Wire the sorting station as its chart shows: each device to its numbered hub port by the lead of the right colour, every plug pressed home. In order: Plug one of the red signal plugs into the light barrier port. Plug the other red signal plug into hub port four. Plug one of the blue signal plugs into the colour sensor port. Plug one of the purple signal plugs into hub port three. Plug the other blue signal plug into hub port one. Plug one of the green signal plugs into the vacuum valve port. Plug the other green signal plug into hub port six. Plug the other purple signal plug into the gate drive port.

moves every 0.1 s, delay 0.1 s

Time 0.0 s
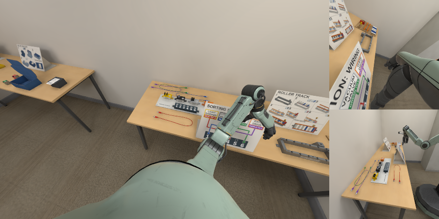C548 R633639344503600504579500438115t519487648i527625649m505626650r484626645e554628305 E510550

hold
Rm500498500
Ri497500500m500477498r500488501
Ri495500500m501448482r500451492
Ri493500499m502436455r502430465
Rm502454450r503441438
Rm502480465r504473445
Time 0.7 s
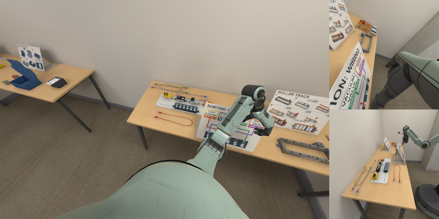C548 R633639344503600504579500438086t519487648i521622649m506562618r484562624e554628305 E510550

Rm501496486
Rm500498492r500500491
Ri500501500m500500494
R494504494502495501500t500503501i500497500
R485510484505488502500t500507501i500494500
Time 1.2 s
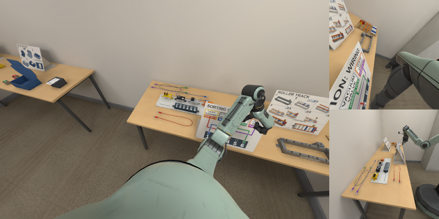C548 R633639344503600504579500439080t520487648i520621650m508552590r487548580e554628305 E510550

R478514476507483502500t500510501i500491500
R475515472507480502500t500511500i500490500
R473517470508479502500t500510500i500490500
R472519469508478503500t500510500i500490498
R471520468508476503500t500510500i500490492
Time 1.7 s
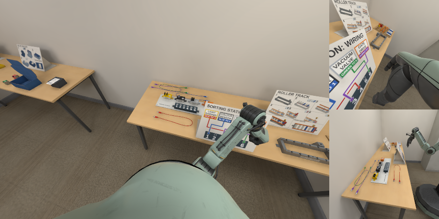C548 R619647330496598518595509472058t520502649i520606650m508553590r487548580e544645287 E510550

R470520468509476502500t500510495i501490486
R469520467509476502500t501511488i502491483
R469520467509477502500t501510484i502491488
R469520468509477502500t501506487i501491495
R469520468509477501500t501506491i501490499
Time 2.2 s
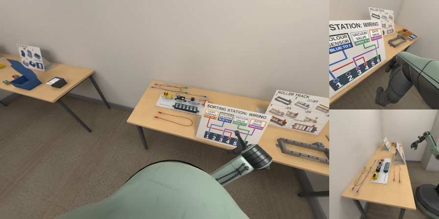C548 R601658313482594529597513519032t521520635i522588630m508553590r487548580e526659263 E510550

R469520468509477501500t501508495i501495500
R468521468510478501500t501510498i501495500
R470520469510478500500t500509499i500498500
R473518472509481500500t500500501i500497500
R479515478507485500500t500501499i501493498m500500498r500500498
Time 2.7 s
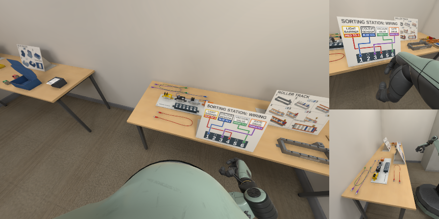C548 R583669296469588535580504560015t522532629i523580630m508553590r487548580e507663251 E510550

R489509488503491501500t500498500i500499500m500499500r499500500
R497503496t500503499i500502500m500500501r500500501
Rt500503500r500500501
hold
R501500500500500500500 B500500501
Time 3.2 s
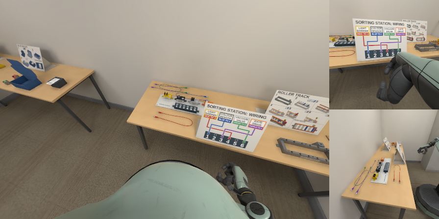C548 R578672291465587535573502568014t522533629i523579630m508553590r487548580e503663250 E510550

B500500506
B500500517
B500500528
R499500501 B500500538
B500500546
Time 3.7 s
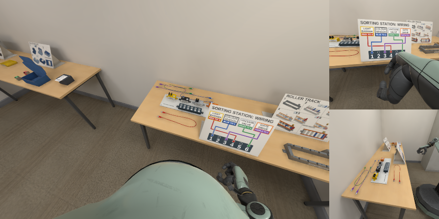C548 R579672291465587536573501568013t522534629i523579630m508553590r487548580e503663250 E510550

B500500553
B500500557
B500500560
B500500561
B500500560
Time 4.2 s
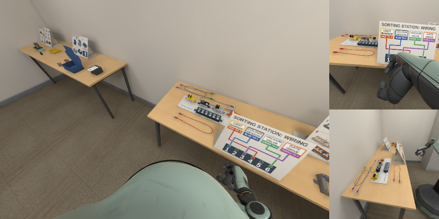C548 R578672292465587536573501568013t522534629i523579630m508553590r487548580e503663250 E510550

B500500556
B500500551
R500500500 B500500544
B500500535
B500500525
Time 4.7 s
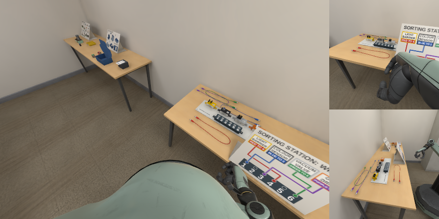C548 R578672292465587535573501568013t522534629i523579630m508553590r487548580e503663250 E510550

B500500514
R501500499 B501500504
B506500500
R500500500 B513500499
B521500499
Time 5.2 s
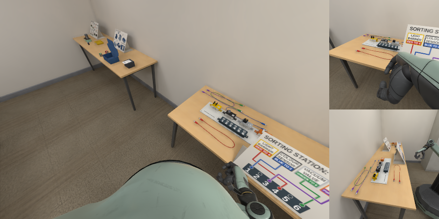C547 R579672292465587536573501568013t522534629i523579630m508553590r487548580e503663250 E510550

B529500499
B536500499
B541500499
B547500499
B552500499
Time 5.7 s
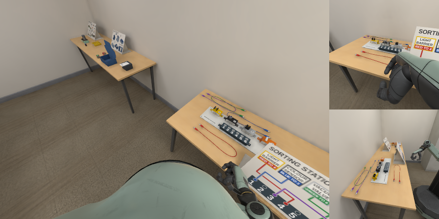C547 R578672292465587536573501568013t522534629i523579630m508553590r487548580e502663248 E510550

B556500499
B559500499
B560500499
B561500499
B561500499
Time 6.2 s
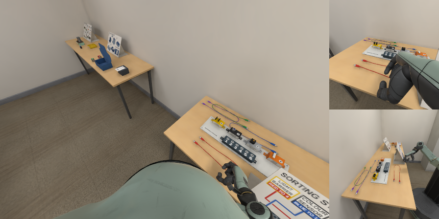C548 R578672291465587536573501568013t522534629i523579630m508553590r487548580e502663247 E510550

B560500499
B558500499
B555500499
B551500500
B546500500
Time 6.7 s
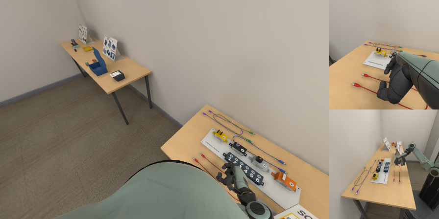C548 R578672291465587535573502568013t522534629i523579630m508553590r487548580e502663247 E510550

B540500499
B533500499
B526500500
B519500500
B512500500
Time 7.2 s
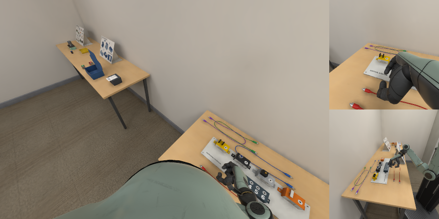C548 R578672291465587535573502568013t522534629i523579630m508553590r487548580e503663249 E510550

hold
hold
hold
E492500
E472499
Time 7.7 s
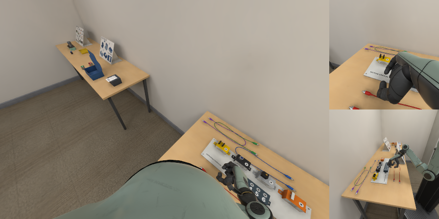C547 R578672292465587536573501568013t522534629i523579630m508553590r487548580e503663251 E510550

E442498
E410497
E382496
E362495
E352495
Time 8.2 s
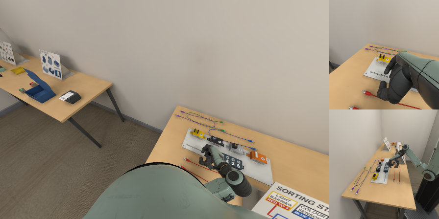C547 R549672319453587518539501592013t522534629i523579630m508553590r487548580e497663251 E485549

E352495
E362495
E381496
E408497
E442498
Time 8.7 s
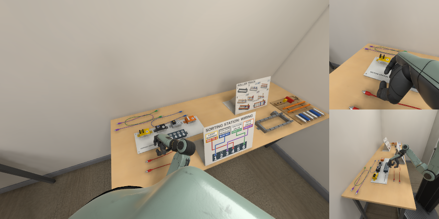C545 R479672332454587481465501594013t522534629i523579630m508553590r487548580e489663246 E442547

hold
hold
hold
hold
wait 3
B495500500
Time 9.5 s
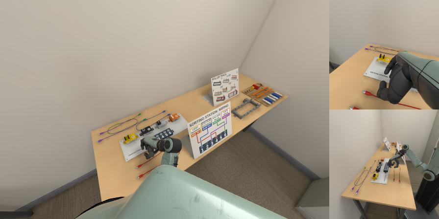C545 R466672328457587475451501587013t522534629i523579630m508553590r487548580e488663244 E434547

B483500499
B471500499
B466500500
B471500500
B484500500
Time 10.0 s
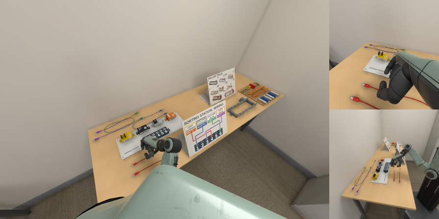C545 R466672328457587475451501587013t522534629i523579630m508553590r487548580e487663245 E434547

hold
hold
hold
hold
hold
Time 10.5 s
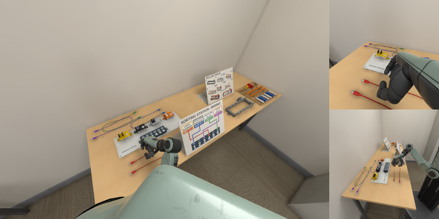C545 R466672327457587475451502587013t522534629i523579630m508553590r487548580e489663244 E434547

hold
hold
R506510499495506496500
R514519498490512492500
R517524497488515490500
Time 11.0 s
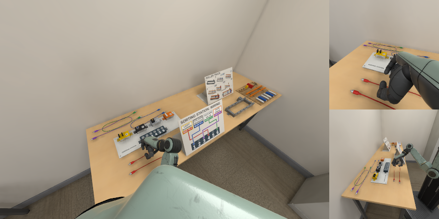C545 R467674327458587473455506589013t522534629i523579630m508553590r487548580e488663244 E434547

R518526497487516489500
R516525498488515489500
R513520499490512491500
R508511499494507495500
hold
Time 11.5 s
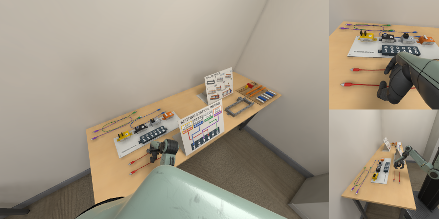C545 R476687326465586464484532593013t522534629i523579630m508553590r487548580e487663242 E434547

hold
hold
R485503502505493503500
R471507503510487508500
R463509503512484510500
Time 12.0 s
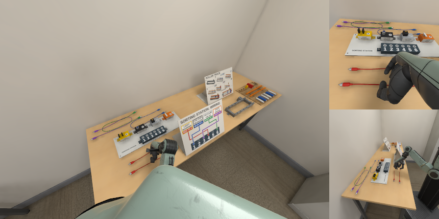C545 R474689326466587464481531593013t522534629i523579630m508553590r487548580e487663241 E434547

R460509504514483511500
R464509504513485511500
R471507504511488509500
R483503502507493506500
hold
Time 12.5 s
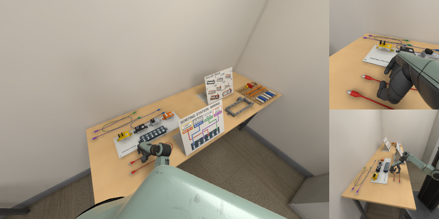C545 R455693329460587473451505587013t522534629i523579630m508553590r487548580e486663237 E434547

R500500500
hold
R498501499
R487504493
R476508486
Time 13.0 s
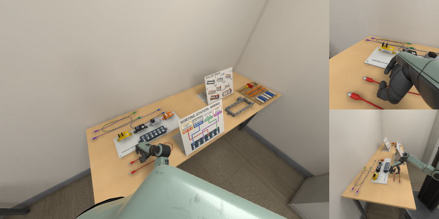C545 R453694329458587474450502586013t522534629i523579630m508553590r487548580e486663236 E434547

R473515484
R475521485500500501500
R484521491
R494517496
R499509500
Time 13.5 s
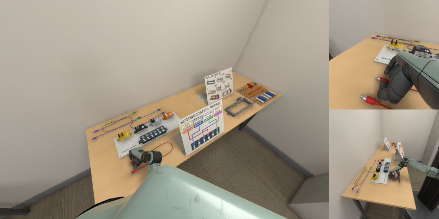C545 R441703322458587473449502586013t522534629i523579630m508553590r487548580e488662228 E434547

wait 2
Ri499500501
hold
Rt500501501i500499501
Rt500505500i501496500
Ri501495500
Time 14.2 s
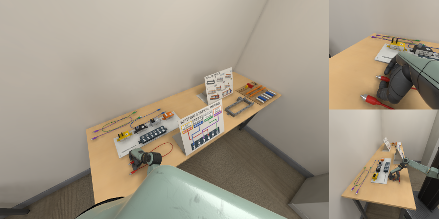C545 R440704322457587474450501586012t523534629i523579630m508553590r487548580e488662227 E434547

Ri500495500
Ri500495500
Ri500495500
Rt499501500i500495500
Rt499502500i500496500
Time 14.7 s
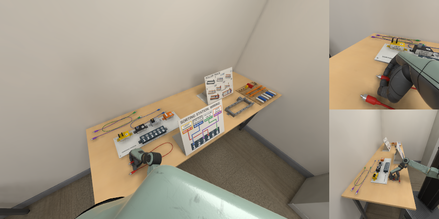C545 R441704322457587474450501586004t523539628i524571630m508553590r487548580e488662227 E434547

Rt499503500i500496500
Rt499501499i500498499m500500499
Rt500505498i501495497m500500497r500500497
Rt501508497i502492496m500499496r500500496
Rt501509497i502492496m500500496
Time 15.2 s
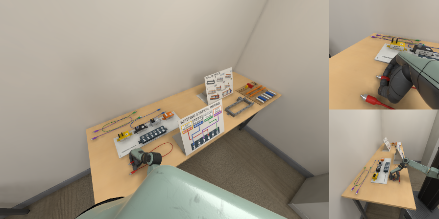C545 R441705322457587474450501586001t523540628i525568630m508553588r487549578e488662227 E434547

Rm500500496r500500497
Ri501492496m500500496r500500497
Rm500500496r500500497
Rm500500496r500501497
Rm500500496r500501497
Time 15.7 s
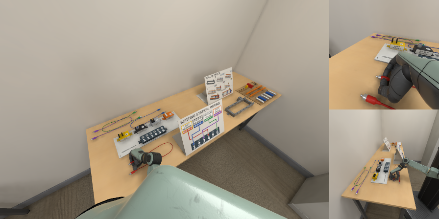C545 R441705322457587474450501586000t523541628i525567630m508552581r487549573e488662227 E434547

hold
R499499500m500501497r500501497
R499491500
R499480503t501507497i501493497m500501498r500501498
R497471518500499499500t500504498i500496498r500501498
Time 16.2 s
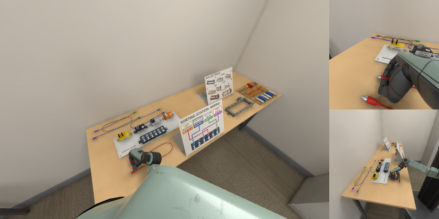C545 R440702322458587474450502586000t523541628i525567630m508553577r487550569e488662227 E434547

R494467535501498498500t500504499
R491469546501498497500t500505498r500501499
R489473551500497497500t501504498i501496498
R488476552500497497500
R487478552499498497500r500500501
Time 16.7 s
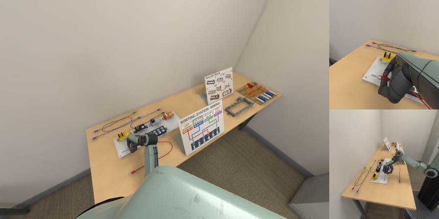C545 R436686343463589473446503584001t522540628i525568630m508554576r486552567e486663251 E434547

R485483551498498496500t500506498i501495497
R483489551496498496500t500507498i501494497
R482498545494498496500t500508497i501493496
R482507535493498497500i501492496
R482512529493499497500r500500499
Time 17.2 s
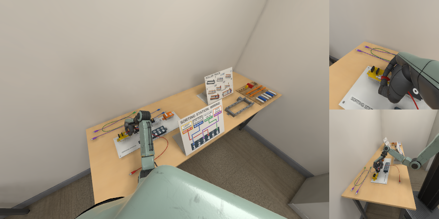C545 R427680370470588463443515581000t522541628i525567630m508554576r486552568e480653285 E434547

R483515524493499497500t502509496i502491496
R484519519493499497500
R485521515493500497500
R491514508495501498500
hold
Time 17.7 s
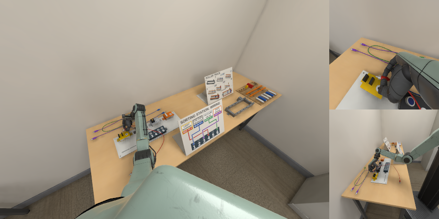C545 R419689381476582448442531576000t522541628i525567631m508554576r486552567e473641305 E434547

Rt501508497i501493496
Rt500505498i500495497
R500501500501500500500t500504498i500496498
Rr500500501
Rm500500501
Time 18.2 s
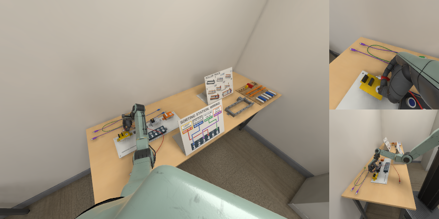C545 R419689381476583449443530576001t522540628i525567631m508554576r486552567e473640306 E434547

R500501499
R500504499
R500507500
R500509500
R500508500
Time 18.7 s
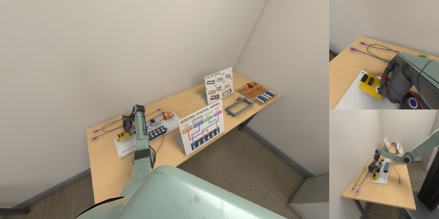C545 R419692381476583449443530576001t522540628i525567631m508554577r486552568e473640305 E434547

R500507500
R500505500
R500504499
R501505498t501503499i501497498
R501506498t500501500i500499500
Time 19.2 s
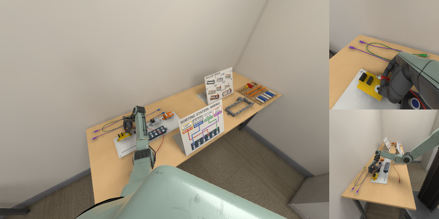C545 R419695381476583449443530576001t522540628i525567630m508554577r486552568e473640306 E434547

R501507498500500499500t499500500i500501500
R500506498501499499500t499500500
R500505499501499499500t500502500i500499500m500499513r500497512
Rt500504500i501496499m500499511r500497510
Rt500506499i501494498m500500505r500499505
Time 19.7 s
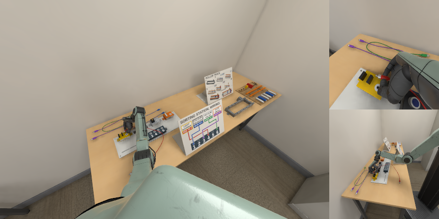C545 R419695381477584450442529576002t523539628i525568630m508552584r487549574e473641305 E434547

Rt500509498i501493497m500500496r500500497
R499504499i501493496m500500496
Rt500510497i501492496m500500496r500500497
Rm500500496r500501497
Rr500501497
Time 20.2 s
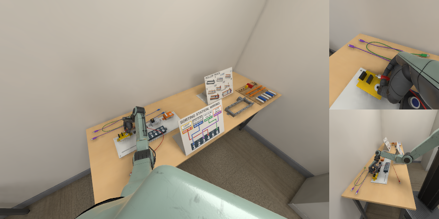C545 R419695381477584450442530576001t524539628i525567630m508553582r487549573e473641305 E434547

Rm500500496r500501497
hold
R499500500m500501497r500501497
R500489500
R502480501504499498500
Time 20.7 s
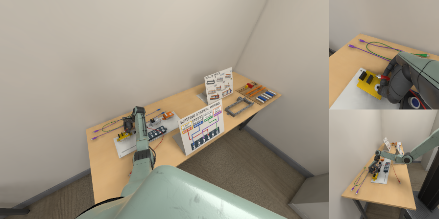C545 R419695381477584450442530576001t523540628i525567631m508553576r487551568e473641305 E434547

R505479501512498492500
R506484500518496487500
R505488499521496485500
R505490499523496484500
R505492498523495484500
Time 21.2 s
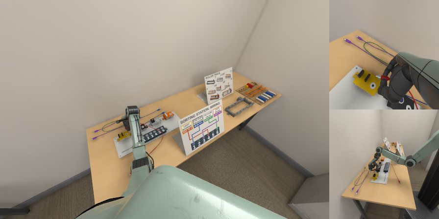C545 R423686382497597476443518580001t523540628i525567631m508554576r487551568e471646297 E434547

R504493497522495484500
R503495496522496483500
R501497495523496483500
R499499494523495483500
R498500492523495483500
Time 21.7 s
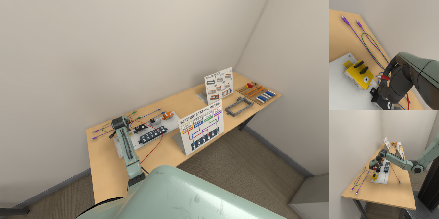C545 R426683382528594520440501580001t523540628i525567631m508554576r487551568e469655279 E434547

R498501491523495484500
R497503490522494484500
R496504489522494483500
R495505489522494484500
R494505490519493486500
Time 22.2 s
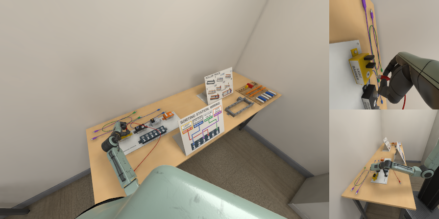C545 R425682379549564559430489571001t523540628i525567631m508554576r487551568e473660261 E434547

R495505492514494489500
R497503495507497494500
Rt501507498i501494497r500501500
Rt501506498i501495497
Rt501504499i501497498
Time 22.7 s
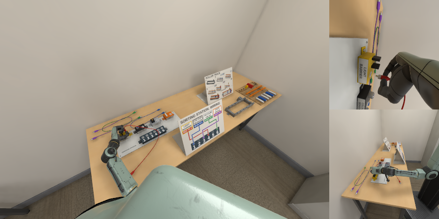C545 R424682377552546572424487564001t523540628i524567631m508554576r487551568e476662254 E434547

hold
Ri501496498
R500501500t500505498
R500505500498500500500i500495497
R500509500496500500500
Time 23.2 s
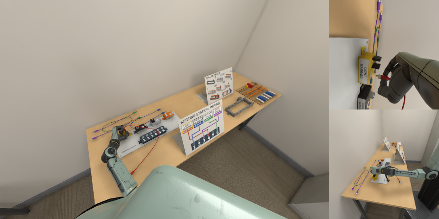C545 R424683377552547571424488564002t523540628i525568631m508554576r487552568e476662254 E434547

R500509501t501505498i501495497
R500507501
R500505500
R500504500
R501505499t501506498
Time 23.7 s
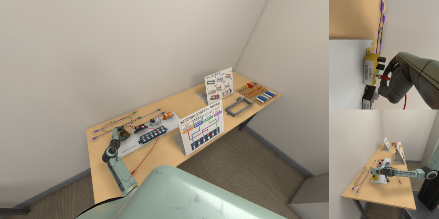C545 R424687377552549570424490564002t523540628i525568631m508554576r487552568e476662255 E434547

R501506500t501507498i501493497
Rt502508497
Rt502509497i502491496
Rt502510496i502490495
Ri502489495
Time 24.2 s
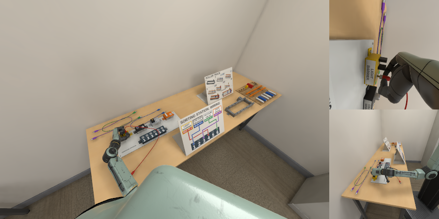C545 R424688377552549570424489564001t522541628i525568631m508554576r487552568e476662255 E434547

R500503500
R500501500
R501496500t503510496
R501492500
R500490500t502508497i502492496
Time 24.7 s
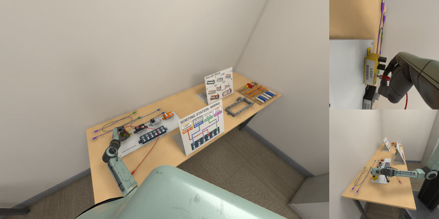C545 R424687377552549570424490564001t523541628i524568631m508554576r487552568e476662255 E434547

R500491499t501504498i501495497m500501499r500500499
hold
R500499500
hold
hold
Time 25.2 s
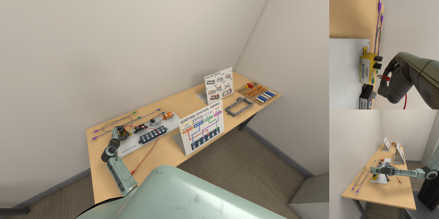C545 R424684377552549570424490564002t523540628i524568631m508554575r487552567e476662255 E434547

R500504501500500499500
R500507501500500498500
R500508500
R500507500
R500505498
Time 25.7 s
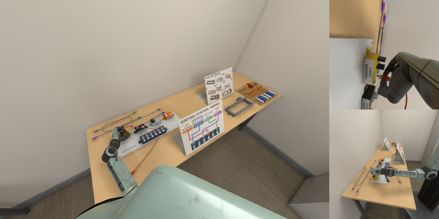C545 R424687377553548570424491564002t523540628i524568631m508554575r487552567e476662255 E434547

R500503497
R498502500
R498502502
R500502503t501507498m500500501r500500501
R502502503t502508498i501493497
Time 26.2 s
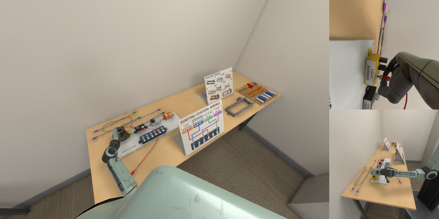C545 R423688377553548570424491564002t523540628i524568631m508554575r487552567e475662255 E434547

R503502501t502509497i501492496
R503503498t503509497i502491496
R501504498t503510496i502490495
R499505500
Ri502489494
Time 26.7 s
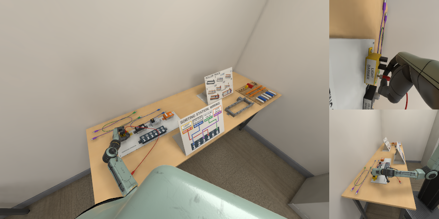C545 R424688377553548570424491564001t523541628i525568631m508555576r487552568e476662255 E434547

Rt503510496
R501505500
hold
hold
R501500500
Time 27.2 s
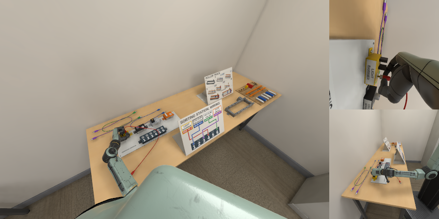C545 R423688377553548570424491564001t522541627i525568631m508555576r487552568e475662255 E434547

R501496500
R501492501
R500490501t501507498i501493497
R500493500t501504499i501495498m500500499r500500499
hold
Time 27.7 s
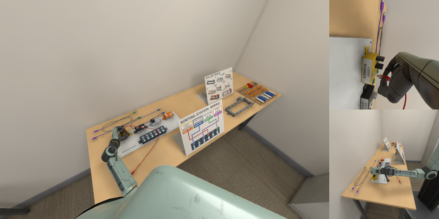C545 R424685377553548570424491564001t524541628i524568631m508555576r487552568e476662255 E434547

hold
hold
R500502501501500500500
R501505502502500500500
R501506502
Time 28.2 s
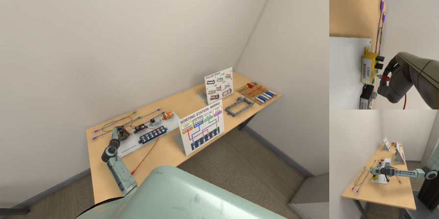C545 R424685377553547570424490564002t524540628i525568631m508554575r487552567e476662255 E434547

R500506500
R500504498
R500503497
R498502500
R498502502
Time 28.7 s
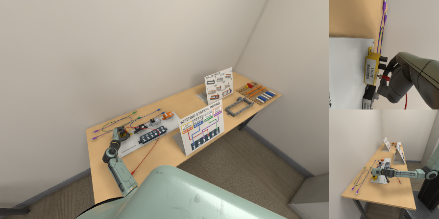C545 R424687377553547571424490564002t524540628i525568631m508554575r487552567e476662255 E434547

R500503503t501506498i501494497m500500501r500500501
R502503503t502507497i501493496
R503503501t502508497i501492495
R503503498t502509497i501491495
R501504498t502510496i502490495
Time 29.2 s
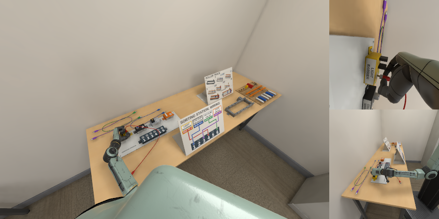C545 R424688378553547571424490564001t523541628i524568631m508555576r487552568e475662255 E434547

R499505500t502511496
hold
R500505500t503510496i502489494
hold
hold
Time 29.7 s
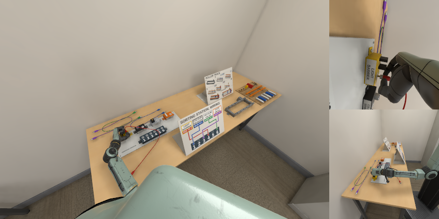C545 R424688378553547571424490564001t523541628i524568631m508555576r487552568e475662255 E434547

R501505500
R501503500
R501499500
R501495500
R500491500t502509496i502490495
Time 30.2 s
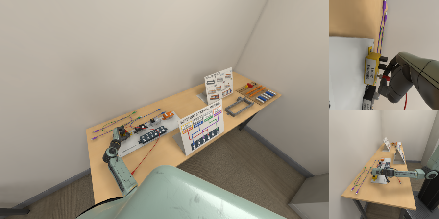C545 R424687377553547571424490564001t524541628i524568631m508555576r487552568e476662255 E434547

R500491500t501506498i501493497m500500499r500500499
R500495500t501504499i501495498
hold
hold
R498502497499505497500t500505498m500500501
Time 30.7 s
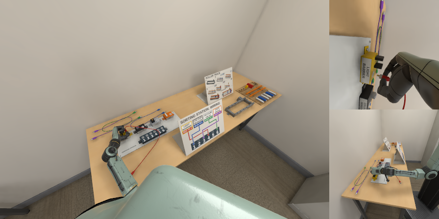C545 R424685377553547571424490564002t524540629i524568631m508554575r487552567e476662255 E434547

R496505495498508496500
R496506496499506497500i501494497r500500501
R499506498
R500505500
R501504500i501495497
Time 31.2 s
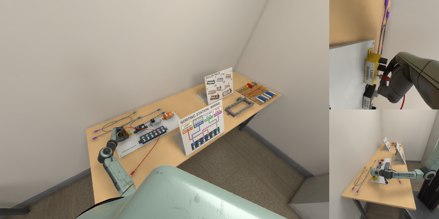C545 R423687376561545565429494570002t524540628i524568631m508555576r487552567e472661257 E434547

R500504500i501494497
R500505500499500500500i501495497
R500504500t501506498i501494497
Rt502507497i502493496
Rt502508497i502491496
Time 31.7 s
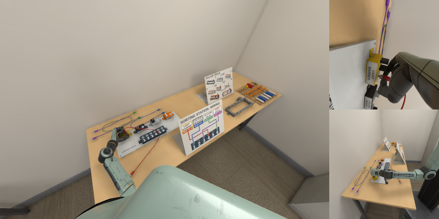C545 R423688376561546565429495570002t523541628i524568631m508555576r487552568e472661258 E434547

Rt502509496i502490495
Rt502510496i501489494
R500504499t503516492i503484490m500499501
R501507499t503520490i504481488m500499500
R501509499i504480488
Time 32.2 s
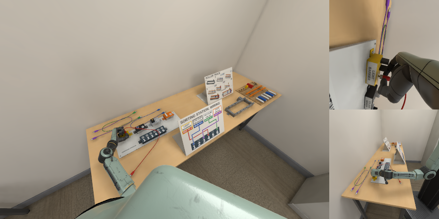C545 R423689376561546565429494570000t523542627i524568630m508554576r487552568e472661258 E434547

R502510499t504520490
R502512499t502520490
R502514499t503520490i504480487
R502513499
hold
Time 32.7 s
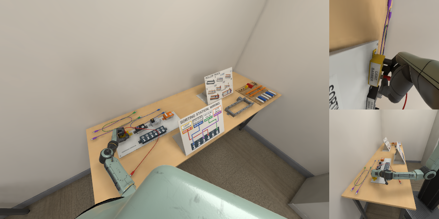C545 R423691376560546565429494570000t521543627i525568630m508553576r487552568e472661258 E434547

hold
R502510499
Rt504518491i504481489
R501507499500500499500t502508497i502491496
R500502500500500500500t500499500i500499500
R500501500i500500499
R501500500i500500499
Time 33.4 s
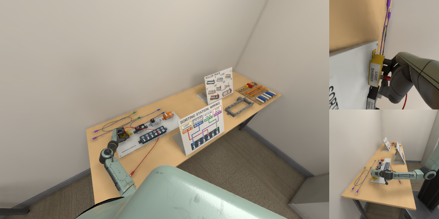C545 R423691376560547565429493570001t520541628i524569631m508553576r487552568e472661258 E434547

R501498500t500500499i500501500
R500496500t501499500i500501500
R498491498t500494501i499506500m500500502r500499502
R495484495t502490501i499510499m500499507r500498506
R494471492t502492501m500500507r500497508
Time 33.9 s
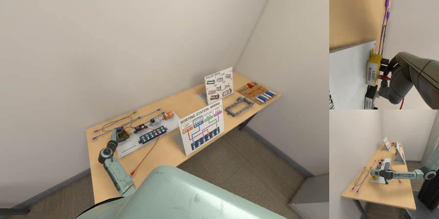C545 R423688375560546565429493570007t520537628i524574631m508553577r487551569e472661257 E434547

R495458489499499501500t502498501i500503500m500500507r500498508
R497466478493497506500m500500507r500499506
R500485463486494512500t500502500
R506498458482494515500r500500502
R512504461479495517500m500500501
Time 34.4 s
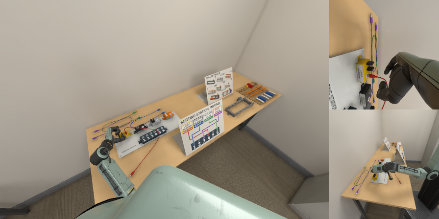C545 R421674362549562561425494566014t522533629i523579630m508553588r487548579e476662253 E434547

R517508465478497517500m500500501
R520510469478499516500
R523512472477500516500
R525512473477500516500
R526512474478500516500
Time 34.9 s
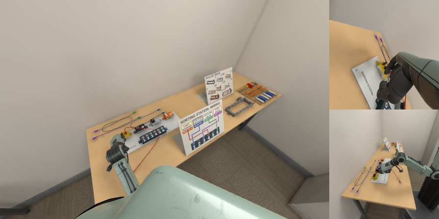C545 R430680342521593531424496565013t522534629i524579630m508553589r487548580e486663244 E434547

R527513476478501515500
R527514476478501515500
R526514477479501515500
R526514477479501514500
R526514478479501514500
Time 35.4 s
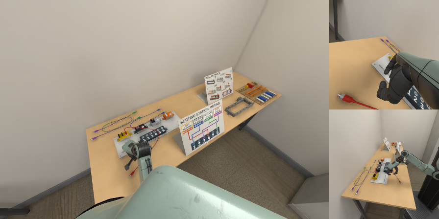C545 R443687327492599492425499566013t522534629i524579630m508553589r487548580e488663237 E434547

R525514478480501514500
R523513480482501514500
R519511483485501511500
R510507491491500505500
hold
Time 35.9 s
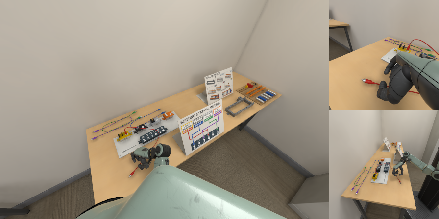C545 R453693315468587463426501567013t522533629i524579630m508553589r487548580e486663236 E434547

R500501500499500500500
hold
hold
hold
R491504489500498500500
R482509478499496500500
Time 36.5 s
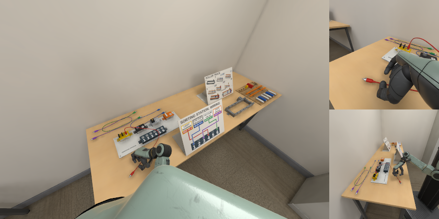C545 R453693315468587462425501567013t522533629i524579630m508553589r487548580e486663237 E434547

R481517474499495499500
R483523477500495500500
R490522486500497501500
R496517495500499500500
R499509500
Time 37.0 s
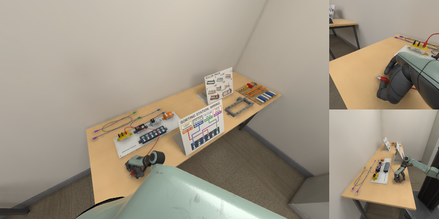C545 R445703304471586459420502560013t522533629i524579630m508553589r487548580e487662227 E434547

hold
Rt500501500i500499500
Rt500505500i500496500
hold
Ri500496501
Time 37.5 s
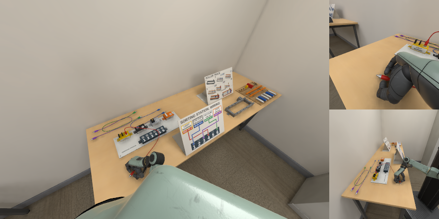C545 R445704304472587459420502560011t523535628i524577630m508553589r487548580e487662227 E434547

R500502499i500496501
Ri500496501
Rt499502500i500496500
Rt499502500i500496500
Rt499503500i500496500
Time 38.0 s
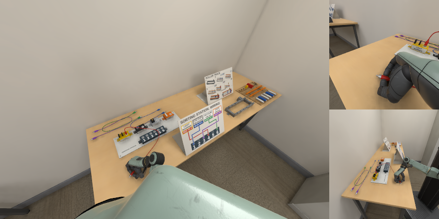C545 R444704304472587459420502560004t523539628i524571630m508553589r487548580e487662227 E434547

Rt500499500i500501500
Rt500503499i501497499m500500499r500500499
Rt500506498i501494498m500499496r500500496
Rt500509497i501492497
Rm500500496r500500496
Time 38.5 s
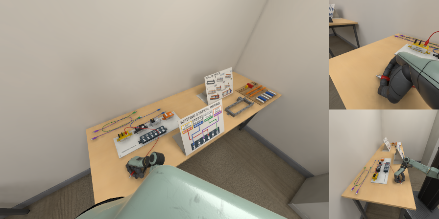C545 R445705304472587459420502560001t523540628i525569630m508552588r487548578e487662227 E434547

Ri501492497m500500496r500500497
Rm500500496r500500497
Rm500500496r500501497
R500500500
R500490500m500500496r500501497
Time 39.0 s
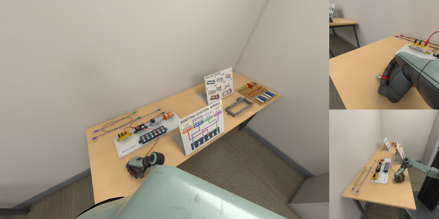C545 R444704304472587459420502560000t523541628i525568630m508552581r487549573e487662227 E434547

R501478503
R506470520500501501500t501506498i501495497m500501497r500501497
R511467539500502501500t501506497m500501498
R514467550499502502500t501507497i501493496m500501498r500501498
R514469553499503502500i501494497m500501499r500501499
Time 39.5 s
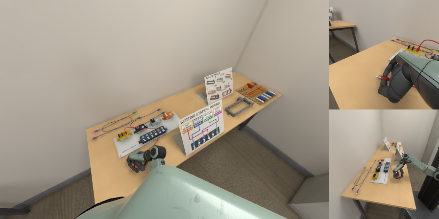C545 R447692313470587460421501562000t522541628i524568630m508553577r487550568e487663237 E434547

R514471554500504502500t501504498i501497498
R514473554500503502500t501503499
R512476556500504501500
R510479558499505500500t500505498i500495498
R506486560498505498500
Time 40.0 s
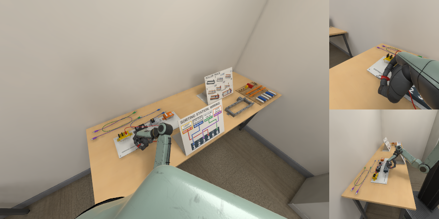C545 R454677343464585461425499566001t523541628i525568630m508554576r487551567e490660268 E434547

R502493560497505497500t500507497i501494497
R496500557497504495500t501507497i501493496
R492506554497504493500t502508496i502492495
R491511547496505493500
R491515540496505493500t501509496i501491496
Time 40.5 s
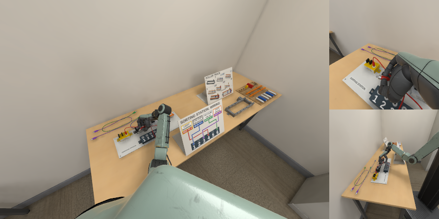C545 R455674375467584457431509571000t522541628i525568630m508554576r487551567e492647298 E434547

R491518536497504493500
R492520530497504493500
R492522522497504494500
R493523518497504494500
R494524516497504494500
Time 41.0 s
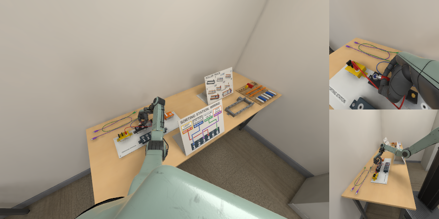C545 R451683393473583450438524574000t522542628i524568630m508554576r487551567e488632315 E434547

R496524511499503496500
R499523504
R500518500
R501510498t501507497i501493496
R501506498501500499500t500503499i500498499
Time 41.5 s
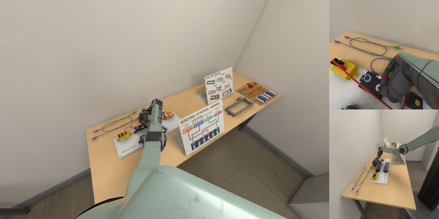C545 R449694398476582448442530576000t523541628i525568630m508554576r487551567e486624322 E434547

R500507498501500498500t499500500i500501500
Rt500499500
R500506498500500499500t499501500m500499514r500497512
Rt500506499i501496499m500498512r500497511
Rt500509498i501493497m500499505r500499505
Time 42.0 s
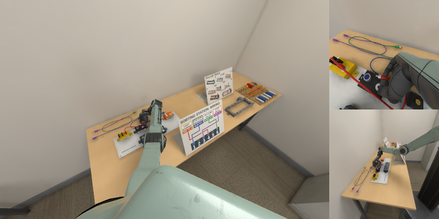C545 R450695398477583450443530576003t523539628i525569630m508553579r487550570e486626322 E434547

Rt500510497i501492496m500500496r500500497
Rm500500496
Rm500500496r500500497
Rm500500496r500501497
Rr500501497
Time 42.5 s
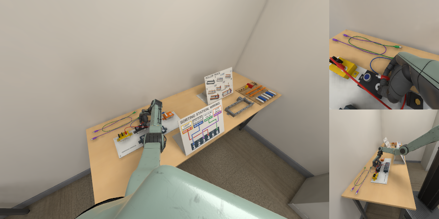C545 R450695398477583450443530576001t524540628i525568630m508552582r487548573e486626322 E434547

Rm500500497r500501497
R500503499
R500494499m500501498r500501498
R501483500500500499500
R504480498505498497500m500501498r500501498
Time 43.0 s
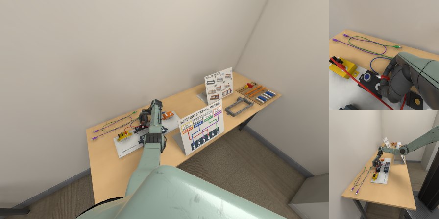C545 R450694398477583450443530576000t523541628i525568630m508552577r487550569e486626321 E434547

R506484496510496495500m500501499r500501499
R506488494512496493500
R506489494513495492500t501509496
R508490493514495491500
R510490492516495490500
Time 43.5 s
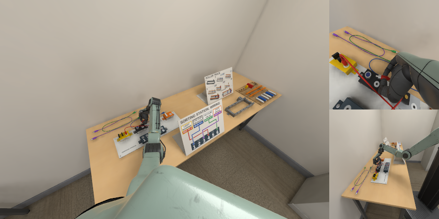C545 R453686397489593465441522578001t522541628i524568630m508554576r487551567e485637311 E434547

R512491490518495489500
R513491488519495488500
R514493487521495487500
R515496487522495485500
R516499486523495484500
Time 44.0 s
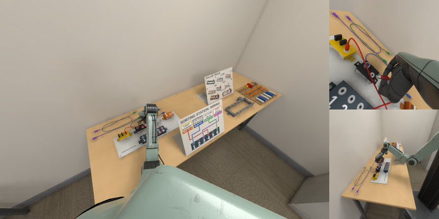C545 R461680393512599501437507578001t522541628i524568630m508554576r487551568e483650292 E434547

R517501486523496484500
R517504486523496484500
R517506486523496484500
R516508487523496484500
R516509488522497484500
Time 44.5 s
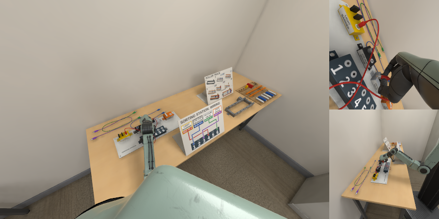C545 R472680387538582544431493572001t522541628i524568630m508554576r487551568e484661263 E434547

R516509488521497485500
R514510489519496486500
R510509491514497489500
R505505495508499494500
R501502499t501508497
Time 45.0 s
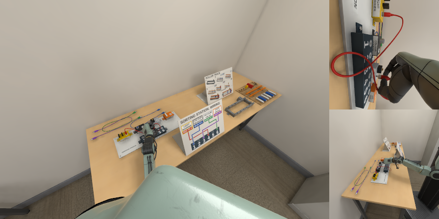C545 R480683383551549570424488564001t522541628i524568630m508554576r487551568e487663240 E434547

Rt500506498i501495498
Rt500504499i500496499
hold
Ri501496498
R500501500499500500500t501506498i501495497
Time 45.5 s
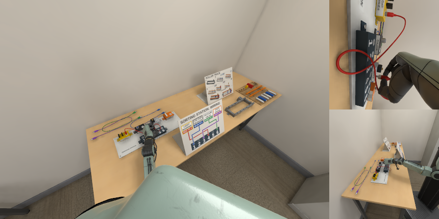C545 R480683382552546572424487564002t522541629i524569631m508554576r487551568e488663239 E434547

R499506500497499501500i501494497
R499509500496499502500
R500509500
R500507500499500500500
R500505500
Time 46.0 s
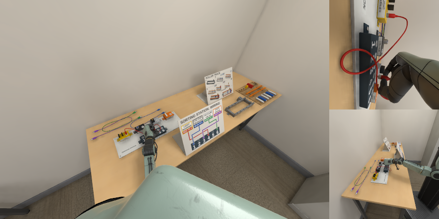C545 R480687382551550570424489563001t522541629i524569631m508554576r487551568e487663240 E434547

R500504500
R500505500
R500505499t501507497
Rt501508497i501493497
Rt502509497i502492496
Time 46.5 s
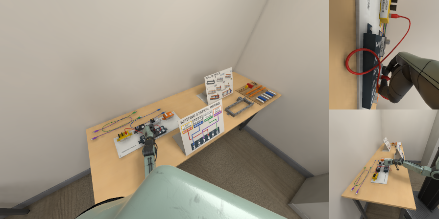C545 R480689382551550570424489563001t522541629i524569631m508554576r487551568e487663240 E434547

Rt502510496i502491495
Rt502510495i502490494
R501504500t502514493i502486492
R502506500t503520489i504480488
R502508499t504521489
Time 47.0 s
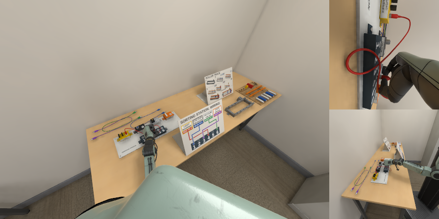C545 R480689382551550570424489563000t521542628i524569630m508554576r487551568e487663240 E434547

R502509499i504480488
R502511499
R502513499
R502515498
hold
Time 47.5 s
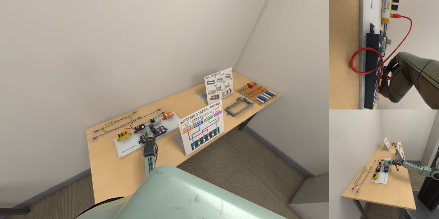C545 R480691383551550570424488563000t521543628i525569630m508554576r487551568e487663240 E434547

hold
R501506499499500500500t505519490
R500503500t504512494i502487493m500499503r500499503
R500501500t502499500i499501498m500498509r500499506
Rt501491501i498510500m499500509r500497511
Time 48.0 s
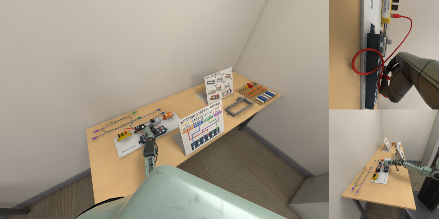C545 R480691383550550570424488563000t521543628i525569630m508554577r487551568e487663240 E434547

R501499500t501490501i498511500m500500507
R500497499t501490501i499509501m500500506r500499506
R495494493t501497500i500503500r500500503
R490490486
R487475483i500499500
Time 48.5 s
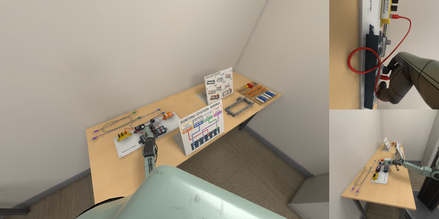C545 R479689381550550570424488563015t522532629i523580630m508552589r487548580e488663238 E434547

R486459487t500501500r500500499
R490453504497505501500
R495453524494510503500
R500460536493512504500
R504467539493512504500
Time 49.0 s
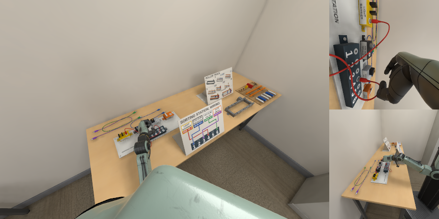C545 R474669381554554564429489569013t523534629i523580630m508552589r487548579e486663246 E434547

R509473542494513504500
R513479546495513505500
R516485549496514505500
R518490552497515505500
R519494552498514505500
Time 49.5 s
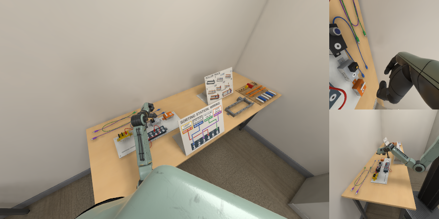C545 R480656404563565542450493586013t523534629i523580630m508552589r487548579e479656280 E434547

R520496550498513506500
R520497546498512506500
R518497541499511504500
R513499529500507503500
R505500513
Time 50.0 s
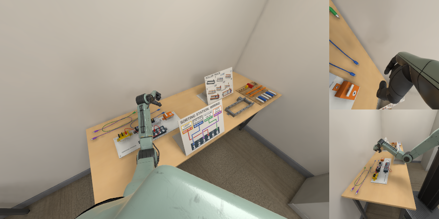C545 R491654430565573522475494597013t523534629i523580630m508552589r487548579e477638308 E434547

hold
R499501498501500500500
R500501499
hold
hold
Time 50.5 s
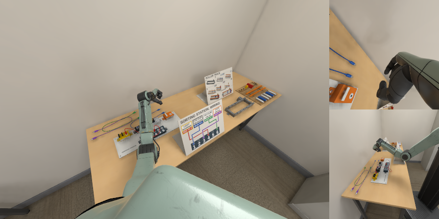C545 R492654433564574521477493597013t523534629i523580630m508552589r487548579e478636311 E434547

hold
R500503499e500504500
R499510500e500511500
R499518500e500518500
R500523500e500521499
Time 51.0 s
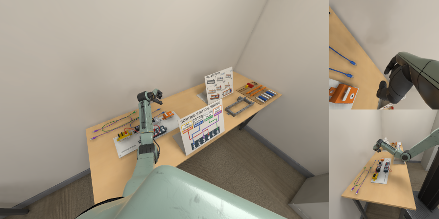C545 R492654433564574521477493597013t523534629i523580630m508552589r487548579e478636311 E434547

R500526500e501521499
R500522500e500520499
R500519500e500520500
R500519500e500520500
R500519500e500520500
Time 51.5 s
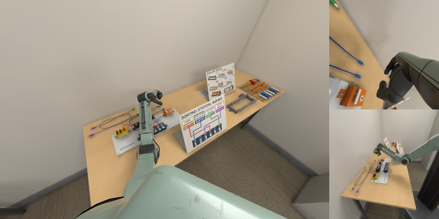C545 R492656433564574521477493597013t523534629i523580630m508552589r487548579e478636311 E434547

R500519500e500520500
R500520500e500520500
R500519500e500520500
R500517500e500520500
R500513500e500519501
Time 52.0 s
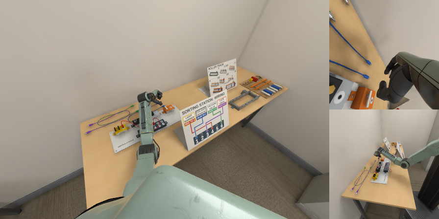C545 R492656433564574521477493597013t523534629i523580630m508552589r487548579e478636311 E434547

R500507500e500511501
hold
hold
R500501499
hold
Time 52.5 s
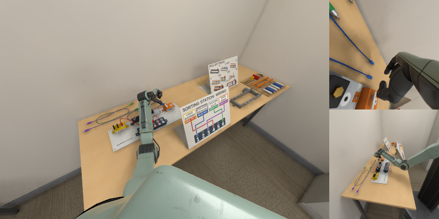C545 R492654433564574521477493597013t523534629i523580630m508552589r487548579e478636311 E434547

hold
R502504507499504501500
R505509518499509502500
R509512522499511502500
R515517518500510502500
R517516512502507502500
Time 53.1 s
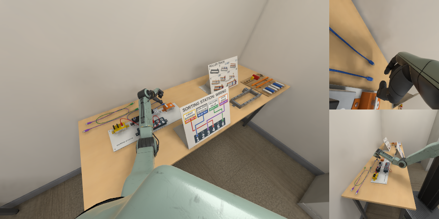C545 R495658439564576512488494599013t523534629i523580630m508552589r487548579e477628318 E434547

R511508505
hold
hold
R499500500500500500500
hold
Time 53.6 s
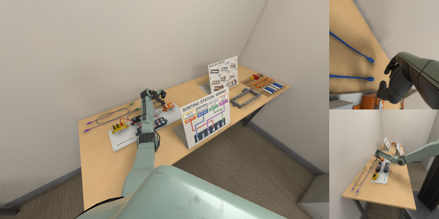C545 R499662442564577509495492600013t523534629i523580630m508552589r487548579e478625321 E434547

hold
R499514500
R497528500500499500500
R497528500
R500521499t500498501
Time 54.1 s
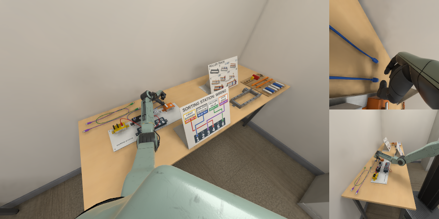C545 R499668442564577509494493600012t523535628i523579630m508552589r487548579e478625321 E434547

R501511499
R501505499
Rt501502500i500497500
Rt501504500i500495500
hold
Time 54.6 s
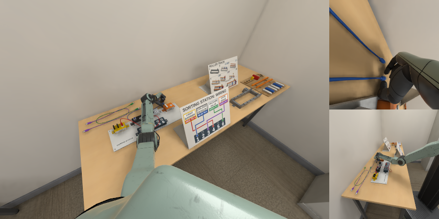C545 R498672442564577509494493600012t521535629i523579630m508552589r487548579e478625322 E434547

Ri501495500
Rt501497500i500499500
Rt501499499i500497498m500500499r500500499
Rt501502498i501495497m500500496r500500497
Rt502506497i502492496r500500496
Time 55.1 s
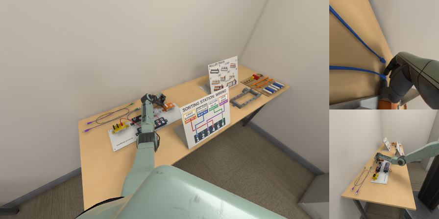C545 R498673442564577509494493600005t521539628i524574630m508552589r487548579e478625321 E434547

Rt502506498m500500496
Rt501506499i501494498m500500496r500500497
Rm500500496r500500497
Ri501493498m500500496r500500497
Rt500505499m500500496r500501497
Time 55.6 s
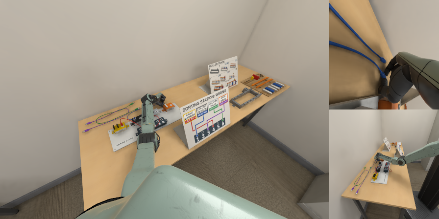C545 R498673442564577510494492600001t523542626i525571629m508552582r487548574e478626321 E434547

Rt500503499i501496498m500500499r500500499
R500501499t500500499i500500499m500500502r500500502
R497501499t500499500i500501500m500500503
R492500500i500501500
R491500500t500499500i500502500
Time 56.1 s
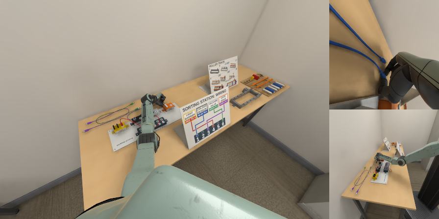C545 R498673442564577510494492600001t523541626i525571629m508552582r487548573e477626321 E434547

R495501499t500498500
Rt500497500i499503500
R500501500t500498500
Rt499500502i499500501m500500507r500500506
Rt500502502i500497501
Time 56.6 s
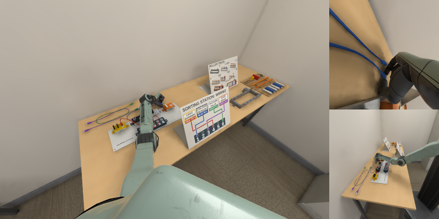C545 R495673442563577510494493600005t522539626i524574629m508552582r487549574e476625321 E434547

Rt500502502
Rt500503501i500496500
Rt500503501i500495500
Rt500499500i500499499
Rt501502499i501496498m500500498r500500498
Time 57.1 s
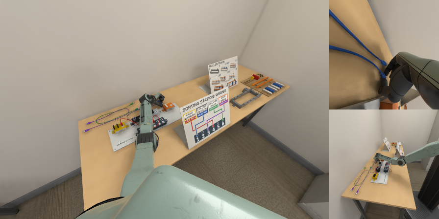C545 R495673442563577510494492600001t522542628i524571631m508552589r487549580e476625321 E434547

Rt501505497i501494496m500500496r500500496
Rt502507497i502493497
Rt501508497i501492497m500500496r500500496
Rm500500496r500500497
Rm500500496r500500497
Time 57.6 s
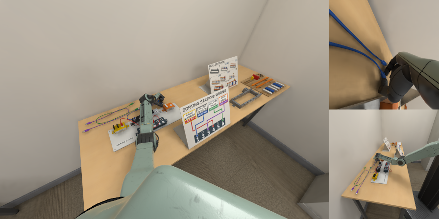C545 R495673442563577510494492600000t522542627i525570630m508552585r487549575e476625321 E434547

Rm500500496r500501497
R501500500m500500496r500501497
R500492500
R501481500499499500500m500501497r500501497
R507469503493496500500t501505498i501495497r500501497
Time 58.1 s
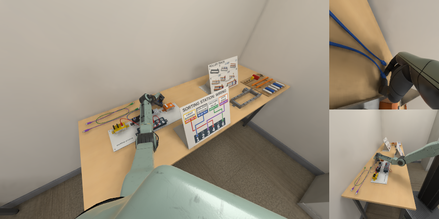C545 R495672442564577510494493600000t522542628i524570631m508552578r487550571e476625321 E434547

R515463505487492499500t501502499i501497498m500501498
R523467502484488499500t501503499i501496498r500501499
R528479495483485498500t501505498i501495497
R530494485487483497500t501506498i501494497
R529509477492484496500t501507497i501493496
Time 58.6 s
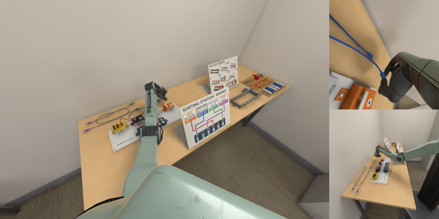C545 R505656441564576503476516596001t522542628i524570630m508554576r487551568e483618327 E434547

R520518481496490497500i501492496
R508519493
R501514499
R500508499t501505498i501495498
R500503498501499498500t500502499i500498499
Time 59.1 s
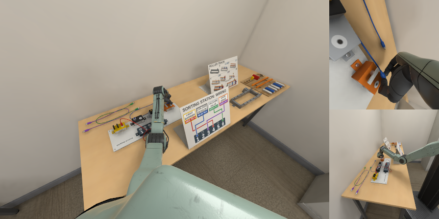C545 R513663435566574508462524589001t522542628i524570630m508554576r487551568e489626321 E434547

R500503498501499496500t501500500i500501500
R499503499501499495500t500499500
R499503500502499495500t500499501m500499510r500497509
R500502500502499497500t501503500i501497499m499499513r500497511
Rt501507498i501494497m500499507r500499506
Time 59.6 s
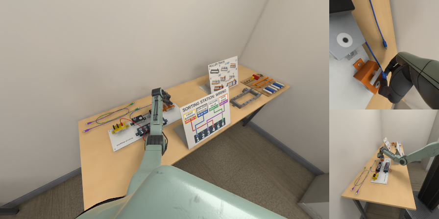C545 R513663435571570511462524589002t522541628i524571631m508553578r487550570e487628319 E434547

Rm500501497r500501497
Rt500504499i500496499m500500496r500500497
Rt501503499m500500496r500500497
Rm500500496r500501497
Rr500501497
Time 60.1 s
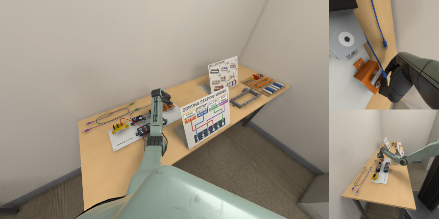C545 R513663435571569512461524589000t522542628i524570631m508553582r487549573e487629319 E434547

Ri501496498m500500497r500501497
R500500500t501505498i501495497m500501498r500501498
R500492500t502510496i502490495m500501499
R498481499t502512494i502489494
R489469496496499507500t501510496i502491496m500500499r500501499
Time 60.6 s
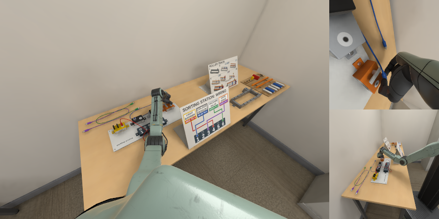C545 R513661435572569512462524589001t522542628i524570630m508554577r487551569e487629319 E434547

R478463491490498516500t501510495i502490495
R470464486487498521500t501513494i502488493
R465471481486498523500t502515493i502485492r500500499
R462478478486497524500t503517491i503484490
R462484476485496524500t503519490i504482489
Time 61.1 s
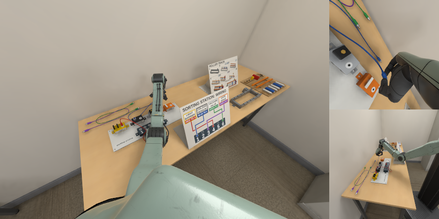C545 R497645427545589500449526582000t521543628i524570631m508554576r487552568e489620326 E434547

R462489474485496524500t504520488i504480487
R462492474485496524500t504519490
R462496473485496524500
R462499472485496525500
R463505471484496525500
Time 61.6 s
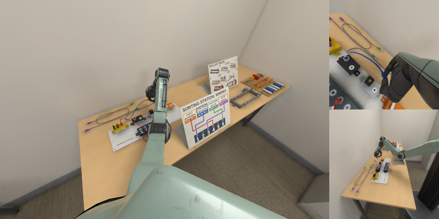C545 R474641412504597477432520571000t520544628i524570631m508554576r487552567e492615329 E434547

R466511472484496525500
R470518472484497526500
R473524473484499525500
R479527475485501523500
R485526478487501520500
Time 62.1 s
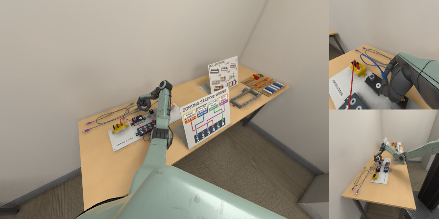C545 R455649395464579450422505563000t520544628i524570631m508554576r487552567e494621325 E434547

R492517486492501513500
R497507495497501505500
R499501500499501501500t506519490i504481488m500501499
Rt505515493i503484491m500501498r499501499
Rt505510495i502488493m500501498r499501498
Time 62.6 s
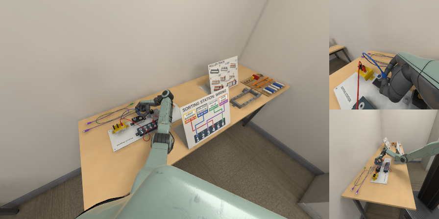C545 R451654390452567443423499564000t520544628i524570631m508554576r487552567e495626321 E434547

Rt505508497i502490495r500501499
hold
R500503499t502509496i502491495m500499501r500500501
R500507498
R500510498
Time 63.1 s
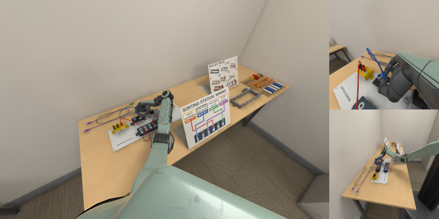C545 R451655390452567443423499564000t523542628i525570631m508554575r486553567e495626321 E434547

R500510498
R500508498
R500507499
R501505500
R502503500
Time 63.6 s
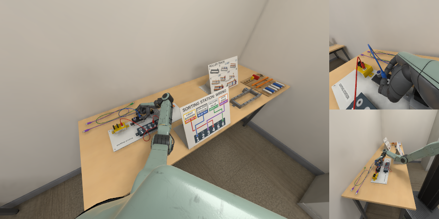C545 R451660389452567443423499564000t523542628i525570631m508554575r486553567e495627320 E434547

R501502499
R498501498
R497500499
R497501502
R499501503
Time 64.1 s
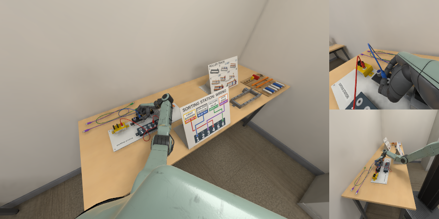C545 R451661389452567443423499564000t523542628i525570631m508554575r486553567e495628319 E434547

R502501502
R502502500t501510495i502490494r500499500
R501503499t501511495
R500503498i501489494
Rt502513494i502487493
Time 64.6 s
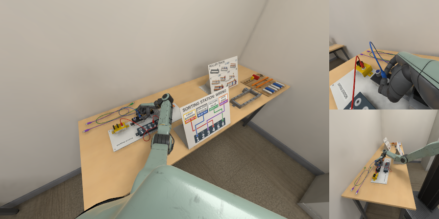C545 R451662390452567444423499564000t523543628i525570630m508554575r486552567e495627320 E434547

Rt503515493i503484491
Rt503517492i504482490
Rt503518490i502481488
Rt503519490i501480488
R501502500t504519490
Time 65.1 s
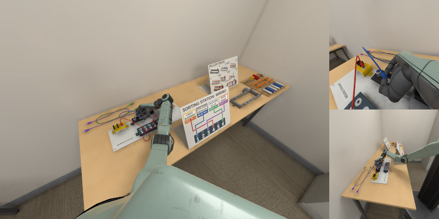C545 R451662389452567443423499564000t522544628i524570631m508554575r486552567e495627320 E434547

hold
hold
hold
R501504500
R502506501
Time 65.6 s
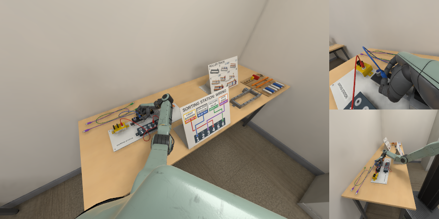C545 R451662390452567443423499564000t522544628i525570631m508554575r486552567e495627320 E434547

R502508501
R501510501
R501512500
R502514500499500500500
hold
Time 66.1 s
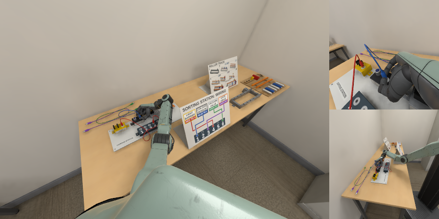C545 R451663391452567444423498564000t524544627i526570630m508554575r486552567e495626321 E434547

hold
hold
hold
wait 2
R501505499t501513494i502487493
R500502499500500500500t500503499i500496499
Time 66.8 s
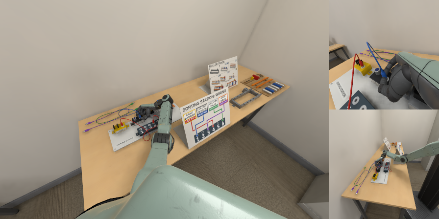C545 R451664391452567443423498564000t524544627i526570630m508554575r486552567e496626321 E434547

R500500499t500499500i499500500
R499499499i499500500
R499499499t500499500i500500499
R500497500i500501500
R503489502t501497500i500503499
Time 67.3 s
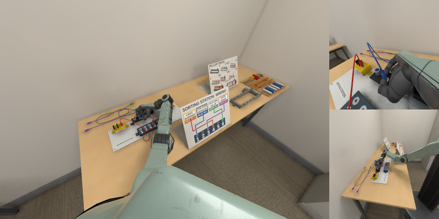C545 R451663390452567444423498564002t523541628i525571631m508554575r486552567e495626320 E434547

R505479505t500492501i499509499m500499505r500498505
R505462506t499491502i498508500m500499507r501497507
R503447507t498495501i498505501m500500507r501498509
R500442513t499499500i499500501m500500507r500499507
R494447517m500500507r500500505
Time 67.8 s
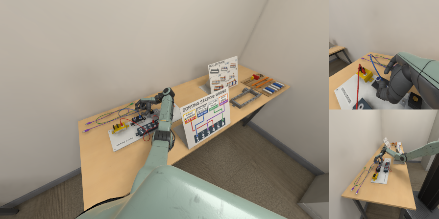C545 R453647393452567444423498564014t523533629i524580630m508553582r487549574e496622323 E434547

R472464512500501498500r500500503
R450484504501503495500m500500503
R439495498502505494500
R438499495502506494500
R440501493502506494500
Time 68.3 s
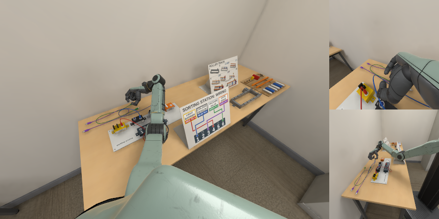C545 R434631398454571447426502567013t522533629i523579631m508553589r487549579e487616328 E434547

R441502491503506494500
R442508486503507494500
R444514482503507495500
R449521477503507495500
R454526474503508495500
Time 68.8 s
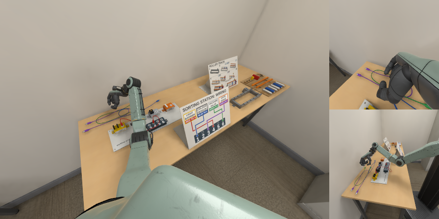C545 R402634392457579455435507576013t523533629i523579631m508553589r487549579e468624320 E434547

R461526475503507495500
R469522478503506496500
R483513487
R495504496
R501499501500500500500
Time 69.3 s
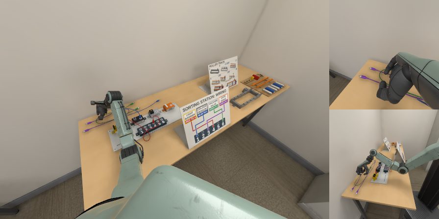C545 R383647381459584464445509583013t523533629i523579631m508553589r487549579e459635307 E434547

hold
hold
B507500500
R500500500 B518500500
B522500500
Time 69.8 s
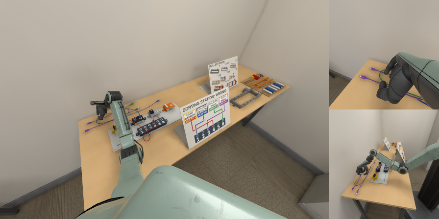C545 R382646381459584464445508583013t523533629i523579631m508553589r487549579e457634308 E434547

B515500500
hold
hold
hold
hold
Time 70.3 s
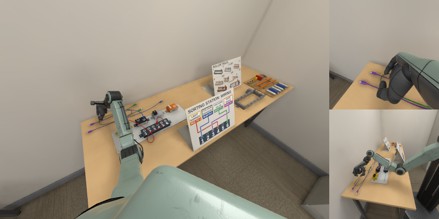C545 R383646381459584464445509583013t523533629i523579631m508553589r487549579e458634308 E434547

hold
R488517493502500500500
R479533485505500500500
R474539482505500500500
R476536485505500500500
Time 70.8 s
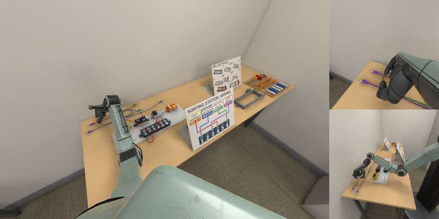C545 R378654378460585467444506583013t523533629i523579631m508553589r487549579e456638303 E434547

R486522491
hold
R500499500
hold
R497502497
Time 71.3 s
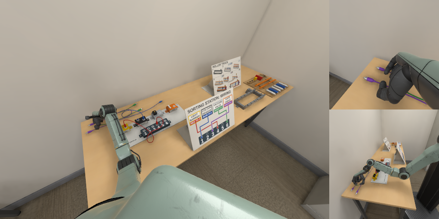C545 R371664374460587471444502583013t523533629i523579631m508553589r487549579e456641297 E434547

R481509487
R467518478
R472525480
R484527488t500502500i500498500
R494517496501501501500t500505500i501495500
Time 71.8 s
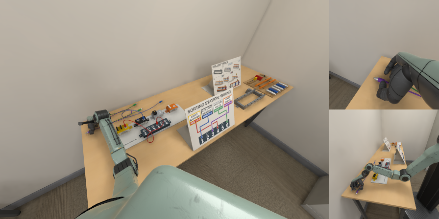C545 R361671367460587470444503583013t523533629i523579631m508553589r487549579e452643293 E434547

Ri501494500
R501503499500500500500i500495500
Ri500495500
Rt499501500i500495500
Rt499502500i500495500
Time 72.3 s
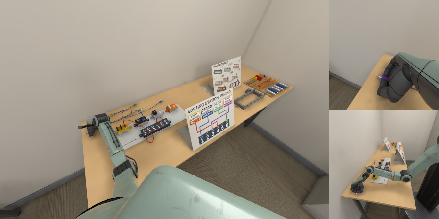C545 R359674366459587471445501583005t523538629i524572630m508553589r487549579e452644291 E434547

Rt499503500i500495500
Rt499501499i500498499
Rt500504498i501496498m500500498r500500498
Rt500507497i501493496m500500496r500500496
Rt500509497i501491496
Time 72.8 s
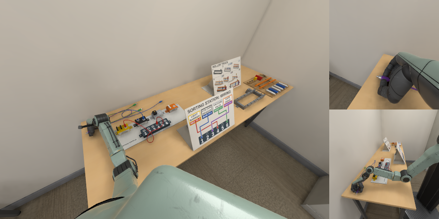C545 R359675366459587471445501583002t523539628i525568630m508553589r487549579e452644291 E434547

Rm500500496r500500497
Rt500509497m500500496r500500497
Rm500500496r500500497
Rm500500496r500500497
Rm500500496r500501497
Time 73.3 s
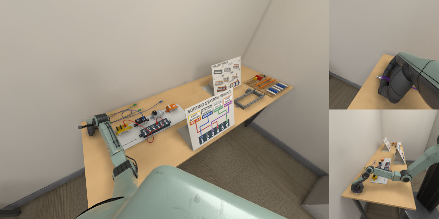C545 R359675366459587471445501583000t523540628i525567630m508553582r487549573e452644291 E434547

hold
Rm500500497r500501497
R500498500
R499487500m500501498r500501498
R506476506499500499500t501507497i501493497
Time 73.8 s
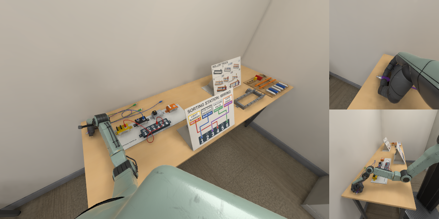C545 R360674366459587471445502583000t522540628i525567630m508553577r487550569e452644291 E434547

R522471518497501497500t501504498i501496498m500501499r499502499
R536473529495502496500
R544479536494502495500
R546485538493502494500t501506498i501495497
R546488537492502494500i501494497
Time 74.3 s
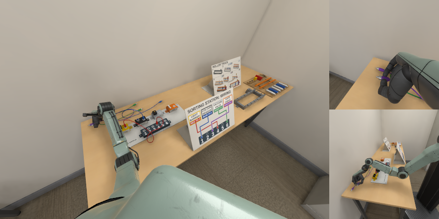C545 R373661377463587467447510584001t522540628i525567631m508554576r486552567e454638301 E434547

R547489536492502493500t501508497i501493496
R548490536493503493500t501507497i501494497
R549492536494503494500i501493497
R549493534494503494500t501508496i501492496
R550493532494503495500
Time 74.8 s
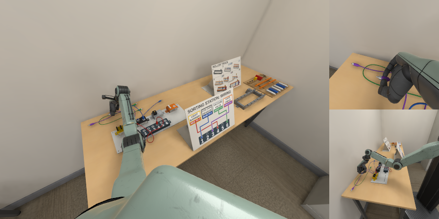C545 R401656397471585456454528584001t522540628i525567631m508554576r486552567e462623319 E434547

R552493531495503495500t501509496
R554494526496504496500
R556494520497504497500
R559496515498503498500t501506498i501495497
R560497511t501505498
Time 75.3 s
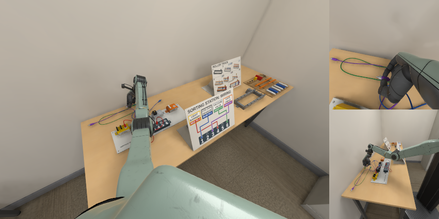C545 R430652411474582449462540583001t522540628i525567631m508554576r486552567e474607332 E434547

R561500506500502501500t501503498i501497498
R561502503501502502500
R561506500502502502500m500500501
R560509498503502503500t501505498r500499500
R556514495504502504500t500504499
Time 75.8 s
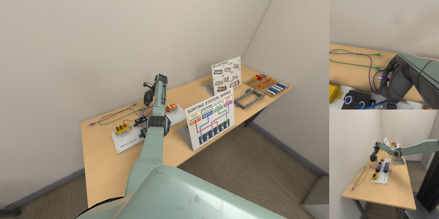C545 R464653415470582451464538585002t523540628i525567630m508554576r486552567e492607333 E434547

R548517494505502504500i500496498
R535515495504501503500t501505498i501495498
R516507498t502506497i501494497
Rt502507497m500500499
R499500500r500501500
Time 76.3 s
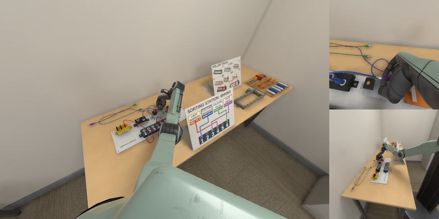C545 R486660413463583457464530588001t522540628i525567630m508554577r486551567e505614328 E434547

Rt501504499i500497499
hold
Rm500500501
Rr500499501
R499501500
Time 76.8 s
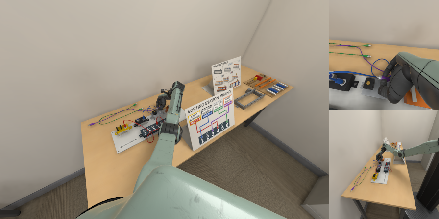C545 R486660413464583457464530588002t523540629i525567631m508554576r486552567e505614328 E434547

R499504500
R499506500500499500500
R499507500
R499507500
R500507500
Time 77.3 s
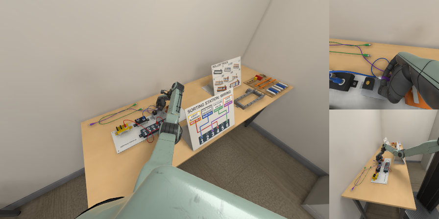C545 R486662413464583457463530588002t523540629i525567631m508554577r486551568e505613328 E434547

R500506499
R501505499
R501505499t500503499i500498499
R500505498t500501500i500499500
R500506498500500499500t499500500i500501500
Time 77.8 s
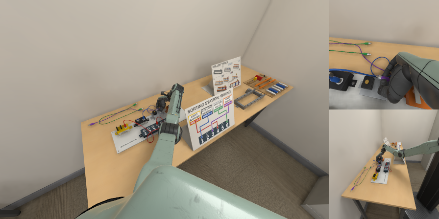C545 R486665413464583457463530588002t523540628i525567630m508554577r486551568e505614328 E434547

Rt500499500
R500504499t499503500i500499500m499498513r501497511
Rt499506499i500496498m500498510r501498509
Rt499508498i501494497m500500504r500499503
Rt500509497i502492496m500500496r500500497
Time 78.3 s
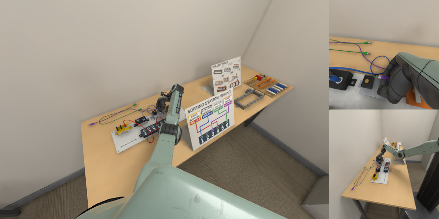C545 R486665413465583457464530588002t524539628i524568631m508552586r487548576e505615328 E434547

Rt500510497r500500497
Ri502491496m500500496r500501497
Ri501492496m500500496r500501497
Rr500501497
Rm500500497r500501497
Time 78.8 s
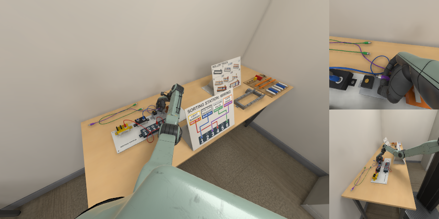C545 R486665413465583457464530588001t524540628i526567630m508552580r486550572e505615328 E434547

hold
R499501499m500501498r500501498
R499490499500500500500
R499478499501500499500
R497473497504499494500m500501499r500501499
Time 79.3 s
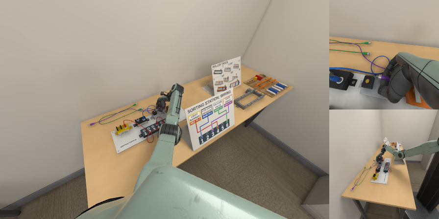C545 R486664412465583457464530588001t523540628i525568631m508553577r486551568e505615327 E434547

R494475494507497489500t501510496
R492477494508496488500i501491495
R492478493509496487500
R492478491510496485500
R491477489511496483500
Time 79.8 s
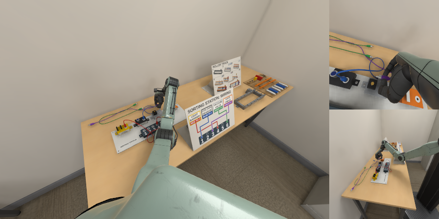C545 R484650410483593468465524590001t522541628i524568631m508554576r486552567e498622323 E434547

R490477487513496482500
R489479484514496481500
R489481482515496480500
R490484480516495478500
R491490476517495478500
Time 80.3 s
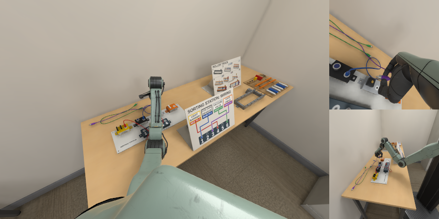C545 R480638404518598495465512593001t522541628i524568631m508554576r486552567e486633315 E434547

R491496473518494478500
R494503472517493479500
R497510473516493482500
R499515475515494484500
R501519476513494485500
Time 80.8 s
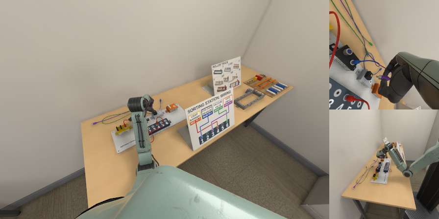C545 R478637391552580530455496589001t522541628i524568631m508554576r486552567e477651290 E434547

R502522478512493487500
R503524479512492488500
R503526478511492488500
R502528476510492489500
R502524480508493492500
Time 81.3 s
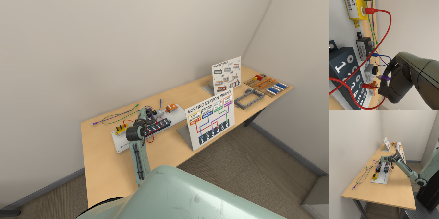C545 R479647379563556554442488581001t522541628i524568631m508554576r486552567e483662257 E434547

R501513489504496496500
Rt501509497i502492496
Rt501508497
R500501501500500500500t501505498i501495498
hold
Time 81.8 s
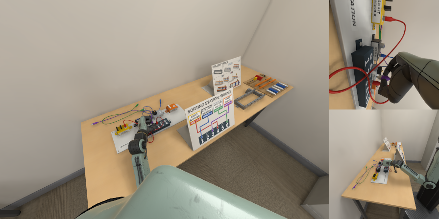C545 R479653374563547562436487575001t522541629i525568631m508554576r486552567e487663243 E434547

Rm500500501
Rr500499501
hold
hold
R500504499499500501500t501506498i501494497
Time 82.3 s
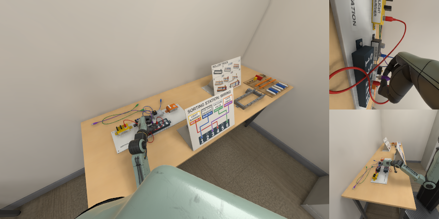C545 R479653374563547562436487575002t522540629i525568631m508554576r486551568e487663243 E434547

R500509499498499503500r500501499
R500510500m500500499
R500508500
R499506500
R499504500
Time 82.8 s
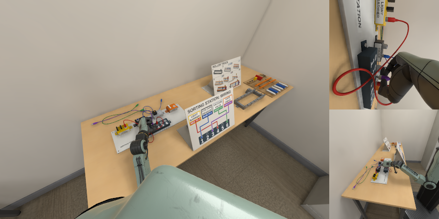C545 R479657374561549561435487575002t522540629i525568631m508554576r486552567e487663242 E434547

R500503500
R500504500
R500504500t501507497i501493496
R500504499499500500500t501508497i501492496
Rt502510496i502491495
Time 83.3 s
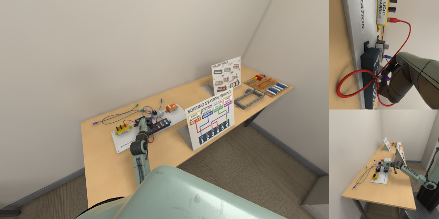C545 R479659375561549562435486575001t522540629i524568631m508554576r486552567e487663241 E434547

R501503500i502490495
Rt502511495i502489494
Rt502512495i502488494
hold
hold
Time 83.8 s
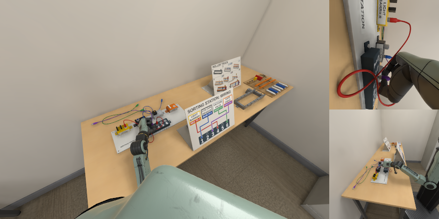C545 R479659375561550562435487575001t522541629i524568631m508554576r486552567e487663241 E434547

hold
R501505499t503517491i504483490m500500501r500499501
R502507499t504521488i505479487
R503509499t504521488
R502511499
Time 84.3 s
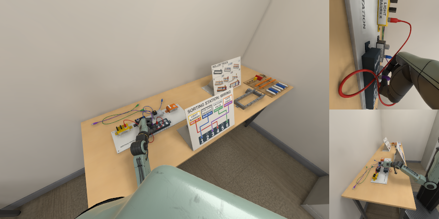C545 R479659374561549562435486575000t521542628i524568631m508554576r486551568e487663241 E434547

R502513499m500500499r500501499
R502514499
R502511499
hold
hold
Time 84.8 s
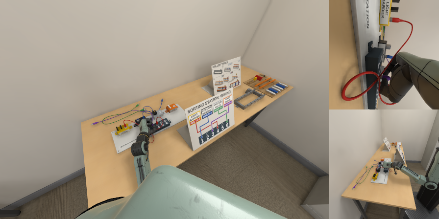C545 R479661375561549562435486575000t520543627i524568631m508554576r486552567e488663240 E434547

hold
hold
R501506499499500499500t505520490
R500502499500500500500t504513493i503486491m500499503r500498503
R500500499t502501498i500500497m500498508r500497508
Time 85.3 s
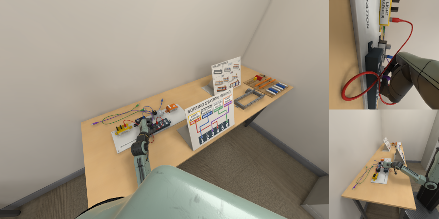C545 R479661375561550562435486575000t520543628i524568631m508554576r486552567e488663241 E434547

R501500499t502492502i499510499m500500510r500498507
R500498499t501490503i498511500r500498509
R499496498t501490502i499510501m500500506r500499508
R493494493t500496500i499504501m500499504r500500505
R486489487t500500499i500500501
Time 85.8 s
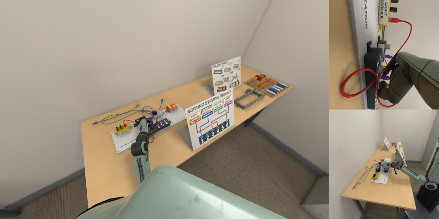C545 R479660374561550562435486575014t522533630i523579630m508553587r487548579e488663240 E434547

R483471485i500499500r500500499
R483454487499499500500i500499500
R487453499495498502500
R493459511492496503500
R497463520491495504500
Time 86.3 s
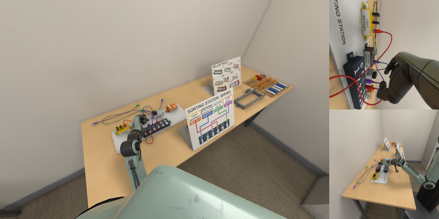C545 R471643369559552562434487574014t522533629i523580631m508552589r487548580e485663247 E434547

R502471531490493504500
R508479541490491504500
R514489549491490504500
R517500554492489504500
R518508555493488503500
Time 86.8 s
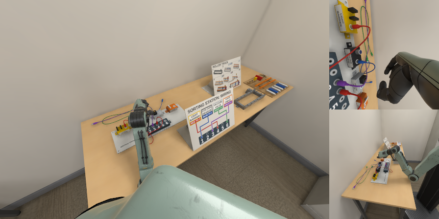C545 R473630387546566559424495565014t522533629i523580631m508552589r487548580e481655281 E434547

R518513554495488503500
R517517551496488502500
R516520547497489502500
R515521544499490502500
R513522541501492501500
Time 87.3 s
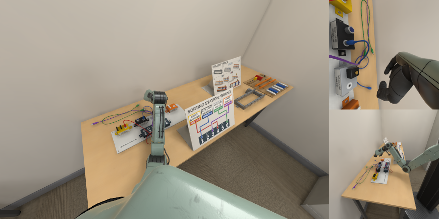C545 R482638416530575559412498547014t522533629i523580631m508552589r487548580e490643302 E434547

R512523539502493501500
R512525538503493501500
R512526536505494501500
R511526534507496501500
R510525530507497501500
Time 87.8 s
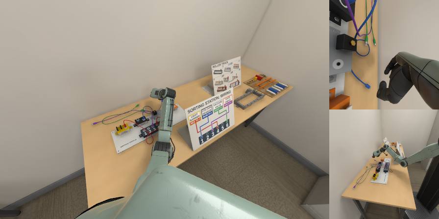C545 R489651439520573565406496534014t522533629i523580631m508552589r487548580e497633314 E434547

R509524527507498501500
R508521522506499500500
R504513512503499500500
hold
hold
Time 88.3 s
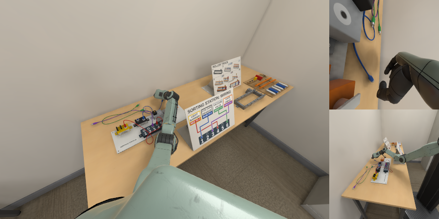C545 R493661452516567572405491529014t522533629i523580631m508552589r487548580e500625320 E434547

hold
hold
hold
R500501499
R500501499
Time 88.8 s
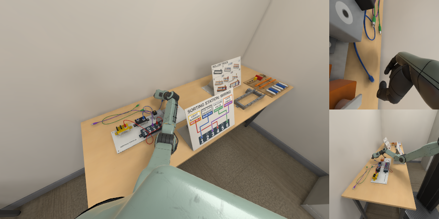C545 R493661452516567573405491529014t522533629i523580631m508552589r487548580e500626320 E434547

hold
hold
hold
hold
R503514504500503500500
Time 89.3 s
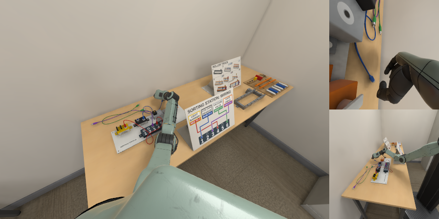C545 R493662452516567573405491529014t522533629i523580631m508552589r487548580e500626320 E434547

R505527507500505500500
R503527505
R501519502501501500500
R501510500
hold
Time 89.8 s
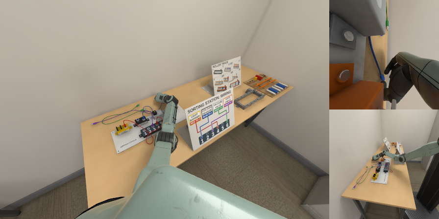C545 R495672454520567572406491534014t522533629i523580631m508552589r487548580e500624321 E434547

R500502499
Rt501500500i500498499
Rt501504500i501494499
Ri501495500
Ri500495500
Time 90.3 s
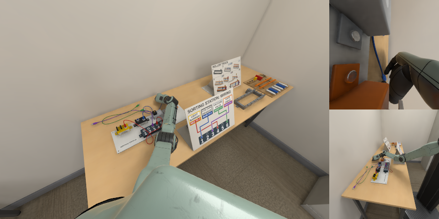C545 R495673454520566572406491534011t521534628i523578630m508552589r487548580e500624321 E434547

Ri500495500
Rt501502501i500495500
Rt501502501i501495500
Rt501503500i501495500
Rt501503500i500498500
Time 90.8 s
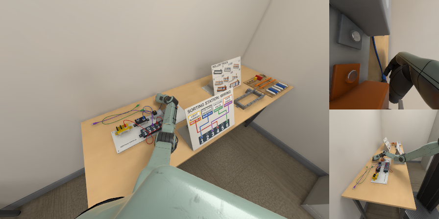C545 R495673454520566572406491534003t521539629i524570631m508552589r487548580e500624322 E434547

Rt501501499i500498499
Rt501504498i501495497m500500497r500501497
Rt502507496i502492495m500500496r500500496
hold
Rt501508497i501491496m500500496r500500497
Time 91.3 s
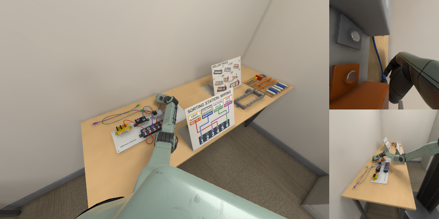C545 R495673454520566572406491534001t522540628i525568630m508552587r487549577e500624321 E434547

Ri501491496m500500496r500500497
Rm500500496r500500497
Rm500500496r500501497
Rm500500496r500501497
R500500500
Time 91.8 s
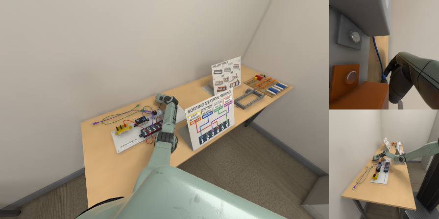C545 R495673454520566572406491534001t522540628i524568631m508552581r487549572e500624321 E434547

R500492500m500501497r500501497
R501482500500501500500t501506498i502492496r500501497
R507474498496505497500t500504499i501495497m500501498
R513472495492509494500t500503499r500501499
R518474492490514493500t500504499
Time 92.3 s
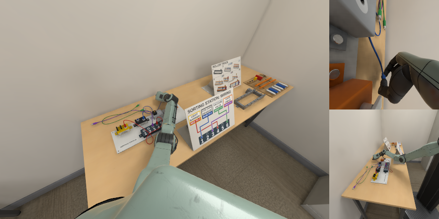C545 R496666453523568570407494537001t522540628i525568631m508553576r486550568e499625321 E434547

R521479489489518492500i501494497
R523484486490521492500t500506498i501493496
R523488484492523491500
R522493481494524491500t501508497i502492495
R520499478496525492500
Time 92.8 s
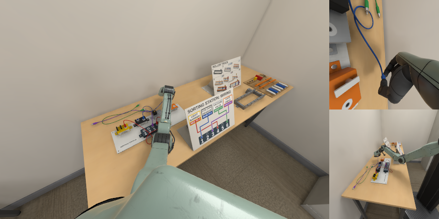C545 R509656446553573544426515565001t522540628i524567631m508554576r486551568e495626321 E434547

R518506476499524492500t501509497i502490495
R515510477501522492500
R511515484500516494500
R504518493500507497500
R501515498500502499500
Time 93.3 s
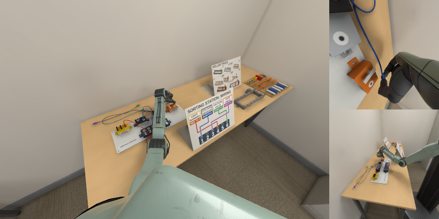C545 R520659433574566516459523588001t522540629i525567631m508554576r486551568e490632316 E434547

R500509499t500507497i501492496
R500505499501500498500t501504499i501496498
R500505499502499494500t501500500i501500500
R500504499502498492500t501499500i500501500
R500504499503497492500t501501500i500499499m500499503r500499503
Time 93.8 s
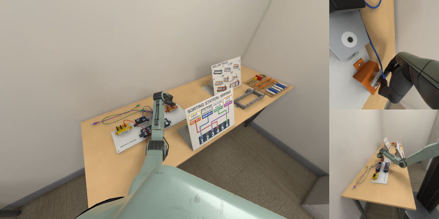C545 R520662433577562517462523589002t521540629i525567631m508554576r486551568e488634314 E434547

R500503500503498494500t501505499i500496498m500499513r500497511
Rt502509497i501493496m500499509r500498508
R500502500t502512495i502491495m500501502r500500501
Rt502511496m500500496r500500497
Rr500500497
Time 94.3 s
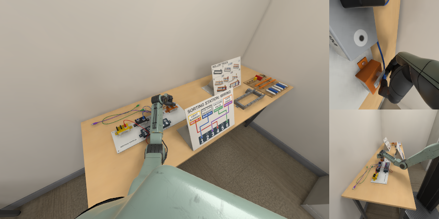C545 R520663433581554521461524589001t521540628i525567631m508552585r487549576e487636311 E434547

Rm500500496r500501497
Rr500501497
Rm500500496r500501497
Rm500501497r500501497
hold
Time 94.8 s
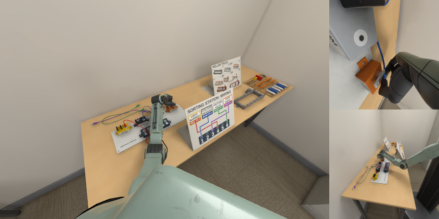C545 R520663433581554521461524589001t521540628i525568631m508553578r487550570e487636311 E434547

R500500500t503513495i501488494r500501499
R500490500t504520490i503482489
R498477498501501502500t504522488i504479486
R490465491502507510500t504521489i505480487r500500499
R482461482504513518500t504519491i504482489m500500499
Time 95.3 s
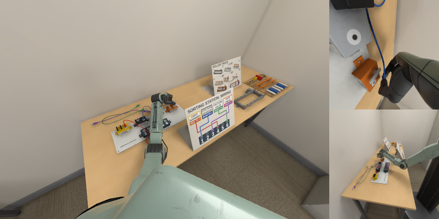C545 R519658432581555521462523590001t521541629i525568631m508554576r486551568e487636311 E434547

R475464476506516520500t504521489i504480487
R472471471507517520500t504523487i505478485
R470475468509517520500r500501500
R469478466510518519500
R468481465511518518500
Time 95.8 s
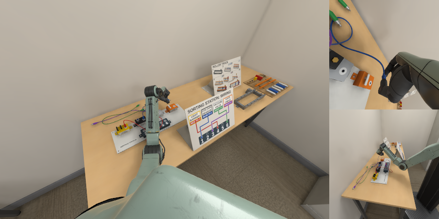C545 R505641418560579511484499599001t522541629i524568632m508554575r486551567e484638310 E434547

R468484464511517518500
R468486463511517518500
R468487463511518518500
R468489463511518518500
R468491462511517518500
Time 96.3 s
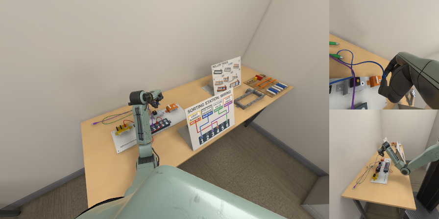C545 R486632398533593516521476595001t522541629i524568632m508554575r486552567e476645299 E434547

R469494461511517518500
R470498461511518519500
R473504463511518519500
R476511464511517519500
R480520467510517520500
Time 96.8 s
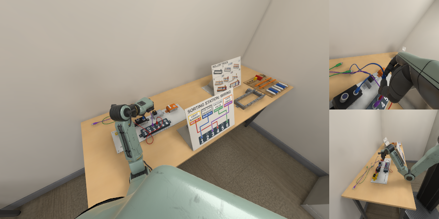C545 R469630378507594532560470574001t522541629i524568632m508554575r486552567e470652285 E434547

R486527471510517520500
R492535478509517520500
R497540484508516519500t503522488i505479487
R502541491506514518500i505479486
R506538497504511516500t503523487i505478485
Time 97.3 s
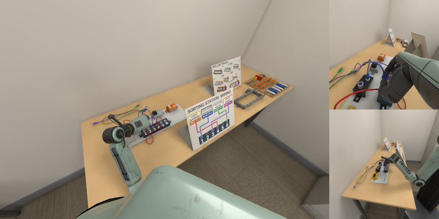C545 R461645365487585552588486545001t522541629i524568632m508554575r486552567e476661263 E434547

R505523499502506510500
R502507500500502504500
Rt503522488i505479486
R500500500t502517490i504483489m500501499r500500499
Rt501513493i503487492m500501498r500501498
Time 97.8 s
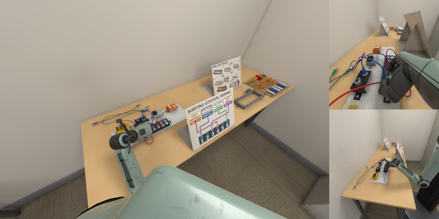C545 R462656364479580557594499535001t522541629i524568632m508554575r486552567e480662256 E434547

Rt501511494i502489493m500501499r500500499
hold
R499502496502500499500m500500501r500499501
R498505492503500499500
R499507493502500500500
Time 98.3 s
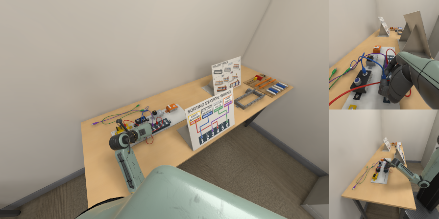C545 R462656363480579557594498535002t521540629i524568632m508555574r486552566e480662254 E434547

R500509498
R501507503
R503503506
R503502504t501512494i502488493m500499501
R500503501t502515493i503486492
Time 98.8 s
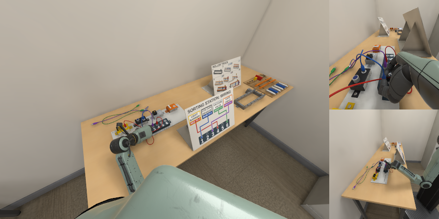C545 R463659363480578559594498535002t521540629i524567631m508555575r486552567e482663251 E434547

R499504501t502517492i504484491
R500504502t502519490i504482489
R501504502500500500500t502521489i504480487
R503505502t503523488i505479486
R502504499t504523488
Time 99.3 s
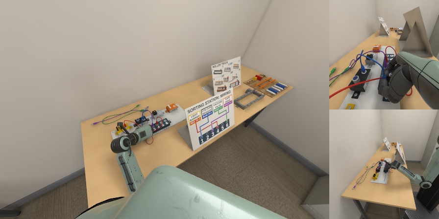C545 R463660364480578559594498535001t521540629i525568632m508554576r486552567e482663252 E434547

R501503497
R500504499
R499505500
hold
hold
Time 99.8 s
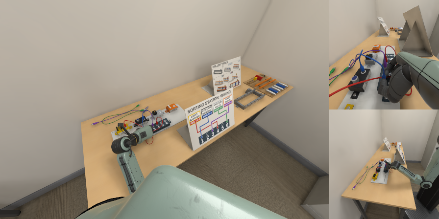C545 R463661364480578559594498535001t523541629i524568631m508554576r486552567e482663251 E434547

hold
R499504500
hold
hold
hold
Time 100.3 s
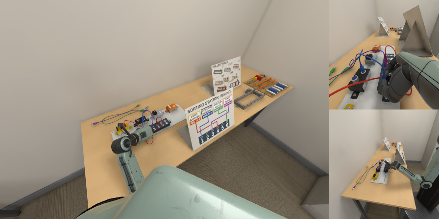C545 R463661364480578559594498535001t523541629i524568631m508554576r486552567e482663251 E434547

R499505500
R499507500
hold
hold
hold
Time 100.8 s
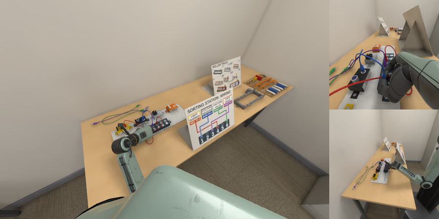C545 R463661364480578560594498535001t523541629i524568631m508554576r486552567e483663251 E434547

hold
hold
hold
hold
R498507501
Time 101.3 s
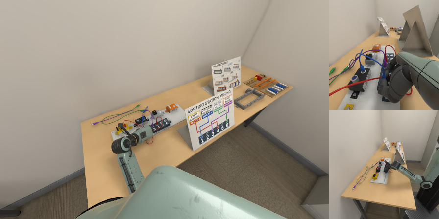C545 R463661364480578560594498535001t523541629i524568631m508554576r486552567e483663251 E434547

R498508502
R498510502
R498513501
R498514501
R499513501
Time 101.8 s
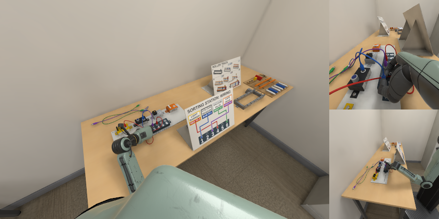C545 R463662364480578560594498535001t523541629i524568631m508554576r486552567e483663250 E434547

hold
R498513501
hold
hold
R499507501500500499500
R500503500500500500500t500516492i503486491m500500503r500499503
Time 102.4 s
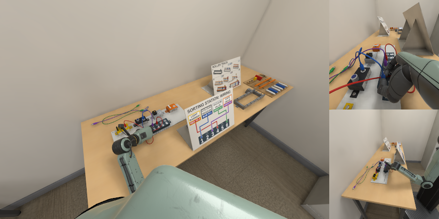C545 R463663365479577560594498535001t524541628i524568631m508554576r486552567e483663250 E434547

R500501500500500500500t499503499i501500497m500499507r500497507
R500500500t498494502i499510499m500497510r500498507
R500498500t498492500i498512499m500498509r500499507
R501496499t498491501i498512501m500500507r500499507
R503494491t499496500i499505501
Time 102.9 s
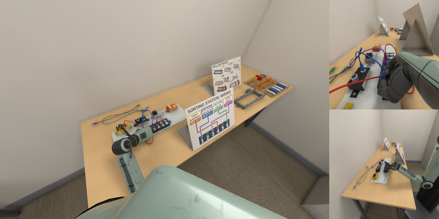C545 R463662364480577560594497535008t523536629i524575630m508551586r487549575e483663249 E434547

R506489483t500500499i500500501
R506472479t500501499
R505456482499499498500i500499500
R497453499496495491500
R489456515492491485500
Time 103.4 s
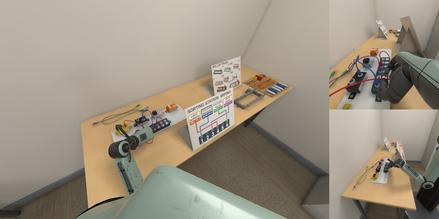C545 R466650356480577560593496536013t522533628i523579631m508552590r487548580e483663249 E434547

R484463526490489482500
R482472532489488481500
R481481535488488480500
R481489539488487480500
R481497541487487480500
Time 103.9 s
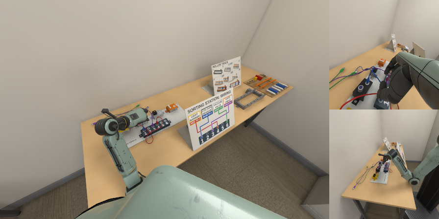C545 R458632369499591541579476557013t522533628i523579631m508552590r487548580e466655277 E434547

R482504542487487479500
R483510541488486479500
R485516540488486480500
R489522539489486481500
R493526538489485481500
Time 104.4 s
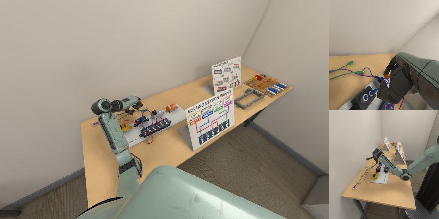C545 R450635391529594519549468581013t522533628i523579631m508552590r487548580e456643294 E434547

R496529537489484480500
R499531535490483481500
R501532532490483481500
R504533531490483481500
R505532528491484483500
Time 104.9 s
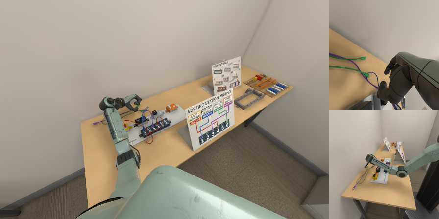C545 R450650411559580511512478597013t522533628i523579631m508552590r487548580e454637303 E434547

R504529523492485486500
R503520514495489491500
R502509505
hold
hold
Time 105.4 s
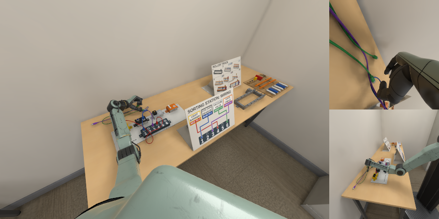C545 R452661421574566515487491599013t522533628i523579631m508552590r487548580e455634306 E434547

R500501500500498500500
R504504500500491500500
R508507500500485501500
R511513499500489501500
R510516501500496500500
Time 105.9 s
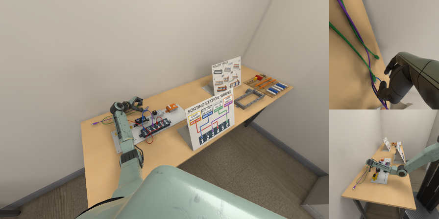C545 R454663421570567524475491596013t522533628i523579631m508552590r487548580e460639302 E434547

R505517502
R501515501
R500511499
R500507499
R497504499
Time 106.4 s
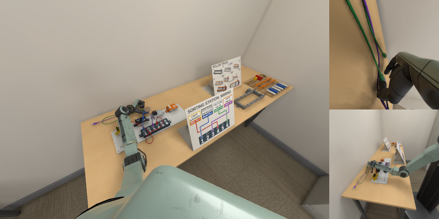C545 R456671422570567527472492595013t522533628i523579631m508552590r487548580e462642300 E434547

R494502498
R493500497t501501501
R495500497i500498500
R497500498t501504500i501495500
Rt500504500i501495500
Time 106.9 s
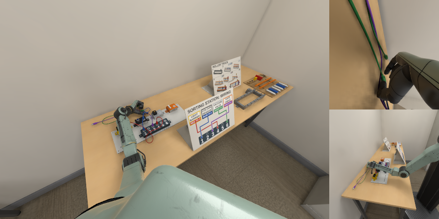C545 R454672421570567527471491595013t522534629i523579631m508552590r487548580e461642299 E434547

Ri501495500
Rt500502500i500495500
Rt500502500i500495500
Rt500502500i500495500
Rt501503500i501495500
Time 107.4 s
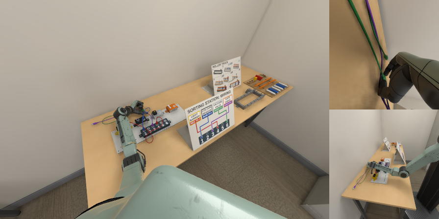C545 R454672421570567527471491595004t522538629i524571631m508552590r487548580e461642299 E434547

Rt501504500i501495500
Rt501503498i501497498r500500499
Rt501507497i501494497m500500497r500500497
Rt501510495i501491495m500499496r500500496
Rr500500496
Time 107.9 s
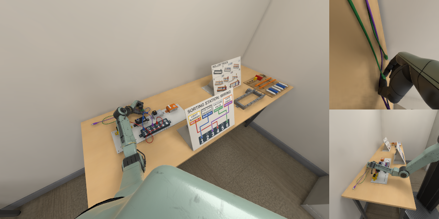C545 R454672421570567527471491595001t522540629i525567631m508552589r487548579e461642299 E434547

Rm500500496r500500496
R500501499i502490495m500500496r500500497
Rm500500496r500500497
R500501500t502510496m500500496r500501497
Rm500500496r500501497
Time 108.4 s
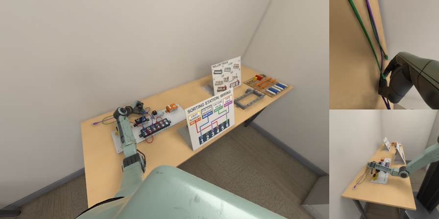C545 R454672421570567527471491595000t522540629i525567631m508552582r487548573e461642299 E434547

Rm500500496r500501497
hold
Rm500501498r500501498
hold
hold
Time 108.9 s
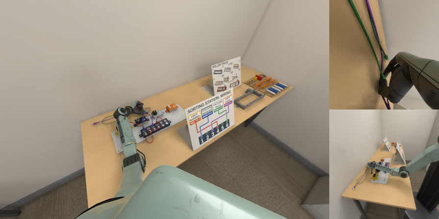C545 R454672421570567527471491595001t522540629i525567631m508552577r487550569e461642299 E434547

R500491500m500502499r500502499
R502479502499500500500
R511469513494501500500
R523465524487501500500
R535467528484500500500
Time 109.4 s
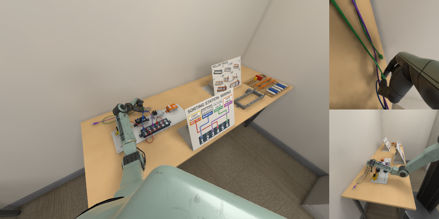C545 R456664423570568524472495596002t522540629i525567631m508554576r487552567e461639303 E434547

R544473526485499500500
R550479520487498500500
R554483514489497499500
R557489508492496499500
R559495504495495499500
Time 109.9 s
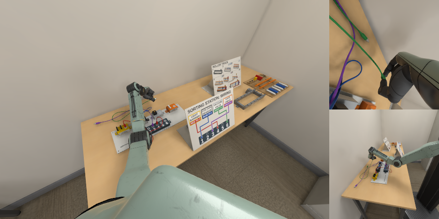C545 R481651434571571506470522593002t522540629i525567631m508554576r487552567e470622323 E434547

R559503500498495498500
R557510497501495496500
R552519495504495496500
R544526493505496496500
R526525495
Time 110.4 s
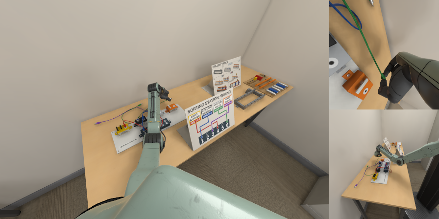C545 R512654434573567512462526589002t522540629i525567631m508554576r487552567e486627320 E434547

R508521498
R501514500
R500507499t501508496i502492496
R500504499500500501500t501503499i501497499
R500504499499500502500t501500500i499500500
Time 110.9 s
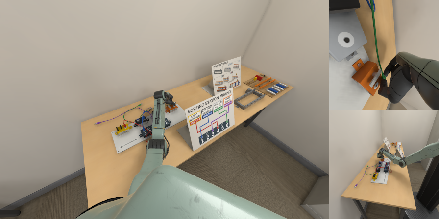C545 R520663433574565515461524589002t522540629i525567631m508554576r487552567e489632316 E434547

R500504499498501503500t501499500i499501500
R500503500498501503500t501503499i500497498m499498514r500496513
Rt501508498i501494497m499498512r500497511
Rt502511496i502491495m500499505r500499504
Rt502511495i502490495m500500496r500500497
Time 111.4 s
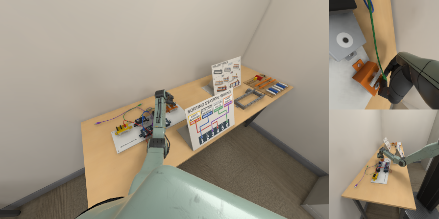C545 R520663433572569513461524589001t521539629i525567631m508552586r487548577e490631317 E434547

Rt502511496r500500497
Rm500500496r500500497
Rm500500496r500501497
Rr500501497
Rm500500497r500501497
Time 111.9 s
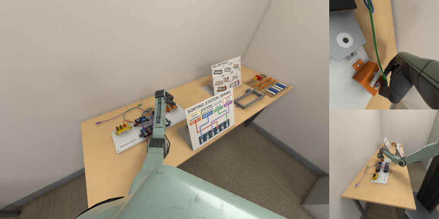C545 R520663433572569513461524589001t521540629i525567631m508552580r487549572e490631317 E434547

R499500500t503512494i502488493m500501498r500501497
R499490500t504519491i504482489m500502499r500501498
R498479499501501502500t504521490i504481488m500502499r500501499
R495472495502506510500t503518492i503483490m500501499r500501499
R491471490503511518500t503514494i503487492m500501498r500501498
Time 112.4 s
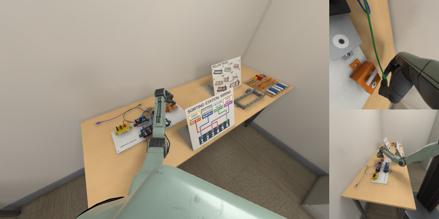C545 R519659432571569513461523589001t521540629i524567632m508554577r487551568e490631317 E434547

R487473488505514522500t503513494
R486478487505515524500t504514493i501485490m500500499
R486483485505515524500t504516492i500483489
R485486484505515524500t505518491i502481488r500500501
R484491484505515525500t505521489i504479486
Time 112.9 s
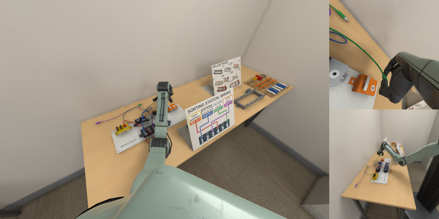C545 R511647426540591507479501598001t520541629i525567631m508555575r487552567e493631316 E434547

R485494484505514525500t505522488i504479485
R486498484505514525500
R486502484505514525500
R486506484505514525500
R487508485505513526500
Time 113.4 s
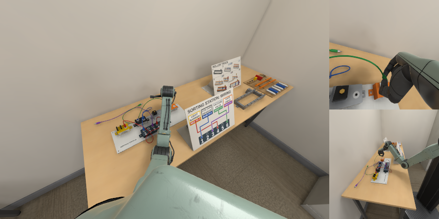C545 R500645417497599513510488599001t520541629i525567632m508554575r487552567e495639308 E434547

R488510486505512526500
R490512487504511526500
R490514487504510526500
R490515488505510526500
R493514490504509524500
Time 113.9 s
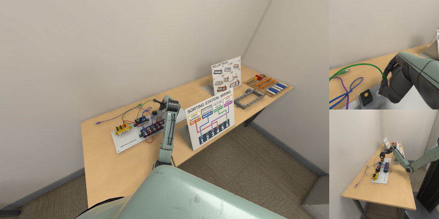C545 R492650410454585527538491592001t520541629i525567632m508554575r487552567e496650292 E434547

R495512492503506520500
R497507496502503512500t505518491i504482488r500500499
Rt504514493i502485491m500500499r500501498
Rt504510496i502489494
Rr499500500
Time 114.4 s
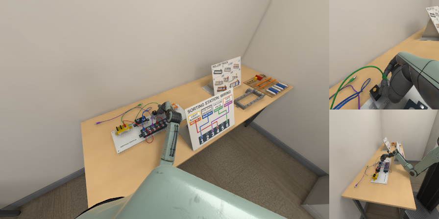C545 R488654407435567537549499587001t521541628i526567632m508554575r487552567e496655281 E434547

Ri498489493m500500501r500499501
hold
hold
R500501500499502501500
R500503500499504502500
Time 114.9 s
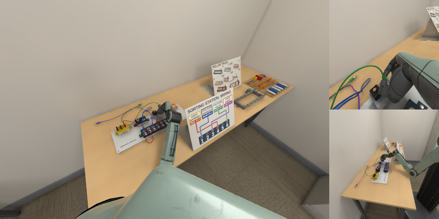C545 R488655407435567537549499587001t522540629i524567632m508554575r486552567e496655281 E434547

R500505500498505503500
R501505501498505503500
R501505501498504502500
R500506500
R500505499
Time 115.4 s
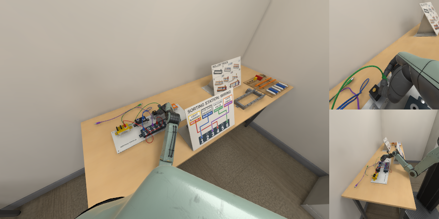C545 R489657408435565540556505583001t522540629i524567632m508554575r486552567e495656280 E434547

R500504498
R499503499
R498503501t502512495
R498503502t502515493i503486491
R500503502t502517492i503484490
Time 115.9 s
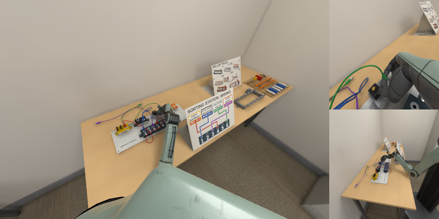C545 R488659408436565540556504583001t522540629i524567631m508554575r486552567e495656280 E434547

R502503501t503519491i504482489
R502502499t503520490i503481487
R501503499t503522488i503479485
R500505499
hold
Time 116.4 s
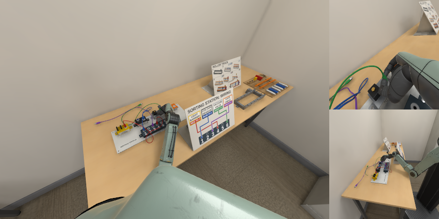C545 R489659408435565540556505583001t521540629i525567631m508554575r486552567e495656280 E434547

R500504499
hold
hold
hold
hold
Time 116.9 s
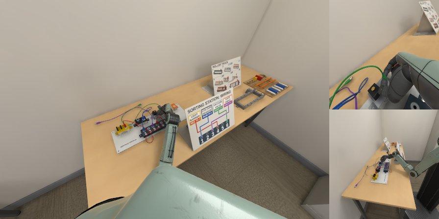C545 R489659408435565540556504583001t521541628i526567631m508554575r486552567e495656280 E434547

hold
hold
hold
hold
R500505499
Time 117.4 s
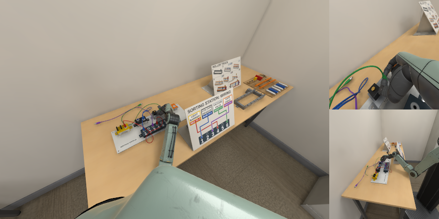C545 R489659408435565540556504583001t521541628i526567631m508554575r486552567e495656280 E434547

R500507499
hold
hold
hold
hold
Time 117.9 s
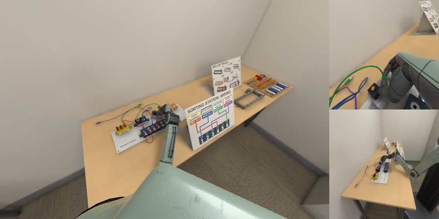C545 R489660408435565540556504583001t521541628i526567631m508554575r486552567e495656280 E434547

hold
hold
hold
R500506500
R500508500
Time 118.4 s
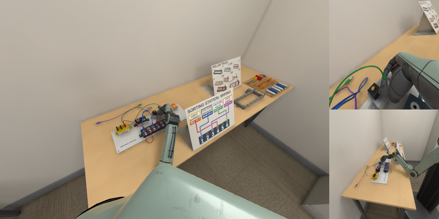C545 R489660408435565540556504583001t521541628i526567631m508554575r486552567e495656280 E434547

R500510499
R500512499
R500515499
R499515500
R500513499
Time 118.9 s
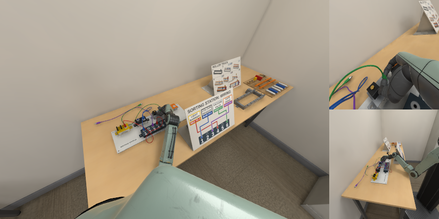C545 R489661408435565541556504583001t522540628i526567631m508554575r486552567e495656279 E434547

hold
hold
hold
hold
hold
hold
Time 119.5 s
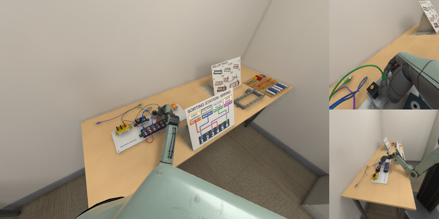C545 R489661408436565541556503583001t522540628i526567631m508554575r486552567e495656280 E434547

hold
hold
hold
hold
hold
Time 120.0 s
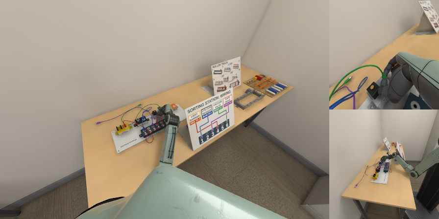C545 R489661408436565541556503583001t522540628i526567631m508554575r486552567e495656280 E434547

hold
hold
hold
R500507500499500500500t503520490i503481488
R500502500500500500500t501509496i501491495
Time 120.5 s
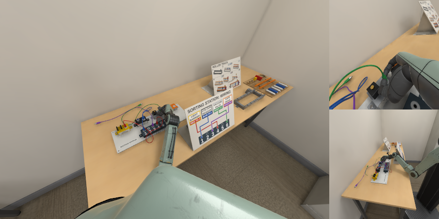C545 R489661408436565541556503583001t522540628i526567631m508554575r486552567e495656280 E434547

R500501500t501500500i500499500
R500500500t501499500i501500500
R499499500i500501500
R499496500t500500499i500501499
R500487500t500499499i500502499
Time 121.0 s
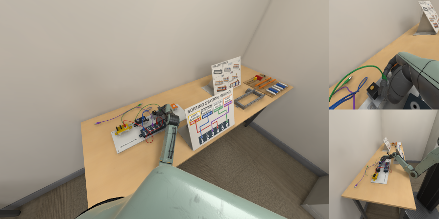C545 R489661408436565541556504583004t522538629i526568632m508554575r486552567e495656279 E434547

R500476499t500494500i499506499m500499502r500499502
R501461498t500491500i498512499m500498507r500498506
R500448498500499499500t501494501i498509500m500498509r500499506
R495449504499497496500t501499500m500499509r500499507
R489457512499494492500t500502500m500500507r500499506
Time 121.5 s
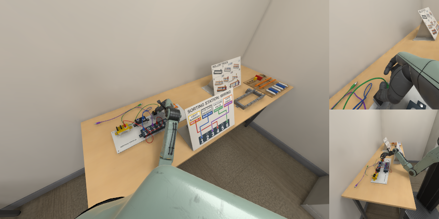C545 R489644407436565541556503583016t522530628i524579630m508552582r487550572e496654285 E434547

R481473518498489485500t500503500r500499506
R476489522498485479500m500500503
R474498523499484477500
R473501522499484477500
R473505520501484477500
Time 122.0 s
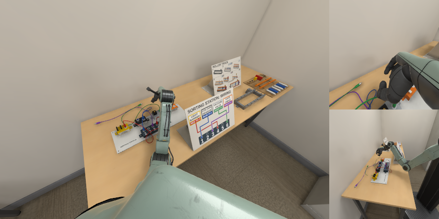C545 R479632416452583526536491593013t522533628i524579631m508552589r487549579e493642304 E434547

R474508519502484477500
R474512517503484477500
R475515516505484478500
R476518513506484478500
R477519512506484478500
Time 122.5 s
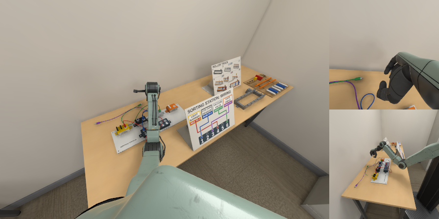C545 R466638427485597519498481598013t522533628i524579631m508552590r487549579e484634314 E434547

R477521511507484479500
R478523510507483479500
R478525508507483479500
R478524508508483479500
R479525507508483479500
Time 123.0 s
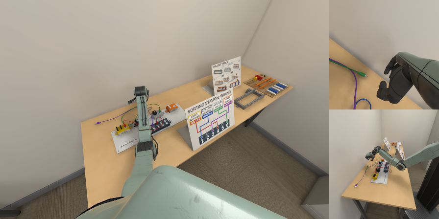C545 R455649433518594530458480589013t522533628i524579631m508552590r487549579e475634313 E434547

R480524507507484479500
R483522506507485481500
R486518505506487485500
R492511502503493492500
hold
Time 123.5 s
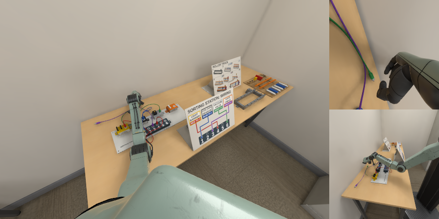C545 R445661438539578549429492570013t522533628i524579631m508552590r487549579e469635310 E434547

hold
hold
R500501500
hold
hold
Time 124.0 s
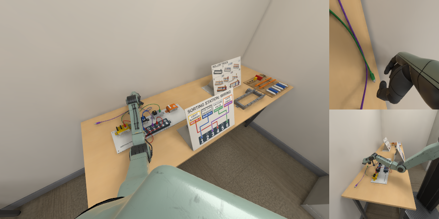C545 R445662438540577551427492568013t522533628i524579631m508552590r487549579e469635310 E434547

R500514499501501500500
R500527498
R500528498500501500500
R500520499
R500511499
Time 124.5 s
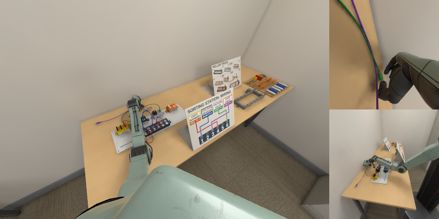C545 R445671438540576550428492569013t522533628i524579631m508552590r487549579e469637308 E434547

hold
hold
Rt501500501i500498500
Rt501503501i500495500
Ri500495500
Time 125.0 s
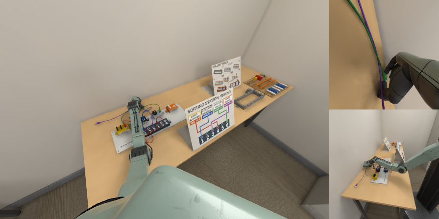C545 R445673438541576551429492569012t521534628i524578631m508552590r487549579e469637308 E434547

Rt501504501i500495500
Ri500495500
Ri500495500
Rt501502500i501495500
Rt501502500i501495500
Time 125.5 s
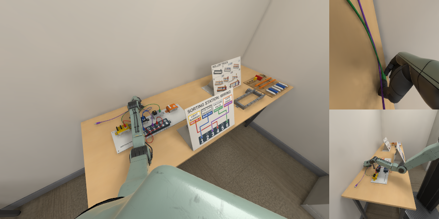C545 R445673438540576551428492569004t521539629i524571631m508552590r487549579e469637308 E434547

Rt501498500i500499500
Rt501501499i500497498m500500499r500500499
Rt501505497i501494496m500500496r500500496
Rt502507497i502492496
Ri501494497m500500496r500500496
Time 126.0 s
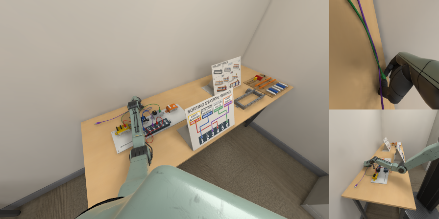C545 R445673438540576551429492569001t521539628i525568629m508552587r487549577e469637308 E434547

Rt502508497i501492497m500500496r500500497
Rm500500496r500500497
Rt502509497m500500496r500501497
Rm500500496r500501497
R500501500
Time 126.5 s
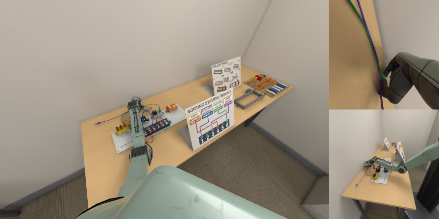C545 R445673438540576551429492569001t521539628i525567630m508552581r487550572e469637308 E434547

R500491500m500500497r500501497
R503479500499501500500
R518471502495506498500t502508496i501493497m500501498r500501498
R535470504489511496500t502507497i501494498r500501498
R546473506485513495500t502508496i501493497m500502498
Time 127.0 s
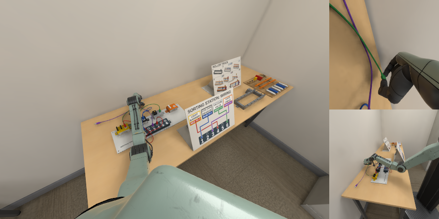C545 R451664438545578544433497574001t522540629i525567630m508553577r487551568e469635310 E434547

R552478505485513495500t502509496m500501499
R555481502487512495500
R557484500490509495500t502511496i502491496
R560488499493507495500
R561492498495506496500t501509496i501492496
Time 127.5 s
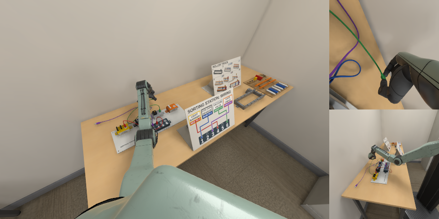C545 R481653438558580515450521584002t522540629i525567631m508554576r486552567e475621324 E434547

R561498496497505496500i501493496
R560504494499504495500t501505497i500496498
R556514491502504495500r500500501
R548521491505503496500m500500501
R529524493t502506497i501495497
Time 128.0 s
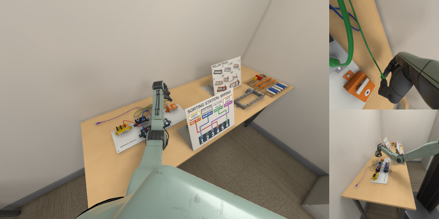C545 R514656434565576508459525588002t521540629i524567631m508554576r486552567e489623324 E434547

R511520497501501499500i501496498
R502514499i501495498
R500507500501500498500t501504498i501497499
R499504499503498493500t500502500i500499500
R499504499506496487500t500500501i500501500
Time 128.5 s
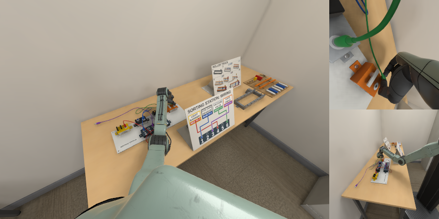C545 R520663434568573510461524589002t522539629i525567631m508554577r486552568e492628320 E434547

R498504499507496484500t500499500
R498503499507496484500t501503499i500499499m500498513r500497512
R499502500504497490500t502506498i501496498m500498511r500497510
Rt502508497i501494497m500500505r500499505
Rt502509497i501492497m500500496r500500497
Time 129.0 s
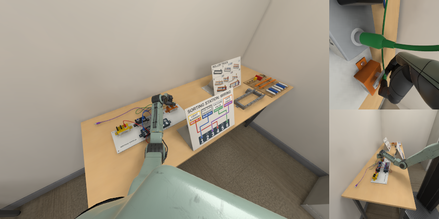C545 R520663434581555521461524589001t521539629i525568631m508552587r487549577e487636312 E434547

Rt502508497i501493497m500500496
Rt502509497m500500496r500500497
Rt502510496i502492496m500500496r500501497
Ri501491495r500501497
Rt502510496i501491495m500500496r500501497
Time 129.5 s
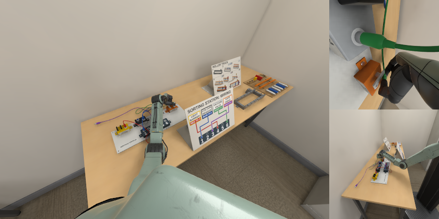C545 R520663434581554522460524589001t521540629i525567631m508552580r487550572e487636312 E434547

R499500500t503513495i502489494m500501497r500501497
R500490500t504519491i504483490
R499478499501501502500t504523488i504480487m500501499r500501498
R494468494503505510500t503521489i504481488
R489465488505510519500t503519490i504482489m500501499
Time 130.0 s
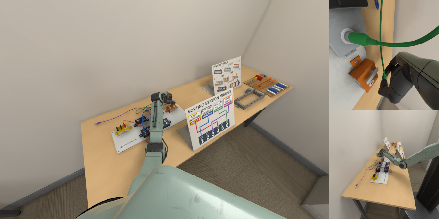C545 R519657433580557521461522590001t521540629i525567631m508553576r487551568e487635312 E434547

R487466483506513523500t503517492i503484490r500501499
R487471480506513524500t504519490i504482488
R489476477505513525500t504521489i504480487
R490480474505514525500t504523487i504479485
R491484473505514525500
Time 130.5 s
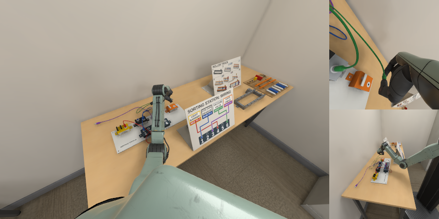C545 R511642422552585514479496598001t521540629i525567631m508554576r486552567e489636312 E434547

R492488472505513526500
R493491471504513526500
R494495471504513526500
R494500470504513526500
R495504470503513526500
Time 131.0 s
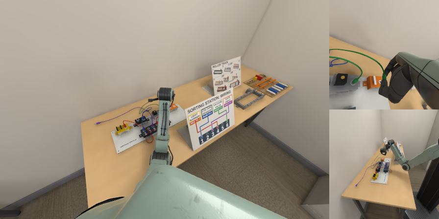C545 R505637406510598517510483598001t521540629i525567631m508554576r486552567e494642304 E434547

R495511471503512526500
R495518473503512526500
R497525474502511527500
R498530476501510527500
R499533481501509524500
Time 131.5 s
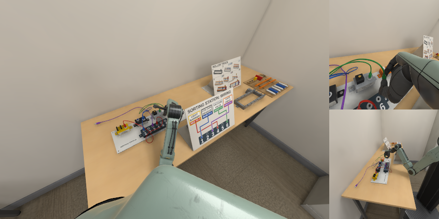C545 R501646391466591525539489591001t521540629i525567631m508554576r486552567e497653286 E434547

R500530487501508520500t504519490i504482488
R500518493501504512500t503515493i503485491m500500498r500500499
Rt503512495i502489494
Rm500500499
R500500500m500500501
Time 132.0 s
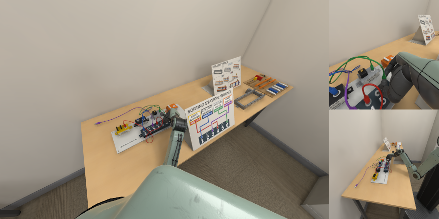C545 R500656387448579531548498587002t521540629i524567631m508554574r486552566e496659271 E434547

R500501500
R501505500500500501500
R502510500
R501510500501501501500
R500507500
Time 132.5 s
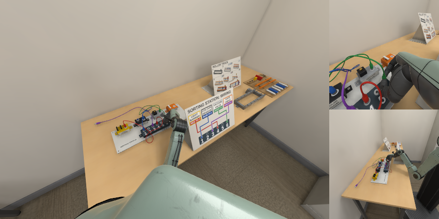C545 R500659387447579531549499587002t521540629i524567631m508554575r486552566e496659270 E434547

R500505498500500500500
R500503498r500500501
R498503500t502513494i502488493
R498503501t502515493i503486492
R499502502t503517491i504484490
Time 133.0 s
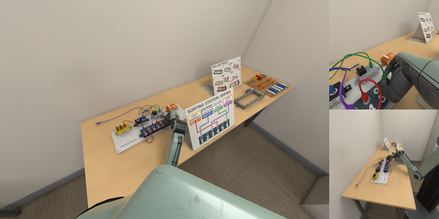C545 R500660387447579531549498587001t521540629i524567631m508554575r486552567e496659269 E434547

R501502502t503520490i504482489
R502502501t504522488i504480487
R502503499t504524487i505479486
R501504500
R499505500
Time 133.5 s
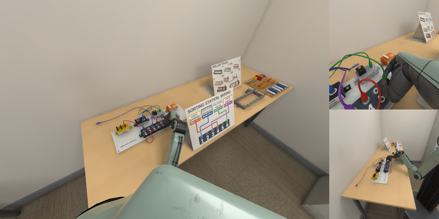C545 R500661387447579531549498587001t522540629i524567631m508554575r486552567e496659269 E434547

hold
hold
hold
R499505500
R499507501
hold
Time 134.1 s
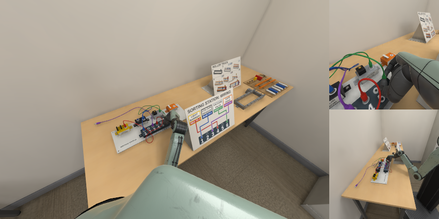C545 R500661387447579532549498587001t522540629i524567631m508554575r486552567e496660269 E434547

hold
R499507501
R498508501
R498510501
R499513501
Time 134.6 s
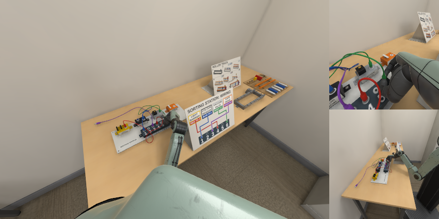C545 R500661387447579532549498587002t522540629i524567631m508554575r486552567e495660269 E434547

R499515501
R499513500
R499514501
hold
hold
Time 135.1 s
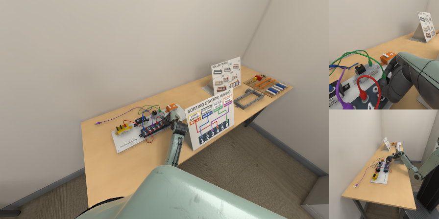C545 R500663388447578532549497587002t523540629i524567631m508554575r486552567e495660268 E434547

R498511501t502523488
R499507500499500500500t501511495i502489494
R500503500t500499500i500499500
R500501500500500500500i500501500
R500500500t500499500
R500498500t500499500i500501500
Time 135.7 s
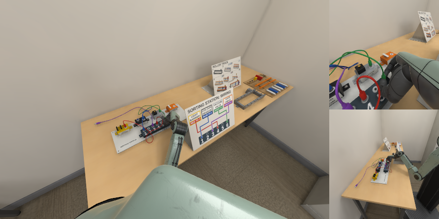C545 R500663387447579532549498587003t524539629i524568631m508554575r486552567e495660267 E434547

R500496500t500498500i500502500
R500487502t500494501i499506499m500500501r500499501
R500476504t499492500i498511499m500499506r500498506
R498461506t499495500i499509499m500499507r500497508
R494448509t499499499i499504500m500500507r500497508
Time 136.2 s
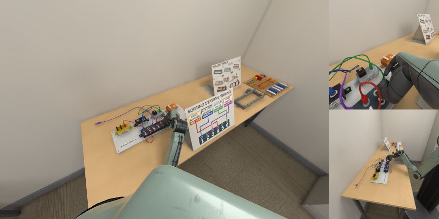C545 R500657388447578532549497587013t523533629i524575630m508554577r487551569e496659270 E434547

R482447510499497499500t500502499m500500507r500499506
R469455510498493497500t500503500m500500506r500500504
R456470510496489496500t500502500m500499505r500500503
R446484509495486496500
R442493509496486497500
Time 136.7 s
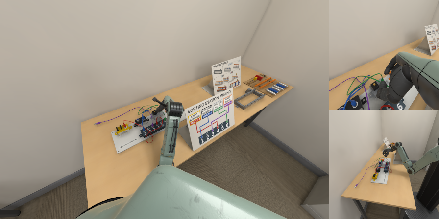C545 R487633393447581525540499591014t522533629i523579630m508553588r487549579e497651291 E434547

R441497508496486498500
R442502507496486498500
R442508506497486498500
R442513504498487499500
R442516503498487500500
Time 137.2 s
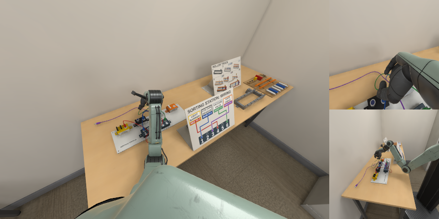C545 R454633396448585503514505599013t522534628i523579631m508552589r487548580e485644302 E434547

R443520502499488500500
R444522502500488500500
R444523500500488500500
R445525498501489500500
R445526496502489501500
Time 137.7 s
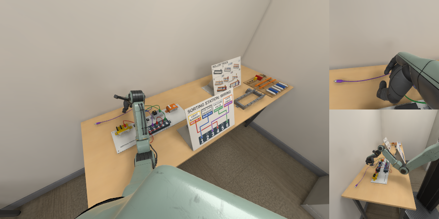C545 R422643397451586488490508599013t522534628i523579631m508552589r487548580e474642304 E434547

R445526495502489501500
R446527495503489501500
R448527494503490501500
R453525494503491501500
R461520495503493501500
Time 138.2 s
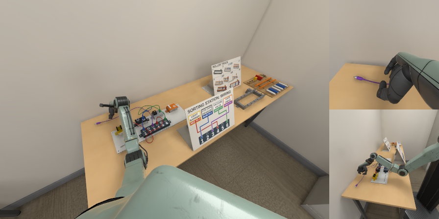C545 R392658393454587480468505595013t522534628i523579631m508552589r487548580e462639303 E434547

R478512497502496501500
hold
hold
hold
hold
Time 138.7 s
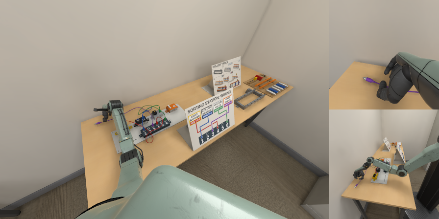C545 R381663392455587479461502592013t522534628i523579631m508552589r487548580e458638303 E434547

hold
R487504494500501500500
R474509488
R470517485501501500500
R474522487
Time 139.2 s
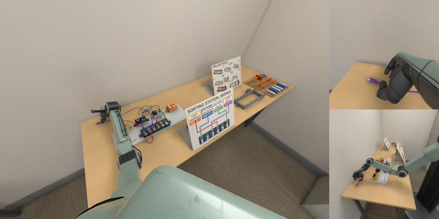C545 R375665390455587479462502592013t522534628i523579631m508552589r487548580e456638301 E434547

R484521492500501500500
R493516497
R499509499
hold
hold
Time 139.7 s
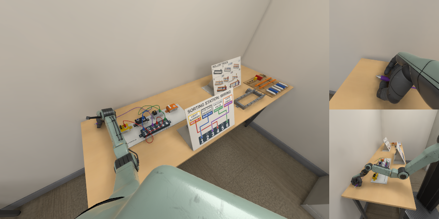C545 R368674386454587480463502593013t522534628i523579630m508552589r487548580e453639298 E434547

Rt500501500i500499500
Rt500504500i501496500
hold
Ri500496500
Rt499502500i500496500
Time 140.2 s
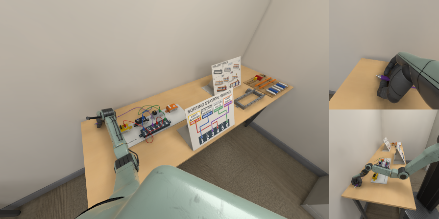C545 R368674386454587480463502593008t523537628i524575630m508552589r487548580e453640298 E434547

R500502500i500496500
Rt499502500i500496500
Rt499502501i500496501
Rt499503501i500496501
Rt499504500i500498500
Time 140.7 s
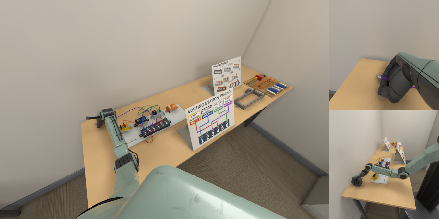C545 R368674386454587480463502593003t523539629i524570631m508552589r487548580e453640298 E434547

Rt500501499
Rt500504497i501496497m500500497r500501497
Rt501507496i502493495m500500496r500500496
hold
Rt500508497i501492497m500500496r500500497
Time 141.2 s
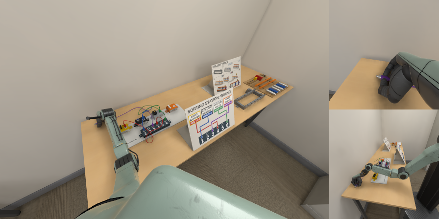C545 R368675386454587480463502593000t523541627i525568629m508553586r487549576e453640298 E434547

Rm500500496r500500497
Rm500500496r500500497
Rm500500496r500501497
Rm500500496r500501497
R500500500
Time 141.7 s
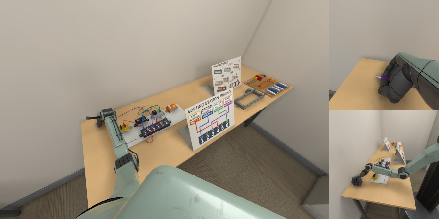C545 R368675386454587480463502593000t522541628i525568630m508553580r487549572e453640298 E434547

R500492500t501507497m500501497r500501497
R503481502t501506498i501494497
R516471511500498500500t501503499i501496498m500501498r500501498
R531467520500496500500t501502499i501497499r500501499
R541470527500498501500t501504499
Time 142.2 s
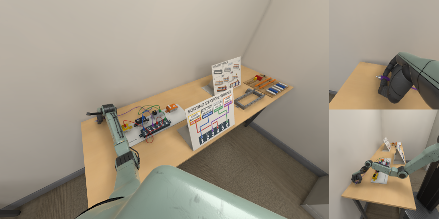C545 R373665389455587479461502592001t522541628i525568630m508554576r487551568e454638301 E434547

R547477530500501501500t501505498i501496498
R549483531500503500500t501506498i501495497
R550486531500505499500t500503499i500497498
R551488530499506500500m500500501
R551491530500506500500
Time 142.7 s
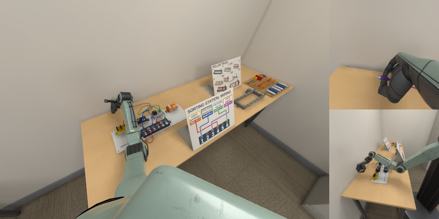C545 R399654406453587482466501594001t522541628i525568630m508554576r486551568e464634310 E434547

R551493530500507499500t501503499
R550493530500508500500
R550494530500509500500
R551494530500510499500
R551495529500511499500
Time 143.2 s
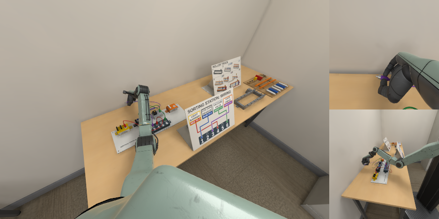C545 R428651423451586488480502598001t523541628i524568630m508554576r486551568e476628318 E434547

R551495528501511500500
R552496526501511500500t501504498i501496498
R552495524500512499500t501505498i501495498
R552495521500515499500t501504498i501496498m500500499
R552495519501517499500t501505498i501495498
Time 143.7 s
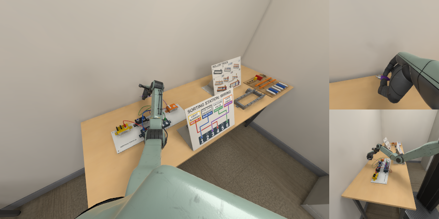C545 R457648438450586499502502600001t523541628i525568630m508554576r486551568e487622324 E434547

R552497515501518499500t501506497i501494497
R553497511500519500500t501507497i501493496
R551497507500522500500t501508497
R548498503500525499500i501493496
R545500497500527499500t501509497i501492497
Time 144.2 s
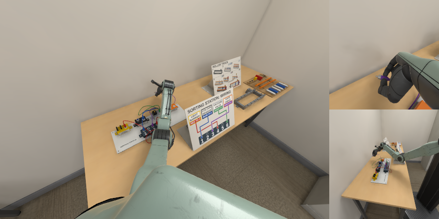C545 R486646445453586518540502592000t523541628i525568630m508554576r486551568e496622324 E434547

R544502493500528499500
R542505489499527501500
R538506486497527504500
R532508484495526507500
R527509482494525509500
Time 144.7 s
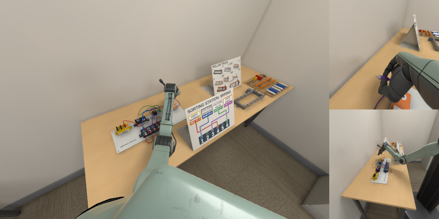C545 R510648441464585537580508560000t522542629i524568631m508554576r486551568e498628318 E434547

R524513480494524511500
R521517480494524511500
R517523480495523509500
R512527481496519506500
R506526487497511503500
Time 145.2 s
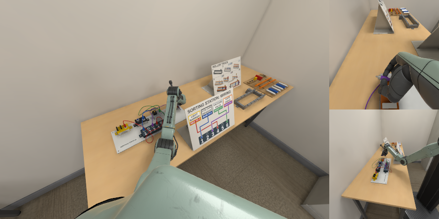C545 R523657430466582546594529518000t522542629i524568631m508554576r486551568e500631315 E434547

R501520495499504500500t501507497i501493496r500501499
R499514499t501506497
R498508500t501503498i501496498
R498506500499500500500t500502500i500499500r500499500
R497507500498500500500t500501501i500501501r500499501
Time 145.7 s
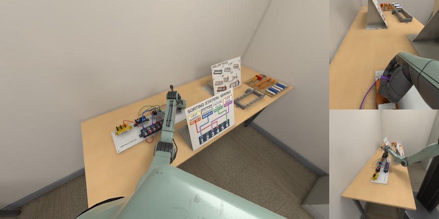C545 R524665429469582547595529511001t523541628i525567630m508554576r486552567e499634313 E434547

Rt500500501
R498506500498499500500t499501500i500499500m500499514r500497512
Rt500504499i501496498m500499513r500497511
Rt499507498i501493497m500500506r500499505
Rt500510496i502491495m500500496r500500497
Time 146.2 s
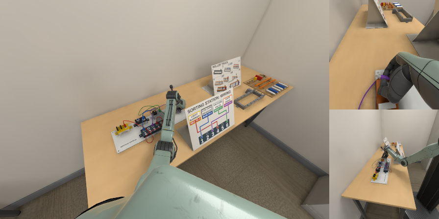C545 R524665428469583545595530511001t523540628i525569631m508552587r487548577e499634314 E434547

Rm500500496
Rm500500496r500500497
Rm500500496r500501497
Rt500509497r500501497
Rm500500496r500501497
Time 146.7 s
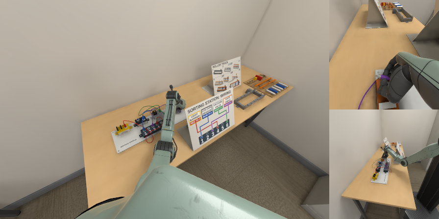C545 R523665428469583545595530511001t523541627i525568630m508553580r487549572e499633314 E434547

hold
Rm500501497r500501497
R500495499
R500484499
R500477501499493496500t500507498i500493497r500501499
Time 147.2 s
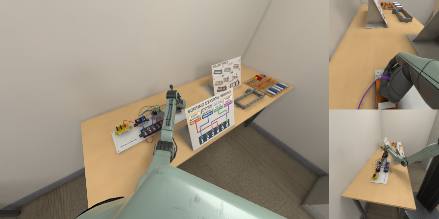C545 R523663428469584545595530511001t522541628i525568630m508554576r487551568e499633313 E434547

R501477500497484490500t500505499i500496498
R501481500496480486500r500501500
R501483500497478484500
R500486499497477484500t501506498i501494497
R499487499496477484500i501493497
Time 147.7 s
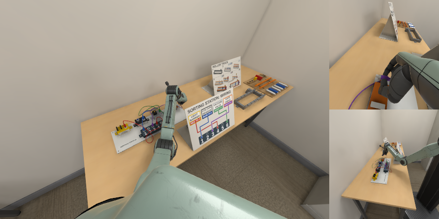C545 R524653427476592530591510541001t522541629i524569631m508554576r487552567e499632315 E434547

R499488499496478483500t501508497i501492496
R498489498497478483500
R497492497498478483500t502509496i502491495
R497492498498478483500
R497494497498479483500
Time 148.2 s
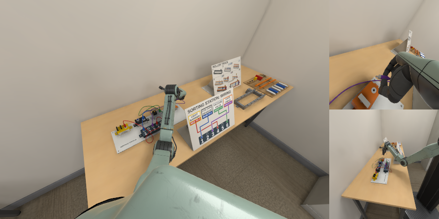C545 R524647426498598518564488576001t522541628i524568631m508554576r487552567e498633314 E434547

R497495497498479482500t501509496
R497496497498479482500
R496496497498479482500
R496498497499478482500
R497498497499478482500
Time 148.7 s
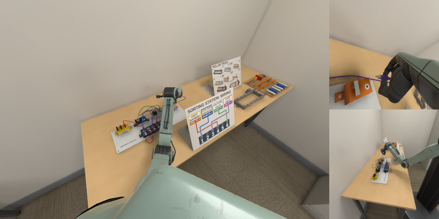C545 R523644424525595519521476595001t522541628i525568631m508554576r487552567e497637310 E434547

R497500497499479482500
R497501498500480482500
R497504497501480482500
R498504497502479482500
R498506497503479481500
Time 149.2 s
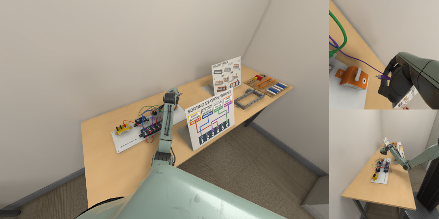C545 R523645424547582533473478594001t522541628i525568631m508554576r487552567e496642303 E434547

R498508499504480481500
R497512501506480482500
R498513502508480483500
R500514503509482485500
R501514504510485487500
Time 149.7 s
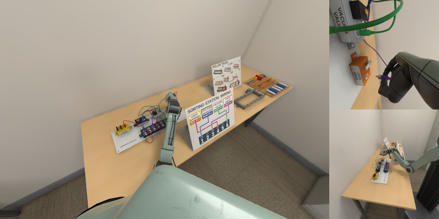C545 R522649425554558561433485573001t522541628i525568631m508554576r487552567e497649293 E434547

R502511503508490491500
R502505501
Rt501507497i501492496
Rt501505498i501495497
Rt501504499i501495498
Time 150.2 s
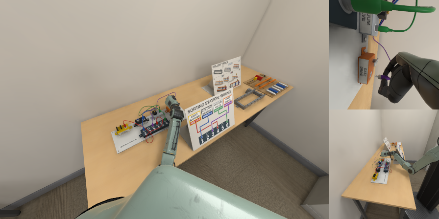C545 R522652427552547572424487563001t522541628i525568631m508554576r487552567e498651288 E434547

hold
Rm500500501
R500499500r500500501
R500498500
hold
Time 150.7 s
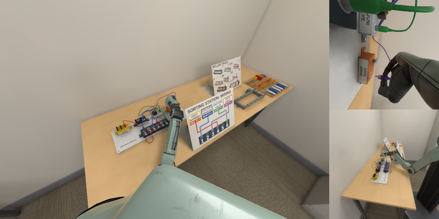C545 R522652427551547572424487563001t522541629i525569631m508554577r486552568e498651289 E434547

hold
R500501500
R499505500498499500500t501506498
R499509500497499501500i500494497m500500499r500500499
R500509500
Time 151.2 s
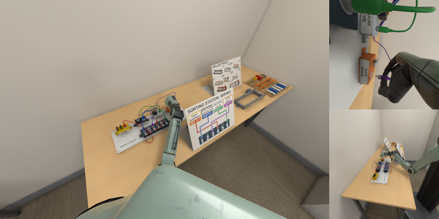C545 R522654427551548571423488563001t522541629i525569631m508554577r486552568e499651289 E434547

R500508500i501494497
R500505499
R500504499
R500504500
R500505500
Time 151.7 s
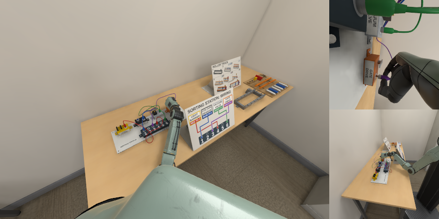C545 R522657427550549571423488563001t522541629i524569631m508554576r486552567e499652288 E434547

Rt501507497i501493496
Ri501492496
R500503500499500500500t502509496i502491495
Rt502510496i502490495
Rt502511495i502489494
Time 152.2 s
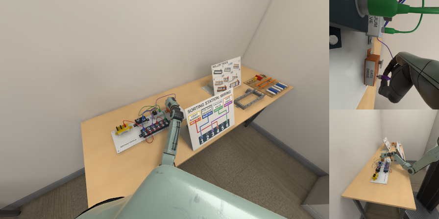C545 R522657427550549571423488563001t521541628i525568631m508554576r486552567e499651289 E434547

hold
Rt502511495i502488494
R501504500t504518491i504483489m500500501
R501506500t504521489i505480487
R501509499
R501511499m500500499
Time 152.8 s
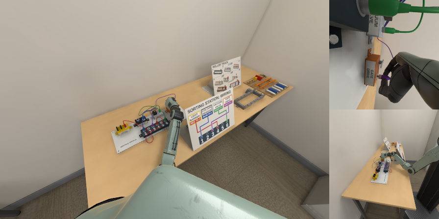C545 R522658427550549571423488563000t521542628i524568630m508554576r486552567e499651289 E434547

R502512499
R502514499
R501514499
hold
R501510499
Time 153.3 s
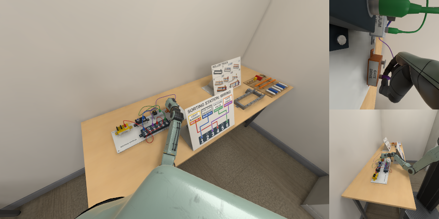C545 R522660427550549571423487563000t521543627i524569630m508554576r486552567e499652288 E434547

hold
hold
R501507499t504516492i504483490m500500502r500499501
R500503499500500500500t503504498i501496496m500499507r500498506
R500501500t502494501i499507499m500498510r500497509
R500500500t501490502i499510500m499500507r500500508
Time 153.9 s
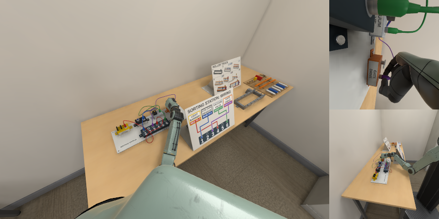C545 R522660427550549571424487563000t521543627i524569630m508553578r487550569e499652288 E434547

R499499499t501489503i499510501m499500507r500499507
R499496499t500494501i499506501r500499506
R497495496t500499499i500501500r500499505
R493494490r500500502
R489483484i500499500r500500499
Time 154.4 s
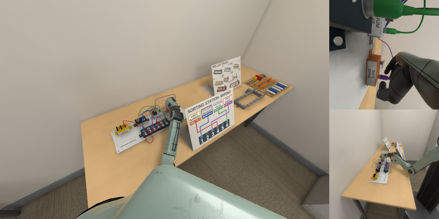C545 R521658426550549571423487563015t522532629i523580630m508552589r487548581e498652287 E434547

R486468481t500501500r500500498
R487457484500501499500
R491451490500502498500
R496447496
R499446499
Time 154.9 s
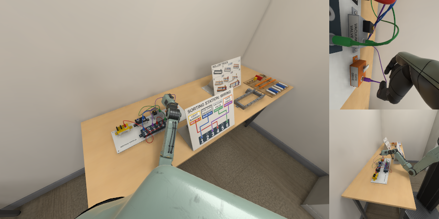C545 R515640418552548571424488564013t522534629i523579630m508552589r487548580e496653286 E434547

R502450501500499501500
R503458502
R502473502500499501500
R501490501
hold
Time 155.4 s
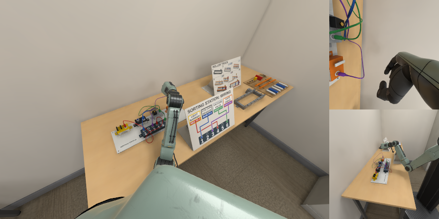C545 R516616418551549571423487563013t522534629i523579630m508552589r487548580e499646298 E434547

R500500500
hold
hold
hold
hold
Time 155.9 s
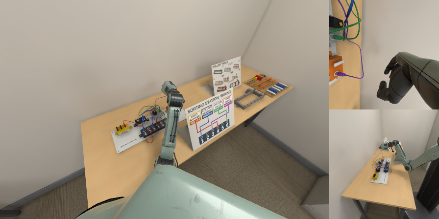C545 R516616418551549571423487563013t522534629i523579630m508552589r487548580e499646298 E434547

hold
hold
hold
hold
hold
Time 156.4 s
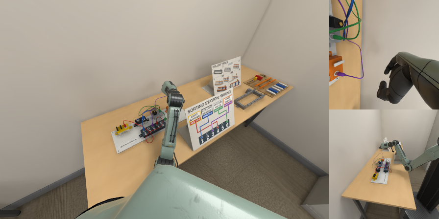C545 R516616418551549571423487563013t522534629i523579630m508552589r487548580e499646298 E434547

done
